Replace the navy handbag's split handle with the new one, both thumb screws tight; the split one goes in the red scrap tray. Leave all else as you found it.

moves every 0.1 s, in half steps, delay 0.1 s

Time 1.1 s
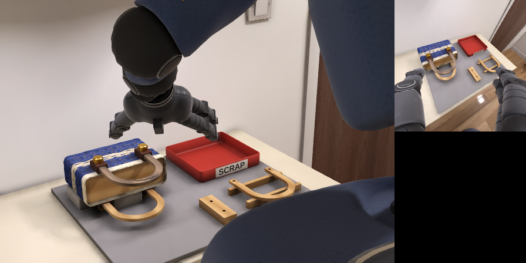C523 R488600487500566575600497502152t500408677i515590678m485590678e573479434

R499498499
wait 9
R499504496
R499518496e497520503
R499534499e498538504
R499546499e498548504
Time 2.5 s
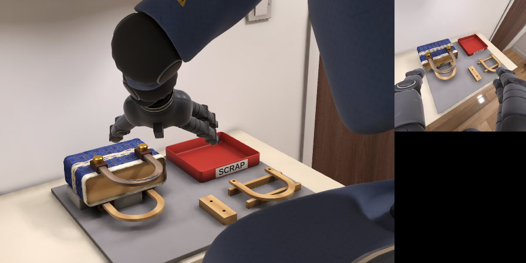C523 R488603487500566575600497502152t500408677i515590678m485590678e573480434

R499544499e498546504
R500540497e500544503
R500524497e506534497
Re504518499
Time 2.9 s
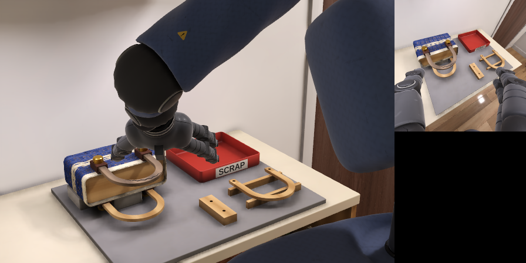C523 R488612487500566575600497502152t500408677i515590678m485590678e573489434

hold
hold
hold
hold
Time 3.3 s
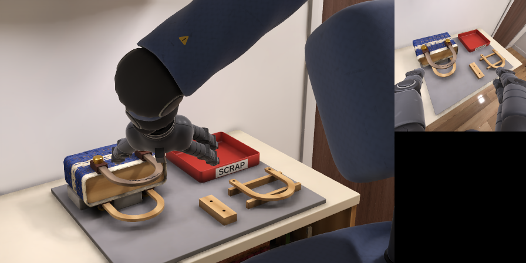C523 R488613487500566575600497502152t500408677i515590678m485590678e573491434

B500499503
B500496516
B500493534
B500490549
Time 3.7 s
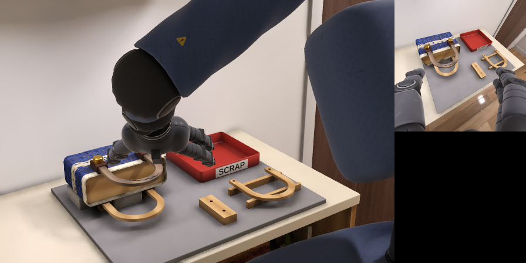C523 R485613485498566575600497505152t500408677i515590678m485590678e573491434

B499488554
B499489547
B500493532
B500497514
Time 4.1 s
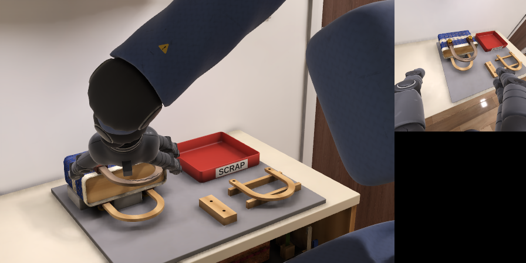C523 R470613475487566574598497519152t500408677i515590678m485590678e564491436

hold
hold
hold
hold
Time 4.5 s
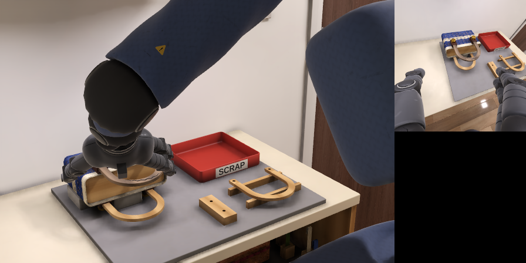C523 R469613474486566574598497520152t500408677i515590678m485590678e562491437

R500498506490518521500t500506500i500494500m500494500
R500498514479538542500t500512500i500488500m500488500
R501498524471548550500t500511500i500489500m500489500
R501498527468550550500t500510499i500490499m500490499e556526579
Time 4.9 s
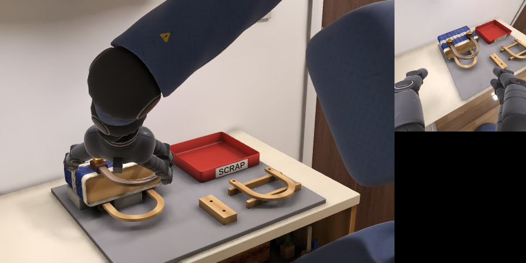C523 R469613476486570570598518502142t500417677i515581679m485581679e565493442

R501496530464552549500t500507499i500490499m500490499e563530583
R501498530461554549500t500506500i500489500m500489500e565538588
R499498534458560546500t500506500i500488500m500488500
R502500537457566544500t500507500i500487500m500487500
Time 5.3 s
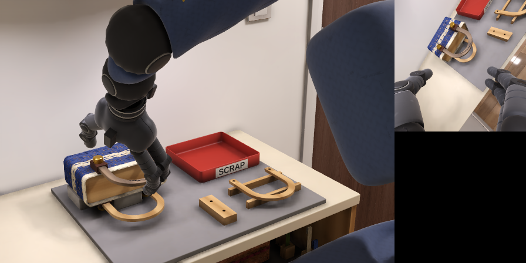C523 R469613482483582554578545456120t500426677i515568678m485568678e578499459

R499500540457572542500t500508500i500488500m500488500
R499500542457578539500t500508500i500488500m500488500e542556573
R500502550457584533500t500508500i500488500m500488500
R500504555458588529500t500509500i500488495m500488495e524544549
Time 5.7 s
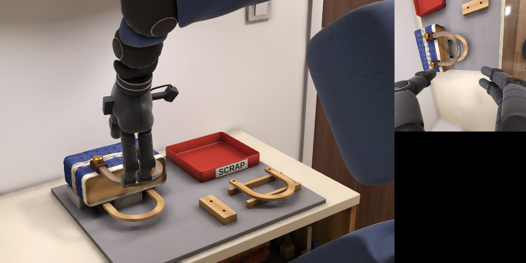C523 R469614492481592536527540412096t500435677i515554678m485554678e589510476

R500508558460594525500t500509500i500488490m500488490e515532533
R502508559464596520500t500510500i500487483m500487483e506536535
R502508559469600516500t500509500i500488487m500488487e498530527
R502510557471600514500t500512493i500489492m500489492e490520515
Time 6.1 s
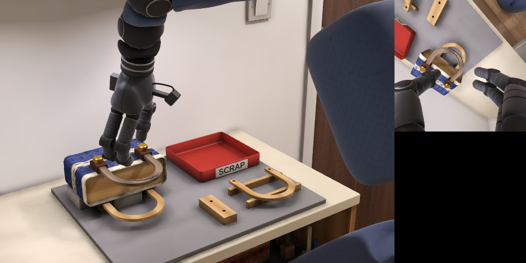C523 R470616504484597520457511411067t500447677i515536665m485536665e592518485

R500508552477600511500t500512488i500490497m500490497e483510505
R500508555480600508500t500512484i500494499m500494499e477512505
R500510555483598505500t500512488i500495500m500495500e472510502
R502512554483594502500t500509493i500497500m500497500e469512505
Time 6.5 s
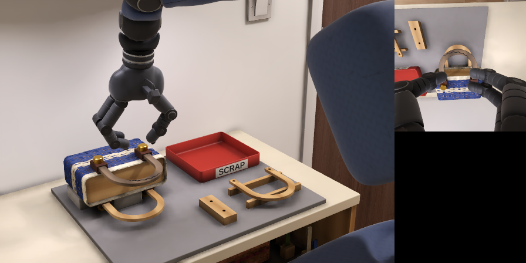C523 R471618516489599512407494463041t500462663i515526660m485526660e589521486

R500510552484590501500t500507498e466514505
R502510554487588501500t500506500e463514502
R502510554490586498500t500505500e458514499
R502508551492582497500e453512498
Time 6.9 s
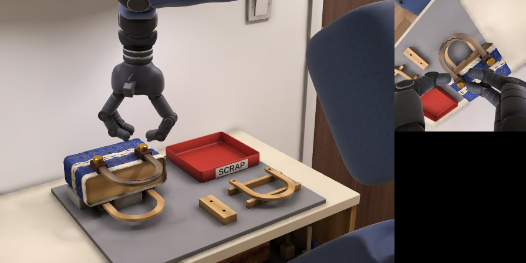C523 R471621528494600506405492529029t500472659i515524660m485524660e582523487

R500508550492578497500t500504498i500498499m500498499e452518502
R500508544493574496500t500500499i500499500m500499500e452516496
R501508535494572497500t500502499i500497499m500497499e459520503
R500504523497566497500t500500501i500500501m500500501e470524509
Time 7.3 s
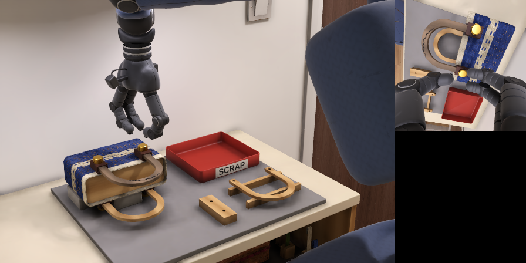C523 R472624539499600501435499576025t500475657i515523660m485523660e573526486

R501500513500544497500
hold
Ri500501500m500501500
hold
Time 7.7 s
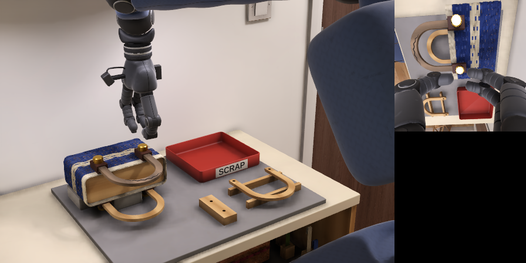C523 R473624541500600500457500590025t500475658i515522660m485522660e570529487

R496498496
R496516493
R495534489
R499540490
R502530493
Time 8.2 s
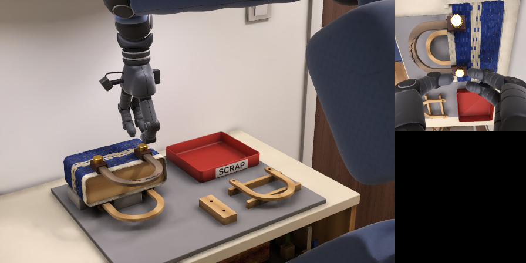C523 R472628540500600500457500590025t500475658i515523660m485523660e570530489

R502522496
R500518497
R497512497
hold
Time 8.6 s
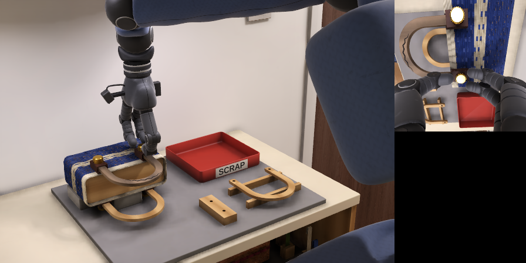C523 R472634540500600500457500590025t500475658i515523660m485523660e571533491

hold
R499496496500504500500t500504500i500496500m500496500
R499494496500508500500t500505500
R499492496500506500500t500505500i500495500m500495500
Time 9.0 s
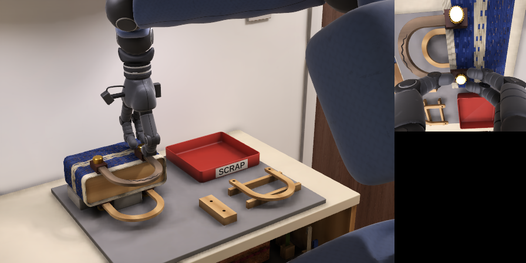C523 R472634540500600500459500591022t500477658i515521660m485521660e572534492

R499494496500504500500t500504500i500496500m500495500
R497496497500504500500i500496500m500496500e493500498
R497498497500506500500t500498500i500496500m500495500
Ri500496500m500501500
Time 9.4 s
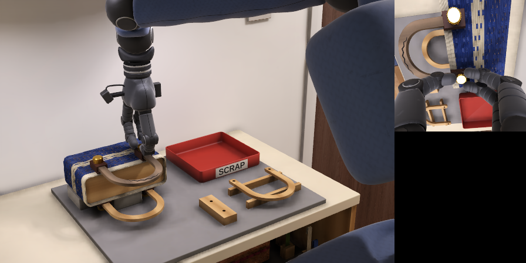C523 R472634540500600500462500593013t500481659i515516660m485517660e572533492

R500498497500498500500i500496501
R500498497500488500500t500501500i500501500m500499500
R500496497500476500500t500506498i500497498m500495498
R500498497500466500500t500510496i500495497m500492497
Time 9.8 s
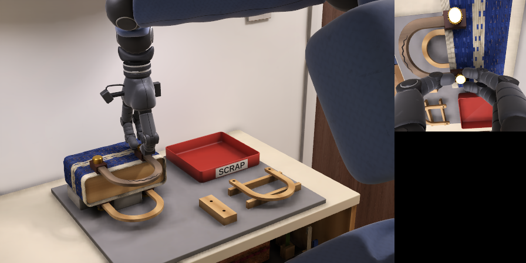C523 R472634540500600500458500591014t500479659i515514660m485516660e571533491

R500498497500456500500t500507496
R500498497500448500500t500508496i500494497m500493496e489488486
R500498497500446500500t500509496i500492496m500492496
R500498497500464500500t500510495i500490495m500492495
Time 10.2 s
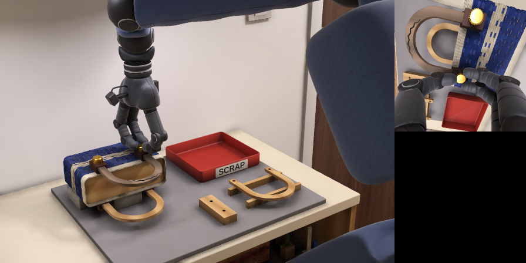C523 R472634540500600500430500572010t500482657i515515660m485514660e571530489

R499498499500486500500t500511494i500488494m500491494
Rt500512493i500487493m500489493
hold
R499498499501494499500t500511494m500490494
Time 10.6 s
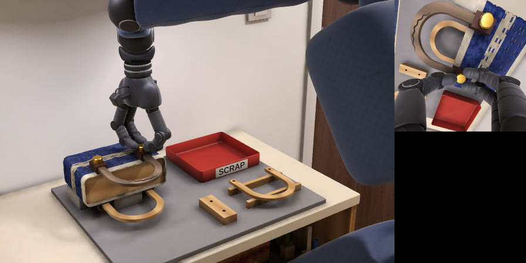C523 R472634540499600500423500564010t500482657i515515660m485514660e571529488

R499498499501472499500t500510495i500489494m500491495
R499498499500444500500t500509496i500490495m500492495
R497498500500416500500t500508496e484478477
R497498500500398500500m500493495
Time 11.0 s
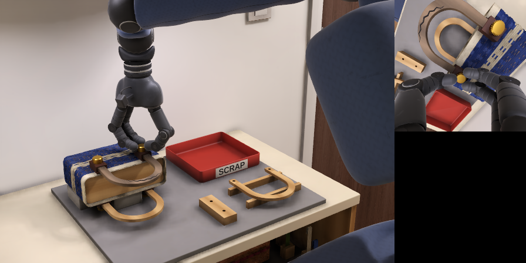C523 R472634540500600500408500540010t500482657i515515660m485514660e570528486

R497498500500388500500t500507497i500491496m500493496e477470464
R499498499500386500500
R499498499500388500500i500492496
R496498498500388500500t500507497e472474463
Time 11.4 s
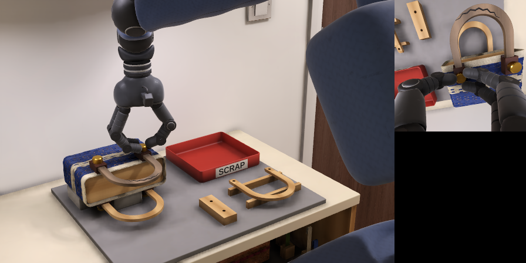C523 R472634540500600499408500461010t500482658i515514660m485514660e566520479

R496498498500388500500
R497498497501390501500
R499498496501394501500
R499498496500398500500e482492481
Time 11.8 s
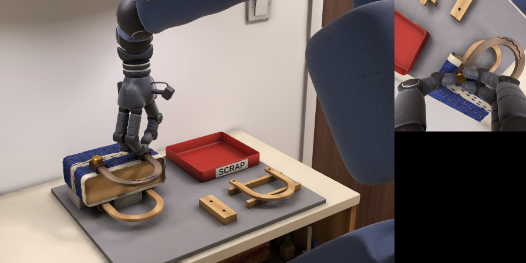C523 R471634540500600499465499406010t500482658i515514660m485514660e562514471

R497498494500400500500e487500493
R497498494500404500500e496504501
R497498494501404501500e498506504
R499498493500402500500e498506504
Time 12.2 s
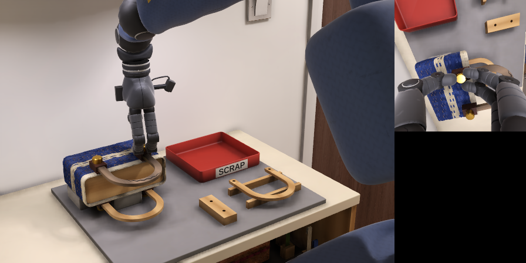C523 R471634540500600500537499407010t500482658i515514660m485514660e560512467

R499498493500402500500e497506506
R500498494500402500500e497506506
R500498494500402500500e500506506
R500498494500404500500e498506507
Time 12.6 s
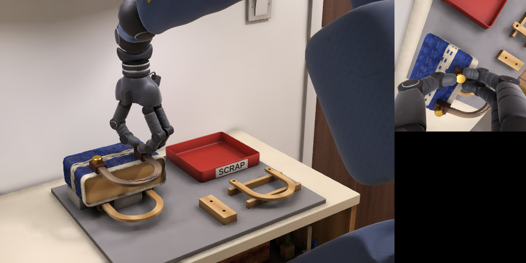C523 R471634540500600500589500455010t500482658i515514660m485514660e560512467

R500498494500404500500e498504507
R502498496500402500500t500506498e500506506
R502498496500404500500e500506506
R502498496500404500500e500506506
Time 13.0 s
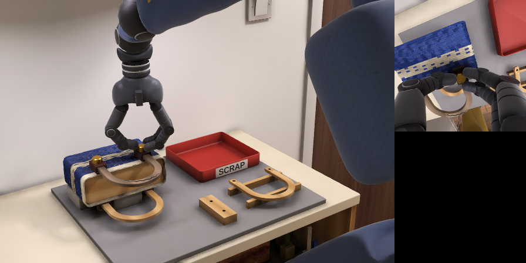C523 R471634539500600500597500525010t500482658i515514660m485514660e560512467

R503498497500402500500e500506508
R503498497500406500500e500508508
R503498497500438500500
R501498499
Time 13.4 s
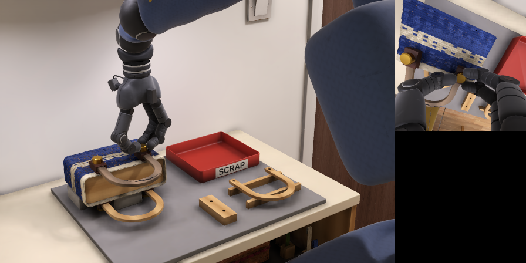C523 R471634539500600501560500580010t500482658i515514660m485514660e561511467

hold
hold
R500498497500490500500t500503499i500496498m500496498e496508510
R499496499500482500500t500501500i500499500m500499500e497510511
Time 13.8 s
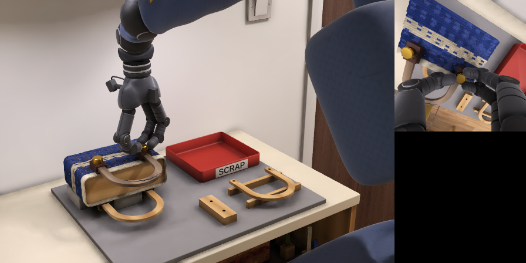C523 R472634539500600500555500583010t500482658i515514660m485514660e561511466

R496496498500500500500t500499500i500501500m500501500e501518521
R494496497500530500500t500497500i500503500m500503500e506526533
R493496498500570500500t500496500i500504500m500504500
R494494500500602500500t500494500i500508500m500508499
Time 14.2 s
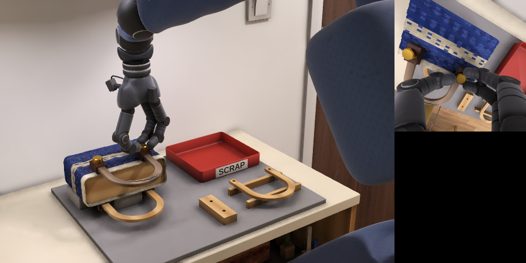C523 R471633539500600500562500578014t500480658i515516660m485516661e562513470

R496496498500616500500t500497500m500507499
R497496500501618499500m500506499
R499496499500616497500m500502500
R499496499500614500500t500500501
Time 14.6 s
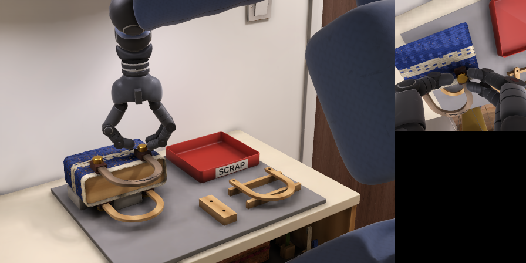C523 R471633540500600500600500506025t500476658i515523660m485524660e566520478

R500498500500612500500m500499500
R501498499500610500500
R499498499500602497500e494530520
R499498499500594497500
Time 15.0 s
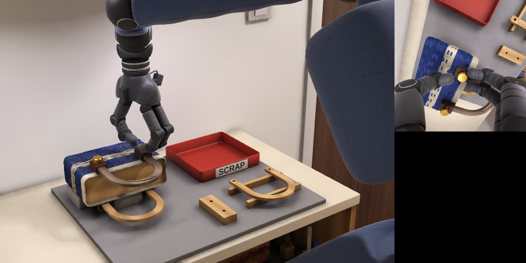C523 R471633540499600500573500431025t500476659i515523660m485524660e569528487

R499496496500588500500
R501498499500594500500e504532524
R504498499500600500500
R500498497501604499500
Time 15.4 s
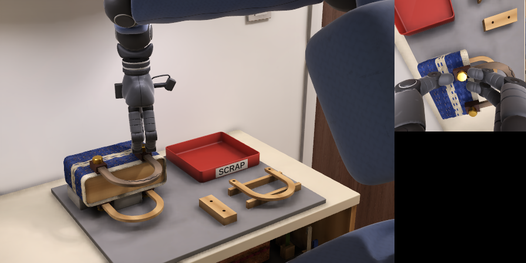C523 R471632540500600500512500401025t500476659i515523660m485523660e571533491

R500498497500602500500
R499498496500602500500e497532520
R502498496500602500500
R500496494499602499500e495526515
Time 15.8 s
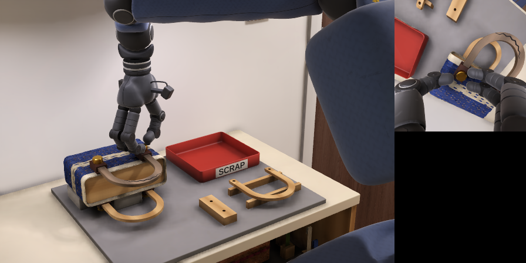C523 R472632540500600500441500419025t500476659i515523660m485523660e572539495

R502498496499600499500e496518510
R499498496500600500500e496508504
R500498494501600499500e496506501
R500496494501598499500e496506501
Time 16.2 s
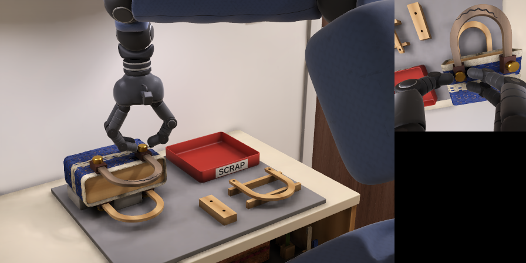C523 R472633540500600500402500480025t500476659i515523660m485523660e573542497

R497498494500596500500e496506501
R499498496500598500500e497506503
R499498496500598500500e496506501
R497498494500598500500e496506501
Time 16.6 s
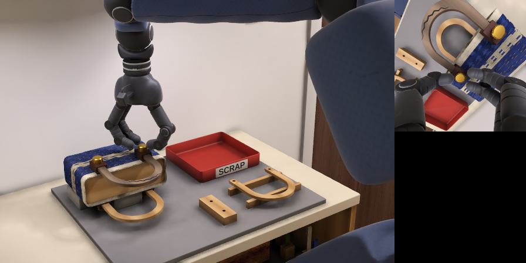C523 R472632540500600500413500550025t500476659i515523660m485523660e573542497

R497498494500598500500e496506501
R497496497500572500500
R499498499500534500500
R500498497
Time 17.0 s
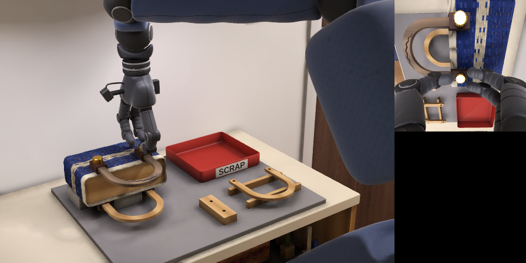C523 R471632539500600500456500590025t500476659i515523660m485523660e573542498

hold
hold
hold
R497498497
R496496496
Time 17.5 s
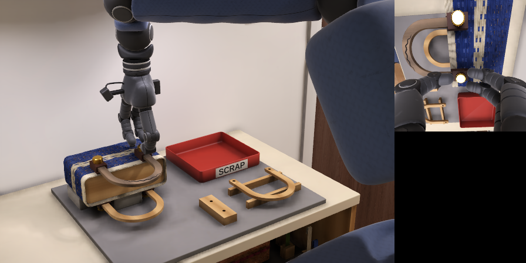C523 R472632539500600500457500590025t500476659i515523660m485523660e573543498

R497496494
hold
hold
hold
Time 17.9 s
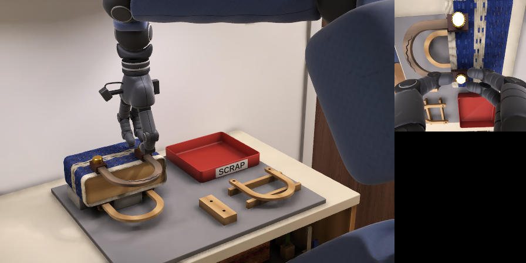C523 R471632539500600500457500590025t500476659i515523660m485523660e573543498

R500504497500506500500t500505500i500495500m500495500e497496497
R503510497501510499500e499494496
R503506497501510499500i500495500m500495500e499500499
R500500497500506500500t500503500i500494500m500495500
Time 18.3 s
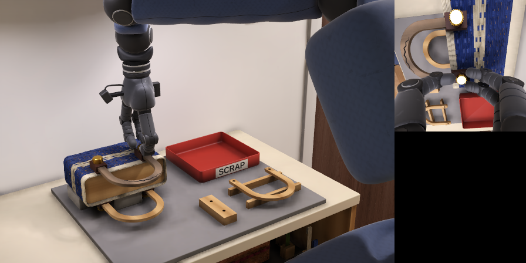C523 R472634539500600500461500592017t500480659i515519660m485520660e573541497

Rt500503500i500495500m500501500
R499496499500494500500t500503500i500495500m500501500
R500498497501460501500t500498500i500494500
R500498500501422501500t500498499e495484489
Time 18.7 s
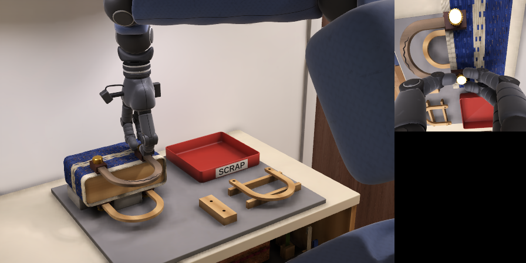C523 R472634539500600500458500591013t500482660i515514661m485519660e573541497

R501498501500402500500t500501499i500499499m500499500
R500496500500398500500t500505498i500498498m500497499
R500496500500396500500t500509496i500495496m500494497e489476480
R499496501500394500500t500510494i500494496m500493496
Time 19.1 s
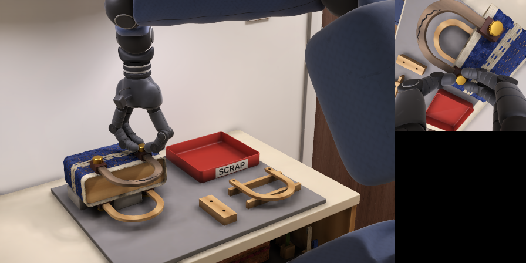C523 R472634539500600500409500542011t500481659i515511660m485518660e573537494

R499496499500396500500t500509495e484472474
R497496500500394500500i500496499m500492497
R497496500500392500500t500509496i500497500
R497496500500390500500m500491496e479470470
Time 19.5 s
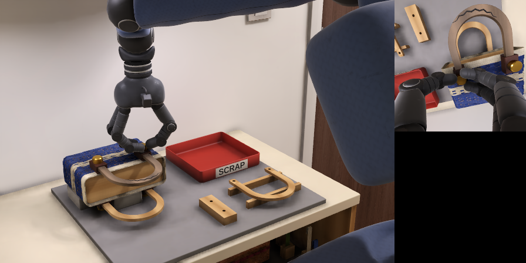C523 R472634540500600500406500466008t500483658i515508658m485518660e571530488

R496496498500390500500t500510495
R496498498500390500500
R496498498500388500500e475472463
R496498498501386501500
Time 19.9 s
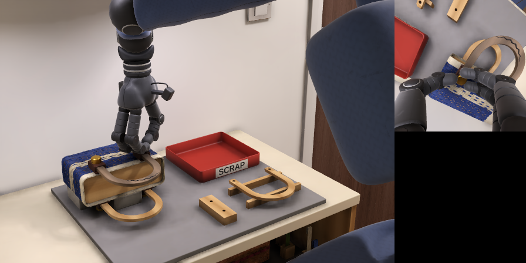C523 R472634540500600499460499408008t500483659i515508659m485519660e567523482

R496496496501382501500
R496496496500380500500
R496496496501380499500e466472455
R497496494503384500500
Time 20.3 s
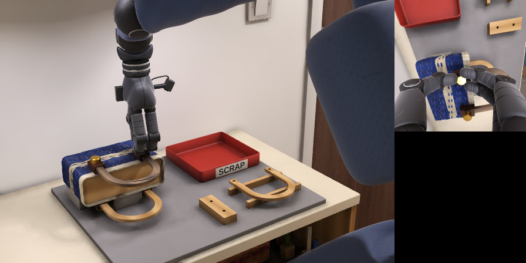C523 R471634541500600499544499410008t500483659i515508659m485519660e563516473

R497496494501392501500e486490483
R497496494499398501500e497504500
R499498496499400501500e500506506
R500498494501400501500m500490494e500504503
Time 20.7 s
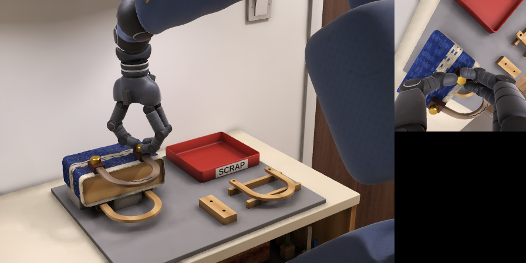C523 R470634540500600499595499468008t500483659i515508659m485519661e559512467

R500496494501400501500e501504504
R500498494500402500500e500506506
R502498496500400500500e500506508
R502496496500402500500e501504507
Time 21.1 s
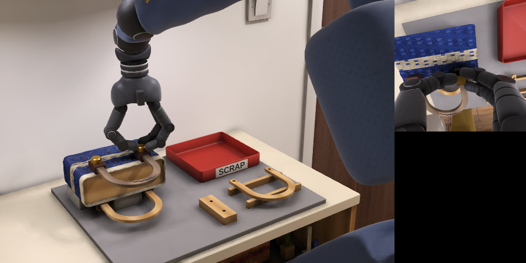C523 R470634539500600500592500540008t500483659i515508659m485519660e559512467

R503498497499406501500i500498500e503504506
R503498497499436501500e500506506
R501496499500472500500
hold
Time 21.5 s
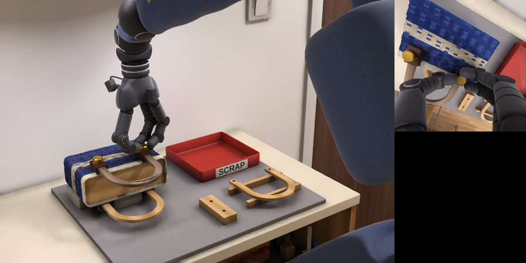C523 R471634539500600500557500582008t500483659i515508659m485519660e560512466

hold
R500496497500490500500t500508496i500499500m500491495e503508511
R500496497500484500500t500503498m500496498e504510513
R502496496500500500500t500499500i500501500m500501500
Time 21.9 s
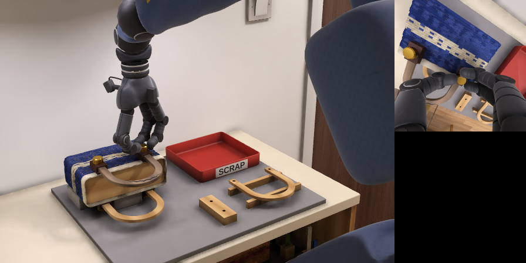C523 R471634539500600500551500586008t500483659i515508659m485519661e560512466

R502494496500530500500t500498500i500502500m500502500e515522530
R499494496500568500500t500497500i500504500m500504500
R499496499500600500500t500496500i500505500m500504500
R499498499500614500500t500494500i500514501m500506500
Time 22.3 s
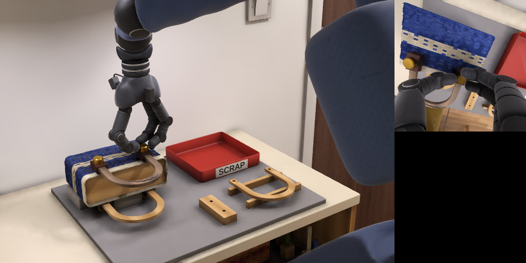C523 R471633539500600500576500565013t500481659i515510659m485522661e563514471

R499498499500620500500i500516501m500503499
R499498499501616499500m500499499
R499496499501612499500i500504501
R499496499501612499500i500499501
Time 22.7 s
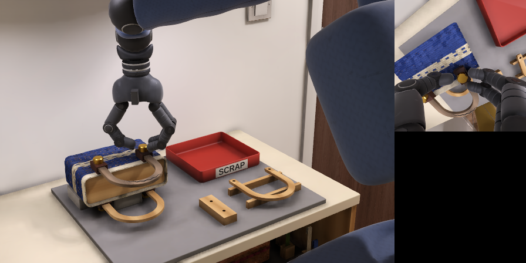C523 R471633539500600500599500485027t500476659i515525660m485524660e567522480

R501498499500612500500
R501498499500602500500i500498500e500528523
R500498500500592500500
R497496497500588500500
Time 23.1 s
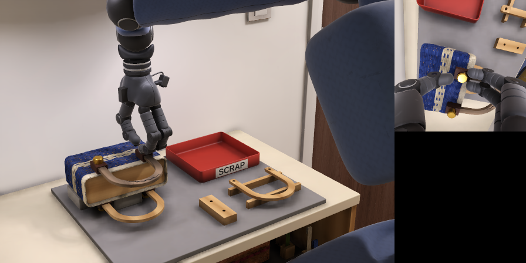C523 R472633540500600500560500420026t500475659i515524660m485523660e570529487

R500498497499594499500e498532524
R503498497499600499500
R501498499501602499500
R502498496501604499500
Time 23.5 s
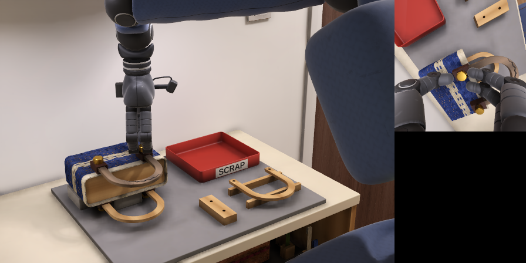C523 R472632540500600500493500400026t500475659i515523660m485523660e572534492

R500498494500602500500e497530520
R500498494500602500500
R502496496500600500500
R502498496500602500500e497522514
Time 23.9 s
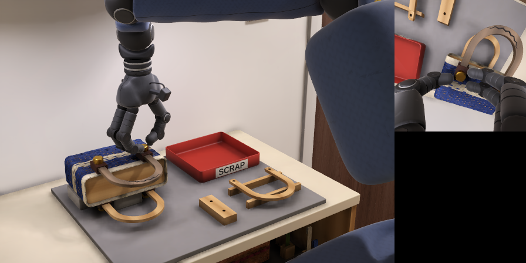C523 R472632540500600500427500432026t500475659i515523660m485523660e573540496

R500498497500598500500e493508504
R497498494500598500500e493506501
R499498493500598500500e494506503
R500498494500598500500e497506503
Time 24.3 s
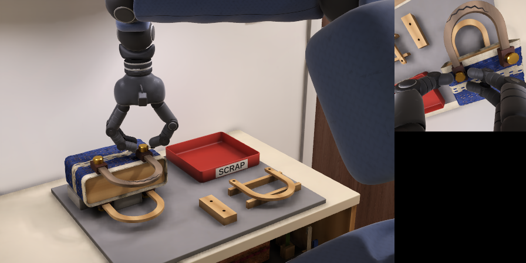C523 R472632539500600500400500498026t500475659i515523660m485523660e574542498

R499496496500598500500e496506501
R497498494500600500500e493506501
R497498494500600500500e493504501
R497498494500596500500e493504501
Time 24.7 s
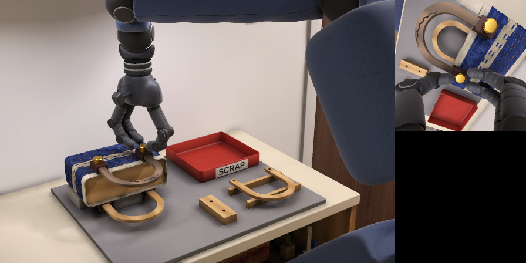C523 R472632539500600500424500565026t500475659i515523660m485523660e574542498

R497496497500572500500
R499496499500534500500
R500498497
hold
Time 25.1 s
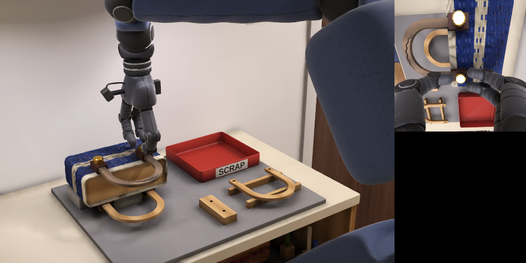C523 R472632539500600500457500590026t500475659i515523660m485523660e574542498

Rt500501500i500499500
R500502497500504500500t500505500i500495500m500495500e496498498
R502508496500510500500e497496497
R502506496501510499500t500504500i500495500e499500499
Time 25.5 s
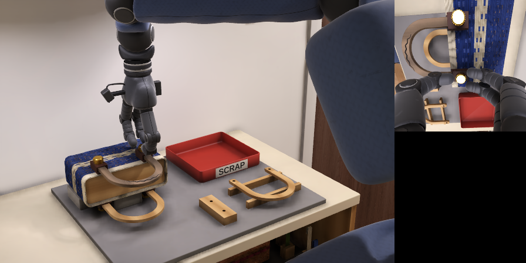C523 R472633539500600499458500591021t500478659i515521660m485521660e574542498

R500502497503508500500t500503500i500495500m500495500
Rt500503500i500495500m500495500
Rt500503500i500495500m500501500
R499496496500474500500t500499500i500499500m500499500
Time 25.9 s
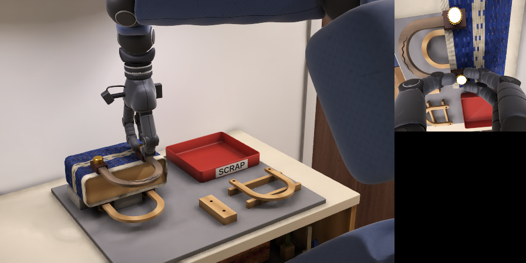C523 R473634539500600500463499593013t500481659i515515661m485517660e574541498

R499498499499436499500t500502497i500497498m500497498e492490489
R500498500499410499500t500505496i500496497m500493497
R499496501500400500500t500507496i500495497e488476481
R499496501500398500500t500508496i500495497m500494497
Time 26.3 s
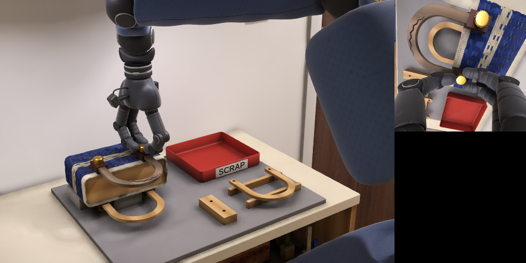C523 R473634539500600500424500565011t500481658i515513659m485516660e573539496

R499494501500398500500m500494497
R499496501500396500500t500509496i500494498m500492497e486474477
R497496500500394500500
R497494500500396500500e482472473
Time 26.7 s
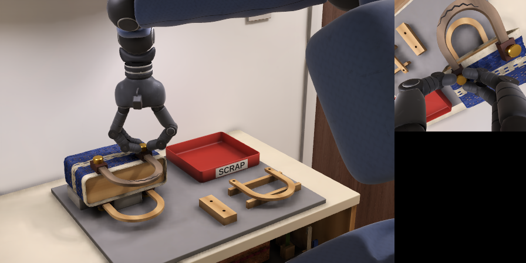C523 R473634540500600500400500495009t500482658i515513659m485515660e572533491

R497496500500396500500
R497496500500392500500e481470468
R497496500500390500500
R496496498500388500500
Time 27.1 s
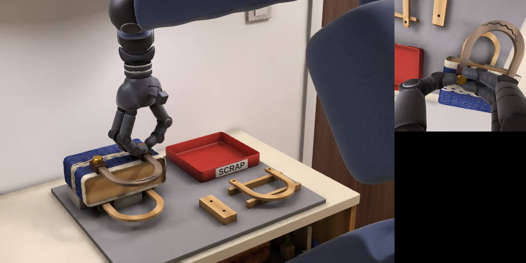C523 R472634540500600500433500426009t500482658i515512660m485515660e569526485

R496496498500386500500e475472463
R496496498500384500500
R494496497501382501500
R496496496501380501500e474472458
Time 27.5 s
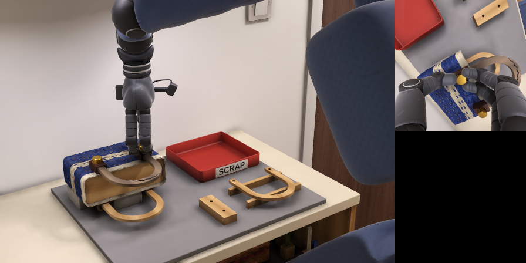C523 R472634540501600500510499401009t500482658i515512660m485515660e565519477

R497496497500380500500
R499496496500388500500
R499496496500394500500e489494488
R499496496500398500500e498504504
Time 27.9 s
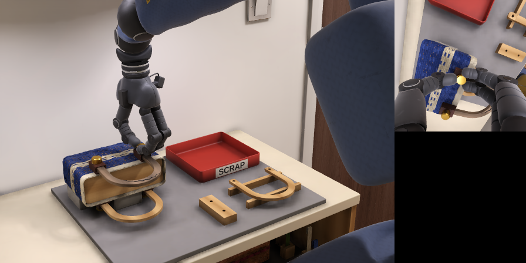C523 R471634540501600500581499442009t500482658i515512660m485515660e559513467

R499496496499400501500e501506507
R499496496500400500500e498504504
R500496494500402500500e498504504
R500496494500402500500e498504504
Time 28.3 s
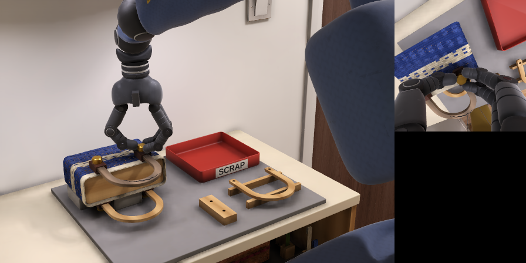C523 R471634540500600500599500512009t500482658i515512660m485515660e560512467

R502496496500400500500e498506504
R502496496500402500500e498506504
R502496496500416500500e498506504
R501496499500452500500m500492495
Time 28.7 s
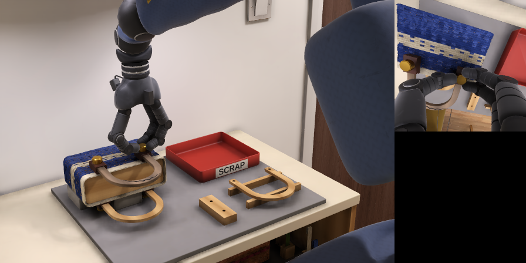C523 R471634539500600500567500574009t500482658i515512660m485515660e560512467

R501496499500482500500
hold
hold
R500496497500490500500t500505497i500497498m500495497
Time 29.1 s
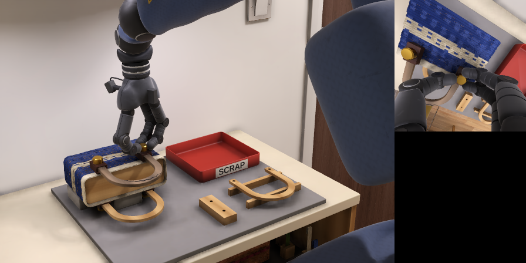C523 R471634539500600500556500583009t500482658i515512660m485515660e560511466

R500494497500484500500t500501499i500499499m500499499e500508511
R499496496500502500500t500499500i500501500m500501500e507516524
R497496497500530500500t500498500i500502500m500502500e512526536
R497496497500568500500t500497500i500504500m500503500
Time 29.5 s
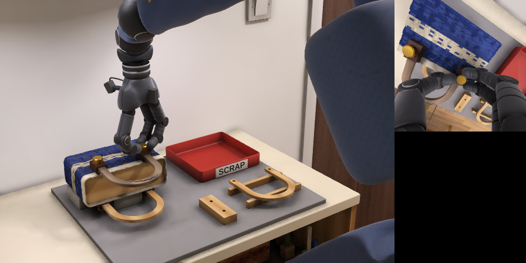C523 R471634539500600500554500584011t500481659i515513660m485517661e561512468

R497496497500602500500t500494500i500507500m500505500
R497496497500616500500t500494500i500510500m500506499
R499496499501618499500t500497500i500510500m500504500
R500496500501618499500i500505500m500502500
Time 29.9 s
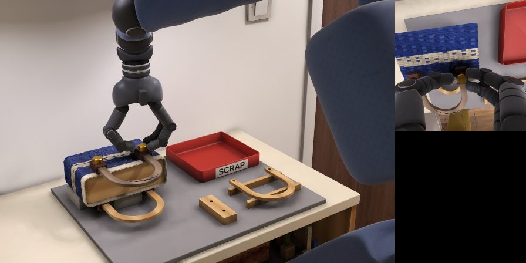C523 R471633539499600500597501526024t500475659i515521660m485522660e566518477

R500498497500614500500i500501500
R499498499500612500500i500498500
R500498500499610499500
R501498499499602499500e495526518
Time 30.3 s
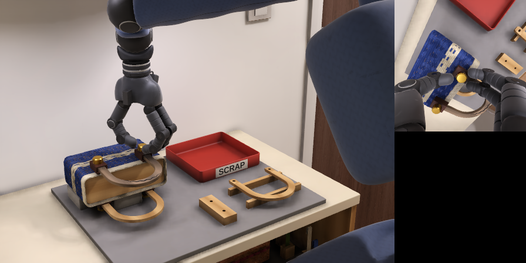C523 R471633540500600500584501445026t500475659i515524660m485523660e569526485

R500498497501592499500
R499496496501588499500
R501498499500592500500
R503498500500598500500
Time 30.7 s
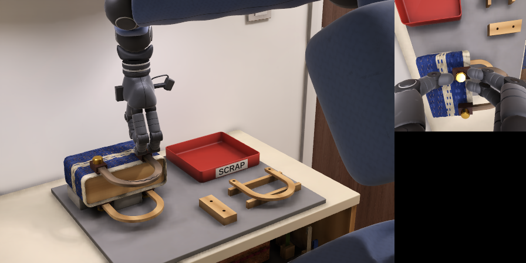C523 R472633540500600500529500404025t500475659i515523660m485523660e571531489

R501498499500602500500e500532523
R500498494500604500500
R500498494499604499500
R502498496499602499500
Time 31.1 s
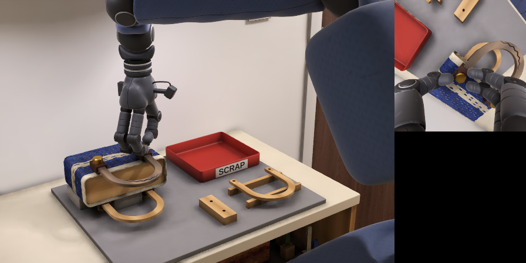C523 R472633539500600500456500410025t500475659i515523660m485523660e573537495

R500498497500600500500e497526517
R500498494501598499500e498516510
R500496494501596499500e496510504
R499498493500596500500e494508503
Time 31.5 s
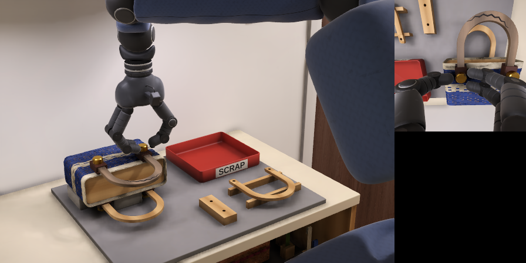C523 R473633539500600500407500463025t500475659i515523660m485523660e574542498

R499498496500596500500e496506501
R499498496500596500500e496504501
R499498496500596500500e496506501
R500498494500596500500e497506503
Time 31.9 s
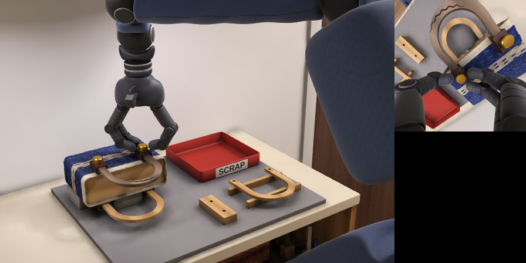C523 R472633539500600500405500532025t500475659i515523660m485523660e574542498

R499496496500578500500e497506503
R499496496500542500500
hold
hold
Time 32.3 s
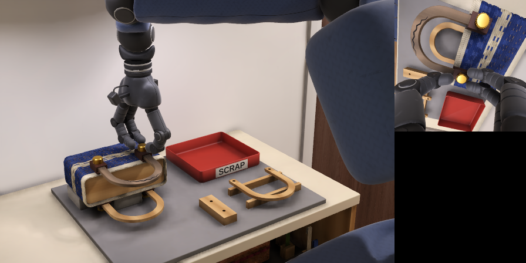C523 R472633539500600500429500570025t500475659i515523660m485523660e574542498

R500502497500504500500t500503500i500497500m500496500e496500498
R500506497500510500500t500505500i500495500m500495500e494498497
R499502496500510500500i500495500m500495500
R499498499500506500500t500504500i500495500m500495500
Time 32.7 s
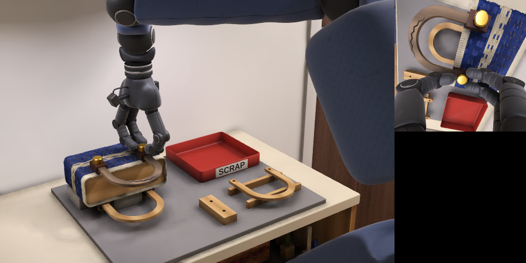C523 R473634539500600499432500573019t500479659i515520660m485520660e574542498

Rt500503500i500495500m500499500
R499498499503494500500t500503500i500495500m500500499
R500498497503460500500t500499500i500499500m500499500
R500498497500422500500t500502498i500498498m500496498e492484489
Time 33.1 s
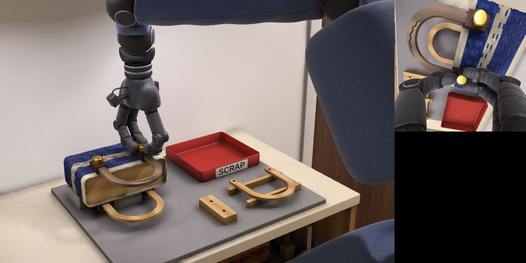C523 R472634539500600500430500571013t500481659i515515661m485518660e574542498

R500498500499400499500t500505496i500496497m500493497
R497496500500398500500t500508495i500493496m500492496
R497496500500398500500t500507496e489476480
R497494500500398500500t500508496i500495498
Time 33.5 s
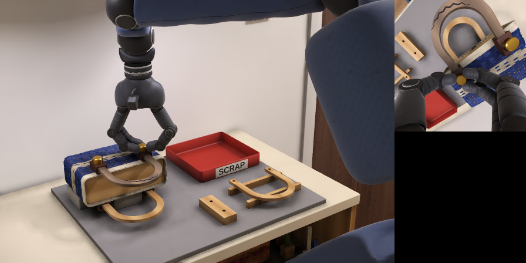C523 R473634539500600500400500508010t500482658i515513659m485515659e573537495

R497494500500398500500m500493497e485472476
R497494500500396500500
R497494500500394500500t500509496i500495498e484472471
R496494498500394500500
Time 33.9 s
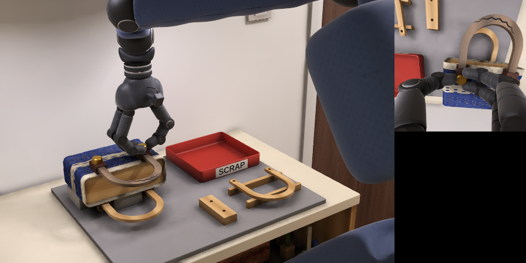C523 R472634540500600500422500437009t500482658i515513659m485515659e571530489

R496496498500392500500
R496496498500390500500e479470467
R497496497500390500500
R497496497500390500500
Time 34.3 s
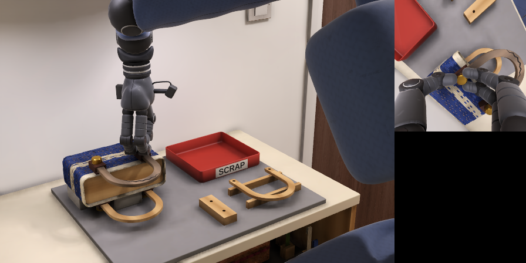C523 R472634540501600499491500400009t500483658i515513659m485515660e567523482

R497494497501386501500e478472463
R497496497501386501500
R499494496500390500500
R499494496500396500500
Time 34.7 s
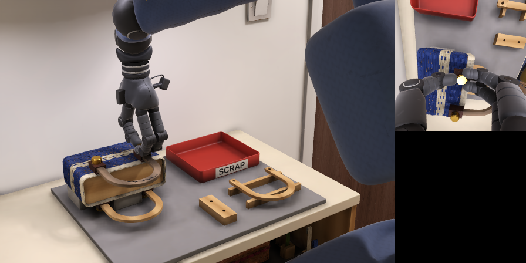C523 R471634540501600500568500427009t500483658i515513659m485515660e563516474

R499496496499402501500
R500496497499402501500e489492486
R502494496501402501500e496498496
R502496496501404501500e501504504
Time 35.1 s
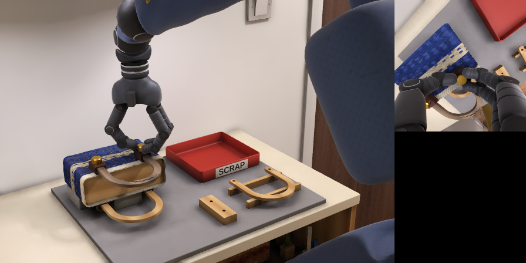C523 R471634539501600500600499491009t500483658i515513659m485515660e559512467

R500496494499404501500e500506506
R499496496500402500500e498506507
R500496497500404500500e498506507
R502496496500410500500e498506507
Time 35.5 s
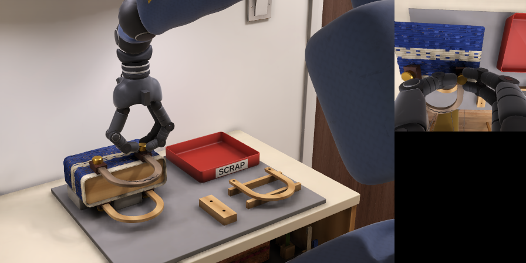C523 R471634539500600500581500559009t500483658i515513659m485515660e560511467

R500492497500442500500e500508508
R500488497500478500500e501510510
R499484499e501510510
R497484497t500505497i500497499m500494497e501508510
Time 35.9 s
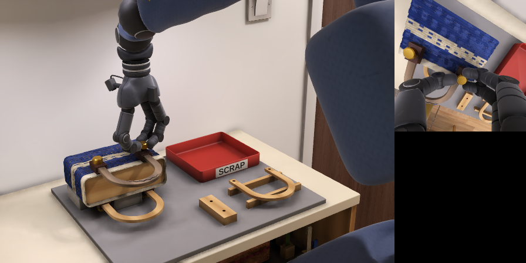C523 R471633539500600500556500583009t500483658i515513659m485515660e561512467

R499488496
R500494497
hold
hold
R511480492e513500507
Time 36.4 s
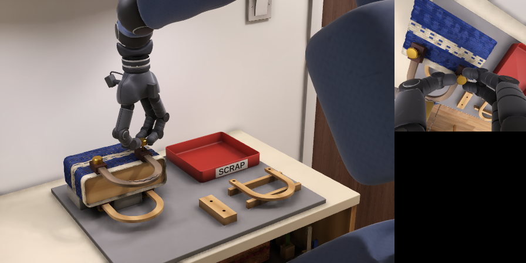C523 R471631539500600500556500583009t500483658i515513660m485515660e562512468

R530466485e538492511
R561470477e574492526
R586488468e602502543
R598498464e618514553
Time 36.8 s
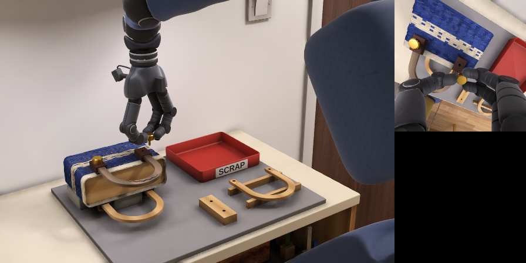C523 R478627536500600501557500582009t500483658i515514660m485515660e571509470

R598500464t500506497m500493497e619522552
R596504464t500507496i500495498e605514535
R588514465t500508496m500492496e593510522
R570538472e576534538
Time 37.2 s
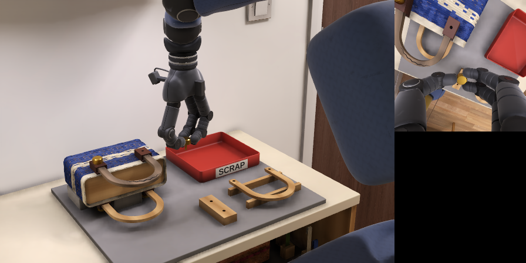C523 R499627529499600501556500583009t500483658i515513660m485515660e598511479

R551564478e553550549
R529582489t500506497i500496498m500493497
R507580493t500505497m500494497
R499566496i500497498
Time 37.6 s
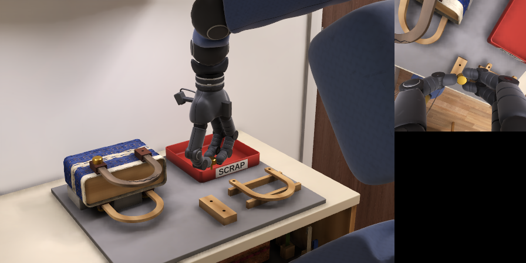C523 R511639525500600501557500582009t500483658i515513660m485515660e610519486

R499548496t500506497i500496498m500493497
R500522497t500507496
R500506497t500505498i500497499m500494498
hold
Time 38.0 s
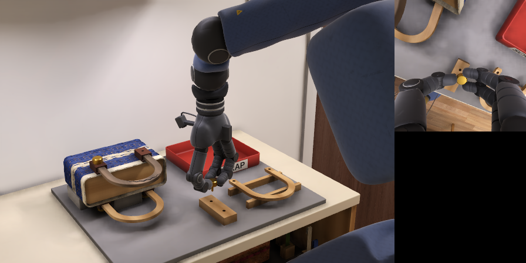C523 R511650525500600500557500582009t500483658i515513660m485515660e609524491

Rm500494497
Rt500505497
hold
R499498499
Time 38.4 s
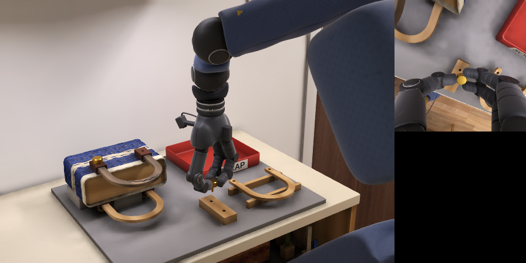C523 R511650525500600500557500582009t500483658i515514660m485515660e609524491

R497508497
R493520496
R493522496
R496518496
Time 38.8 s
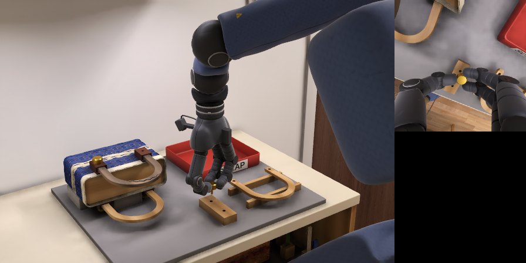C523 R510653525500600500557500582009t500483658i515514660m485515660e609526492

R499514496
R500510497
R500508497
R499506499
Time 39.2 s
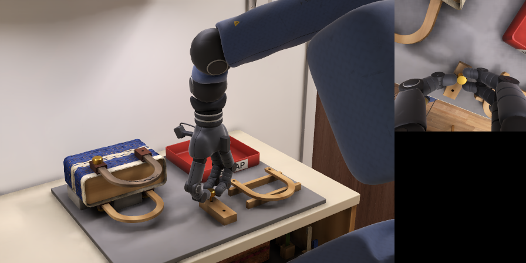C523 R510657525500600500557500582009t500483658i515514660m485515660e608528494

R499504499
hold
hold
R500496497
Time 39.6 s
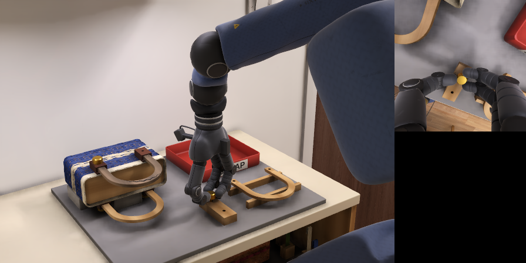C523 R510658525500600500557500582009t500483658i515514660m485515660e608528494

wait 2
R500502497
R499508496
R499510496
R499508496
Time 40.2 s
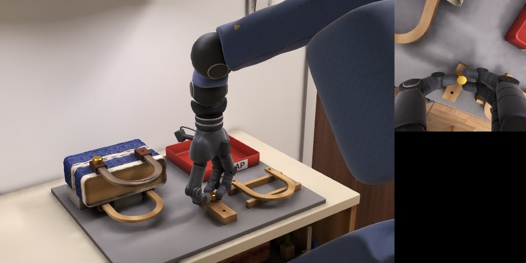C523 R510659525500600500557500582009t500483658i515514660m485515660e608529495

R500504497
Rm500494497
Rt500506497i500496498m500493497
Rt500507496i500495498m500492496
Rt500506497i500496498m500494497
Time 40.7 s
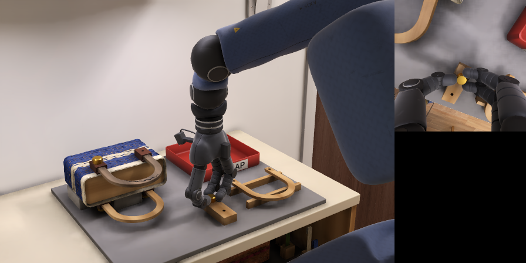C523 R510660525500600501557500582009t500483658i515513660m485515660e608529495

R499500499500504500500t500502499i500499499m500498499
R497498497500510500500t500499500i500501500m500501500
R500498497500512500500t500498500i500503500m500502500e499504501
R500496497500510500500t500497500i500504500m500503500
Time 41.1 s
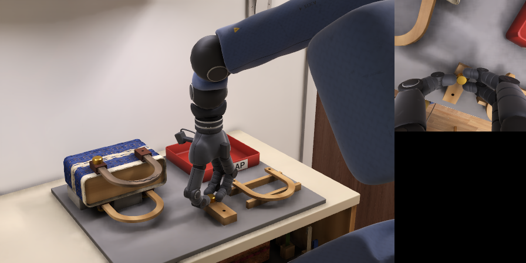C523 R510660525500600500560500580011t500481658i515514659m485516660e608530495

R500484497500498500500t500496500i500505500m500505500
R499470499500486500500t500493501i500508500m500507500
R499452499500486500500t500496500
R497442497500502500500m500503500
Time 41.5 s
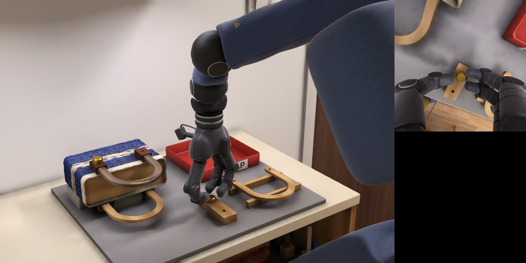C523 R510656525500600500557500582023t500476658i515521659m485521660e608528494

R499438496500542500500i500501501e514500500
R499438499500580500500e517510509
R499440499500600500500e513508507
R497440497499604499500e506504503
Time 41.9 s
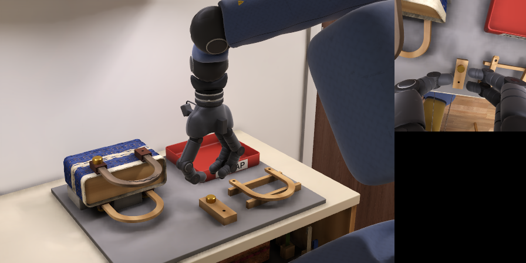C523 R510643525499600500584500554026t500475658i515523660m485523660e611526492

R493440496499604499500e500504503
R487440498501606499500e494502503
R477446497501604499500e482504504
R462458498500602497500e463510508
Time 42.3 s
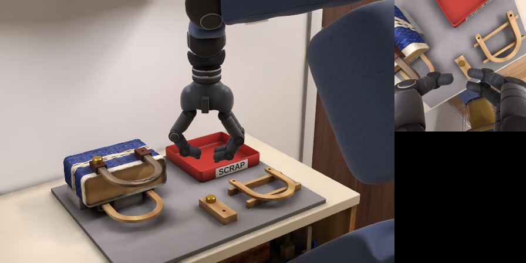C523 R508631525500600500598500481026t500475658i515523660m485523660e613526492

R448472497499604499500e449516510
R439486497500602500500
R438492496501600499500
R438496496501600499500
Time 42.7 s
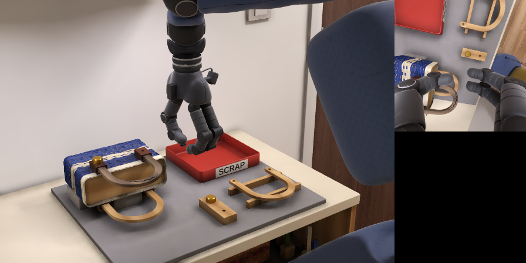C523 R497626525500600500558500419026t500475658i515523660m485523660e604528494

R436496497501600499500e440526513
R439498497500596500500e440516504
R442498497501592501500e443512499
R446498496503588500500e445514497
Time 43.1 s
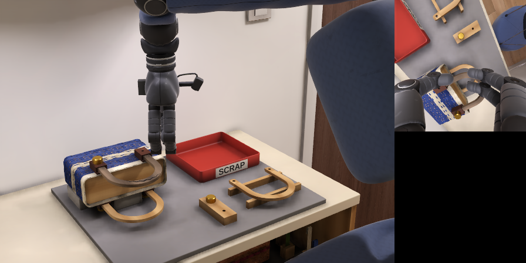C523 R485626525500600499490499401026t500475658i515523660m485523660e591532496

R446498496501586499500e444500487
R445496497500588500500e444504490
R442496497501592501500e443520499
R442498497501594501500e442528500
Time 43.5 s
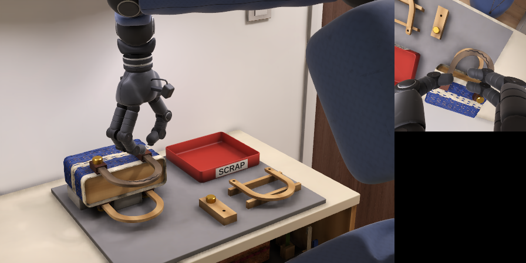C523 R473626524500600499432500427026t500475658i515523660m485523660e579533494

R439498497501598501500e435520493
R435498496501602499500e431514483
R438496496501602499500e433510479
R444496496503600500500e440510480
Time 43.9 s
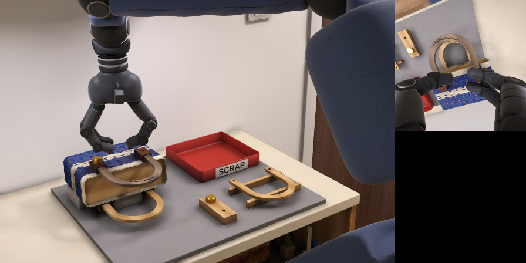C523 R460626525500600499400500492026t500475658i515523660m485523660e566536492

R452496496501600501500e448510483
R462498498501600501500e458510485
R472498499501598501500e465510489
R480496497501584501500e473506492
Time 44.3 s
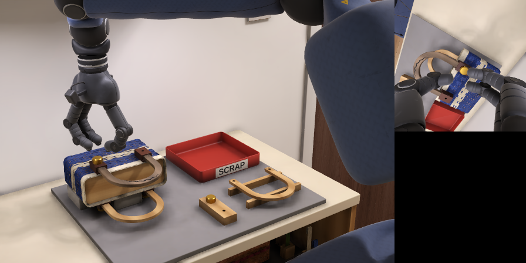C523 R451626525500600500421500561026t500475658i515523660m485523660e555538487

R489496497501548501500
hold
hold
hold
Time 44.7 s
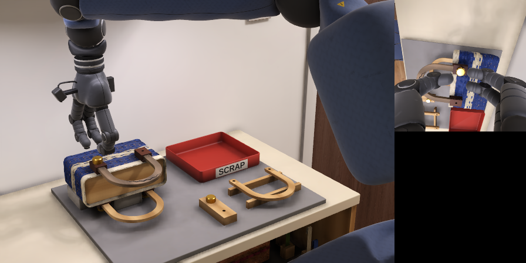C523 R449626525500600500442500582026t500475658i515523660m485523660e552538486

R496512493500500500500e496500498
R496528490e497496497
R500534492
R503522497e501502501
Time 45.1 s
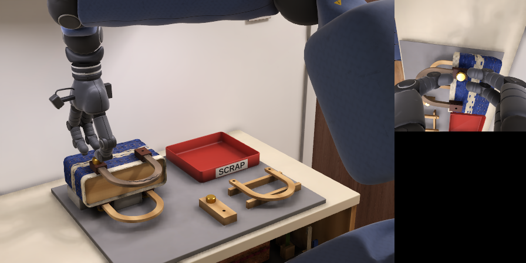C523 R448630523500600500442500582026t500475658i515523660m485523660e552537486

R503520500e497500497
R500514497e494500497
R499510496e494504500
Re494504500
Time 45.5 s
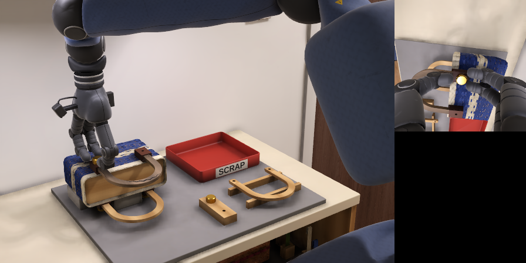C523 R449634524500600500442500582026t500475658i515523660m485523660e553536485

hold
Rm500500501
Rt500505501i500496501m500497501
R500496497500504500500m500496501
R500492497500508500500t500505500i500495500m500495500e489496494
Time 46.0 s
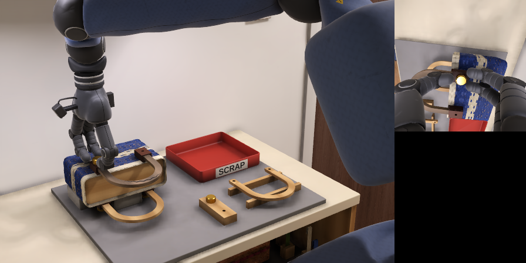C523 R448634524499600500442500582022t500477659i515521660m485522660e553536485

R500492497501508499500t500504500i500495500m500495500e489490488
R500494497501506499500i500495500m500495500e489490488
R499496496500504500500t500503500i500495500m500495500e493498496
R499498496500504500500t500498500i500495500m500500499e494504500
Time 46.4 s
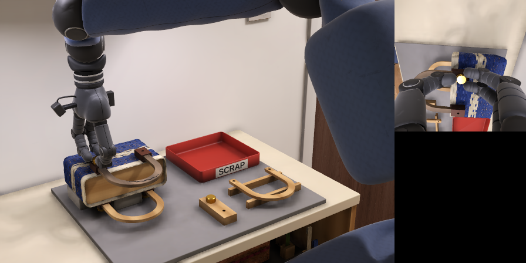C523 R449634524500600500447500585013t500481659i515515660m485517661e552534483

Rt500498499i500498500
R500498497500498500500t500505497i500497498m500494497
R500498497500488500500t500511494i500493495m500491496
R500498497500478500500t500508497i500496497m500493498
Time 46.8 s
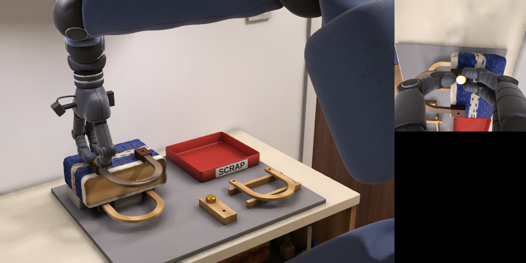C523 R449634524500600500446500584011t500481658i515512660m485517660e552533483

R500498497500466500500t500507497i500496498m500492497
R499498499500456500500t500508496i500494497m500491496
R499498499500446500500t500510495i500493496m500490495
R499498499500444500500t500511494i500492496m500489494
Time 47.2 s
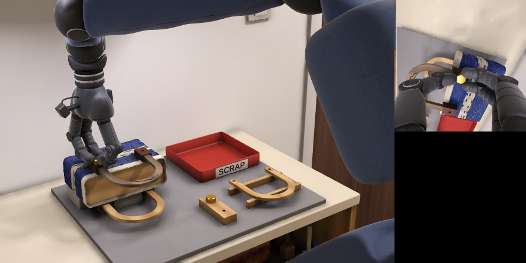C523 R449634524500600500426500567009t500482658i515512659m485516660e552532482

R499498499500462500500t500513493i500491495m500488493
Rt500512493
Rt500513493
Rm500487493
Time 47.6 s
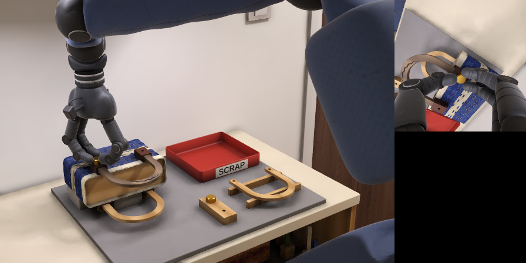C523 R449634524500600500413500549009t500482658i515512659m485516660e552530480

R499498499500496500500m500488493
R499498499500474500500t500511494i500493496m500489494
R497498500500446500500t500510494
R496498501500418500500t500509495i500494497m500490495
R496498501500398500500e481476466
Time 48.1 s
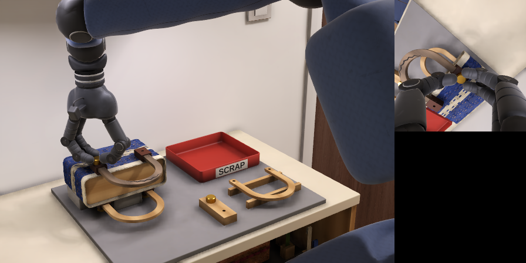C523 R449634524500600500405500531009t500482658i515512659m485516660e552528479

R497498500500390500500i500495498
R497498500500388500500t500508496
R497498500500388500500m500491495e478474460
R497498500500388500500
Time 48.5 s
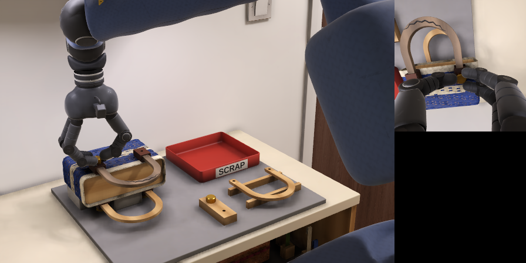C523 R448633524500600500411500455009t500482658i515512660m485516660e549522471

R496498498500386500500
R496498498500388500500
R497498497500386500500e474482458
R497498497500390500500
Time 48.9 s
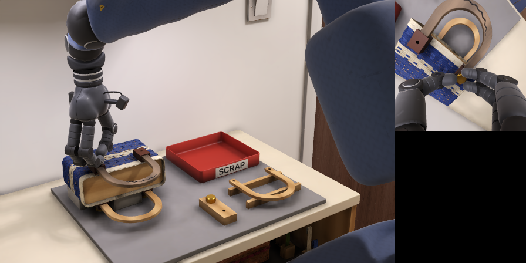C523 R448633525500600499473499404009t500482658i515512660m485516660e545516462

R499498496501394501500e485492478
R499498496501400501500e493500496
R500498494500404500500e497506503
R500498494500402500500e496506504
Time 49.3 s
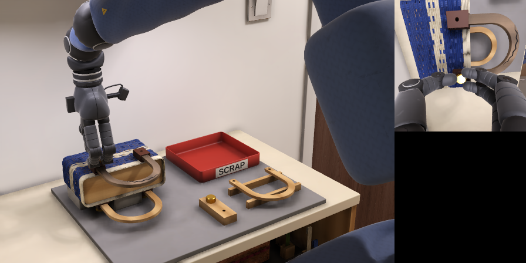C523 R448633525500600500549500413009t500482658i515511660m485516660e543513456

R500498494500402500500e497506506
R500498494500402500500e497506506
R500498494500402500500e497506506
R502498496500402500500e498506504
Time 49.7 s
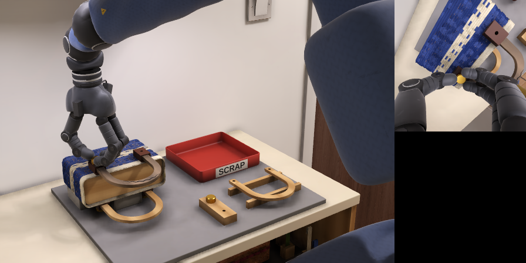C523 R448633524500600500594500466009t500482658i515511660m485516660e542513456

R500498497500404500500e497506506
R501498499500404500500i500496498m500490494e498506507
R501498499500402500500e498506507
R503498500500402500500e500506506
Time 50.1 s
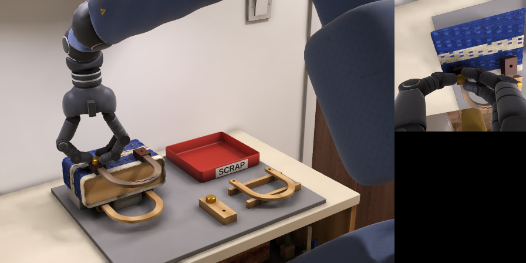C523 R448633524500600500593500537009t500482658i515511660m485516660e542513456

R503498500499402501500e500506506
R503498500499414501500e500506508
R503498500500450500500
hold
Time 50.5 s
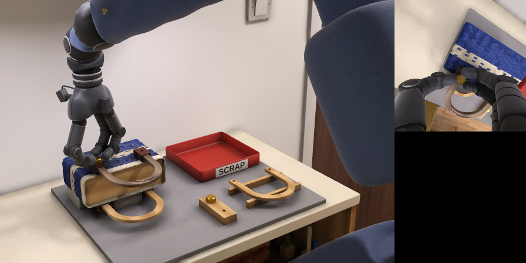C523 R448633524500600500548500588009t500482658i515511660m485516660e543513456

hold
R501498499500490500500t500507497i500497499e498508510
R500496497500484500500t500503499i500499500m500496498e500508511
R499496496500502500500t500499500i500501500m500501500e504512518
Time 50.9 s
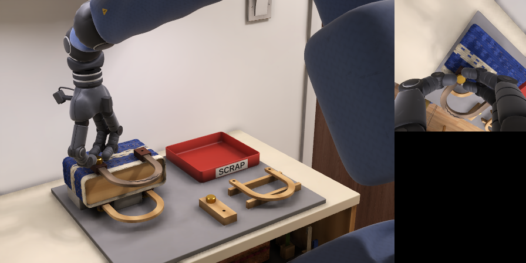C523 R448633524500600500538500593009t500482658i515511660m485516660e543513455

R497494494500530500500t500498500i500502500m500502500e509518530
R497494494500568500500t500497500i500503500m500503500
R499494496500600500500t500495500i500504500m500503500
R499496496500616500500t500495500i500510500m500506499
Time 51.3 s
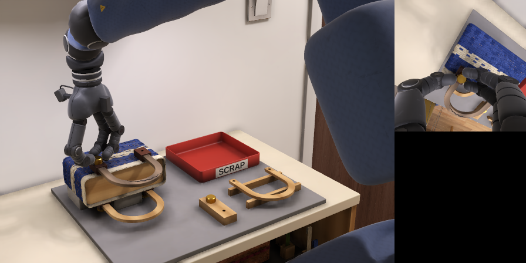C523 R448633524500600500556500583013t500480658i515513660m485519661e545515460

R499498499501618499500i500512500
R500498500501618499500m500502499
R500498500501616499500i500503500
R500496500500616500500i500499500
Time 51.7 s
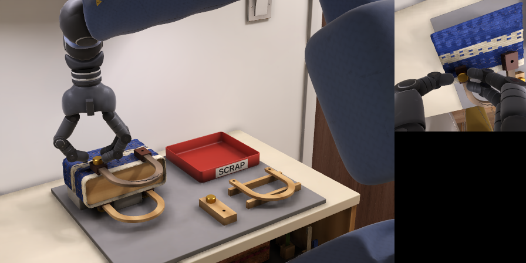C523 R447633524500600500599500511026t500476658i515524660m485524660e548521469

R500498497500616500500
R501498499501602499500
R501498499500592497500e491530520
R500498497499588499500
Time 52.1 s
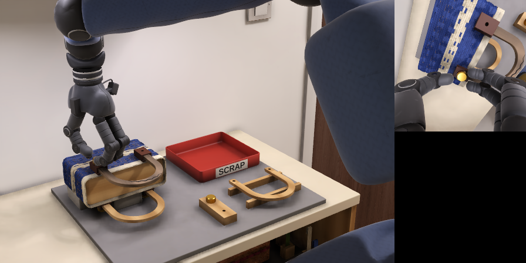C523 R448632524500600500576500435026t500475658i515524660m485523660e551528478

R500498497500596500500e495530521
R501498499501604499500
R501498499501606499500
R502498496500606500500
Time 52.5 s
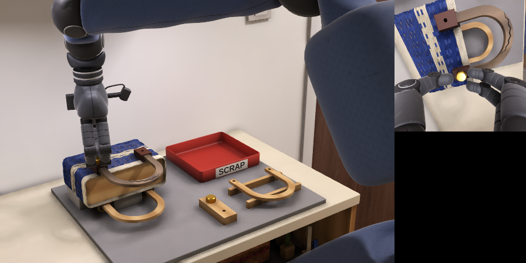C523 R448632524500600500516500401026t500475658i515523660m485523660e551533482

R502498496500604500500
R502498496500604500500e494530520
R502498496500600500500
R500498494500598500500e493522513
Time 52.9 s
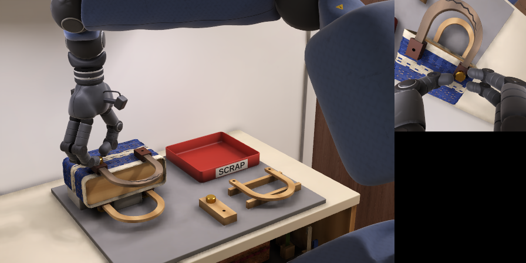C523 R449632524500600500442500419026t500475658i515523660m485523660e553540488

R502498496500598500500e490514507
R499498496500598500500e493506501
R500498494500598500500e493506501
R499498493500600500500e493506501
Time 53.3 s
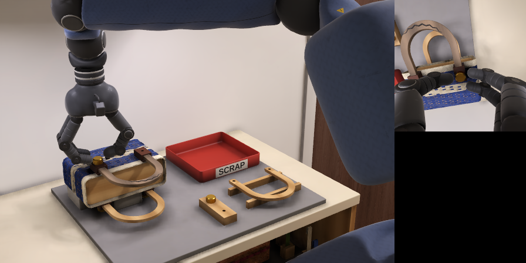C523 R449632524500600500403500477026t500475658i515523660m485523660e554542490

R497500494500598500500e493506501
R499498496500598500500e493506501
R499498496500598500500e494506500
R499498496500592500500e494506500
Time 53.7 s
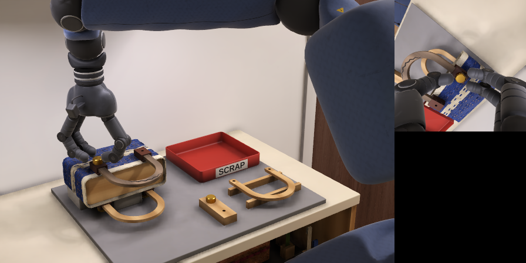C523 R449632523500600500412500548026t500475658i515523660m485523660e553542490

R499498496500560500500
R499498496500526500500
hold
hold
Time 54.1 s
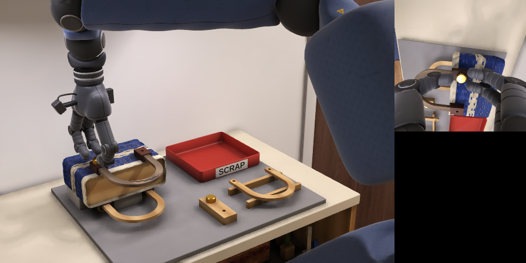C523 R449632523500600500442500582026t500475658i515523660m485523660e553543490

R500504497500504500500t500503500i500497500m500497500e494500497
R501510499500510500500t500505500i500495500m500495500e497498497
R501506499500510500500
R500500500500506500500t500503500i500495500m500495500
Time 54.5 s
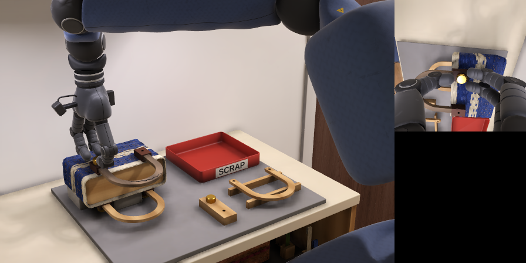C523 R449633523500600500445500584021t500478658i515521660m485521660e554542490

Rt500503500i500495500m500495500
R499498496501494499500i500495500m500495500
R500498497501460501500t500498500i500495500m500499500
R499498499500422500500t500500499i500499500m500498499
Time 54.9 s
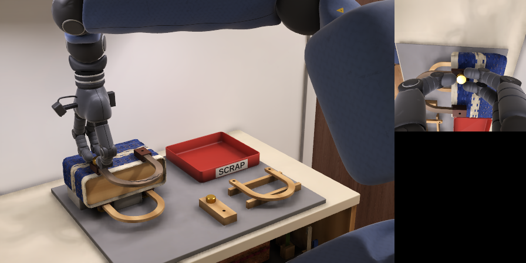C523 R449634523500600500446500584013t500481658i515516660m485517660e553542490

R500498500500402500500t500504498i500498498m500496498e489476480
R497498500500398500500t500508496i500495497m500494497
R499496501500396500500t500509496i500494497m500493497
R498496504500394500500t500509496m500492497e488474473
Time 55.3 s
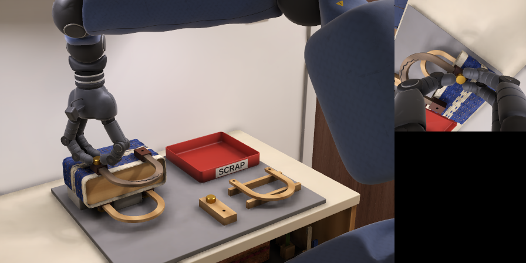C523 R449634524500600500407500536011t500481658i515514659m485516660e553537486

R498498504500394500500
R497496503500394500500m500492496e487472469
R497498503500392500500t500509496i500494498m500491496
R496498501500390500500e484470463
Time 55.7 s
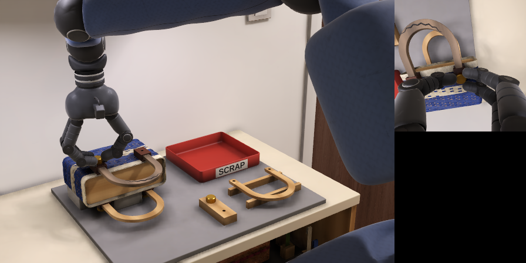C523 R449634525500600500409500459011t500482658i515513659m485516660e551530480

R497498500500388500500
R497498500500384500500
R497498500500382500500e480472459
R496498498501380501500
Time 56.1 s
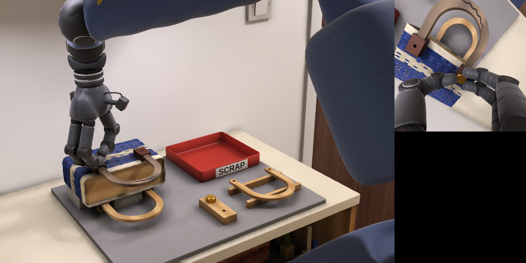C523 R448634525500600499468499405010t500482658i515513660m485516661e549523472

R496498498501378501500
R496498498500380500500
R496498496500382500500
R496498496501386501500
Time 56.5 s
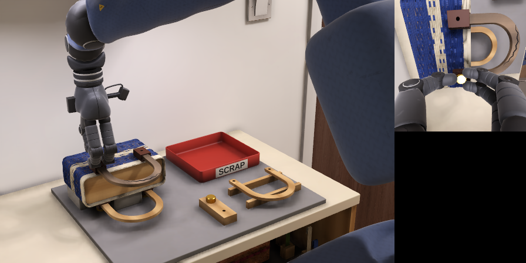C523 R448634525500600499553499415010t500482658i515514660m485516661e545517463

R497498494501392501500
R499498496501398501500e489496486
R500498494500400500500e496502501
R500498494500400500500e500504506
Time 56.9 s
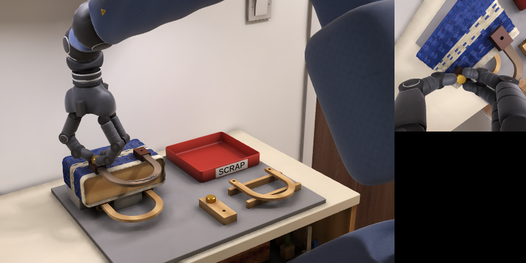C523 R447634525500600500598500479010t500482658i515513660m485516661e542513456

R500498494500400500500e498504504
R500498494499400501500e500506506
R500498494499402501500e500504506
R502498496500404500500e500506506
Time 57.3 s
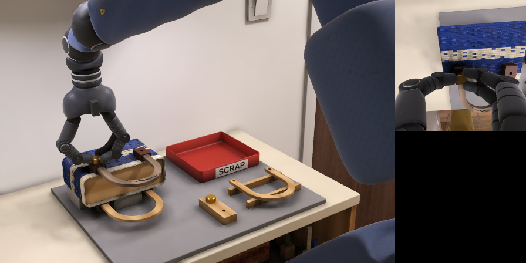C523 R447634524500600500586500551010t500482658i515513660m485516661e542513456

R502498496500410500500e500506506
R502498496500444500500
R502498496499480501500
hold
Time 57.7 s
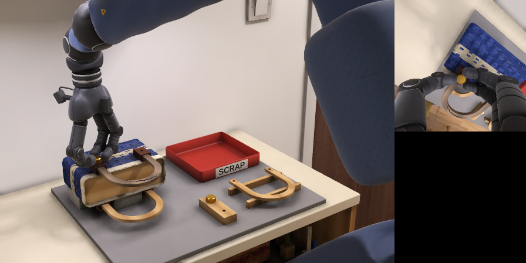C523 R448634524500600500543499590010t500482658i515513660m485516661e542513455

Ri500493496m500490494
R500498497500500500500t500506497i500495498m500492496
R500498497500490500500t500502499i500498499m500497499e498508507
R500496497500482500500t500499500i500501500m500501500e498508510
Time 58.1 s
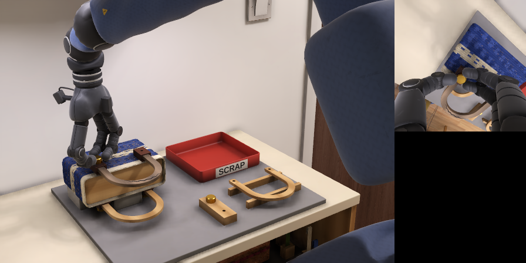C523 R448634524500600500541500591010t500482659i515513660m485516661e543513455

R499496496500500500500t500498500i500502500m500502500e504512518
R499496496500528500500t500497500i500504500m500504500e508518531
R497496497500570500500t500496500i500504500m500504500
R499494499500602500500t500495500i500509500m500506499
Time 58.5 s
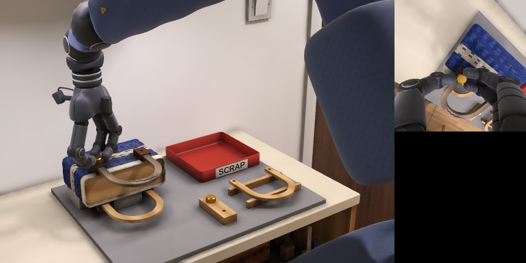C523 R448633524500600500543500590015t500480659i515516660m485519661e544514458

R500496497501614499500t500497500i500507500m500504499
R500496500501616499500i500504500
R499498499501616499500
R500498500500616500500
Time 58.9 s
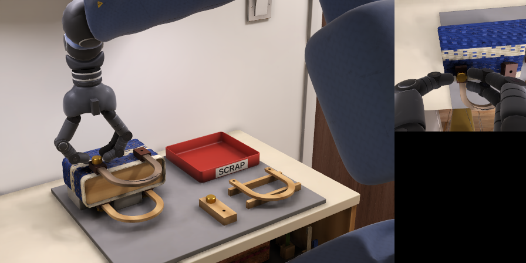C523 R448633524500600500595500532025t500476659i515523660m485523661e548519467

R500496500500618500500
R500498500501614499500
R500498497501604499500
R500498497500592500500e497528523
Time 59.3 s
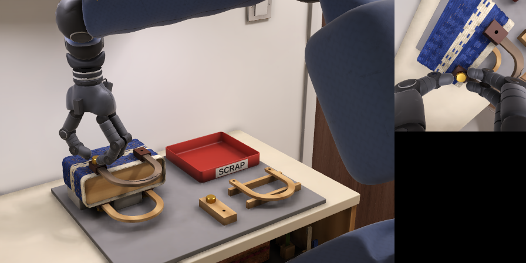C523 R448633525500600500587500450025t500476659i515523660m485523660e550527476

R501498499499588499500
R501498499499594499500
R500498497501604499500
R501498499501608499500e498534524
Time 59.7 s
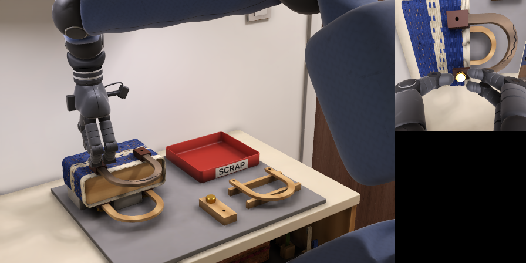C523 R448632525500600500535500406025t500476659i515523660m485524660e551532482

R502498496500606500500
R502498496500604500500
R502500496500602500500
R500498497499602499500e495530515
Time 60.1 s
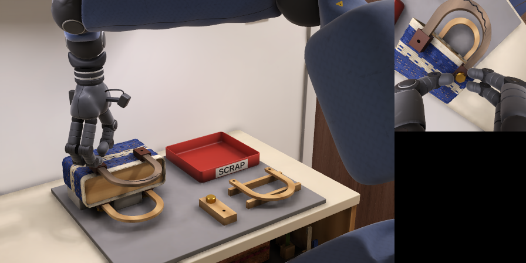C523 R449632525500600500459500409025t500476659i515523660m485524660e553539487

R502498496499600499500e491520508
R500498494501598499500e493512504
R500498494501598499500e494508503
R499498493500600500500e494506500
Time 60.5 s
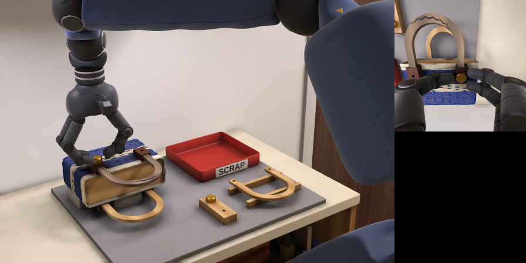C523 R449632525500600500408500460025t500476659i515523660m485524660e553543490

R497498494500598500500e494506500
R499498496500598500500e496506501
R499498496500598500500e496506501
R500500494500598500500e496506501
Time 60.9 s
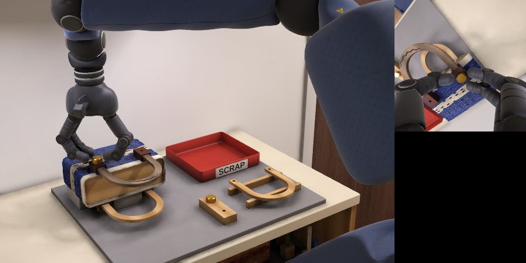C523 R449632524500600500405500531025t500476659i515523660m485524660e553542490

R497498494500594500500e494506500
R499496496500560500500
R499498496500524500500
hold
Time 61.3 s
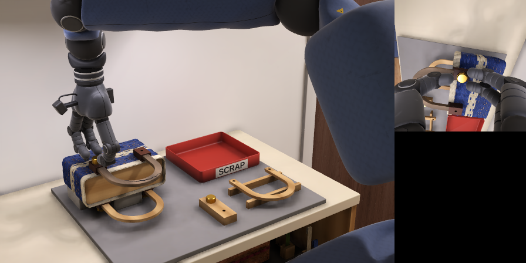C523 R449632524500600500441500580025t500476659i515523660m485524660e553543490

hold
R499504499500504500500t500505500i500496500m500496500e492500497
R497508500500510500500t500506500i500495500m500495500e493500496
R499506499501510499500t500506500i500495500m500495500
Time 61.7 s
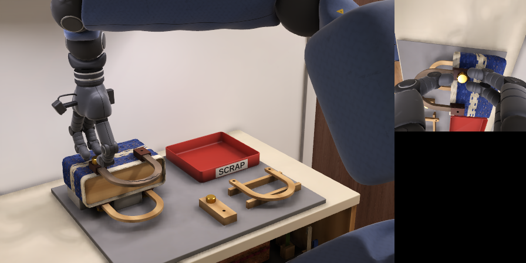C523 R449633524500600499443500582024t500476659i515523660m485523660e553543490

R499500499501506499500i500495500m500494500
Rt500503500i500495500m500495500
R499498499501494501500t500497500i500495500m500499500
R500498500501460501500i500495500m500500499
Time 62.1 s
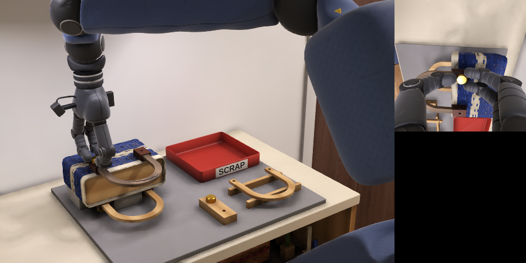C523 R449634524500600500448500585013t500482659i515517660m485517661e553542489

R500498500500422500500t500503498i500498499m500496498e496484487
R500498500500402500500t500508496i500496497m500494497
R500496500500398500500t500510495i500494495m500492496
R501496501500396500500i500494496e488474476
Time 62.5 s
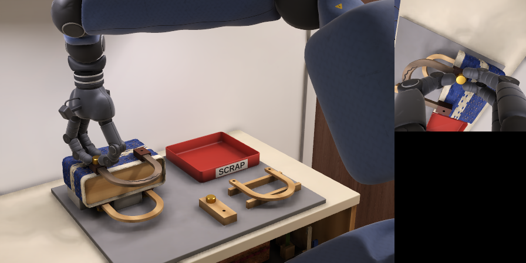C523 R449634524500600500415500552011t500481659i515514660m485515660e553539487

R499496501500394500500t500509496m500492497
R499494501500390500500e485468467
R499494501500390500500
R499496501500390500500i500493497m500492496
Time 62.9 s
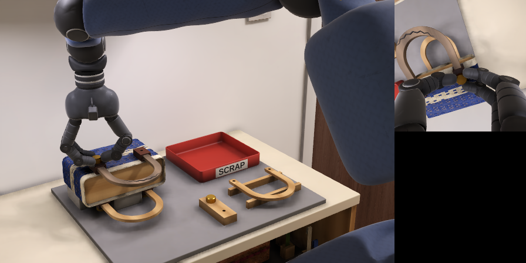C523 R449634525500600500403500477010t500482658i515514660m485515660e552532482

R497496500500390500500e482470464
R497496500500386500500
R496496498500384500500
R497494500500382500500
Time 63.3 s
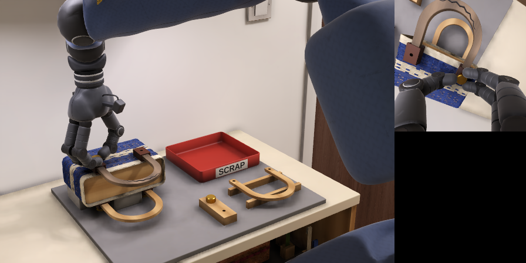C523 R448634525500600499451500413009t500483658i515514660m485515660e549525474

R496494498500382500500e480472456
R497494497501380501500
R497494497501380501500
R499494496500380500500
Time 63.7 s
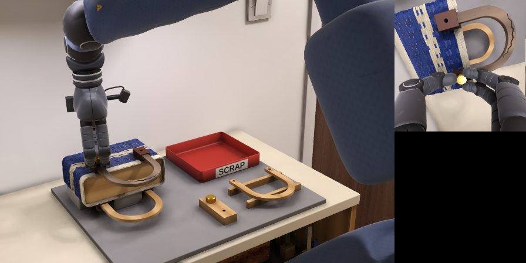C523 R448634526500600500535500406009t500483658i515514660m485515660e546518465

R499494496500388500500
R499494496500396500500e485494478
R500494497499400501500e493500493
R500496497499400501500e497504503
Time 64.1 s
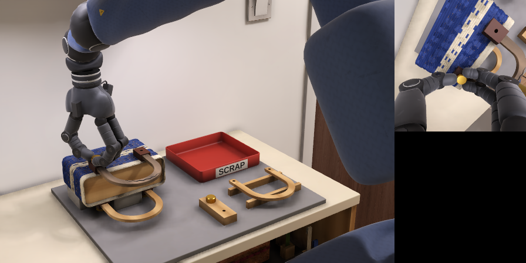C523 R447634525501600500593499463009t500483658i515514660m485515660e542514457

R500494497500400500500e498504504
R500494494500400500500e498506504
R500494494500400500500e498504504
R502494496500402500500e498504504
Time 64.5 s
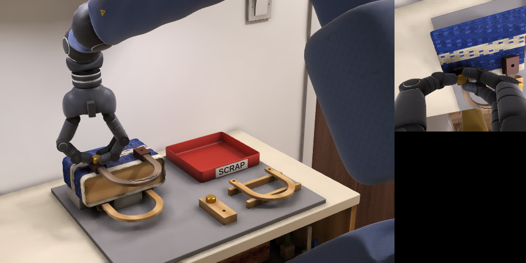C523 R447634525500600500594500535009t500483658i515514660m485515660e542514456

R502494496500404500500e498504504
R502494496500412500500e497506503
R500496497500446500500
R500496497500482500500
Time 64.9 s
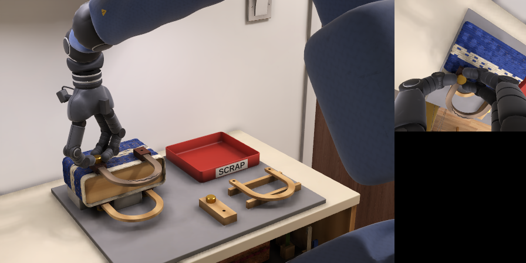C523 R448634524500600500549500587009t500483658i515514660m485515660e543513456

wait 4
R501494499
hold
hold
R500494497500498500500i500495497m500492495
R500494497500488500500t500504498i500497499m500496498
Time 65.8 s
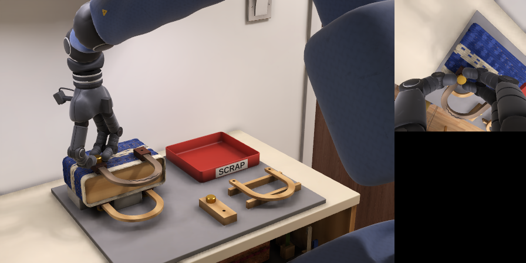C523 R448634524500600500542500591009t500483658i515513660m485515660e543513456

R500494497500482500500t500499500i500499500m500500501e497506508
R500494497500500500500t500498500i500502500m500502500e504512521
R500496497500528500500t500497499i500503499m500503499e509520533
R499496499500568500500t500496500i500504499m500504499
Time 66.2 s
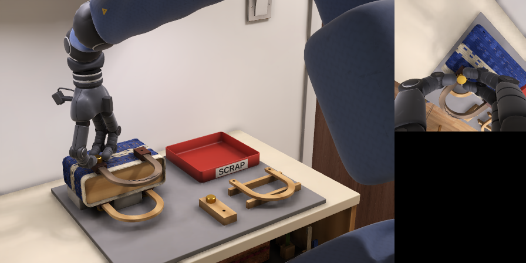C523 R448634524500600500537500593012t500481659i515515661m485516661e544513457

R499496499501602499500t500494500i500508499m500507499
R499496499501618499500t500496500m500505500
R499498499500622500500
R500498500500620500500
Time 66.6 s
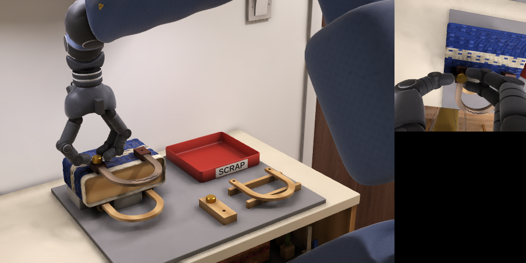C523 R448633524500600500586500552024t500476658i515522660m485522660e547518465

R501498499501618499500
R501496499501616499500
R500496497499614499500
R500498500499604499500
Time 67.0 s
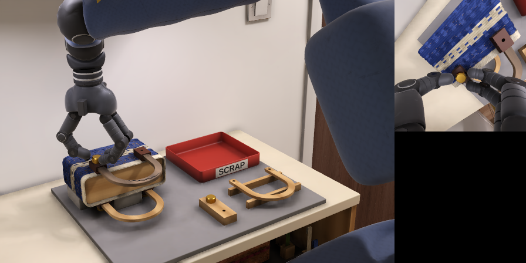C523 R448633525500600501594501467026t500475658i515524660m485523660e550525474

R500500500501592499500i500499500e492530521
R500500497501590499500
R500496497500596500500
R501498499500604500500e498536527
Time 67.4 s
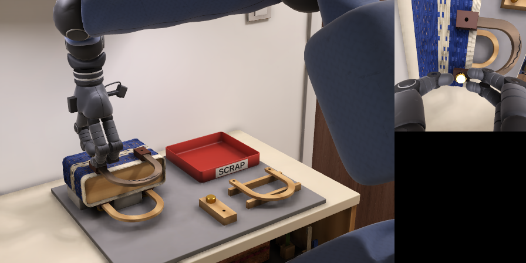C523 R448633525500600500549500413026t500475658i515523660m485523660e551531480

R503498497500606500500
R502498496500604500500
R502498496499604499500
R500500497499606499500e491534520
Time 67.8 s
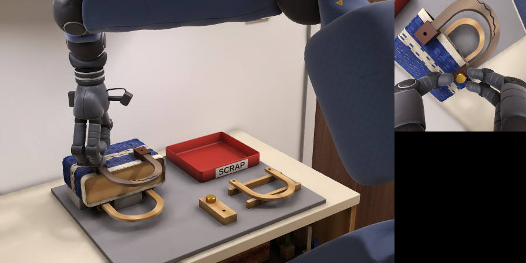C523 R449633525499600500476500403025t500475658i515523660m485523660e553538486

R499498496501604499500
R502496496501600499500e496520510
R500498494500596500500e496512504
R500498494500594500500e496506501
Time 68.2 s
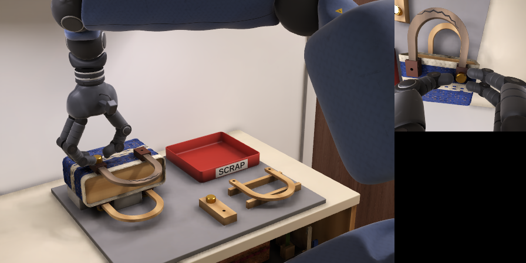C523 R449633525500600500415500447025t500475658i515523660m485523660e553543490

R500498494500596500500e496504501
R500498494500596500500e493506501
R499498496500596500500e493506501
R497498494500592500500e493506501
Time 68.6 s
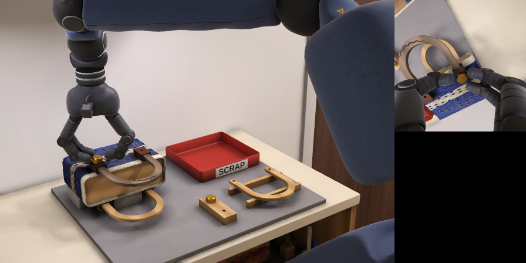C523 R449633525500600500401500514025t500475658i515523660m485523660e554543490

R499498496500564500500
R499498496500526500500
hold
hold
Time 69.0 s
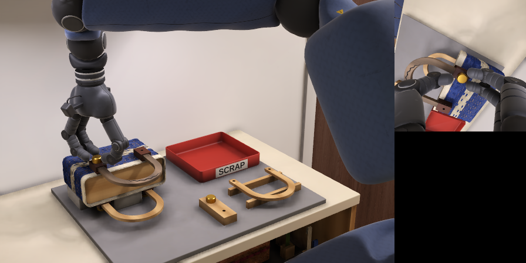C523 R449633524500600500418500557025t500475658i515523660m485523660e553544491

R499502499500506500500t500503500i500498500m500497500e494498494
R499506499500510500500t500505500i500495500m500495500e494498494
R500504497500510500500m500495500e494502497
R500500497500506500500t500504500i500495500m500495500
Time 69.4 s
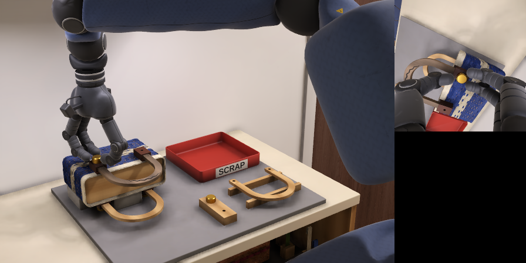C523 R449633524500600500420500560021t500477658i515521660m485521660e553542490

Ri500495500m500495500
R499498499501494499500t500503500i500495500m500495500
R499498499501458499500t500503500i500501500m500500499
R500498497500420500500t500500499i500499499m500499499
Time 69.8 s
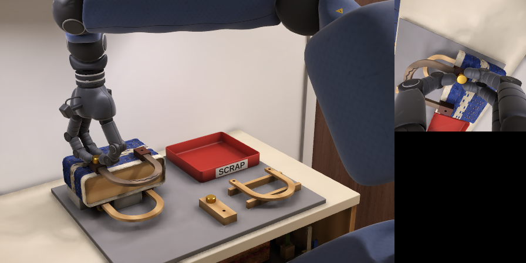C523 R449634525500600500421500561013t500481658i515516660m485516661e553542489

R500498497499402501500t500503498i500496498m500497498e496478484
R497498500500400500500t500506496i500493497m500493497
R497498500500398500500t500507496i500492496m500492496
R497496500500394500500t500508496i500493497m500492497e492472472
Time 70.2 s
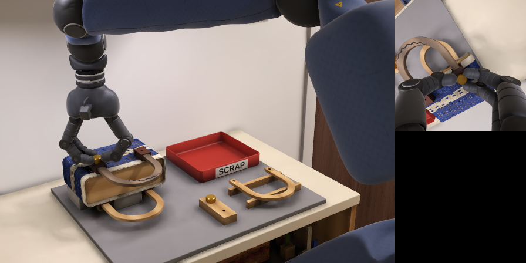C523 R449634525500600499400500501011t500482658i515515660m485515660e552537486

R497496500501392501500
R497496500501390501500
R497496500500388500500e484470466
R497496500500388500500
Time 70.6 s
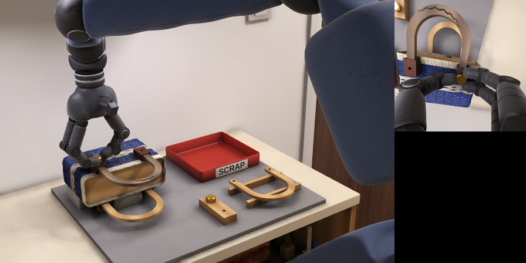C523 R449634525500600500429500429010t500482658i515515660m485514660e551531480

R496496498500388500500
R497496497500388500500
R497496497501388501500e481470460
R497496497501390501500
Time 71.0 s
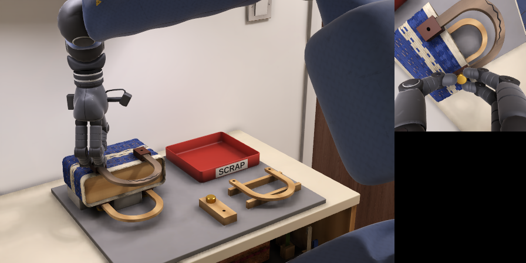C523 R448634526500600499505499400009t500483658i515514660m485514660e548524472

R497496497500388500500
R497496497500388500500
R499496496500388500500
R499496496500388500500
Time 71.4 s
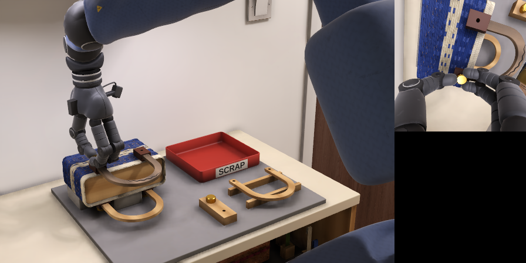C523 R447634525501600500576499435009t500483657i515515660m485514660e545517463

R499496496499392501500
R500496497500398503500e495496489
R502496496501402501500e500502503
R502498496500402500500e500504506
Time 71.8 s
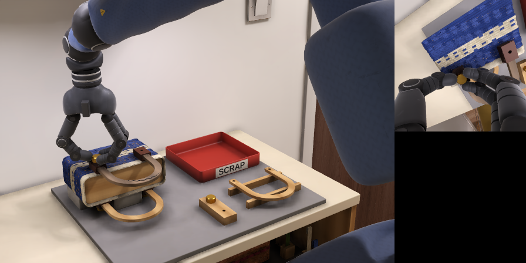C523 R447634525500600500600500509009t500483657i515514660m485514660e542513456

R502498496500404500500e497504506
R502498496500404500500e497506506
R502496496500404500500e498506504
R500492497500428500500e498506507
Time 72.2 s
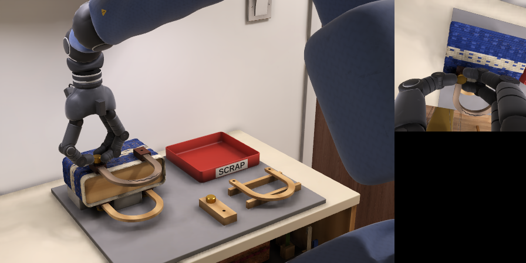C523 R448634524500600500569500573009t500483657i515514660m485514660e543513456

R500488497500466500500e501506510
R500486497e501506510
R499484499t500506498m500494497e501508510
R499484499t500504498i500495497m500495497
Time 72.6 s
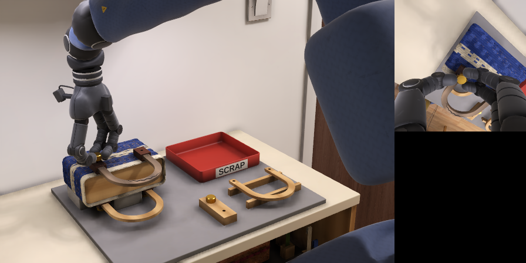C523 R448632524500600500541500591009t500483657i515514660m485514660e544513457

hold
hold
Rm500495498
hold
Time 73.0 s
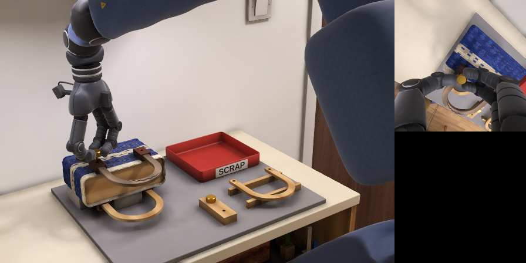C523 R448631524500600500542500591010t500482658i515514660m485514660e544513457

hold
hold
R500498497
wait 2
R503496497
R517482495e518500513
R537468492e542492524
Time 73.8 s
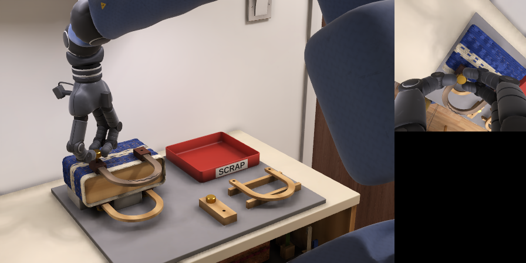C523 R448631524500600500542500591010t500482658i515514660m485514660e544513457

R570472489500502500500e573486538
R597486485500506500500e599490554
R611496483499506499500e616500566
R614500483499506499500t500506497e615502556
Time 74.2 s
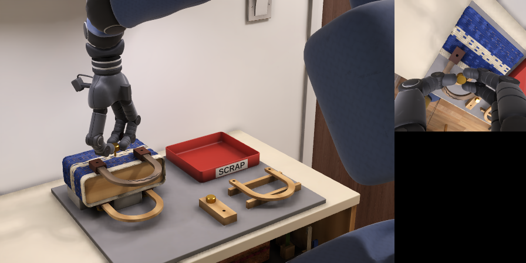C523 R461626522499600501543499590010t500482658i515514660m485514660e561509464

R611500483499506499500t500507497i500494497m500494497
R606498481499506499500t500508497m500493497
R608496480499508499500e604500528
R609498481499508499500i500493496e607508531
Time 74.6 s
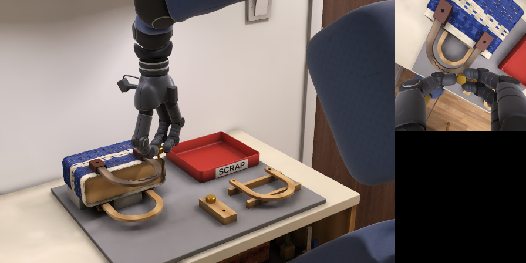C523 R485626519499600501547500588009t500483658i515514660m485514660e586507471

R611504485499506499500e602504516
R604510484500506497500e596514519
R587534483500506497500e584538539
R564562489497506497500
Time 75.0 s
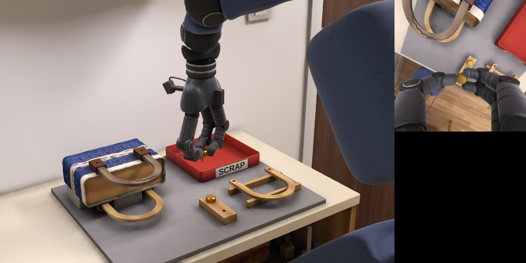C523 R508627516499600501552500586009t500483658i515514660m485514660e610508476

R533582494497506497500t500505497i500494496m500494497
R510586496499506499500t500505498i500495497m500495497
R502572496501508499500
R502552496t500506497i500494497m500494497
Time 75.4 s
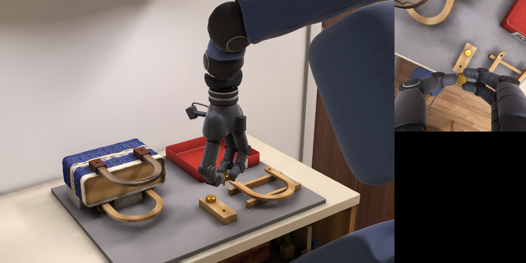C523 R517643515500600500555500583009t500483658i515514660m485514660e617517485

R499526496500504500500t500507497i500493496m500493497
Rt500505498i500495497m500495498
hold
hold
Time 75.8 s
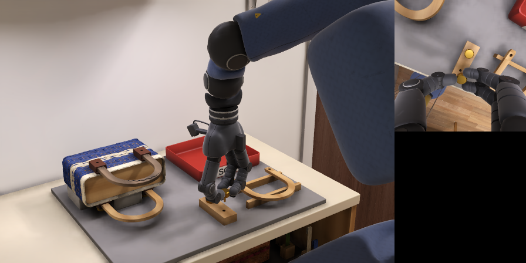C523 R517651514500600500558500581009t500483658i515514660m485514660e616521488

hold
hold
R499498499
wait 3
R496508496
R494518494e501526521
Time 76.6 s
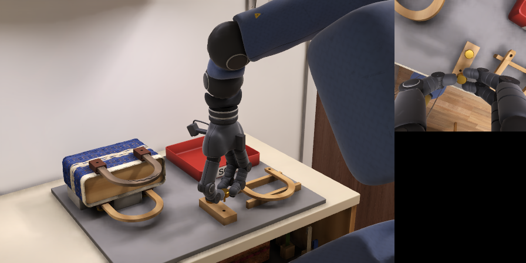C523 R517651515500600500558500581010t500482658i515514660m485514660e616521488

R497522494e505534528
R500518497e508532526
R500512497e502522517
R497508497
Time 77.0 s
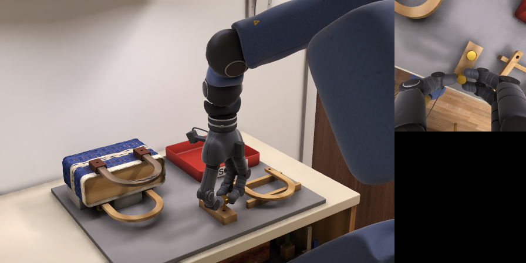C523 R517655514500600500558500581010t500482658i515514660m485514660e617526492

R497506497
R500506497
R500504497
hold
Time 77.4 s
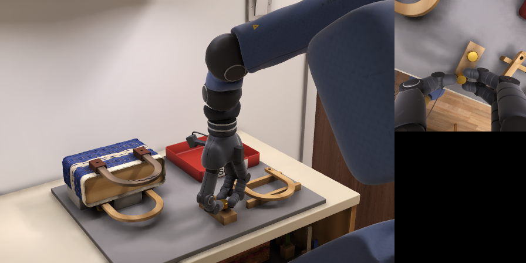C523 R517658514500600500558500581010t500482658i515514660m485514660e616528494

hold
hold
R500502497
R501506499
R500510500
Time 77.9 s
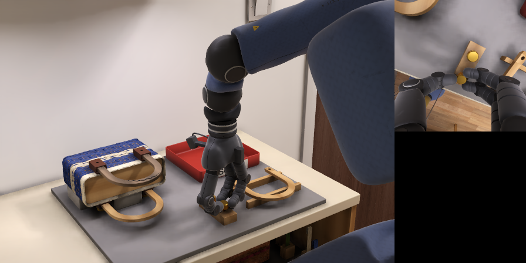C523 R517658514500600500558500581010t500482658i515514660m485514660e616528494

R499508499
R499504499
hold
Rt500506497i500494497
Rt500507496m500494497
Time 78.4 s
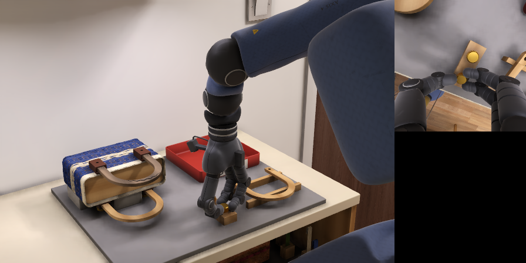C523 R517660514500600500558500581010t500482658i515514660m485514660e616529495

Rt500506497i500495497m500495498
R500500497500504500500t500502499i500498499m500498499
R500498497500508500500t500499500i500501500m500501500
R500498497500510500500t500498500i500502500m500502500
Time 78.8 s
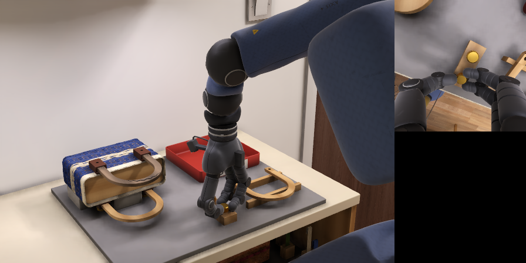C523 R517660514500600500559500581010t500482658i515514660m485514660e616529495

R499496499t500497500i500504500m500504500
R499486499500498500500t500496500i500505500m500505500
R497472497501490501500t500487501i500514500m500515500
R499458496501490501500t500482504i500520504m500521504
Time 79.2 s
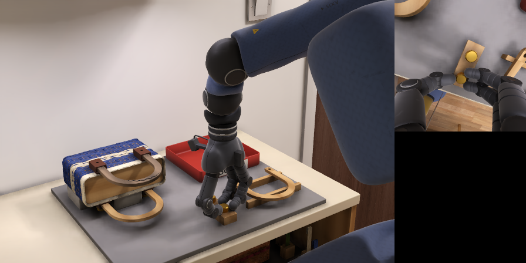C523 R517659514500600500562500579017t500479658i515518660m485518660e616529495

R500450497t500482512i500525517m500525517
R499444499t500475517i500527517m500526517
R497444497t500474513i500521510m500520510
R497444497t500472506i500520503m500520503e500472477
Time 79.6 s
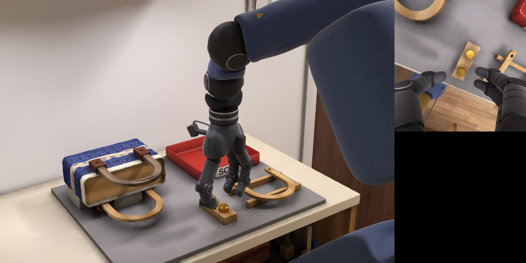C523 R517650514499600500558500581067t500456670i515546674m485546674e619525491

R499444499t500474501i500522501m500525501
R496442498t500479499i500524501m500519501
R494444497t500489500i500516501m500516500
R486446500501504501500t500494500i500509500
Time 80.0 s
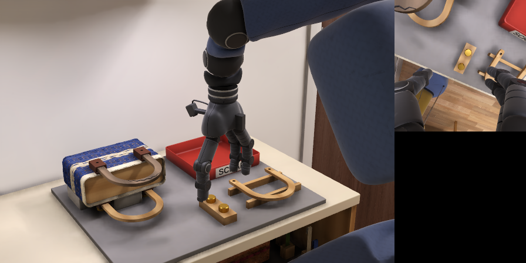C523 R516638514499600500558500581128t500423676i515572678m485573678e620519486

R476450501504506502500t500498500
R465460501506508503500
R455470502506510506500
R449480505506512506500
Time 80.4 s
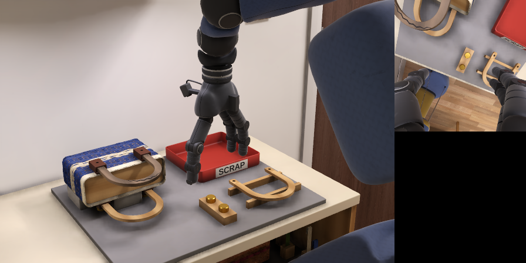C523 R512628515498600503561499579141t500417676i515581678m485581678e618515483

R448488503508512506500
R446492502508512506500
R446492502507512507500e469504502
R446494505508512509500e470504504
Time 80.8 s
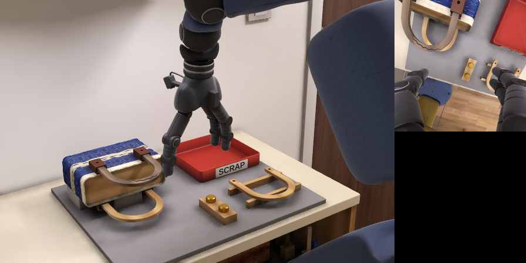C523 R501625516494600508568498573142t500417676i515581678m485581678e611515483

R446494505508512509500
R445494503508512509500
R446496502507512507500
R446496502508512506500
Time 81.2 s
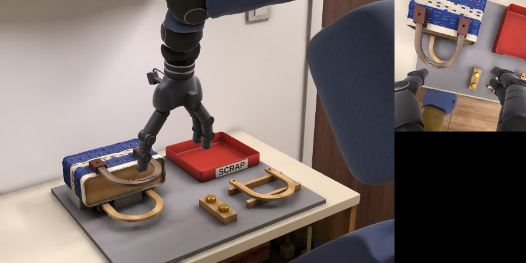C523 R490624518490599513575499567142t500417676i515581678m485581678e604515483

R445494503510512507500
R445494503508512509500
R449494502507512507500
R450496503507512507500
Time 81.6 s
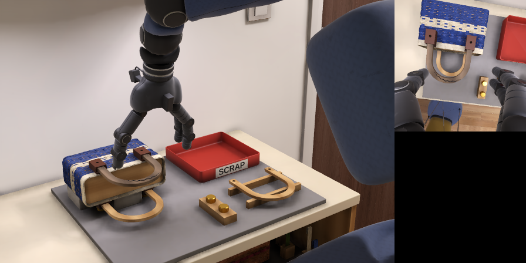C523 R478624519487597520580499559142t500417676i515581678m485581678e596516483

R455496502508510506500
R465496501507508504500
R475494499504506504500e480500497
R487496498
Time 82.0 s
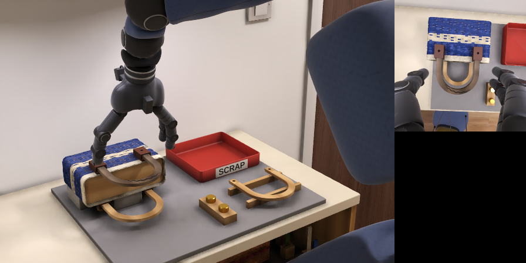C523 R469623520485596525585499553142t500417676i515581678m485581678e588517483

R496496498
hold
hold
R500518500500498500500
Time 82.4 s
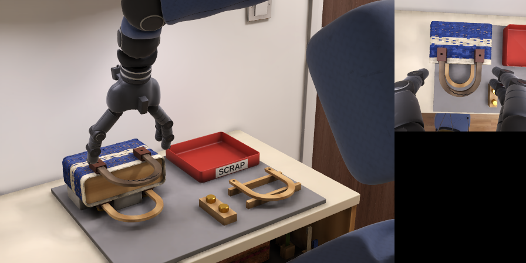C523 R467623521484595526586500552142t500417676i515581678m485581678e587517482

R500536503
R500544503500498500500
R499540501
R499534499
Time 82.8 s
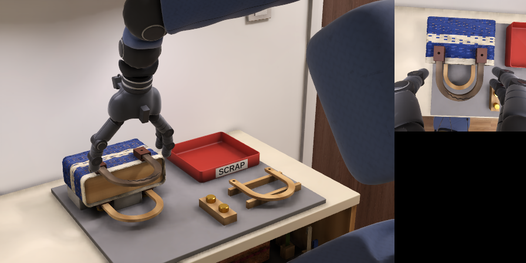C523 R467629521484595526585500553142t500417676i515581678m485581678e586520485

R499528499
R500516497
R500504497500498500500
hold
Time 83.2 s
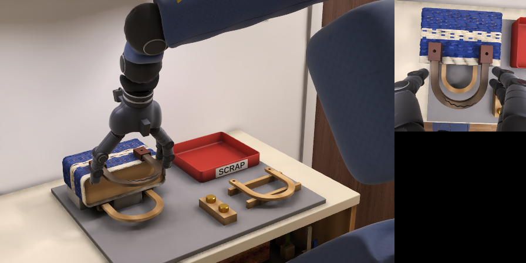C523 R467636522484595526585500553142t500417676i515581678m485581678e586523487

hold
Rt500507500i500496500m500495500
Rt500514500i500488500m500488500
Rt500513500i500488500m500488500
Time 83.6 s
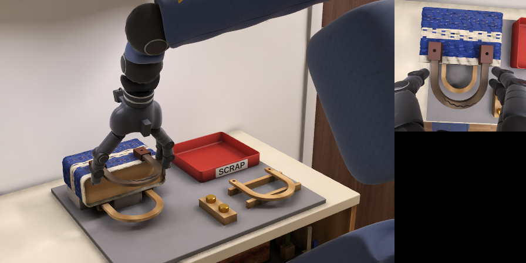C523 R467636522483595526584500554135t500421677i515579678m485578678e586523488

Ri500489500m500495500
Rt500495500i500499500
Rt500501502i500496501m500495501
Rt500508503i500492502m500490502
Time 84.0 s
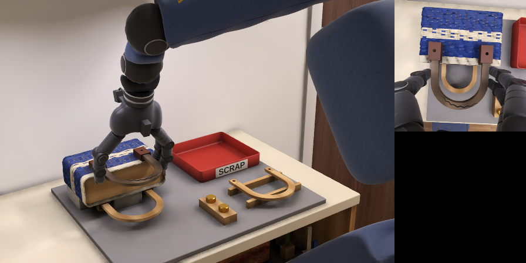C523 R467636522483595526584500554124t500424676i515571678m485571678e586523488

Rt500515503i500490502m500488502
R500498494
R509500480t500517501i500488500m500487500
R519498468501500499500
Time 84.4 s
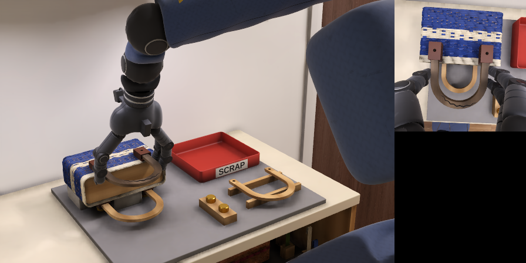C523 R467636521483595526584501554121t500426678i515570679m485569679e586523488

R525498460t500516501
R526498461i500488501m500487501
R542494474e537490498
R558490494e555490500
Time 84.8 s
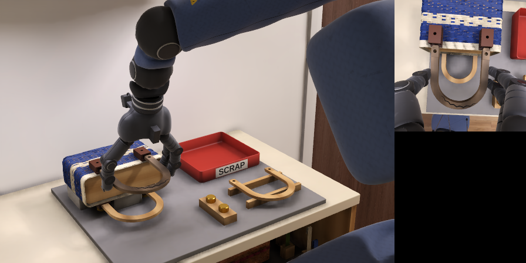C523 R473636514483595526584500554120t500426677i515569678m485568678e591521487

R577486520e576498504
R587486544e586506509
R591486557e589508509
R589484561e588508508
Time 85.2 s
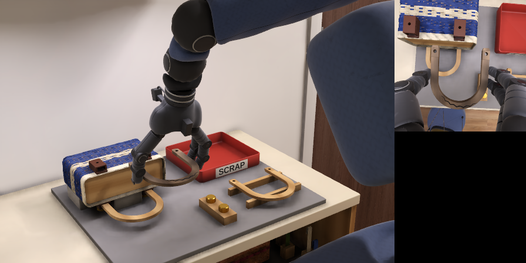C523 R490634520483595526584500554120t500426677i515569678m485568678e606520487

R579490568e573514507
R568498579499500499500e558520511
R549508592
R535514600497500497500
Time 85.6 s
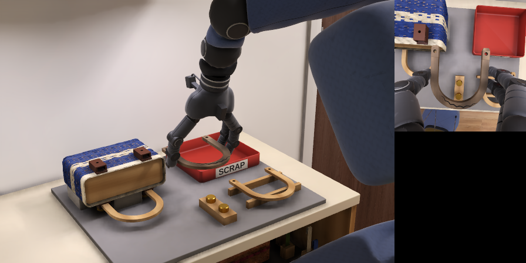C523 R506633536483595525584501554120t500426677i515569678m485568678e622522488

R519520604
R509520602499500496500
R508524603
R506522602499500499500e474554539
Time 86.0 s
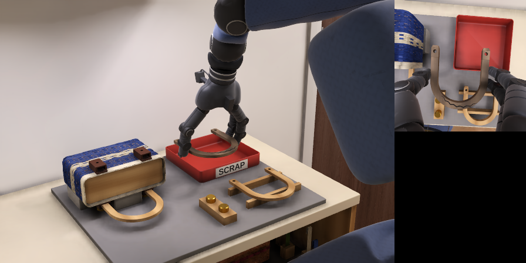C523 R511638558485596522584500554120t500426677i515569678m485568678e622529494

R509524602499500499500e474560542
R509522596
R504516576501500499500
R502510554501500499500
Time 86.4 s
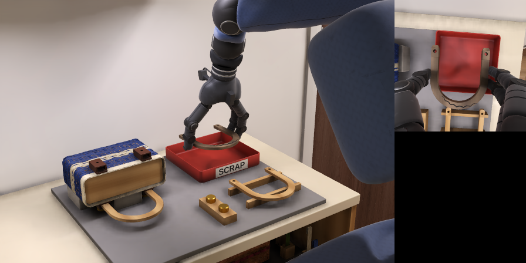C523 R513643580486597520584501554120t500426677i515569678m485568678e616538501

R499502525
hold
hold
hold
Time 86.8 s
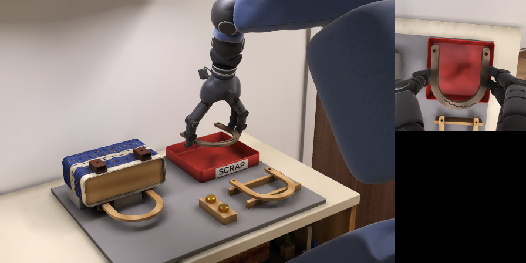C523 R514644585487597520584500555120t500426677i515569678m485568678e613541502

R494510503494502494500
R493522507489502491500e446532519
R490530507485502490500e441548526
R496532507486502491500e444546523
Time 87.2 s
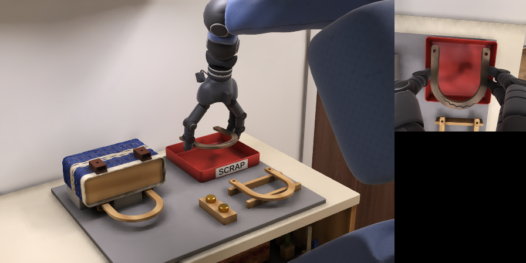C523 R513648586490598515584500554120t500426677i515569678m485568678e607543503

R496532501490500493500
R499532499
R500528497
R500526497
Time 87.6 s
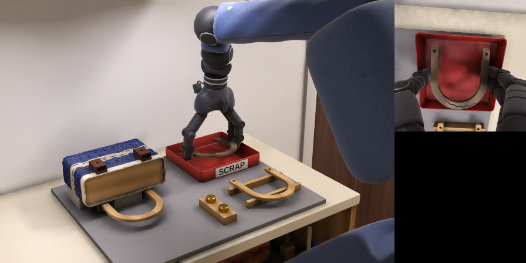C523 R513655587494599509584500554120t500426677i515569678m485568678e600549507

R497516497
R497504497
hold
hold
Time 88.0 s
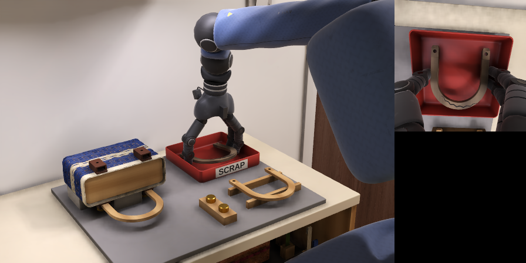C523 R512659587495599509584500554120t500426677i515569678m485568678e600551508

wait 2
Rt500508501i500494501m500493501
Rt500499500i500500501m500500501
Rt500499500i500502500m500502500
Rt500498500i500503500m500502500
Rt500497500i500503500m500503500
Rt500495500i500506500m500507500
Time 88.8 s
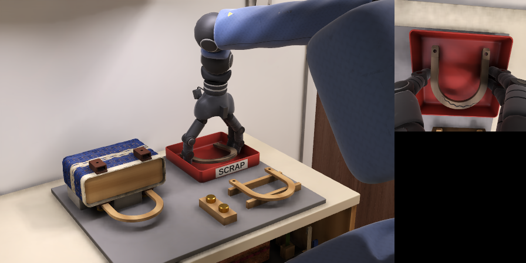C523 R512659587494599509584500554125t500424677i515572678m485571678e600551508

Rt500497500
Rt500499500i500503500
Rt500501500m500501500
hold
R500484497t500501500
R500462497
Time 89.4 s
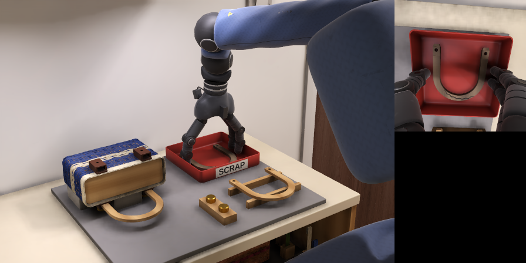C523 R512658587494599509584500554134t500421677i515577678m485577678e600551508

R500438497
R499426496
R507428485501500501500
R525446460503500503500
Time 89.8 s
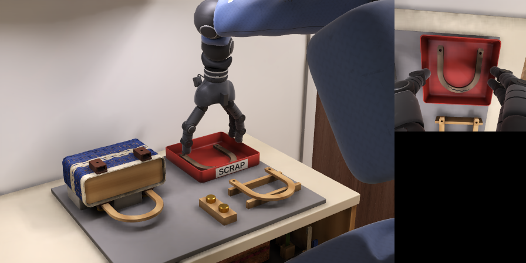C523 R513648587494599510584500554133t500421677i515577678m485577678e600546505

R544468439506500503500
R554488423507500504500
R557500415508500506500
R557506415508500506500
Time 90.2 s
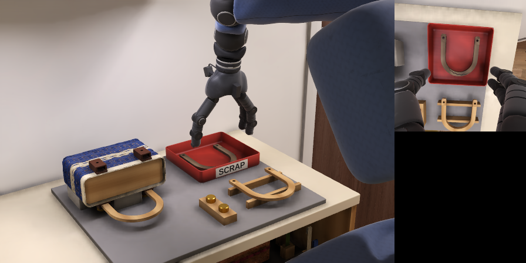C523 R521641575492599514584500554133t500421677i515577678m485577678e618540501

R557506415508500506500e608500480
R557506415508498506500e604502475
R557504415506498506500e601508475
R553504419506500506500e594512477
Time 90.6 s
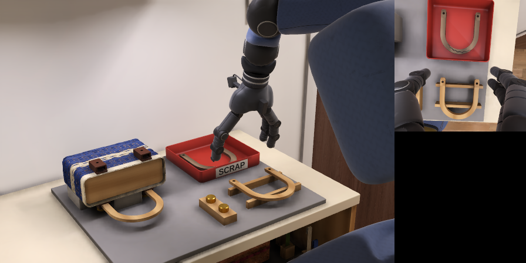C523 R533642558487597522584499554133t500421677i515577678m485577678e642539497

R547504430504500504500
R535502447503498503500
R519500468501498501500
R506500486500500500500
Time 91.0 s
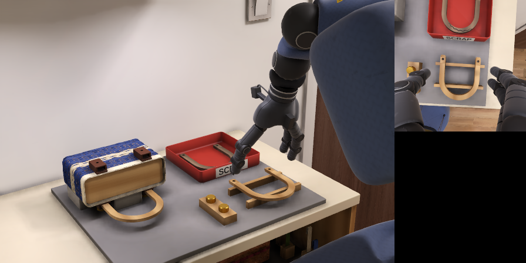C523 R543643544483595526584500554133t500421677i515577678m485577678e659541492

hold
R499498499
hold
hold
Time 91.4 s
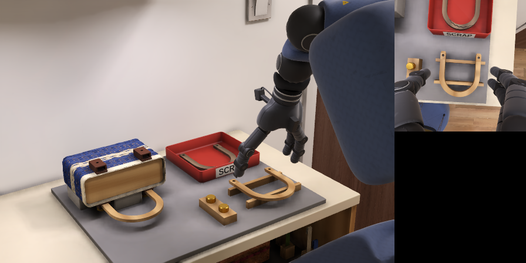C523 R544644542483595526584500554133t500421677i515577678m485577678e660541491

R499514499t500496500i500504500m500505500
R499530499500502500500
R500540500
R500538500i500501500e498518513
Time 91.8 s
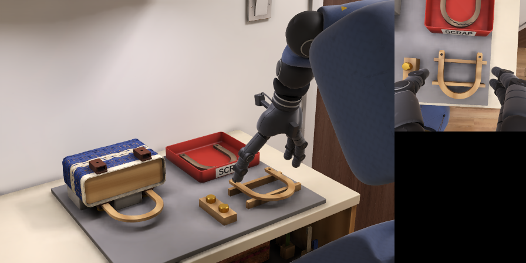C523 R544648542483595526584500554141t500418677i515581678m485581678e660543492

R499532499
R497528497
R499528496
R500524497
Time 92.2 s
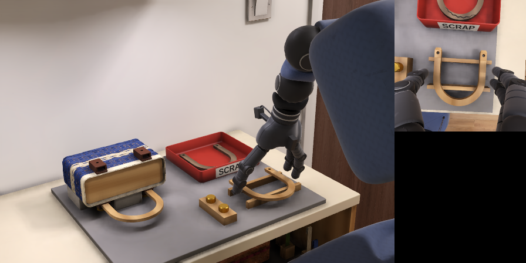C523 R544656543483595526584500554142t500417677i515581678m485582678e659546495

R500512497
R500502497
hold
hold
Rt500509500i500492500m500492500
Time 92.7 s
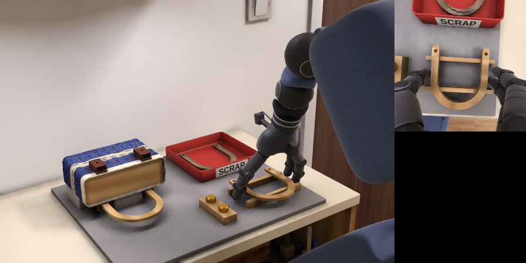C523 R544658543483595526584500554142t500417677i515581678m485582678e659548496

Rt500513500i500488500m500488500
Ri500488500m500489500
Rt500506500i500495500m500491500
Rt500494500i500499500m500501500
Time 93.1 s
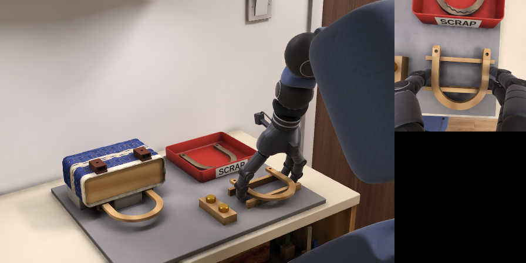C523 R544658543483595526584500554122t500427677i515572678m485571678e659548496

Rt500501502i500495501m500497501
Rt500509502i500491501m500493501
Rt500517502i500485501m500485501
R499482499i500485501
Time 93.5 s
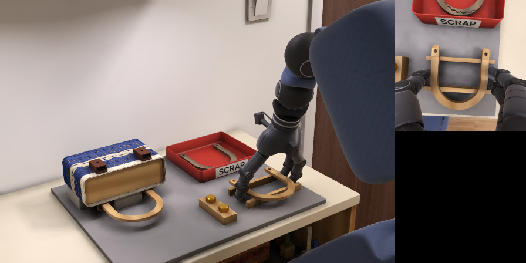C523 R544658543483595526584500554121t500426678i515570678m485569679e659548496

R499456499t500516501i500484501m500487501
R487434493i500485501e496470484
R471424484e479460484
R444432473
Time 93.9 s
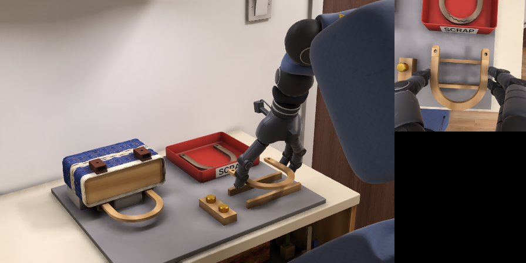C523 R542649542483595526584500554120t500426677i515569678m485568678e659544494

R422454464
R406474457
R401480454e412472509
R401480451e411472505
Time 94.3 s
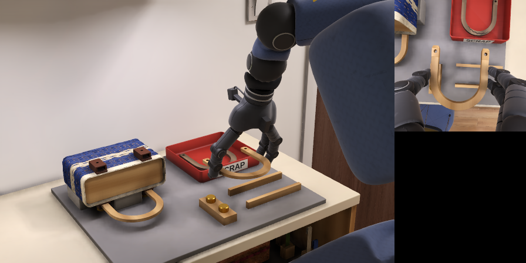C523 R525640535484595526584500554120t500426677i515569678m485568678e646536494

R401478451e411478505
R401482451e411484505
R402484455e411486502
R403486454e411488500
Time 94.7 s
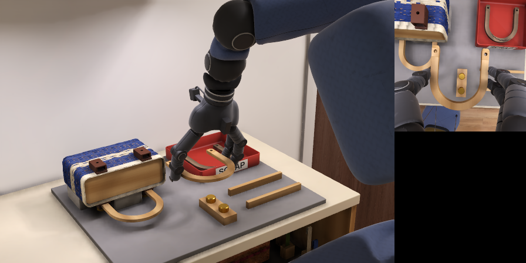C523 R505637525484595526584500554120t500426677i515569678m485568678e626530494

R406488454e412492498
R412490457e417494497
R413494459e418498495
R423496463e428500497
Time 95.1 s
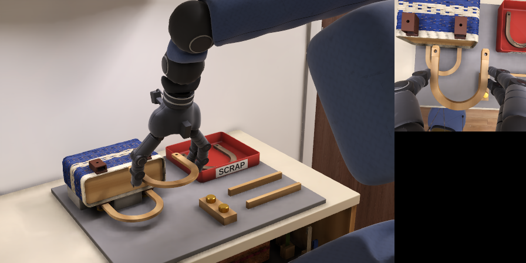C523 R485635516484595526584500553120t500426677i515569678m485568678e606527493

R440500469e442504497
R461498479
R483498488
hold
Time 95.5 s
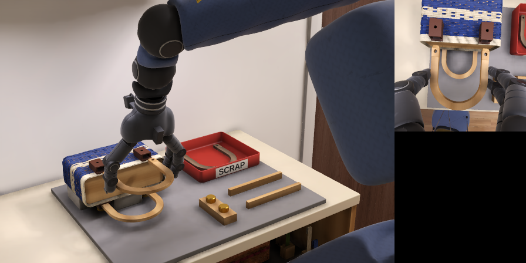C523 R474635511484595526584500554120t500426677i515569678m485568678e593526491

hold
hold
hold
R493496504503500497500
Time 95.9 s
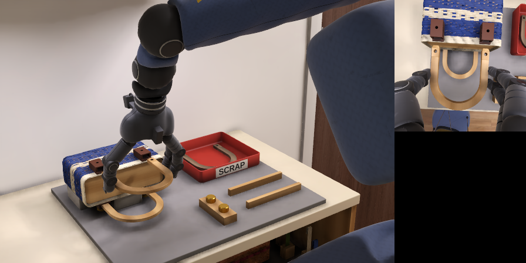C523 R474635511483595526584500554120t500426677i515569678m485568678e593526491

R488496511503500494500
R486496514503502494500
R487498515
R490498515
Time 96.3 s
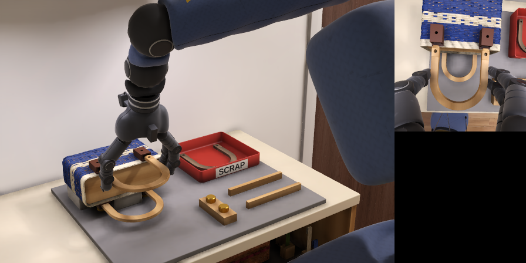C523 R472635514486595527585497553120t500426677i515569678m485568678e589526490

R493498513
hold
R494498503
hold
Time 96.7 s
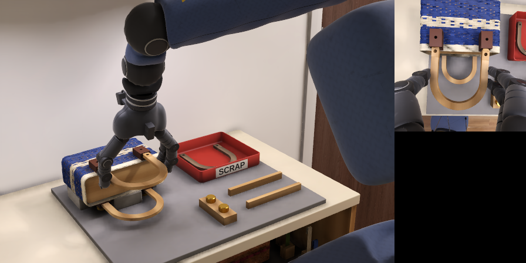C523 R471635516487595527585497553120t500426677i515569678m485568678e588526491

hold
R503498492
R507498485
R512498480
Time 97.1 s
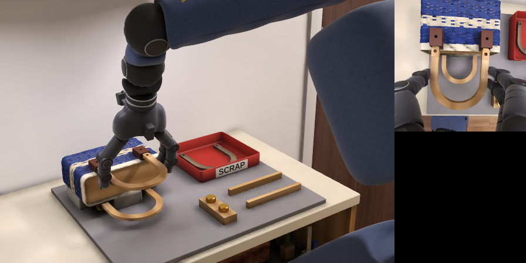C523 R471635515486595528585497553120t500426677i515569678m485568678e588526491

R510496482500498500500
R505496487
hold
hold
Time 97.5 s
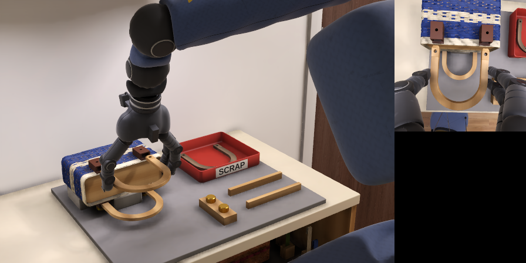C523 R473635513486595528585497553120t500426677i515569678m485567678e590526490

hold
R500498497
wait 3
R498498504499498501500
R497500511499496501500
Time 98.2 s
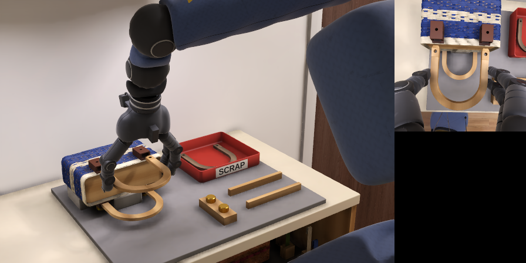C523 R473635513486595527585497553120t500426677i515569678m485567678e590526491

R495500515499496501500
R490498513
R488496511
R488496511
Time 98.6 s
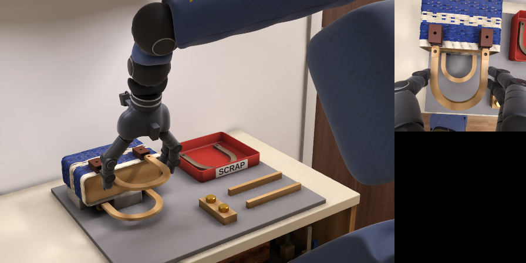C523 R472635516485595526583498556120t500426677i515569678m485568678e591527492

R491498508
hold
hold
hold
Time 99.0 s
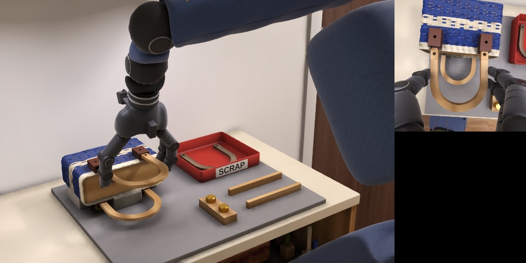C523 R471635518484595526583499556120t500426677i515568678m485568678e590528492

R490496507501504499500
R480496517
R477498519500504500500
R481498518
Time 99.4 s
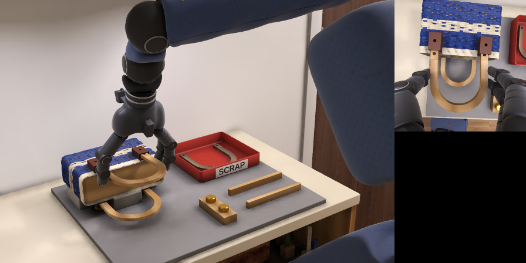C523 R469635519485595526584499554120t500426677i515568678m485568678e587528492

R486496511501502499500
R490496507
Re490496496
hold
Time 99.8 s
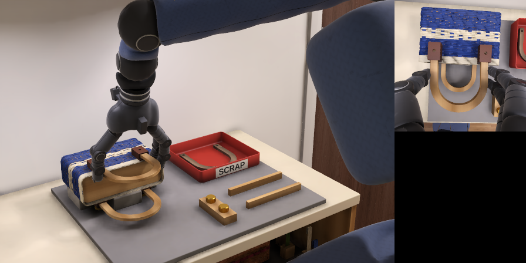C523 R466635523485595526585499552120t500426677i515568678m485568678e585529492

hold
hold
R499496499503500500500
R497496500
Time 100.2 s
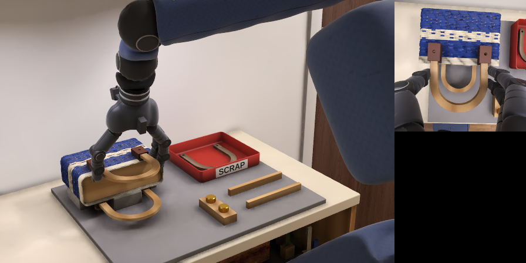C523 R466635523485595526585499552120t500426677i515568678m485568678e585529492

R497498500503502500500
R494498500
R496498501501502499500
R496498501503502500500
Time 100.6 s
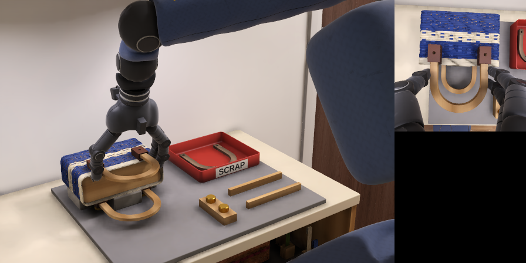C523 R465635523484595527586500551120t500426677i515568678m485568678e585529492

R497498500503502500500
hold
hold
Rt500508502i500493501m500494501
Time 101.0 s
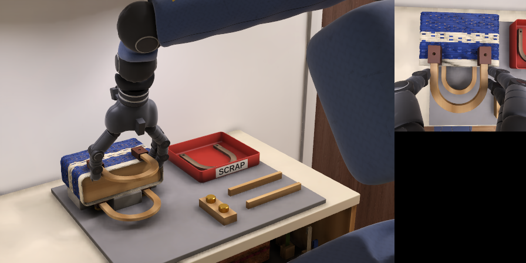C523 R465635523484595528587500550120t500426677i515568678m485568678e584529492

Rt500499500i500499500m500500501
Rt500499500i500502500m500502500
Rt500498500i500503500m500503500
Rt500497500i500504500m500504500
R499496499t500495500i500507500m500507500
Rt500497500
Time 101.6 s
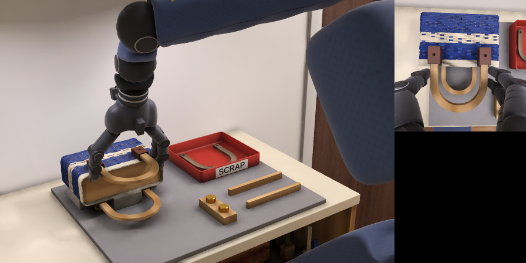C523 R465635524485595528587499550127t500422677i515571678m485571679e584529492

Rt500499500
Rt500502500m500502499
hold
R500486497
R500466497
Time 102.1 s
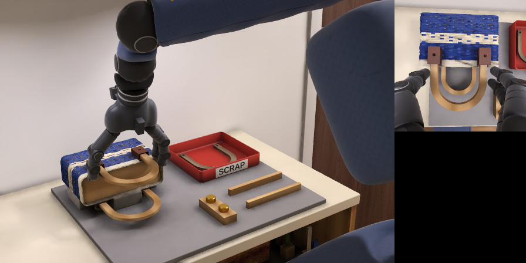C523 R465635524485595528587499550134t500421677i515577678m485577678e584528491

R499452499
R497450497
R497464497
R500484497
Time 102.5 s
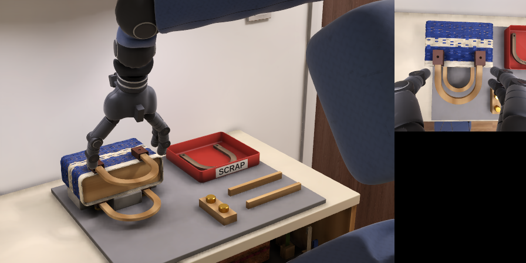C523 R465627524484595528587499550134t500421677i515577678m485578678e585525489

hold
hold
hold
hold
hold
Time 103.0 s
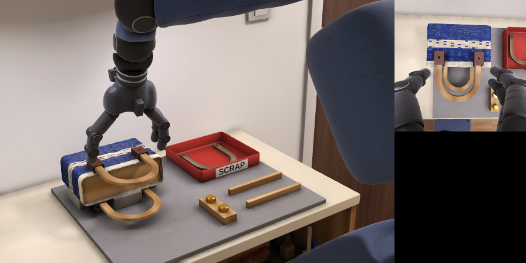C523 R465625524485595528587499550134t500421677i515577678m485578678e585524488

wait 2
R519496493497496497500t500509500i500492500m500491500
R538496488494490494500t500512500i500488500m500488500
R555494488493486493500t500511500i500488500m500488500
R563496487492486491500t500507500i500488500m500488500
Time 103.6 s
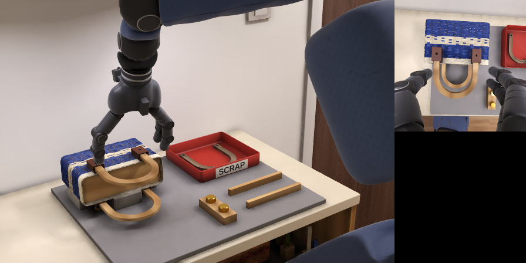C523 R469625523486595526585498553120t500428677i515571678m485571678e589524489

R567496486490484493500t500504500i500488500m500487500
R567496486489484491500t500504500i500488500m500487500
R567496486489484491500t500506500i500488500m500488500e548494498
R565496484490484490500t500509500i500488496m500488495
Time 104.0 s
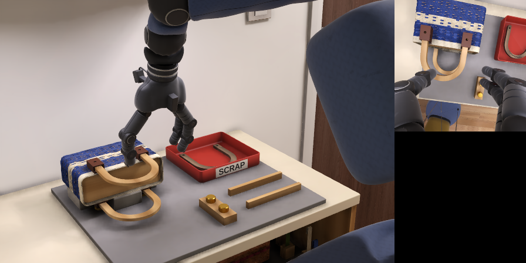C523 R483624520488598518578498562098t500435677i515556678m485556678e601523490

R568496484490484490500t500510500i500488491m500488491
R567496486489484491500t500510500i500487485m500487484
R567496489489484491500t500509500i500488486m500488487
R565496487490484490500t500511492i500489491m500489492
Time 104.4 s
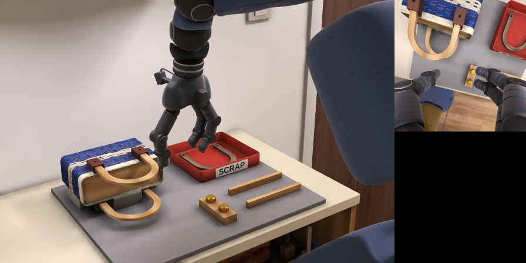C523 R498624517492599510570498571071t500446677i515540669m485539669e611521489

R564500486490486490500t500512487i500490496m500490497
R558508486492486491500t500512484i500490499m500490499
R547522488493490493500t500511489i500495500m500494500
R533532491494492494500t500509494i500495500m500495500
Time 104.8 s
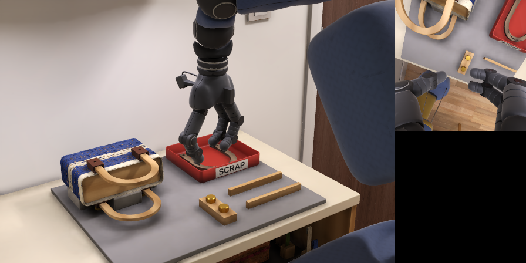C523 R512625515497600503561499579043t500461665i515526660m485526660e620521488

R517536495t500507498i500496500m500497500
R509536497499498499500t500506500e501516513
R503534497t500505500
R500532497t500502500
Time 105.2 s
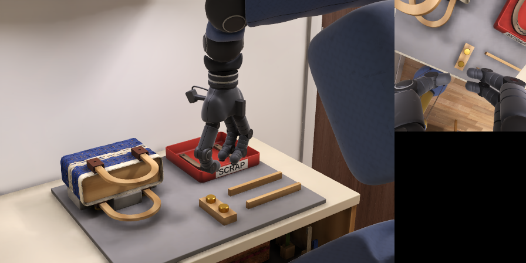C523 R517633514499600500558500581028t500471659i515521660m485521660e623524490

R499534496t500503499i500498499m500497499
R497534497t500503500i500499500m500499500
R499532499t500503499i500499499m500498499
R500532497t500505499i500497499m500497499
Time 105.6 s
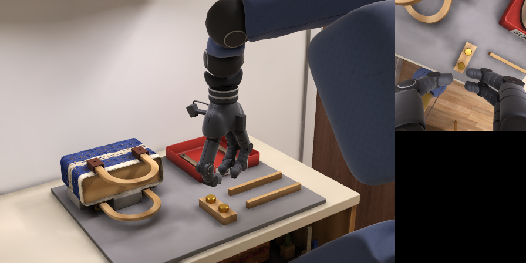C523 R517641514500600500558500581022t500475658i515520660m485520660e622528493

R500532497t500502500i500501500m500501500
R499530496
R499530496i500502501
R499526499
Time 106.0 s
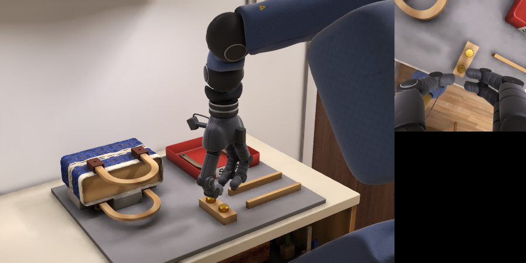C523 R517648514500600500558500581019t500478658i515519659m485519660e622532496

R499514499
hold
hold
hold
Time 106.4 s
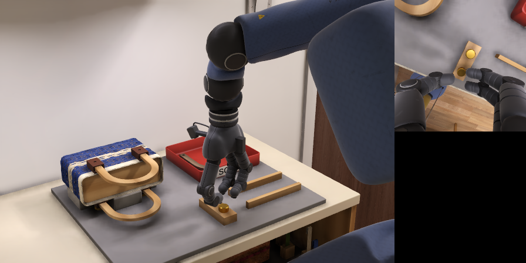C523 R517652514500600500558500581020t500478658i515520660m485520660e621534497

R497514497e493506504
R497532497
R499534496
R499524496
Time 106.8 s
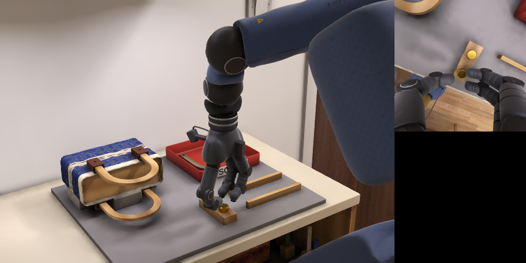C523 R517655514500600500558500581020t500478658i515520660m485520660e620535498

R499518496
R500516497
R500510497
hold
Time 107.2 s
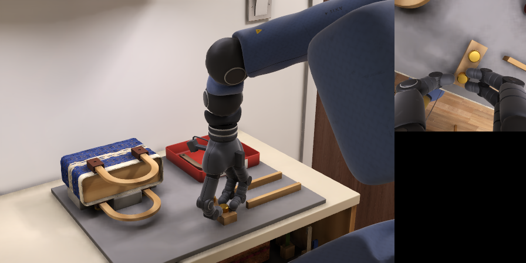C523 R517660514500600500558500581020t500478658i515520659m485520659e620538500

hold
R499500499499496499500t500505501i500496501m500496501
R497496497499492499500
R497496497500498500500i500496501m500496501
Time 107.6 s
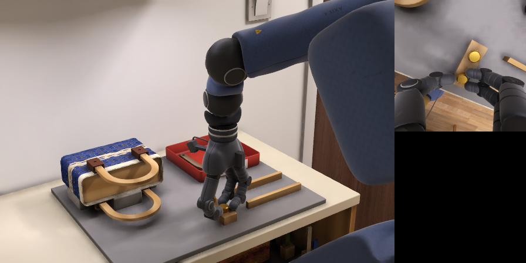C523 R517660514500600500557500582016t500481658i515519660m485519660e619538500

R499498496500504500500t500499500i500495500m500499500
R500498497500504500500t500500499i500499499m500498499
R500498497500502500500t500503497i500498498m500497498
Rt500505497i500497498m500496498
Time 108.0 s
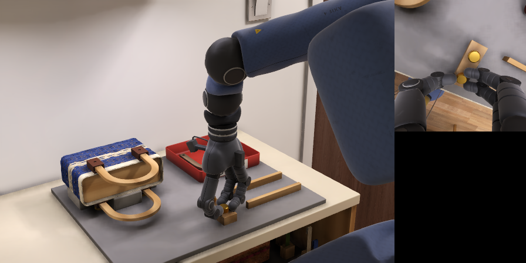C523 R517660514500600500558500582013t500481659i515516660m485517660e619537500

Rt500503498i500499499m500498499
Rt500503499i500498499m500497499
R497494497
R497484497i500497499
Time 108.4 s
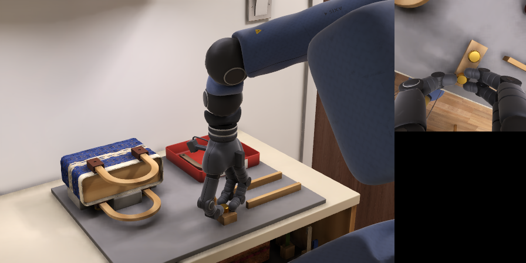C523 R517660514500600500558500581012t500482658i515516660m485517660e619538500

R497468497t500503499
R499450499t500504498i500496498m500496498
R500436497
R500420497500498500500m500496498e506460472
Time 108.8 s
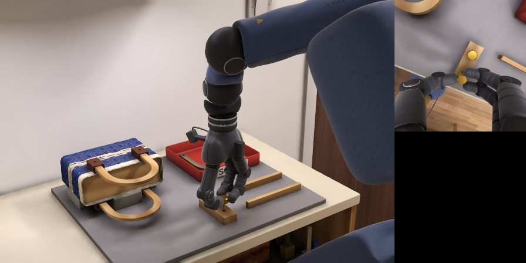C523 R517653514500600500558500581011t500483658i515516660m485517660e620535498

R496408498500496500500t500504498i500496498m500495498
R486404500500496500500
R473410501499496499500
R447426509500496497500
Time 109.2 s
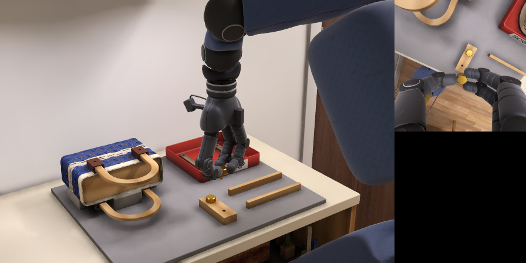C523 R515634514499600500556500583011t500483658i515516660m485516660e622526491

R423448513501496499500
R403472515501496499500
R398488515500494500500e397498494
R398498515
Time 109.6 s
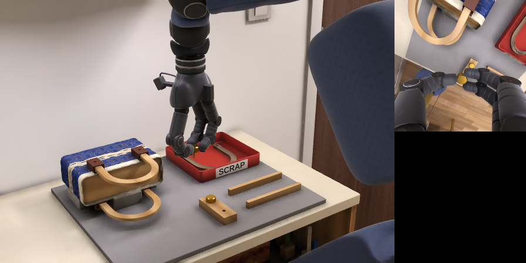C523 R498625517500600500553500585011t500483658i515516660m485516660e606521488

R399498513501496501500e394496482
R398498515501496501500e389490471
R396496513501494501500
R398498515501494501500
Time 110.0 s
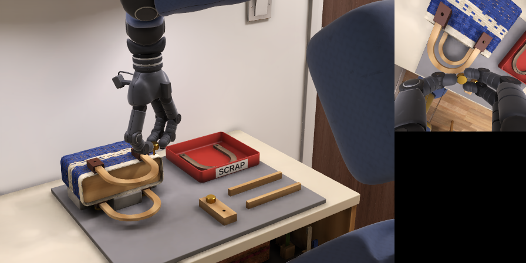C523 R477625521501600499550501586011t500483658i515516660m485516660e583519483

R398500518
R402498516504496502500
R406498512504494502500
R425498508
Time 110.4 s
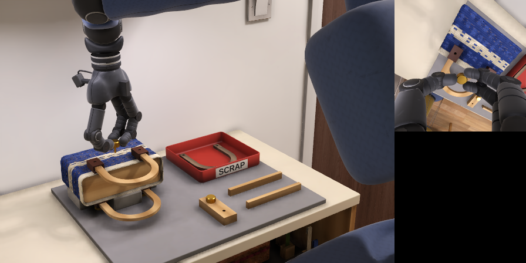C523 R456625525500600500547500588011t500483658i515516660m485516660e560523478

R446498507501496501500
R473496504
hold
hold
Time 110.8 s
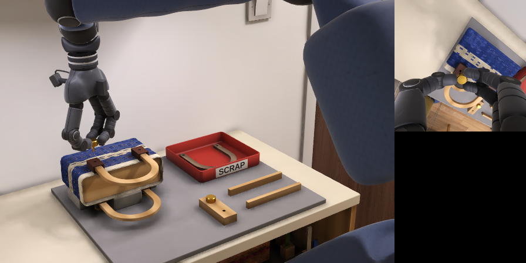C523 R446625526500600500545500589011t500483658i515516660m485516660e547526474

hold
hold
R499510496
R500522494
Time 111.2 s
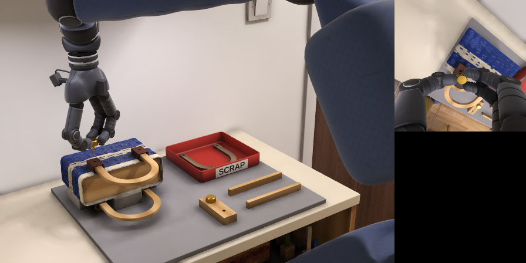C523 R446625526500600500545500589011t500483658i515516660m485516660e547526474

R500524494
R500518497
R500512497
R500510497
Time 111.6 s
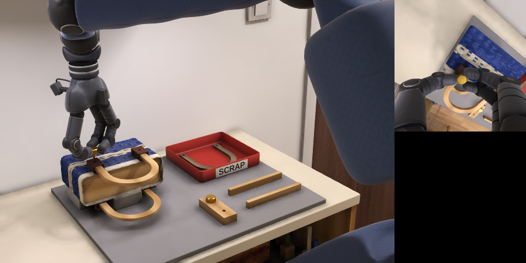C523 R446630526500600500545500589011t500483658i515516660m485516660e548528476

R500508497
R500508497
hold
hold
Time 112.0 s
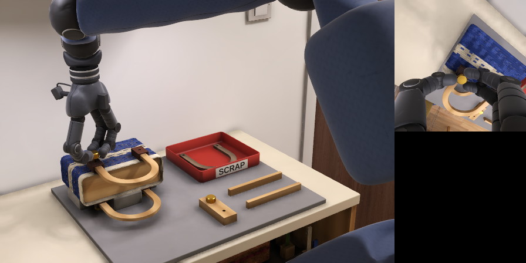C523 R446632525500600500545500589011t500483658i515516660m485516660e548529477

hold
R500502497
R500506497
R500508497
R500506497500508500500
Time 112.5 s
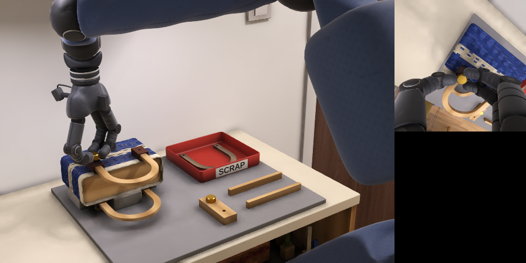C523 R446633525500600500545500589011t500483658i515516660m485516660e549530478

R499504499500546500500
R497500500500588500500
R497500500500606500500
R500500500500608500500
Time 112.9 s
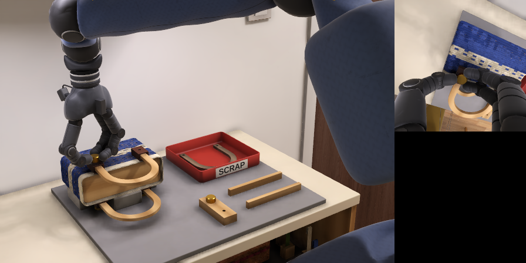C523 R446634526500600500571500570011t500483658i515516659m485516660e549533481

R500498500501606499500
R500498500501608499500
R500498500500608500500
R503500500500604500500
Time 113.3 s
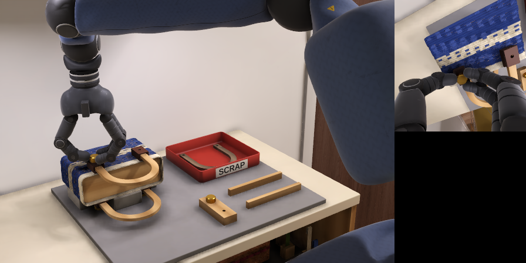C523 R446634526500600501600500499011t500483658i515516659m485516660e549541486

R503498500500600500500e493520510
R501498499500598500500e493508501
R501498499500598500500e494506500
R504498499500598500500e496504501
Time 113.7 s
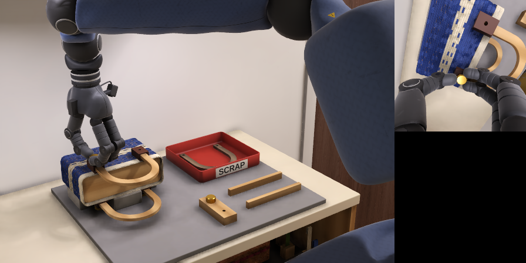C523 R447634527500600500572500431010t500483658i515515659m485516659e550544489

R504498499500598500500e494506503
R503498497500598500500e496506501
R503498497500598500500e496506501
R503498497500596500500e497506503
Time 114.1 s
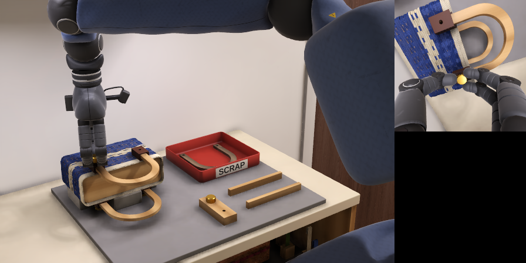C523 R447634527500600500508500400010t500483658i515515659m485516660e550544489

R503498497500596500500e498506504
R502498496500594500500e497506503
R502498496501594499500t500504499i500496498e496506501
R503498494501596499500e497506503
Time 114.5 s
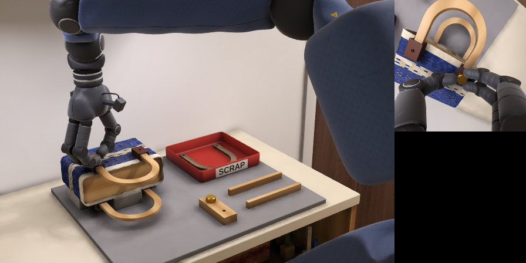C523 R448634527500600500442499418010t500483658i515515659m485516660e551544490

R502500496500594500500e499506501
R500500494500596500500e499506501
R500498494500594500500e499506501
R500500494500594500500e497506503
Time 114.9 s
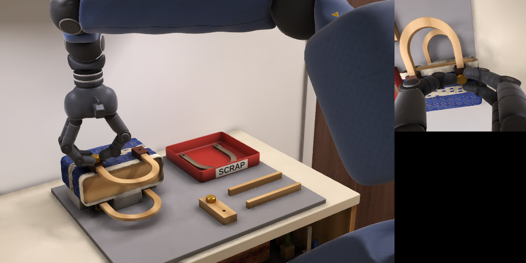C523 R448634526500600500403500475010t500483658i515515659m485516660e551544490

R500500494500594500500e496506501
R499498496500594500500e496506501
R499498496500596500500e493508501
R499500496500598500500e494506500
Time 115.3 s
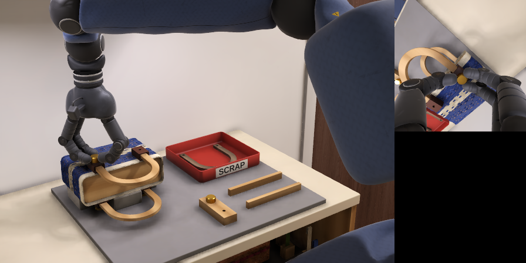C523 R448634526500600500410500543010t500483658i515515659m485516660e552544490

R499500496500580500500
R499498496501542499500
hold
hold
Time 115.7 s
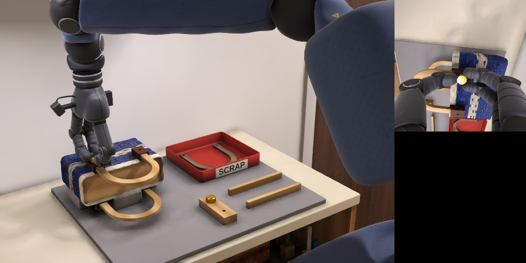C523 R448634525500600500445500583010t500483658i515516659m485516660e551545490

R500498497501510501500t500503499i500497498e497492494
R500498497500518500500t500501499i500499499m500498499e495486489
R500498497500502500500t500499500i500501500m500501500
R500498500500474500500t500498500i500502500m500502500
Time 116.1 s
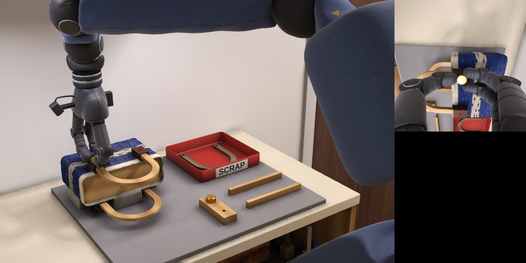C523 R448634525500600500451500587011t500483658i515516659m485516660e551543489

R500498500500438500500t500497500i500503500m500504500
R499496499500410500500t500496500i500504500m500505500
R499494499500398500500t500494500i500506500m500505500
R500494500500396500500t500496500i500504500e492474477
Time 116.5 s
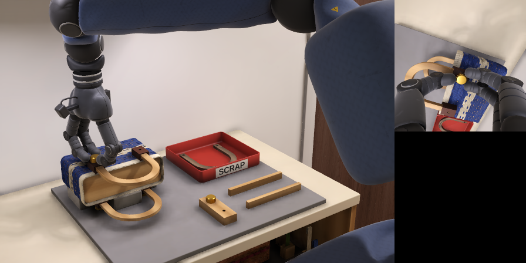C523 R448634526500600500421500561017t500479658i515519659m485519660e551540487

R500496500500394500500
R499496499500392500500
R497496500500392500500e488472470
R497496500500390500500
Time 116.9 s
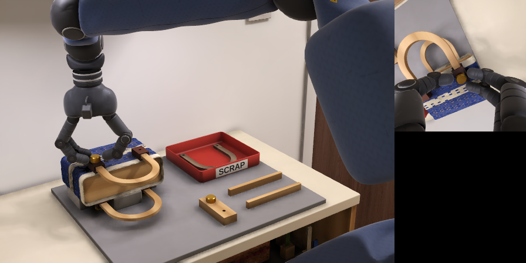C523 R448634526500600500401500488025t500475658i515523660m485523660e550534482

R497496500500388500500
R499498499500386500500e485472464
R497496500499384501500
R497496497499384501500
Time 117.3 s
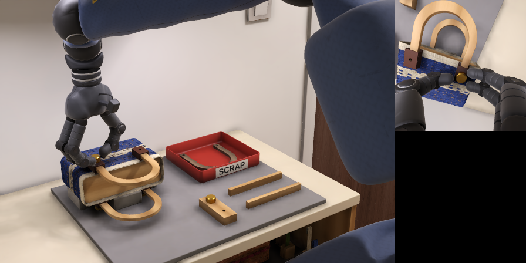C523 R447634526501600500442500419025t500475658i515523660m485523660e548526474

R496496498501382501500e482472459
R497496500501382501500
R499496496500382500500
R499498496500382500500
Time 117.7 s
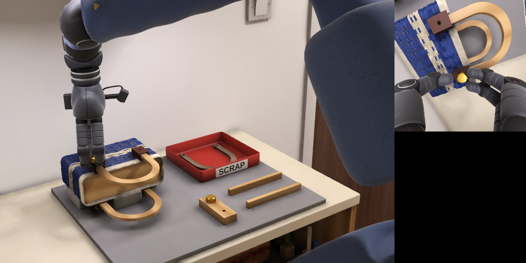C523 R446633527501600500524500403025t500475658i515523660m485523660e544519465

R497498497499384501500
R499498496499392501500
R500496497501400501500e493496490
R499496496501402501500e498502504
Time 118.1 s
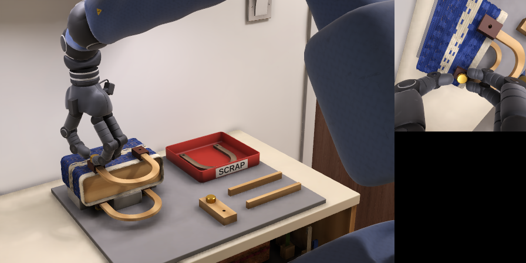C523 R446633526501600500588499453025t500475658i515523660m485523660e541515457

R500498497499402501500e500506508
R500498494499402501500e497506506
R500498494500402500500e497506506
R500496494500402500500e497506506
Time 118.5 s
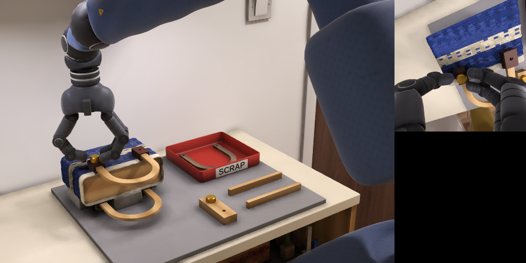C523 R446633526500600500597500523025t500475658i515523660m485523660e541514457

R502498496500402500500e497506506
R503498497500402500500e497506506
R500498497500428500500
R500498497500466500500
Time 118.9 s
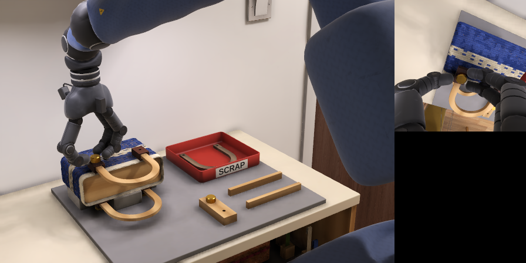C523 R446633525500600500558500581025t500475658i515523660m485523660e542514457

hold
R500496497500500500500
Rt500502500
R500498497500496500500t500506500i500496500m500495500e498508510
R500502497500492500500e500508511
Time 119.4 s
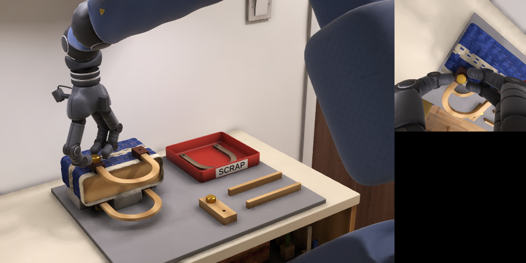C523 R446633525500600500545500589025t500475658i515523660m485523660e542514456

R500502497500490500500i500496500e498510510
R502500496500492500500t500503500i500496500m500495500e498510510
Rt500497500i500496500m500495500e498510510
Rt500497500i500496500m500501500
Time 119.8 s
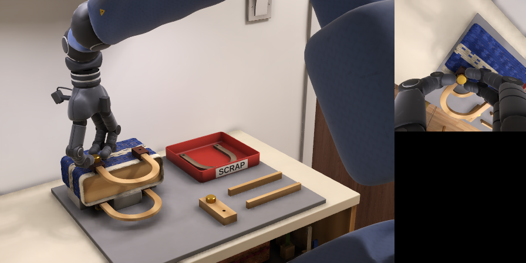C523 R447634525500600500539500592015t500481658i515518660m485518660e542514457

R499498499500522500500t500499500i500501500m500499500e500514520
R499498499501558499500t500504498i500499499m500497498
R499498499501582499500t500508497i500496498m500494497
R499498499500598500500t500509496i500493497m500492496
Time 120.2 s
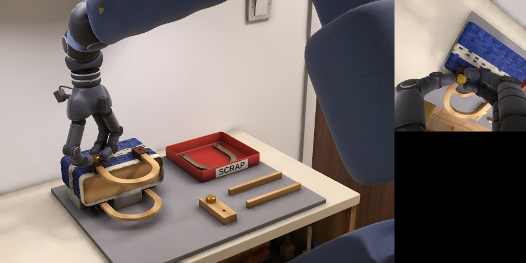C523 R447634525500600500556500583014t500480658i515517660m485516660e543516460

R500498500501612501500
R501498499501618499500t500508497i500493497
R501498499501622499500m500493497
R500498500500620500500
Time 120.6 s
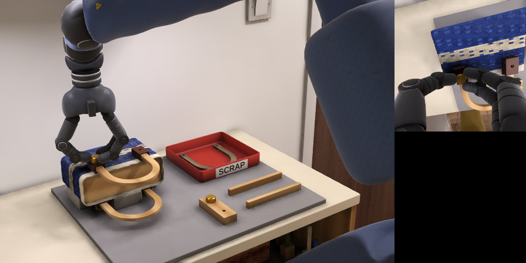C523 R447634526500600500598500519011t500482658i515515659m485515659e547521468

R501498501500618500500
R503498500500608500500
R503498500500594500500
R503498500500590500500e498530524
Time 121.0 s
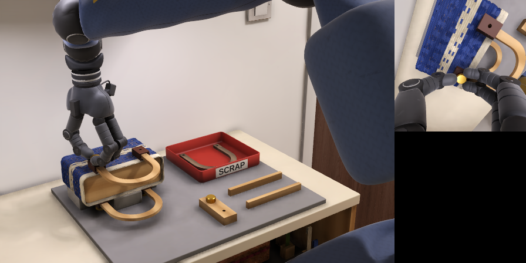C523 R447634526500600500579500439011t500482658i515515660m485515660e549529477

R501500499500596500500
R501500499500602500500
R501500499500604500500
R503500497501606499500e497534523
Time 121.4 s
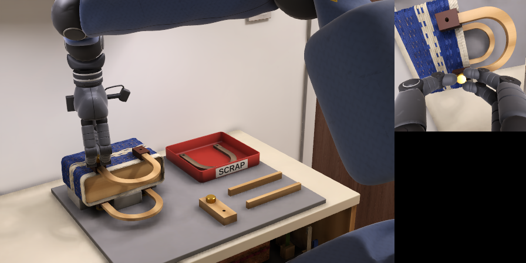C523 R448634526500600500520500402011t500482658i515516660m485515660e551535483

R503500497501606499500
R502500496500604500500
R502500496500604500500
R502500496500598500500e495524513
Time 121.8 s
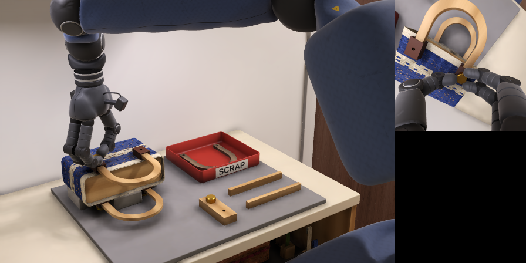C523 R448634526500600500445500416011t500483658i515516660m485515660e552541488

R500500494501596499500e496512504
R500500494501596499500e493508501
R500500494500596500500e493506501
R500500494500596500500e494506500
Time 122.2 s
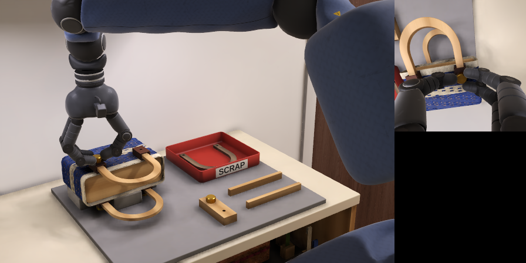C523 R449634526500600500404500473011t500483658i515516660m485515660e552544490

R500500494500596500500e494504500
R500500494500594500500e490504501
R497500494500596500500e490506501
R497500494500596500500e492506500
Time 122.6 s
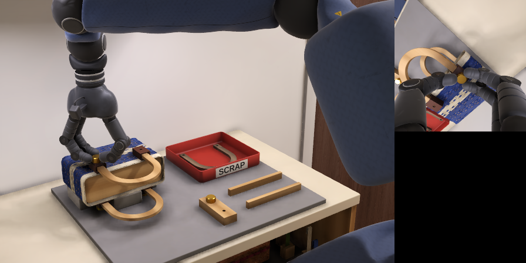C523 R449634526499600500409500542011t500483658i515516660m485515660e553544491

R497500494500580500500e492506500
R499500496500546500500
hold
hold
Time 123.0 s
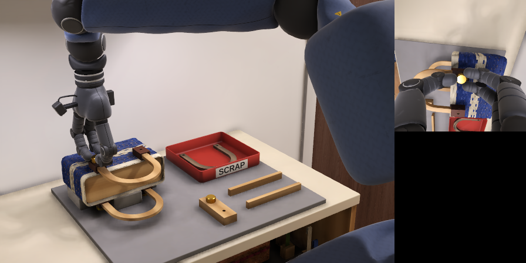C523 R448634525499600500445500583011t500483658i515516660m485515660e553544491

R499498496501510499500t500506497i500494497m500493497e487494490
R499498496501516499500t500502499i500497499m500497499e488486484
R499498496500500500500t500499500i500501500m500501500
R500496497499472499500t500498500i500502500m500502500
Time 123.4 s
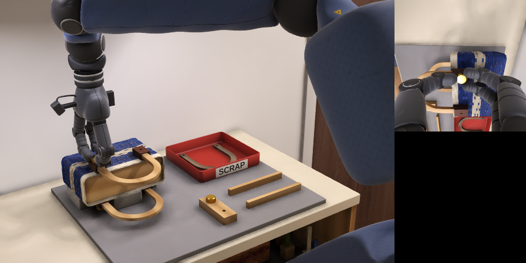C523 R448634525500600501452499587011t500482658i515516660m485515660e553542489

R501496499499438499500t500497500i500503500m500503500
R499496499500410500500t500496500i500504500m500504500
R499494499501400501500t500495500i500505500m500506500
R500496500500398500500
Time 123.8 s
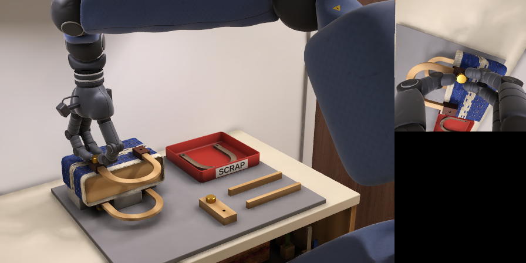C523 R448634526500600500421500562017t500479658i515519660m485518660e552540487

R500496500500398500500e488474476
R497496500500394500500
R499496499500392500500
R499496499500390500500e487470469
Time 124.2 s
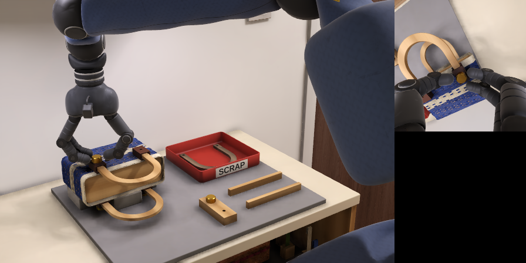C523 R448633526500600500400500490025t500476658i515523660m485523660e551533482

R499496501500388500500
R497496500500386500500
R497498500500382500500e482470461
R497496500500382500500
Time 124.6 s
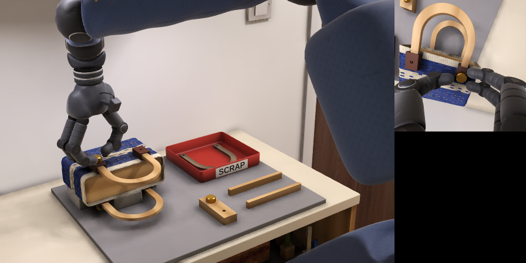C523 R448633526500600500440500420025t500476658i515523660m485523660e549526475

R497496497500382500500
R497496497499382501500
R497498497499384501500
R497496497500384503500e482478459
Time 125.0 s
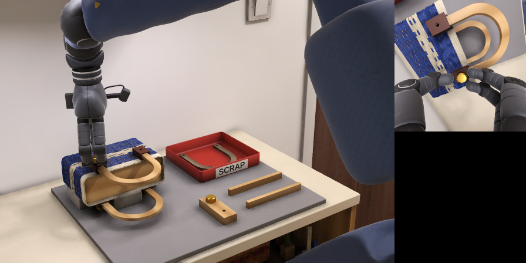C523 R447633526501600499522499402025t500476658i515523660m485523660e545519466

R499496496501386501500
R500496494501390501500e485488473
R499496496499400501500e493500496
R499500499499402501500e496506504
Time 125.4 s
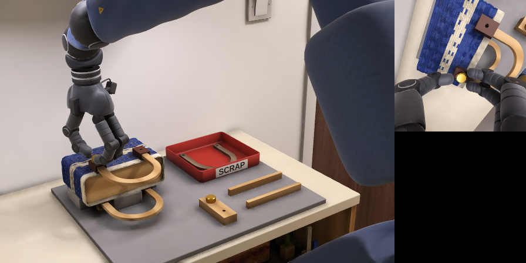C523 R447633526501600500587500451025t500476658i515523660m485523660e542514457

R499500496500402500500e497506506
R500498494500402500500e498504504
R500496494500402500500e498504504
R502496496500402500500e498504504
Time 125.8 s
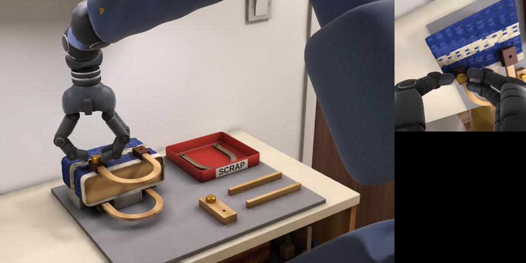C523 R447633526500600500598500521025t500476658i515523660m485523660e542514457

R502496496500404500500e498504504
R502498496500402500500e498506504
R500498497500424500500
R500498497500462500500
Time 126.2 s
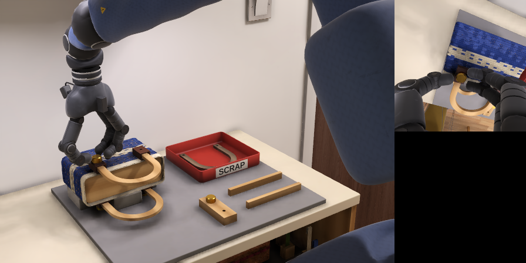C523 R447633525500600500560500580025t500476658i515523660m485523660e543513456

R500496497500490500500
R500498497
hold
R500500497500498500500t500506501i500495500m500495500e500510514
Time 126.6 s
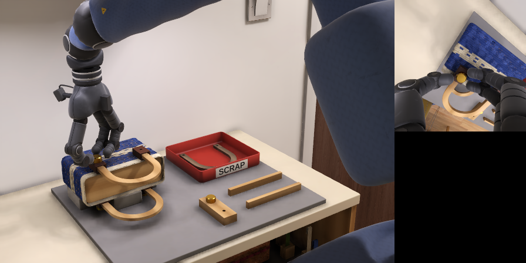C523 R447633525500600500545500590025t500476658i515523660m485523660e542513455

R500502497500492500500
R500504497500490500500i500495500m500495500
R500502497500492500500t500503500i500495500m500495500e497510511
Rt500498500i500495500m500495500e500510514
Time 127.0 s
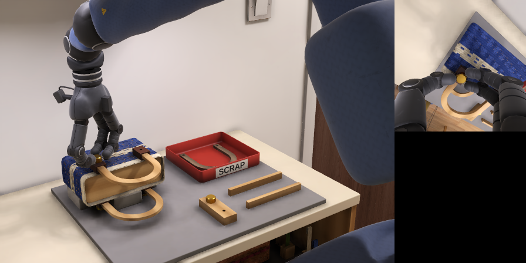C523 R447634525500600500541500591016t500481659i515519660m485519660e542513456

R501498499500498500500i500495500m500498500
R501498499500518500500t500501499i500499499m500499499e502514520
R499498499500554500500t500506497i500497498m500497498
R499500499500582500500t500509495i500495496m500494496
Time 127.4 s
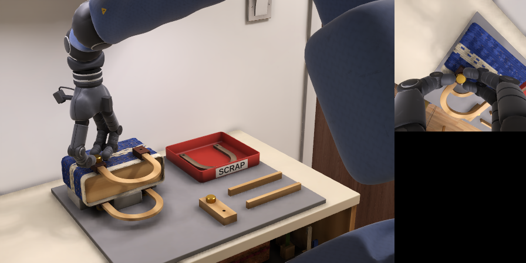C523 R448634525500600500543500590014t500479659i515515661m485516660e544514458

R499498499501600499500
R499498499501612499500t500509496i500493497m500492497
R500498500500618500500
R500498500500620500500
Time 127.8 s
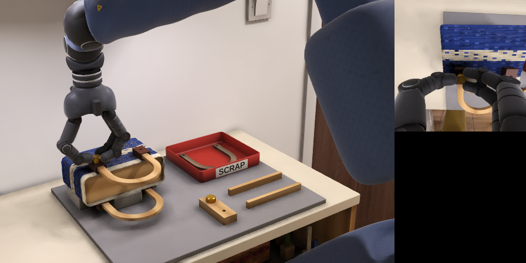C523 R447634526500600500591500542011t500482658i515515660m485516660e546519466

R500498500500620500500t500508496
R501498499501620499500
R501498499501610499500
R501498499500596500500
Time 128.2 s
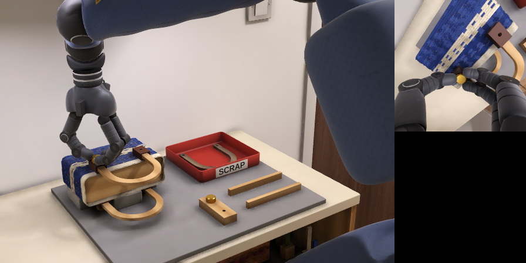C523 R448634526500600500590500456010t500482658i515514660m485515660e549527475

R503498500500590500500e500528523
R503500500500594500500
R501500499501602499500
R501500499501606499500
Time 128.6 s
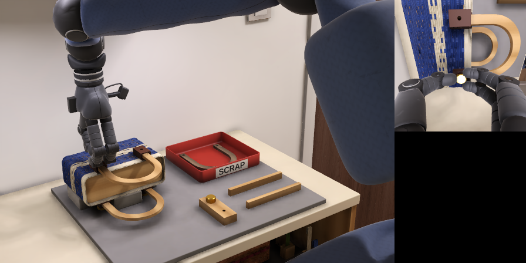C523 R448634526500600500540500408010t500482658i515514660m485515660e550532481

R501500499500606500500e502534526
R503500497500604500500
R502500496501602499500
R502500496501604499500
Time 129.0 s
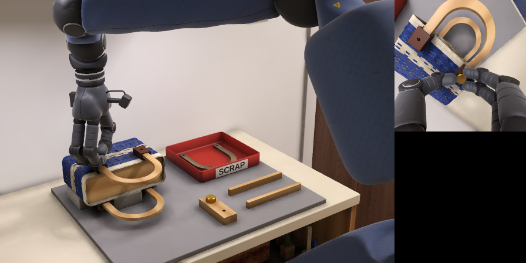C523 R449634526500600499464499407010t500482658i515514660m485515660e552539487

R502500496500600500500e498530518
R502500496500598500500e496518510
R502500496501596499500e494508503
R500500494501594499500e493506501
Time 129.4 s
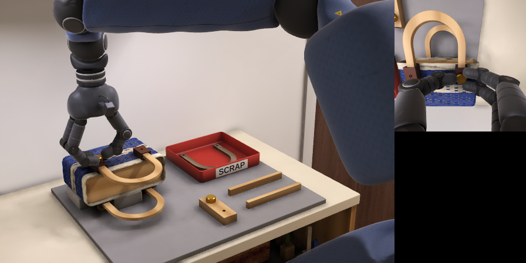C523 R449634526499600499410499456010t500482658i515514660m485516660e553544491

R500500494501596499500e494506500
R500500494500596500500e492506500
R500500494500596500500e493504498
R499500496500596500500e493504498
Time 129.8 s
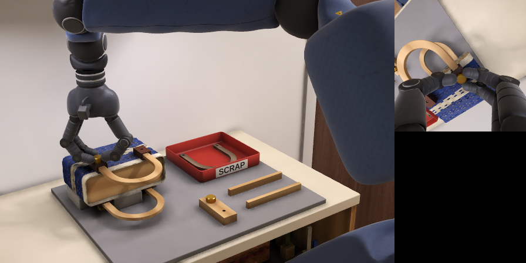C523 R449634526500600500403500524010t500482658i515514660m485516660e553544491

R499500496500596500500e490506501
R499500496500584500500e490506501
R499500496500548500500
Ri500493496m500492495
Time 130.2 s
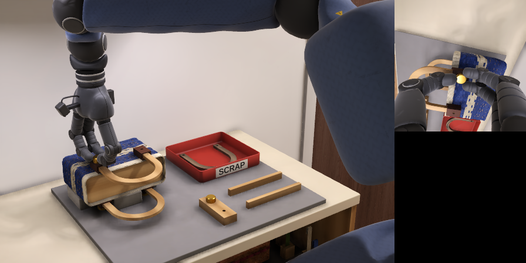C523 R449634526499600500440500580010t500482658i515514660m485515660e553544491

hold
hold
R500498494500510500500t500505498i500495498m500494497e490492493
R500498494500518500500t500501500i500499500m500499500e492486489
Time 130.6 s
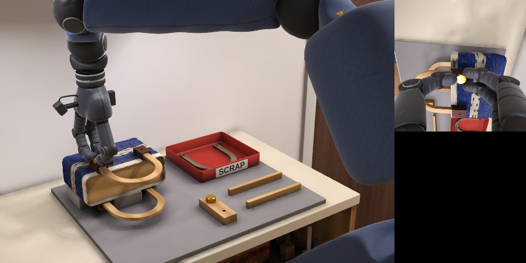C523 R449634525499600500446500584010t500482658i515515660m485516660e554544491

R502498496501500499500t500499500i500501500m500501500e492498494
R502498496500472500500t500497500i500502500m500502500
R501496499500438500500t500496500i500503500m500504500
R500496500500412500500t500494500i500507500m500506500
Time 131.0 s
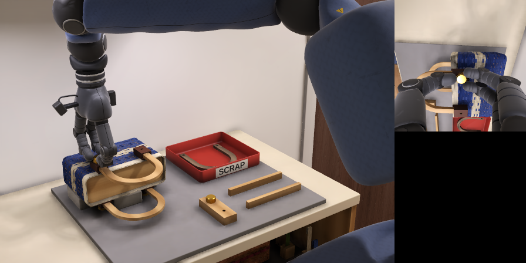C523 R449634525499600500444500583013t500481658i515516660m485517660e554542490

R499494499500398500500t500496500i500507500m500506500e485474476
R499494499500396500500
R499494499500394500500i500502500m500501500
R500496500500396500500e485472473
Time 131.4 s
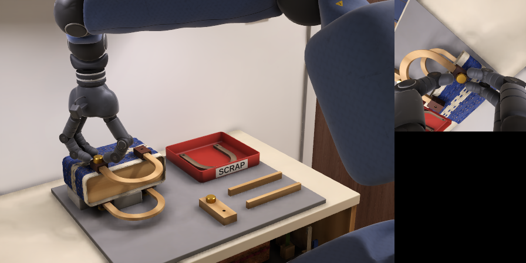C523 R449633526500600500404500528025t500476658i515523661m485523660e553537485

R499498501500394500500
R497496500500394500500
R497496500500390500500e485472467
R497496500501390501500
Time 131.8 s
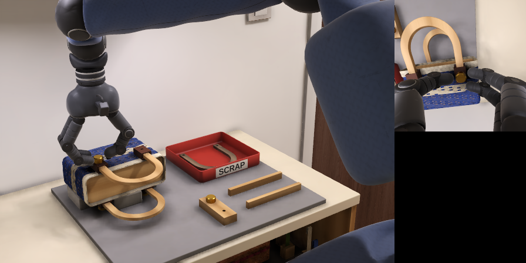C523 R449633526500600499412500452026t500475658i515524661m485523660e551530479

R499496499501386501500e485468461
R499498499500382500500
R497496497500380500500
R496498496500380500500
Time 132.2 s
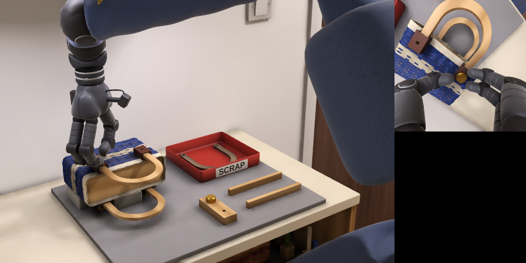C523 R449633527500600500477500403025t500475658i515524661m485523660e548522471

R497498497500378500500
R497496497500380503500e481476460
R497496497499380501500
R499496496500386500500
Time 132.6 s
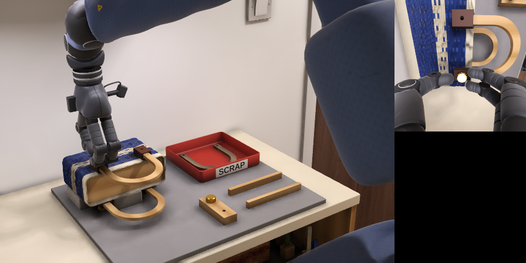C523 R448633526501600500561499421025t500475658i515524661m485523660e544516461

R499496496501396501500e493496490
R500498497500404503500e503504509
R501498499499404501500e501506510
R500498494500404500500e497506506
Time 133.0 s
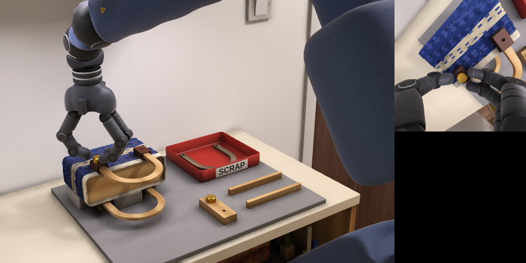C523 R448633526500600500599500487025t500475658i515524661m485523660e543513457

R499496493500402500500e498504504
R500498494500402500500e498506504
R502498496500414500500e497506506
R500498497500450500500
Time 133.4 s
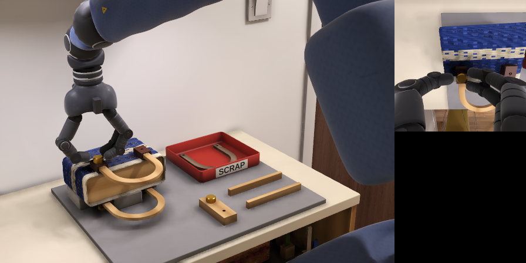C523 R448633525500600500583500555025t500475658i515524661m485523660e543513456

hold
hold
R502502496500496500500t500502500i500498499m500498499
R503504497500490500500t500506500i500494499m500495499
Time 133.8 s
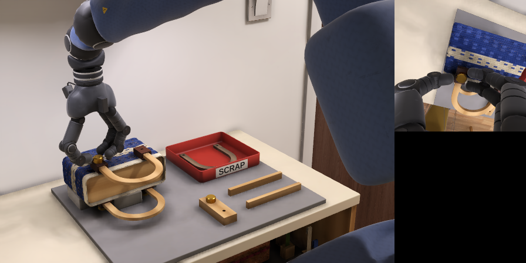C523 R448633525500600500569500572025t500475658i515524661m485523660e543513456

R503502497500490500500m500495500e498510513
R500498497500494500500i500495500m500495500e501512516
R499498499500496500500t500503500i500496500m500495500
R499498499500504500500t500498500i500496500m500495500
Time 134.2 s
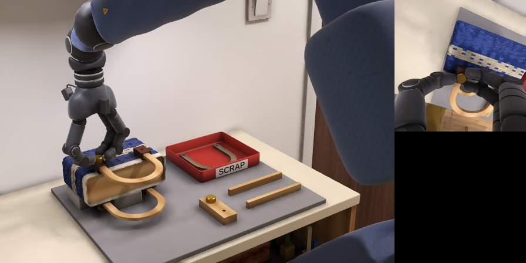C523 R448634525500600500564500576015t500481658i515518660m485518660e544513457

R499498499500538500500i500495500m500495500e504518527
R500500500500572500500t500499500i500501500m500499500
R500500500500594500500t500504498i500498498m500497498
R497500497501604499500t500508496i500496497m500495496
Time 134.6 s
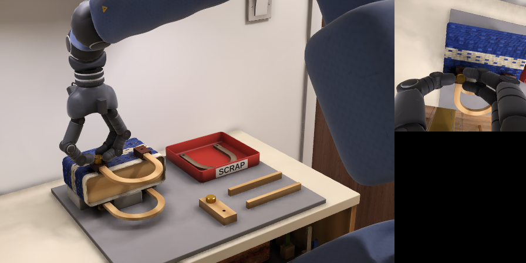C523 R448634526500600500581500558013t500479659i515514660m485515661e546516462

R499498499501608499500t500510495i500494497m500494496
R499498499501612499500t500508496m500493496
R500498500500612500500t500508496i500493497m500492496
R500498500500610500500
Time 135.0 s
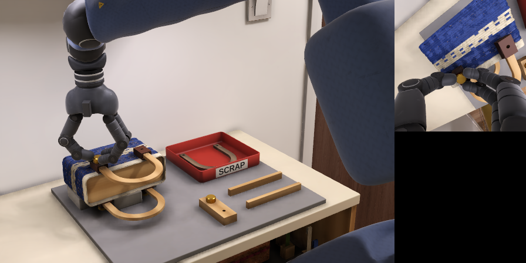C523 R448634526500600500599500483011t500482658i515515659m485515660e548521470

R500498500500610500500
R501498499500608500500
R501498499500604500500e498532527
R501498499500594500500
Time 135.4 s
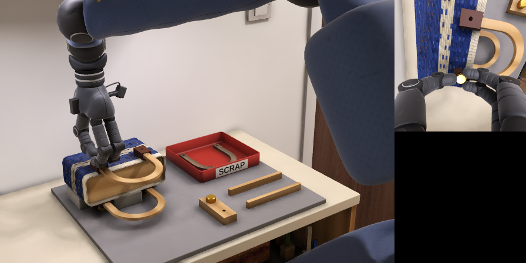C523 R449634526500600500556500417011t500482658i515514659m485515660e551529479

R501498499501588499500
R501498499500592500500e497530523
R501498499500600500500
R503498497500604500500
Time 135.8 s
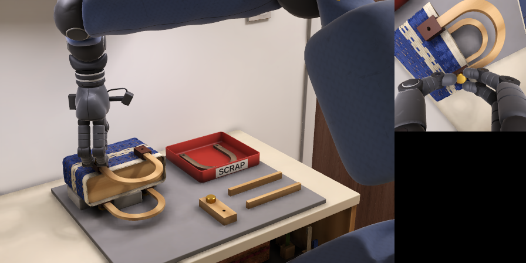C523 R449634526500600500490500401011t500482658i515515659m485515660e552534483

R502498496500604500500
R502498496500602500500
R502498496501602499500e497530517
R500498497501576499500
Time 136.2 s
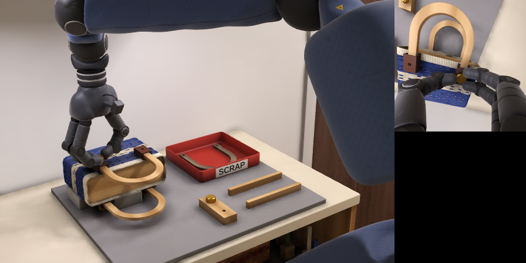C523 R449634526499600500424499435011t500482658i515515659m485515660e554541489

R500500497500536500500
Rt500508497m500489495
hold
hold
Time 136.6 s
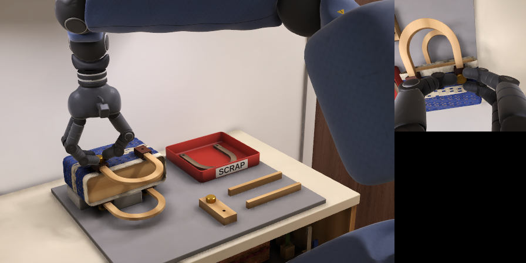C523 R450634526499600500407499464010t500483657i515514660m485517661e554543491

R499500499500502497500t500511495i500490495m500486493
R500500497500506497500t500512494i500489494m500485492e487496490
R499500496500512500500m500484492e492488489
R500500497500520500500e495486489
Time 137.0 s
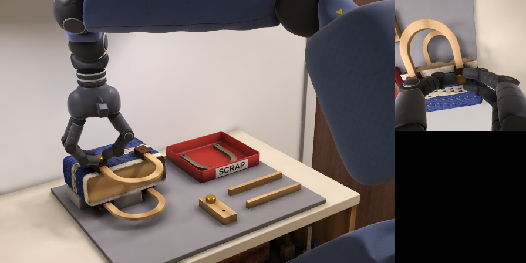C523 R450634526500600500406500466010t500483658i515514660m485517661e553543490

R500500497500528500500e493486487
R500500497501534499500t500512494e492486486
R500500497501540499500e492486486
R500500497500544500500e492482483
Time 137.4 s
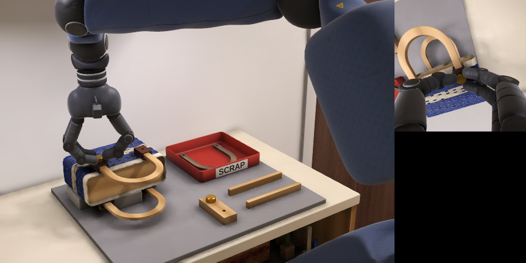C523 R450634526500600500401500485010t500483658i515513660m485517661e553539487

R499500499500534500500e495486486
R499500499500516500500
hold
R500500497
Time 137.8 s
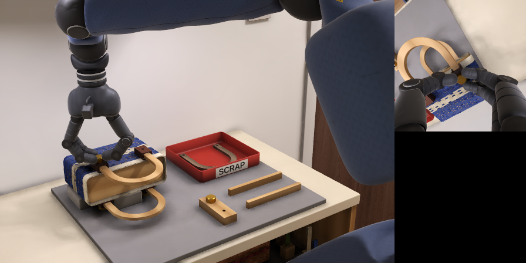C523 R450634526500600500400500508009t500483658i515511660m485517661e553535485

hold
R500500497500504500500t500506497i500496497m500492496
R500498497500508500500t500499500i500501500m500499500e492500494
R500498497500510500500t500498500i500502500m500501500e490494490
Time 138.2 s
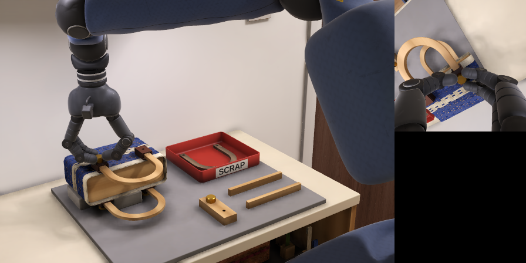C523 R450634526500600500400500509009t500483658i515512660m485517661e553535485

R499496496500512500500t500497500i500503500m500503500e490494490
R502486496500504500500t500496500i500504500m500504500
R506470497500488500500t500496500i500504500m500504500
R526462498500456500500t500498500i500506500
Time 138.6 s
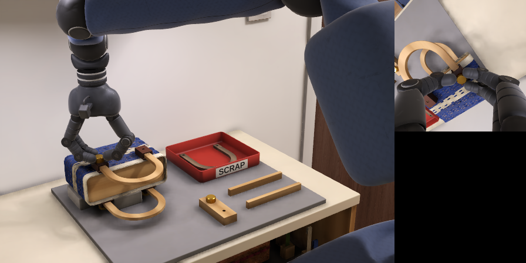C523 R450633526500600500401500515015t500480658i515514660m485520662e553533483

R550464497500418500500t500500501m500500499
R572476497500394500500t500500501
R582488496500386500500
R589496498499384499500m500499499
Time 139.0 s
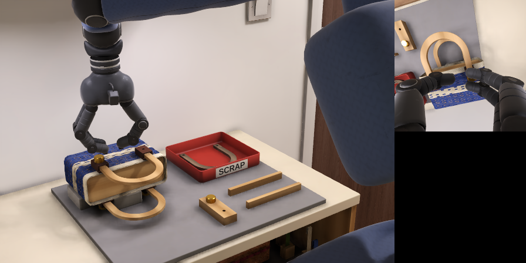C523 R459627526500600500407500464020t500478658i515520660m485522661e562523479

R588498496499386499500e564450477
R584498495499388499500e559448472
R584496495500390500500e556452469
R582496496500392500500e553456466
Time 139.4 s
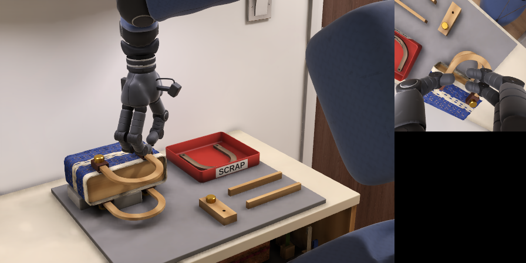C523 R478627525500600500465500406020t500478658i515520660m485521660e577512474

R581498497500392500500e546458464
R578498497499392499500e540460461
R578500497499396499500e536464463
R574506496500398500500e529470464
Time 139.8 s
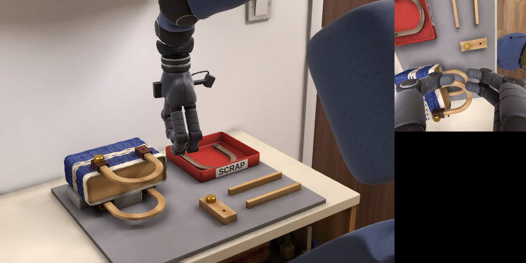C523 R495627525500600500543500410020t500478658i515520660m485521660e589501466

R560520496500400500500e522482479
R544536497500404500500e520502506
R527550499500404500500e514518529
R513558499500402500500e502526537
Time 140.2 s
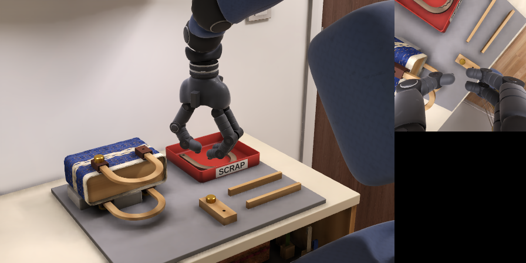C523 R508631524500600500592500461020t500478658i515520660m485521660e595497461

R503560497500400500500e492528538
R499558496500400500500e489528535
R499552496500400500500e491528534
R500540497500402500500e492524527
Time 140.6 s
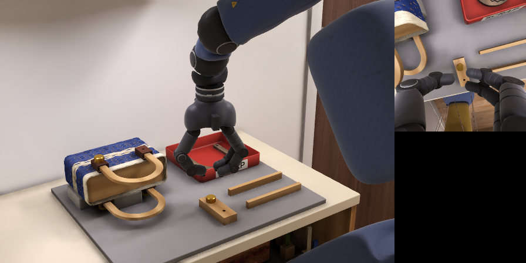C523 R510644525500600500594500533020t500478658i515520660m485521660e594502468

R500528497501406501500e495520521
R500516497501436501500e498514516
Re498508510
hold
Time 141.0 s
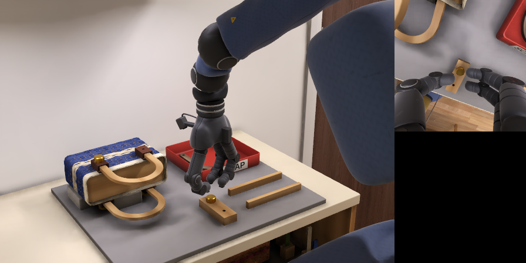C523 R510651525500600500557500582020t500478658i515520660m485521660e594505471

hold
R496516496e502524526
R493532493e509540544
R496534496e510542545
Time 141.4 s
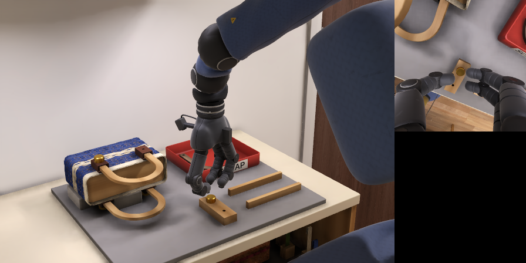C523 R510652524500600500556500583020t500478658i515520660m485521660e594506473

R497524497e509532536
R499520496e505528531
R499516496e505526528
R500510497e504520518
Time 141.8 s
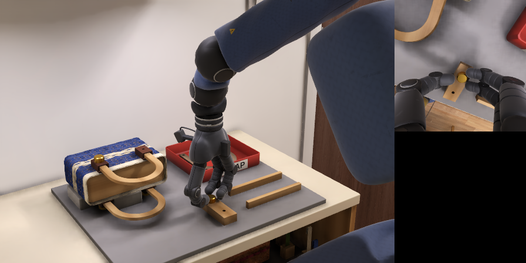C523 R509659524499600500556500583020t500478658i515520660m485521660e596513480

Re501512510
Ri500501501
Rm500500501
R499502496500498500500t500504501i500497501m500497501
R500500497500496500500i500496501m500496501e501510510
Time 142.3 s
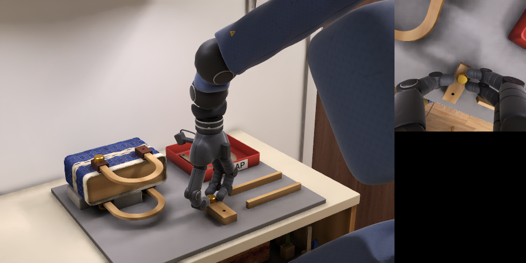C523 R510660524500600500556500583020t500478658i515520659m485521659e597515482

R500498497500494500500t500504501m500496501e507516516
R500498497500498500500t500504500i500501500m500495500e511520520
R499498496500504500500t500499500i500499500m500499500e511522520
Rt500501498i500498499m500499499e505516514
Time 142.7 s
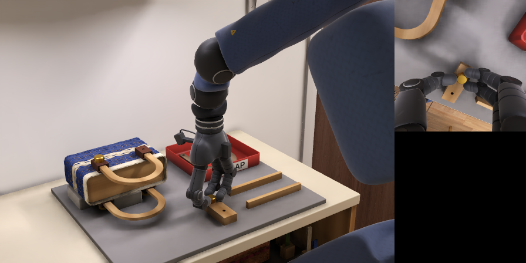C523 R510660524500600500554500584013t500482659i515517660m485517660e599516484

Rt500502497i500495498m500497498
Rt500504497i500495498
Ri500497499
Ri500497499
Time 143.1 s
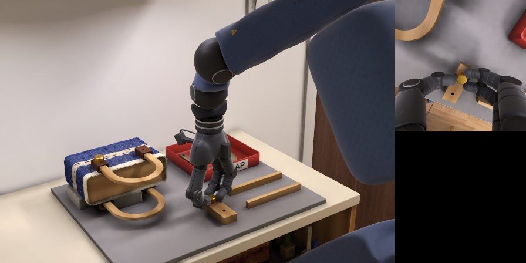C523 R510660524500600500556500583012t500482658i515516660m485517660e600518485

R497494497
R497482497t500504498i500495498m500496498e511512512
R497464497e524518516
R497444497t500504499e534518518
R497428497e536518518
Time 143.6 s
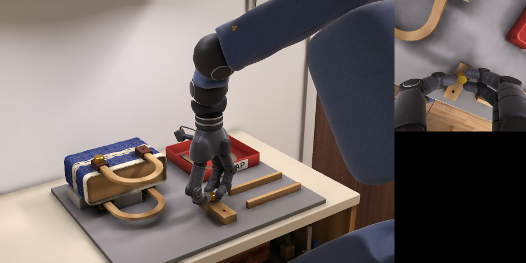C523 R510657524500600500556500583011t500483657i515516660m485517660e603519486

R499412499e530508508
R497406500
R483402505
R464410512
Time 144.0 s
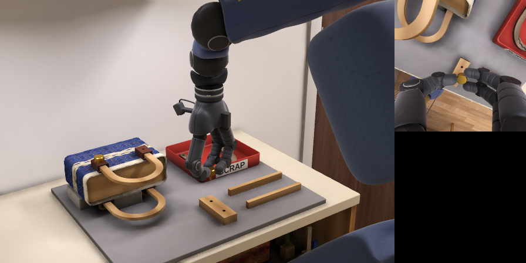C523 R510640524499600500556500583011t500483658i515516660m485517660e610519486

R437434524
R417458535
R404482542
R403494540
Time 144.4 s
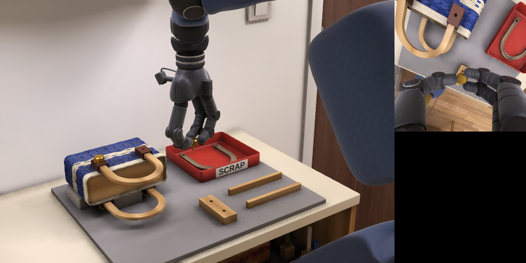C523 R498625529500600500556500583011t500483658i515516660m485517660e598514481

R406498540
R410496536
R426498530
R450498520
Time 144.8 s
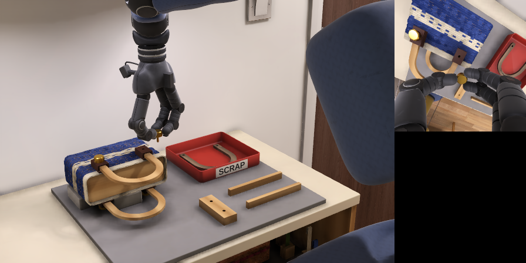C523 R478625538500600499556501583011t500483658i515516660m485517660e575519481

R476498509
hold
hold
hold
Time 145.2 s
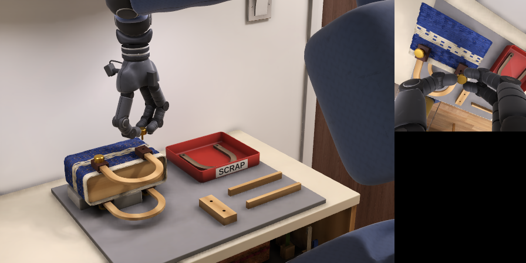C523 R471625541500600500556500583011t500483658i515516660m485517660e567521480

R497498497
hold
hold
hold
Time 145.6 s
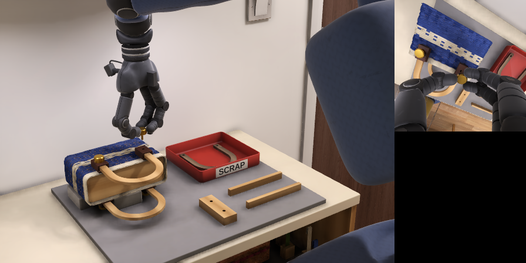C523 R471625541500600500556500583011t500483658i515516660m485517660e567521480

R500508497
R502518496
R502522496
R500518497
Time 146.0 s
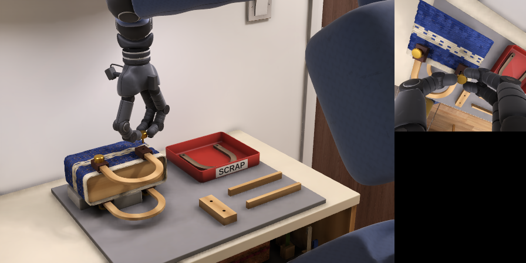C523 R472628541500600500556500583011t500483658i515516660m485517660e568522481

R497514497
R499510496
R499508496
R500506497
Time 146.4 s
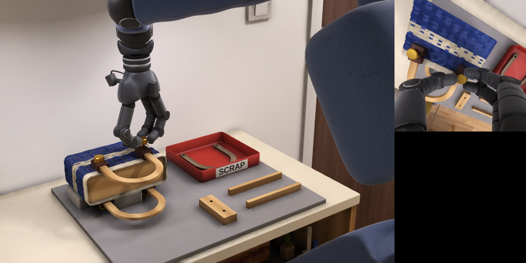C523 R472631541500600500556500583011t500483658i515516660m485517660e568524482

hold
hold
hold
R499502499
R497506497
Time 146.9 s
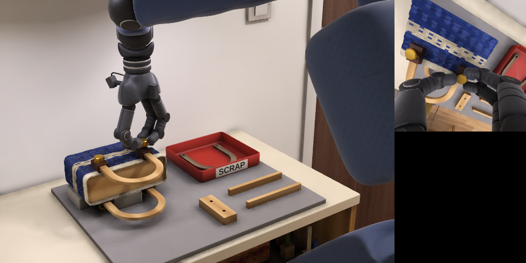C523 R472632541500600500556500583011t500483658i515516660m485517660e568524483

R497508497
R500504497500508500500
R499502499500546500500
R497498500500588500500
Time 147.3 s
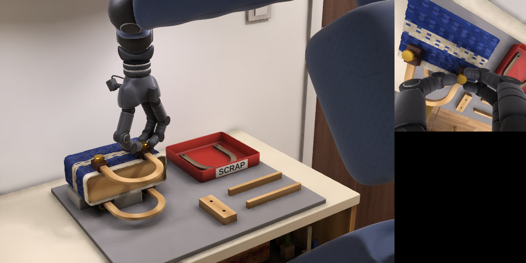C523 R471634541500600500561500580011t500483658i515516660m485517660e568525484

R497498500500606500500
R500498500501608499500
R500500500501608499500
R500498500500608500500
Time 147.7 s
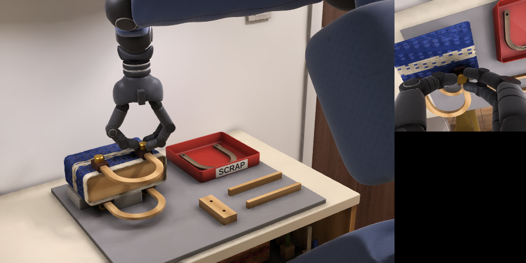C523 R471634542500600501599500516011t500483658i515516660m485517660e570532490

R500498500500608500500e498536524
R501500499500606500500
R501498499500604500500
R501498499500600500500
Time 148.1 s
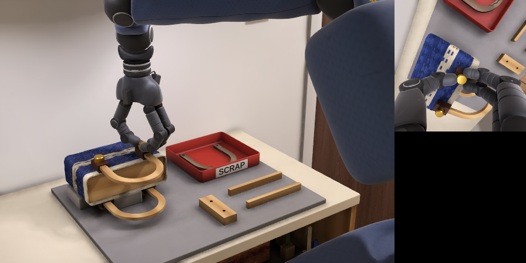C523 R472634542500600500581500441011t500483658i515516660m485516660e571539495

R501498499500598500500e494526514
R503498497500600500500e497516508
R503498497500598500500t500503499i500495497m500495498e496508504
R503498497500598500500e494506503
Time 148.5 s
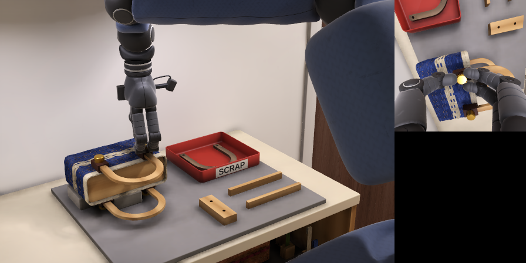C523 R472634543500600500521500402011t500483658i515516660m485517660e572543498

R503498497500598500500e497506503
R503498497500600500500e497506503
R502498496500596500500e497506503
R502498496500596500500e497506503
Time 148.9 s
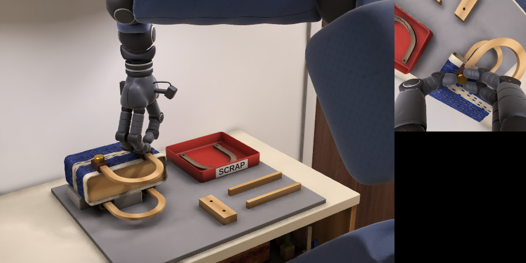C523 R473634543500600500451500413011t500483658i515516660m485517660e573543498

R503498494500596500500e497506503
R502498496500594500500e497506503
R500500494500594500500e497506503
R500500494500596500500e496504501
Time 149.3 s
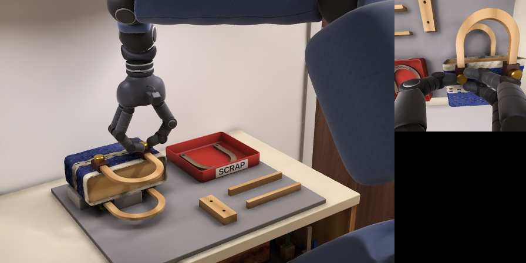C523 R473634542500600500406500465011t500483658i515516660m485516660e574543498

R500498494500596500500e494506503
R500498494500596500500e494506503
R499498493500594500500e494506503
R497498494500594500500e494506503
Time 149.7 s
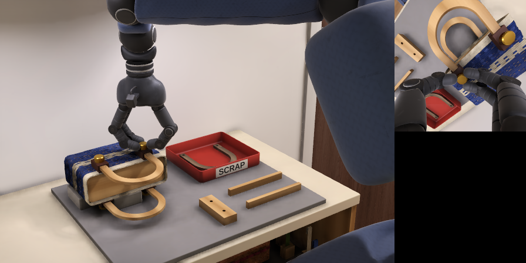C523 R473634542500600500406500534011t500483658i515516660m485516660e574543499

R497498494500596500500e494506503
R497498494500598500500e493506501
R499498496500574500500
R499498496500534500500
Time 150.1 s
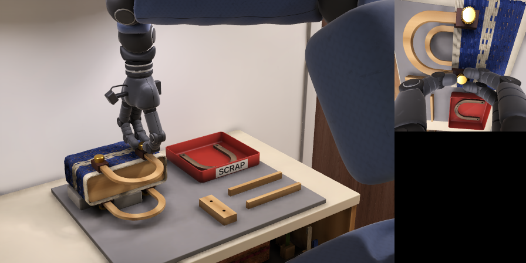C523 R473634541500600500449500586011t500483658i515516660m485516660e574543499

R500498497500508500500
hold
hold
R500498497500506500500t500501500i500498499m500498499e494494494
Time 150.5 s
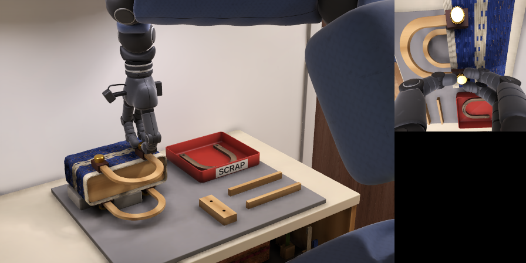C523 R473634541500600500456500590011t500483658i515516660m485516660e574544499

R500498497500518500500t500499500i500501500m500501500e492484489
R500496497501508499500t500498500i500502500m500502500
R500496500500484500500t500497500i500503500m500503500
R500496500500450500500t500496500i500504500m500504500
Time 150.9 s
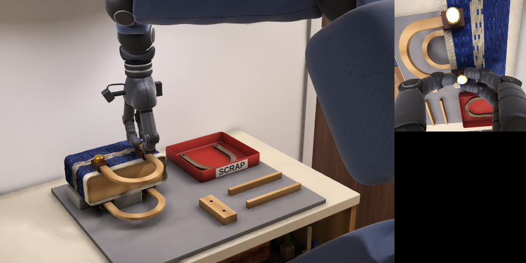C523 R473634541500600500461500592014t500481658i515517660m485518660e573541497

R500496500500420500500t500495500i500506500m500505500
R499494499501402501500i500504500
R500494500501398501500
R500496500500398500500e489476480
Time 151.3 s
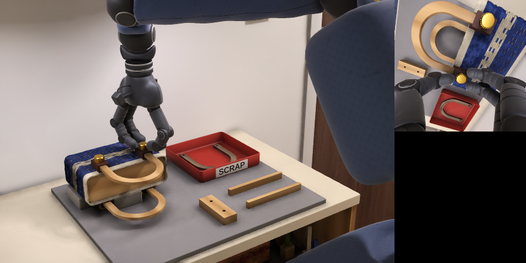C523 R473634542500600500416500554024t500476658i515522660m485523660e573538495

R499496499500398500500
R499496499500396500500
R499496501500392500500e482470473
R499496501500392500500
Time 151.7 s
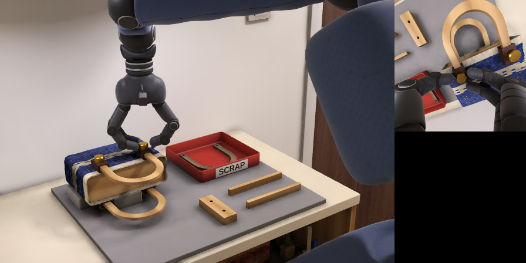C523 R473633542500600500402500481025t500476658i515523660m485523660e571532491

R497494500500392500500
R499496499500390500500e479472467
R499496499500386500500
R497496497501384501500
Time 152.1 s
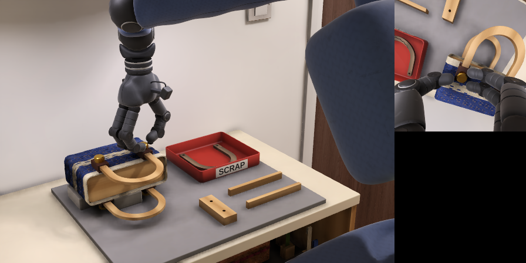C523 R472633543500600499445500416025t500476658i515523660m485523660e568525483

R496496498501382501500
R497496500500382500500e474472461
R496498496500384500500
R496496496500388500500
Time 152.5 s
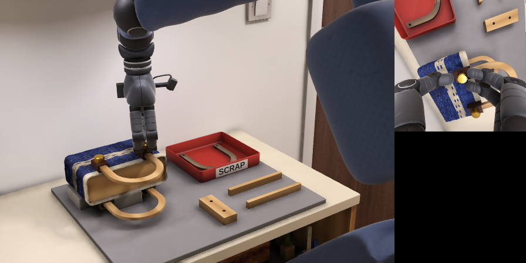C523 R472633543501600500529499404025t500476658i515523660m485523660e563518475

R499498496500392500500
R499498496499396501500e490494487
R499498496500400503500e500504503
R499496496500400503500e503506506
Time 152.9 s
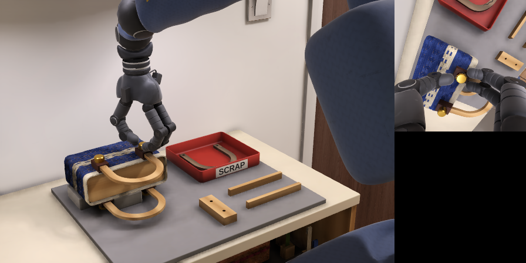C523 R471633542501600499588499453025t500476658i515523660m485523660e559513468

R499496496500402500500e498506504
R497496494500402500500e496504504
R497498494500402500500e496504504
R499498496500402500500e498506504
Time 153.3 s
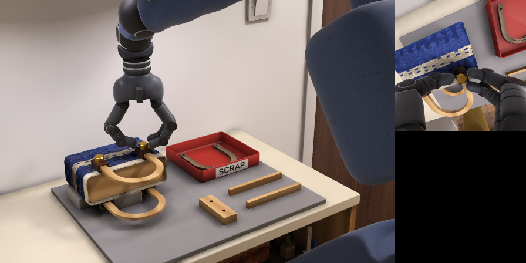C523 R471633542500600500597500523025t500476658i515523660m485523660e560513468

R502498496500402500500e498506504
R502496496500406500500e498506504
R500496497500436500500
R500498497500472500500
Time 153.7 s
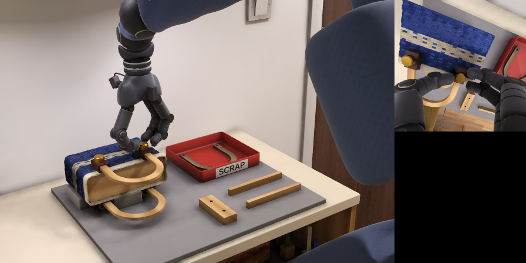C523 R472633541500600500561500579025t500476658i515523660m485523660e560512468

hold
hold
R499502496500494500500t500504500i500498500m500498500e497510511
R497504494500490500500t500507500i500495500m500495500e497510511
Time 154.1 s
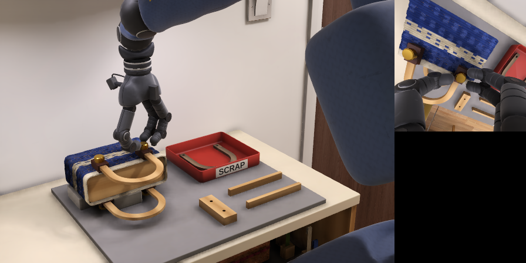C523 R472633541500600500555500583025t500476658i515523660m485523660e560512467

R499502496500490500500e497512511
Ri500495500m500495500e498510510
R499498499t500497500i500495500m500495500
R499498499500506500500i500495500m500495500e500512514
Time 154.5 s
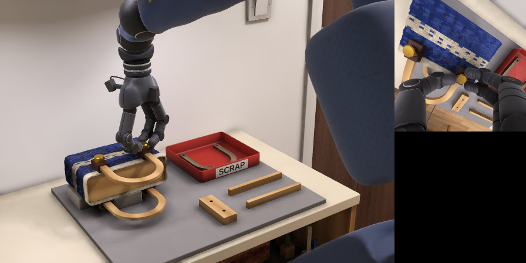C523 R471634541500600500550500586014t500482659i515517660m485518660e561513469

R499498499500536500500i500495500m500500499e508522528
R497498497500570500500t500502499i500499499m500499499
R497498497501594499500t500506498i500497498m500496498
R499498496501610499500t500509496i500496497m500493497
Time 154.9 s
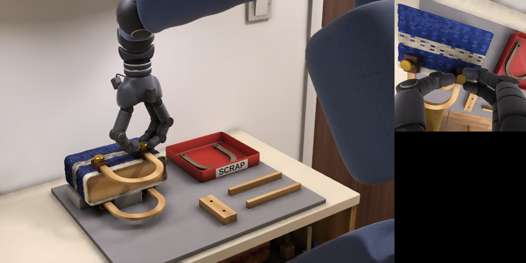C523 R471634542500600500577501564013t500480658i515514660m485517660e563516473

R497498497501616499500t500508496i500494496m500492496
R499498499500616500500t500508496i500493496m500491496
R499498499500614500500t500508497
R499498499500612500500
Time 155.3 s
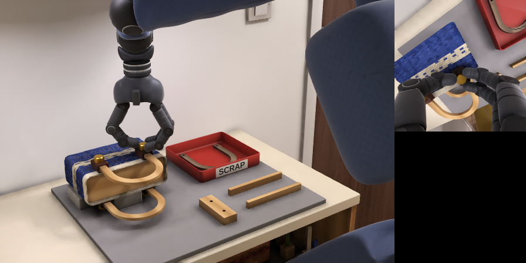C523 R472634542500600500599500486010t500482657i515514659m485516660e567523481

R499498499500608500500i500493497
R499498499500598500500e498528521
R500498497501590499500
R500498497501588499500
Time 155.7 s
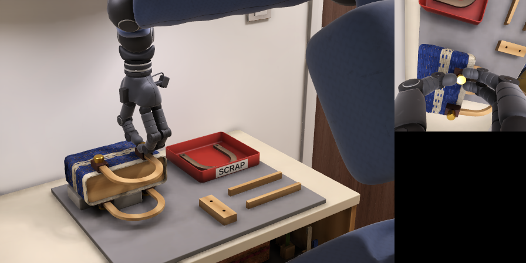C523 R472634542500600500562500421010t500482658i515514660m485516661e570529488

R499498499500596500500
R499498499500602500500
R500498497500604500500e501534524
R500498497500604500500
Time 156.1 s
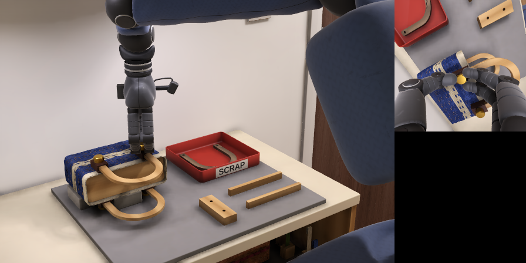C523 R472634542500600500495500400010t500482658i515514660m485516661e571536493

R500498497500602500500
R500498497501600499500e498530518
R502498496501600499500
R502498496501598499500e498520510
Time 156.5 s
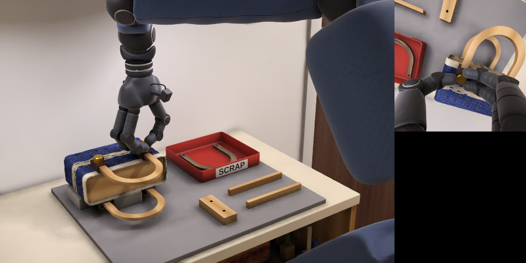C523 R473634542500600500428500430010t500482658i515514660m485516661e573541497

R502498496500596500500e497510506
R502498496500596500500e496504501
R500500494500598500500e496504501
R500498494500596500500m500490494e493506501
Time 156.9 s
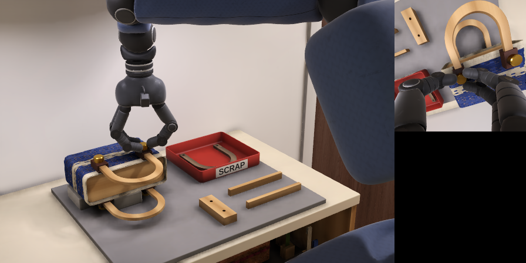C523 R473634541500600500400500494010t500482658i515514660m485516661e574543499

R500498494500596500500e491504503
R499498496500596500500e494506503
R499498496501596499500e493506501
R499498496500596500500e493506501
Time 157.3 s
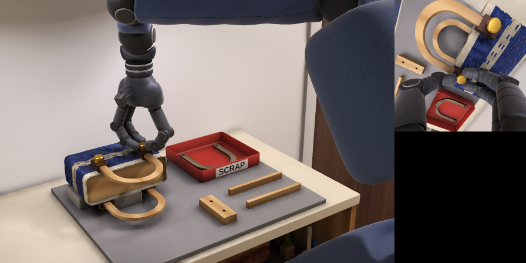C523 R472634541499600500420500561010t500482658i515514660m485516661e574543499

R499498496500582500500e493504501
R502498496500546500500
hold
hold
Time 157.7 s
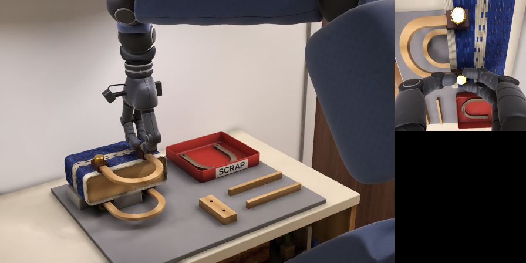C523 R472634541499600500456500590010t500482658i515514660m485516661e574543499

R500498497
R500498497499504499500t500504498i500496498m500494497e489500497
R500498497499514499500t500501500i500499500m500499500e487490490
R500498497501512499500t500499500i500501500m500501500
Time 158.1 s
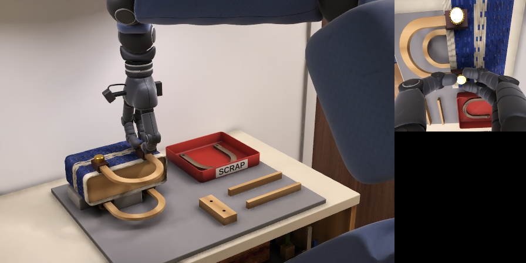C523 R472634541500600500459500591010t500482658i515514660m485516661e574543499

R500496497501492499500t500497500i500503500m500503500
R501496499500462500500t500496500i500504500m500504500
R501496499500428500500t500494500i500508500m500506500
R501494499500406500500t500496500i500508499
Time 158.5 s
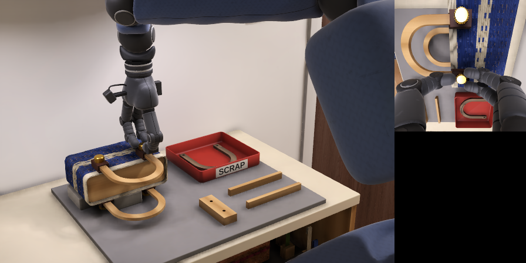C523 R473634541500600500446500584017t500479658i515517660m485520661e573541497

R499494499500398500500i500505500m500503499e490478481
R499496499500398500500m500501499
R499496499500398500500e488474479
R499498499500394500500
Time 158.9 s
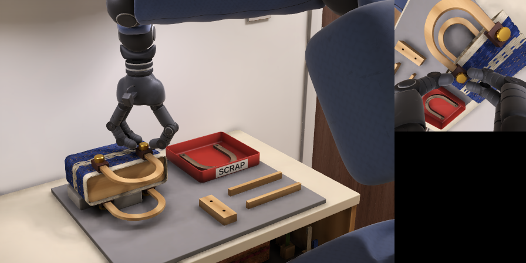C523 R473633541500600500403500526025t500475658i515523660m485523660e572536493

R499496501500392500500e485472473
R499496501500394500500
R499494499500392500500
R497496497500390500500e482470470
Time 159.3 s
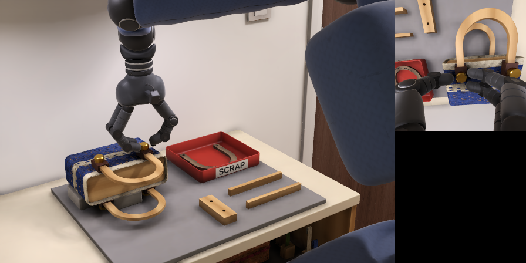C523 R473633542500600500414500450026t500475658i515523660m485523660e570529487

R497496500500388500500
R497496500500386500500e477470464
R496498498500384500500
R497496497500384500500
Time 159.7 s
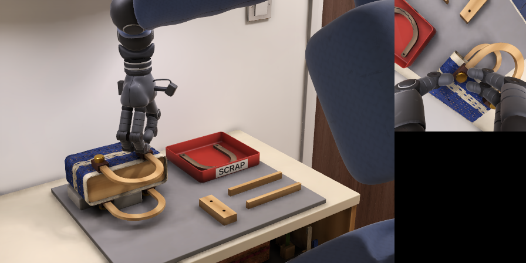C523 R472633542501600500480500402026t500475658i515523660m485523660e566521480

R497496497499384501500e478474463
R497496497500382503500
R499496496501384501500
R499496496500392500500e485492481
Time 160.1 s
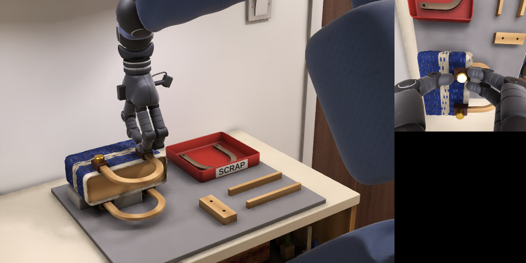C523 R472633542500600500561500421026t500475658i515523660m485523660e561515471

R497496494500400500500e493502498
R497500497499400501500e498506507
R499498496500402500500e498506504
R499496496500402500500e498506504
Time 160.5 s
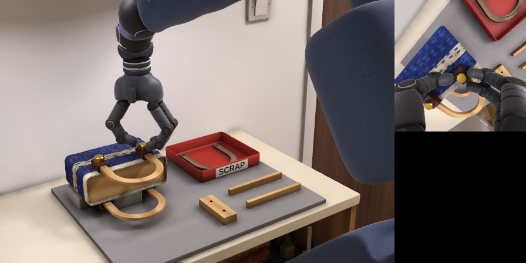C523 R472633542500600500599500484026t500475658i515523660m485523660e560513468

R497496494500402500500e498504504
R500498494500402500500e498504504
R500498494500402500500e498506504
R502498496500402500500e498506504
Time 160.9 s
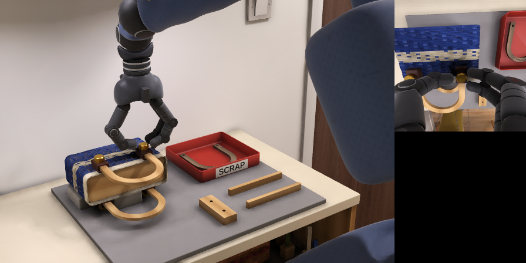C523 R472633541500600500585500553026t500475658i515523660m485523660e560512468

R500498497500428500500
R500498497500466500500
hold
hold
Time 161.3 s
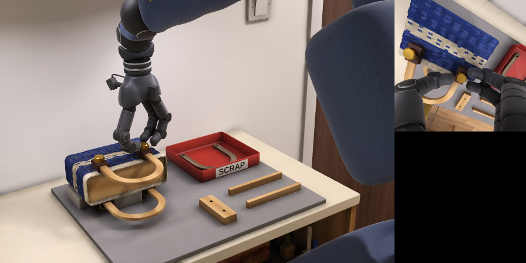C523 R472633541500600500556500583026t500475658i515523660m485523660e560512467

R500498497500500500500t500501500i500499500m500499500e498512513
R500502497500494500500t500505500i500495500m500495500
R499504496500490500500
R499504496500490500500i500495500m500495500e496510510
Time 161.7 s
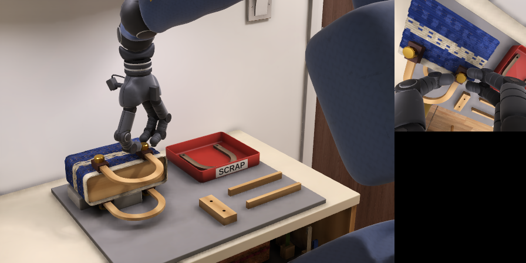C523 R472633541500600500553500585020t500478658i515521660m485521660e561512468

Rt500503501i500495500m500495500e498512516
R499498499500498500500i500495500m500495500
R499496499500504500500t500503500i500499500m500495500
R499496499500538500500t500500499i500499499m500499499e507522527
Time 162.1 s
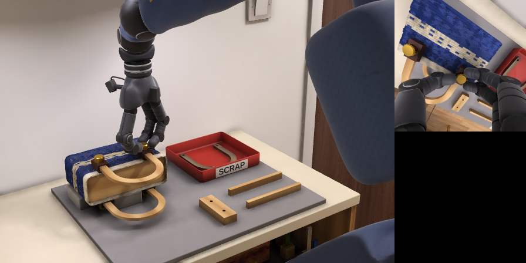C523 R472634541500600500550500586013t500481659i515516661m485516660e561513469

R497498497501572499500t500504497i500497498m500497498
R497498500500594500500t500505496i500494497m500495497
R497498500500608500500t500506496m500495497
R499498499501614499500i500494497m500494497
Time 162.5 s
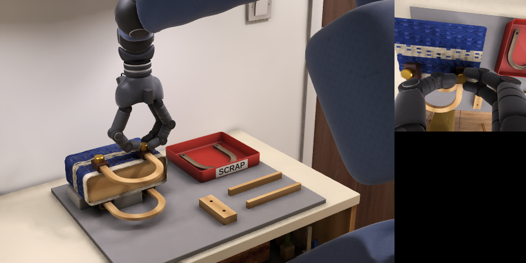C523 R472634541500600500588500548011t500482658i515516660m485516660e564517474

R499498499501616499500t500507497i500494497
R499498499500614500500t500508497i500492497m500493497
R499498499500612500500
R500498497500608500500t500508496m500492496
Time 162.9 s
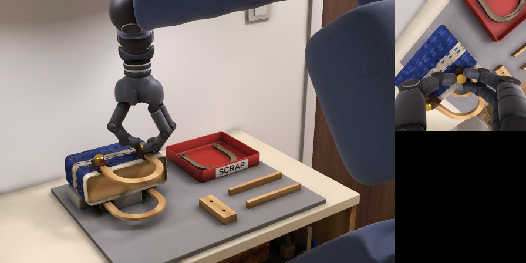C523 R472634542500600500594500465011t500482658i515515660m485515660e568524483

R500498497500598500500e501530524
R500498497500590500500
R500498497500588500500
R501498499500594500500e501532524
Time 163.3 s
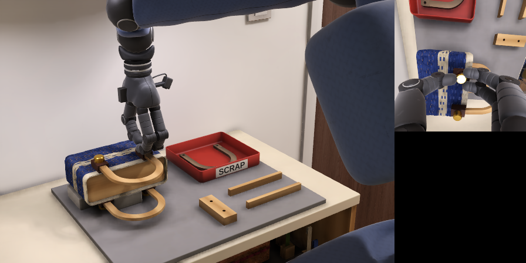C523 R472634542500600500548500412011t500482658i515515660m485515660e570530489

R501498499500602500500
R501498499501604499500
R501498499500604500500
R500500497500602500500e502532523
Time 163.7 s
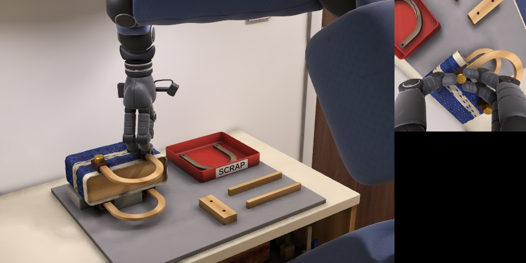C523 R473634542500600500476500403011t500482658i515515660m485515660e572537494

R502500496500602500500
R502498496501600499500
R502498496501598499500e497522511
R500500494501596499500e496510504
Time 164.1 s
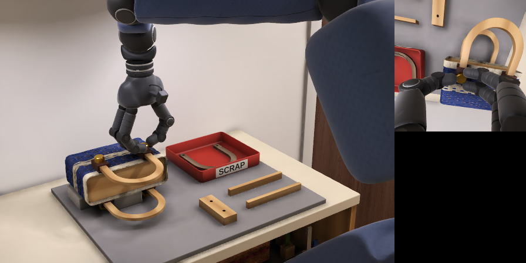C523 R473634542500600500417500444011t500482658i515515660m485515660e573543498

R500500494500596500500e496506501
R500498494500596500500e496506501
R500498494500596500500e496506501
R497500494501596499500e493504501
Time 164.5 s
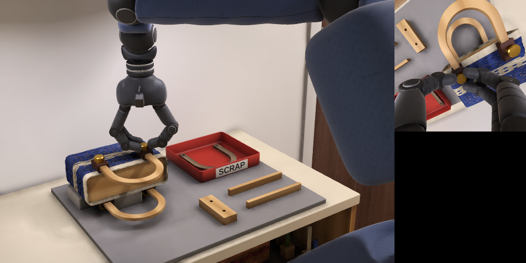C523 R473634541500600500401500512011t500482658i515515660m485515660e574543499

R497500494501594499500e493504501
R497498494500596500500e493506501
R497498494500596500500e493506501
R497498494500582500500e493506501
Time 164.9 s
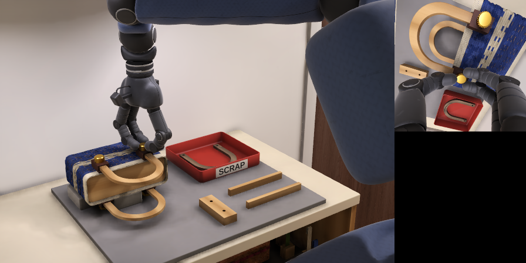C523 R473634541499600500432500573011t500482658i515515660m485515660e574543499

R499498496500546500500
R499498496
hold
hold
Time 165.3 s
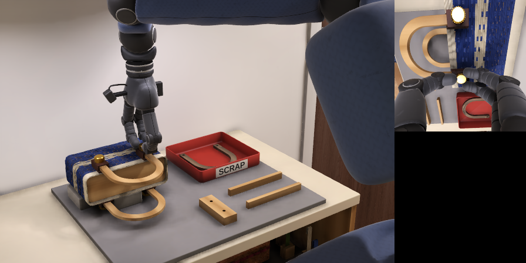C523 R473634541499600500456500590011t500482658i515515660m485515660e574544499

R499498496499510499500t500505498i500495497m500495497e490494493
R499498496499518499500t500501500i500499500m500499500e488486487
R499498496501500499500t500499500i500501500m500501500e492496494
R500498497501472499500t500497500i500503500m500502500
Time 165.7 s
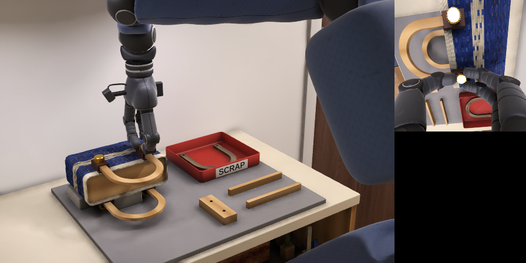C523 R473634541500600500463500593012t500482658i515516661m485516661e574541497

R500496500500438500500t500496500i500504500m500504500
R499494499500412500500t500494500i500507500m500507500
R500494497500402500500t500495500e492476483
R500496497500398500500t500498500
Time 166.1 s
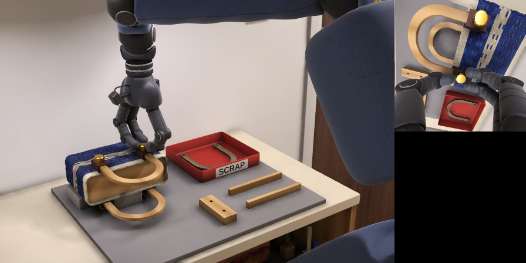C523 R473634541500600500424500564022t500477658i515521661m485521661e573539496

R500496500500398500500i500501499
R499496501500396500500e486474477
R499496501500394500500
R499494499500394500500
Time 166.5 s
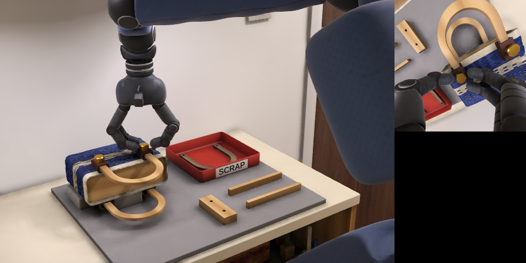C523 R473633541500600500400500495025t500476658i515523660m485523661e572533491

R500496500500390500500e484472471
R499496501500392500500
R496496498500390500500e478470466
R496498498500388500500
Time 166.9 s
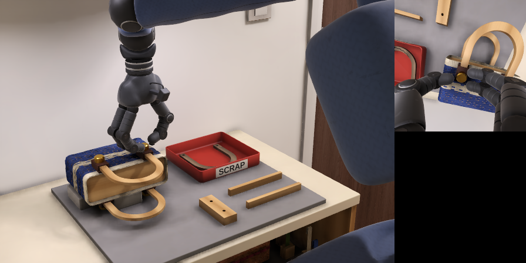C523 R473633542500600500434500425025t500476658i515523660m485523661e569526485

R497496497500386500500
R497498497500386500500e480472464
R499496499500382503500
R497496497499384501500
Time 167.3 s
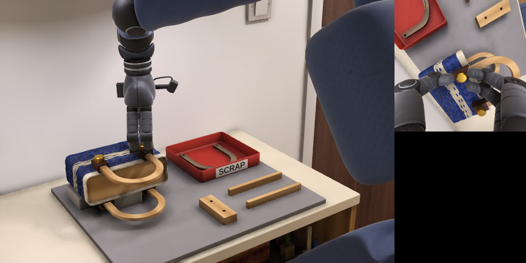C523 R472633542501600500513500401025t500476658i515523660m485523661e565519477

R497496497500394500500
R496498496501400501500
R499496496501402501500e488492484
R499496496500404500500e494500497
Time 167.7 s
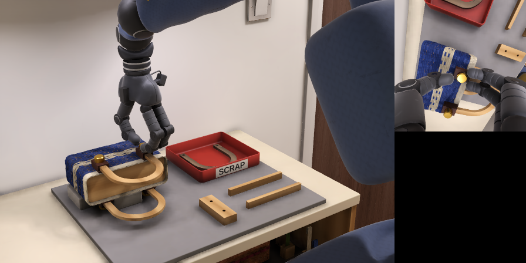C523 R472633542500600500579500439025t500476658i515523660m485523661e560513469

R499498496500404500500e496506504
R499498496500404500500e498506504
R499498496500404500500e498506504
R497496494500404500500e498504504
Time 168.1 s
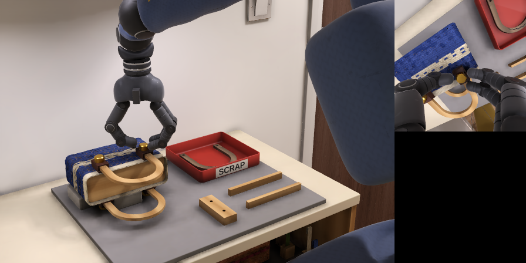C523 R472633541500600500600500505025t500476658i515523660m485523661e560512468

R500498494500404500500e497504506
R500498494500420500500e498506504
R500498497500458500500
hold
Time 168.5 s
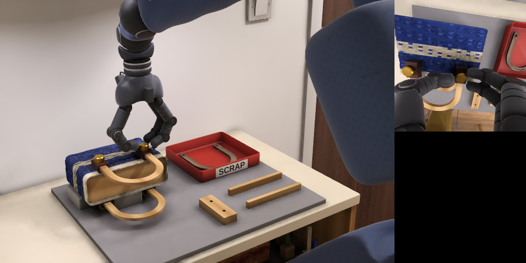C523 R472633541500600501578500562025t500476658i515523660m485523661e561512467

hold
hold
R499500496500494500500t500505500i500495500m500494499
R499504496500490500500
R499504496500490500500t500505500e498512513
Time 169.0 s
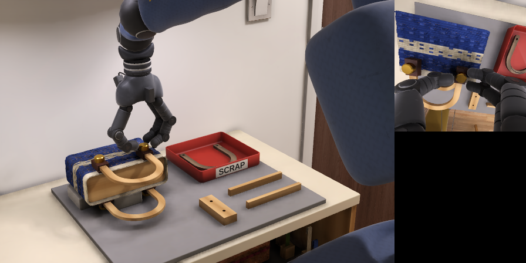C523 R472633541500600500577500564023t500477658i515522660m485523660e561512467

R500500497500494500500t500503500i500495500m500495500e501512516
Rt500502500i500495500m500495500e498510513
R499496499500506500500t500498500i500495500
R497498497500538500500t500499500i500500499m500500499e507522527
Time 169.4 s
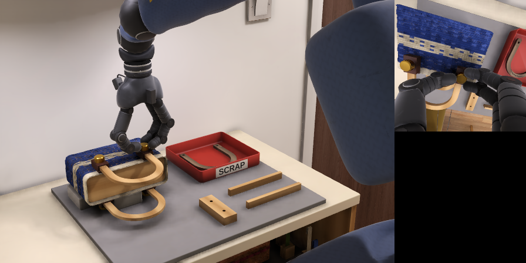C523 R472634541500600500573500568013t500481659i515516660m485516660e561513469

R497498497500574500500t500503498i500498499m500498499
R499498499500596500500t500507496i500496497m500495497
R499498499501606499500t500509495i500494497m500493496
R499498499501602499500
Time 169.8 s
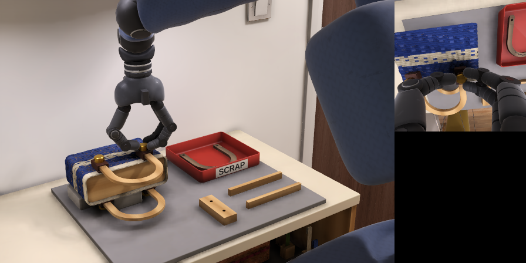C523 R472634541500600500596500528012t500481658i515515660m485516660e565517475

R499498499500592500500i500493497m500492497e504530530
R499498499500588500500
R499498499500596500500
R500498500500604500500m500492496
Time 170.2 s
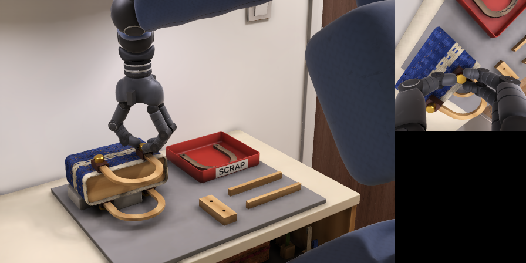C523 R472634541500600500591500459011t500482658i515515660m485515660e567522481

R500498500500608500500e504538533
R500498500500610500500
R501498499501608499500
R500498497501606499500
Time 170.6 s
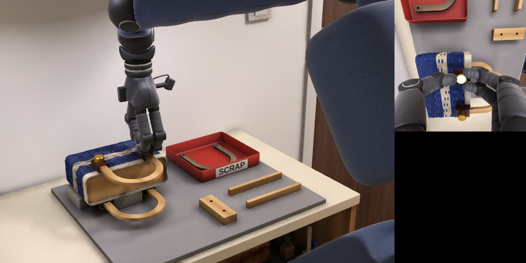C523 R472634542500600500536500407010t500482658i515515660m485515660e570529488

R500498497500606500500e504536527
R500498497500604500500
R502498496500602500500
R502498496501600499500
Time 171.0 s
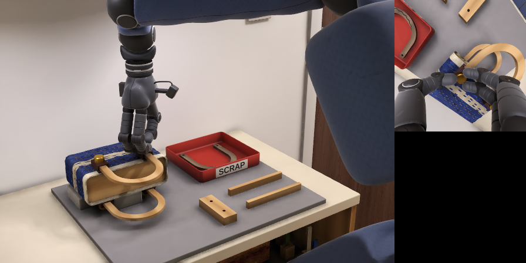C523 R473634542500600499460499408010t500482658i515515660m485515660e572536494

R502498496501600499500e498528518
R502498496500600500500
R502498496500578500500
R500498497500538500500
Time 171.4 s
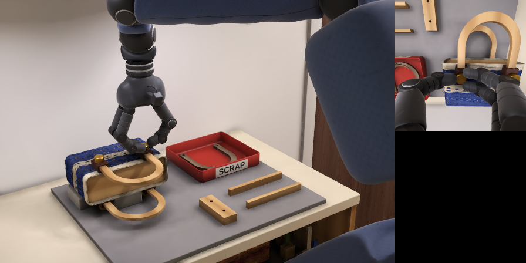C523 R473634541500600500409499460010t500482658i515514660m485516660e574542498

Rt500507498m500490495
hold
hold
R499500499501504499500t500510496i500491495m500487493e489496494
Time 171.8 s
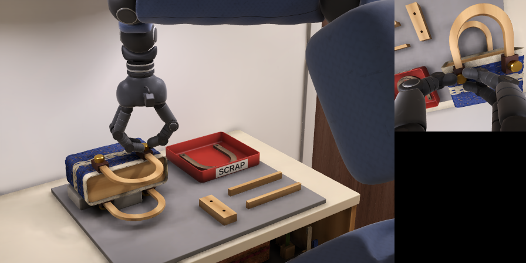C523 R473634541499600500403499475010t500483657i515513660m485517661e575544499

R499500499501510499500t500511495i500490494m500486492e489490491
R499500499500518500500t500512495i500489494m500484492e489486488
R500500497500526500500e492484489
R500500497500532500500e490484487
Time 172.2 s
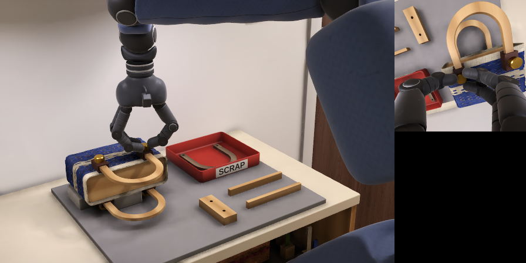C523 R473634541500600500401500484010t500483658i515513660m485517661e574541497

R500500497500538500500m500484491e492484489
R500500497500542500500e492482486
R500500497500542500500e490482484
R500500500500530500500
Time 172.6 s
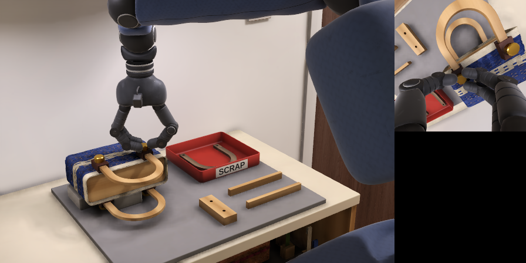C523 R473634541500600500401500512009t500483658i515511660m485517661e573536494

hold
R500498500
hold
hold
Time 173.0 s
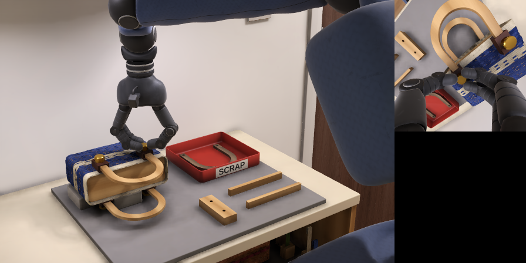C523 R473634541500600500402500520008t500483658i515511660m485517661e573535493

R500498497500504500500e492496497
R500498497500510500500e490492493
R499500496500518500500e489492491
R499500496500526500500i500493495m500482490
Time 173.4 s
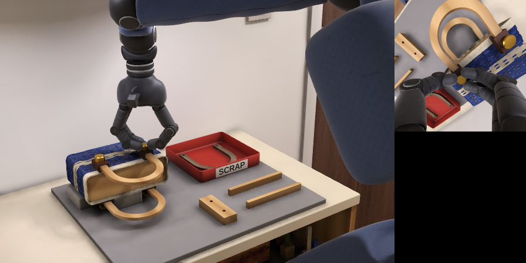C523 R473634541500600500403500525008t500483658i515510659m485517661e573533491

R497500497500532500500
R499500499500538500500e493504501
R499500499500544500500e489496494
R499500496500544500500
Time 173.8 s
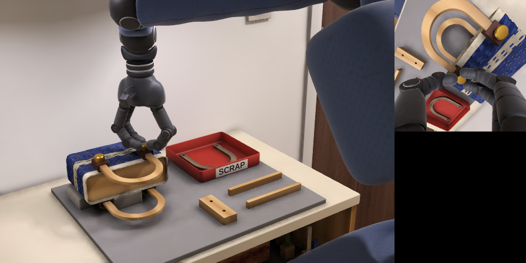C523 R473634541500600500412500547007t500483658i515508657m485517661e572532491

R500500497500528500500i500498499m500482489
hold
R499500499499504499500
hold
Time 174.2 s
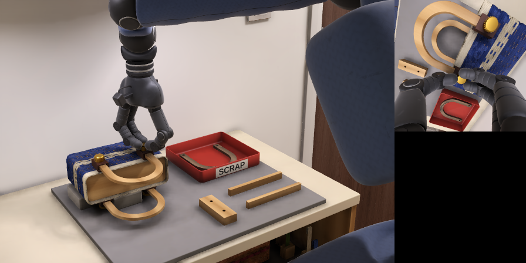C523 R473634541500600500421500561006t500484658i515506656m485517661e572532491

Ri500500501m500481487
Rt500509496m500485491
R499500499500506500500t500503498i500500501m500495497
R499500499500510500500t500499500i500501500m500501500
R499498499500512500500t500498500i500503500m500502500
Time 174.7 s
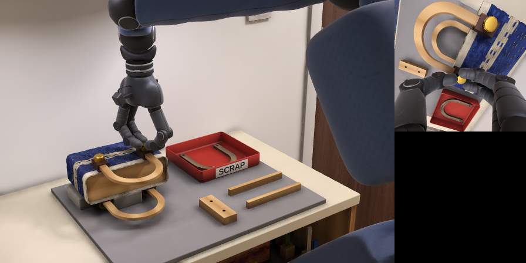C523 R473634541500600500422500562006t500483658i515506656m485518661e572532491

R500494497500510500500t500496500i500504500m500503500
R502474496500498500500t500495500i500505500m500504500
R504452490503484500500t500488502i500516502m500511499
R519442474507476502500t500483502i500525504m500517502e530456477
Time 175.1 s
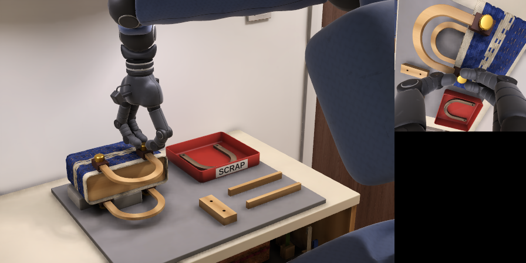C523 R473632541500600500425500566013t500480658i515510656m485521662e572532491

R535446455511472503500i500523504m500513500e561450480
R548460446513470505500t500492500i500514503m500507500e584456486
R549474442514470506500e591464491
R551482440515470505500
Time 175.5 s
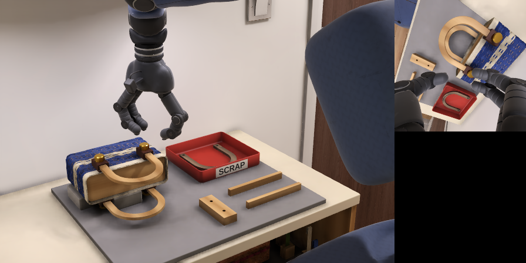C523 R480622533497600507413494550049t500464660i515534660m485535662e585522486

R551482437514470503500
R551480437513468505500
R551480440513468505500e589478484
R551480443514470503500e585480479
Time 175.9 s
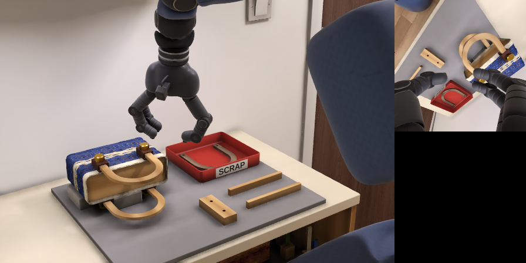C523 R490618521491598517405486527050t500463660i515535661m485536662e605515483

R545482446513474505500e577486482
R535486455510478504500
R526488469507484502500
R512496483
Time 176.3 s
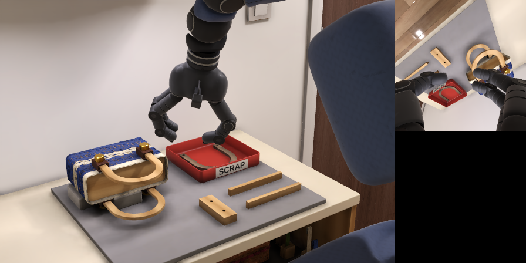C523 R500614511483595525402481507050t500463660i515535661m485536662e622511478

hold
R497498497
hold
hold
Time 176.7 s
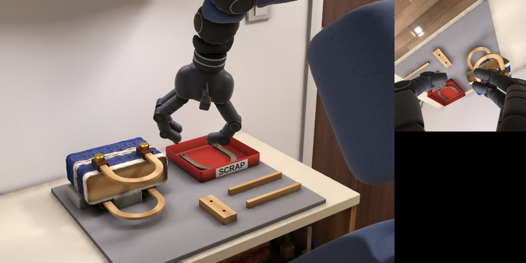C523 R502614509482595525402481503050t500463660i515535661m485536662e624511478

hold
hold
hold
hold
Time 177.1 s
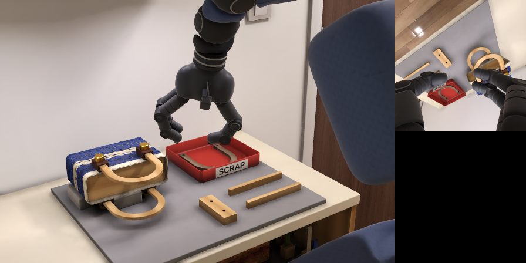C523 R502614509482595525402481503050t500463660i515535661m485536662e624511478

hold
hold
hold
hold
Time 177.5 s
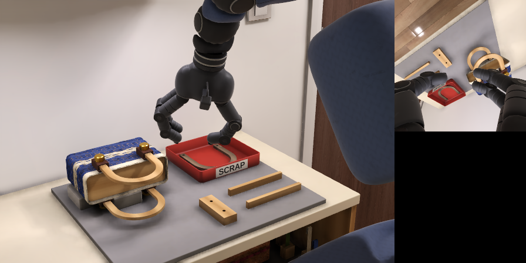C523 R502614509482595525402481503050t500463660i515535661m485536662e624511478

done
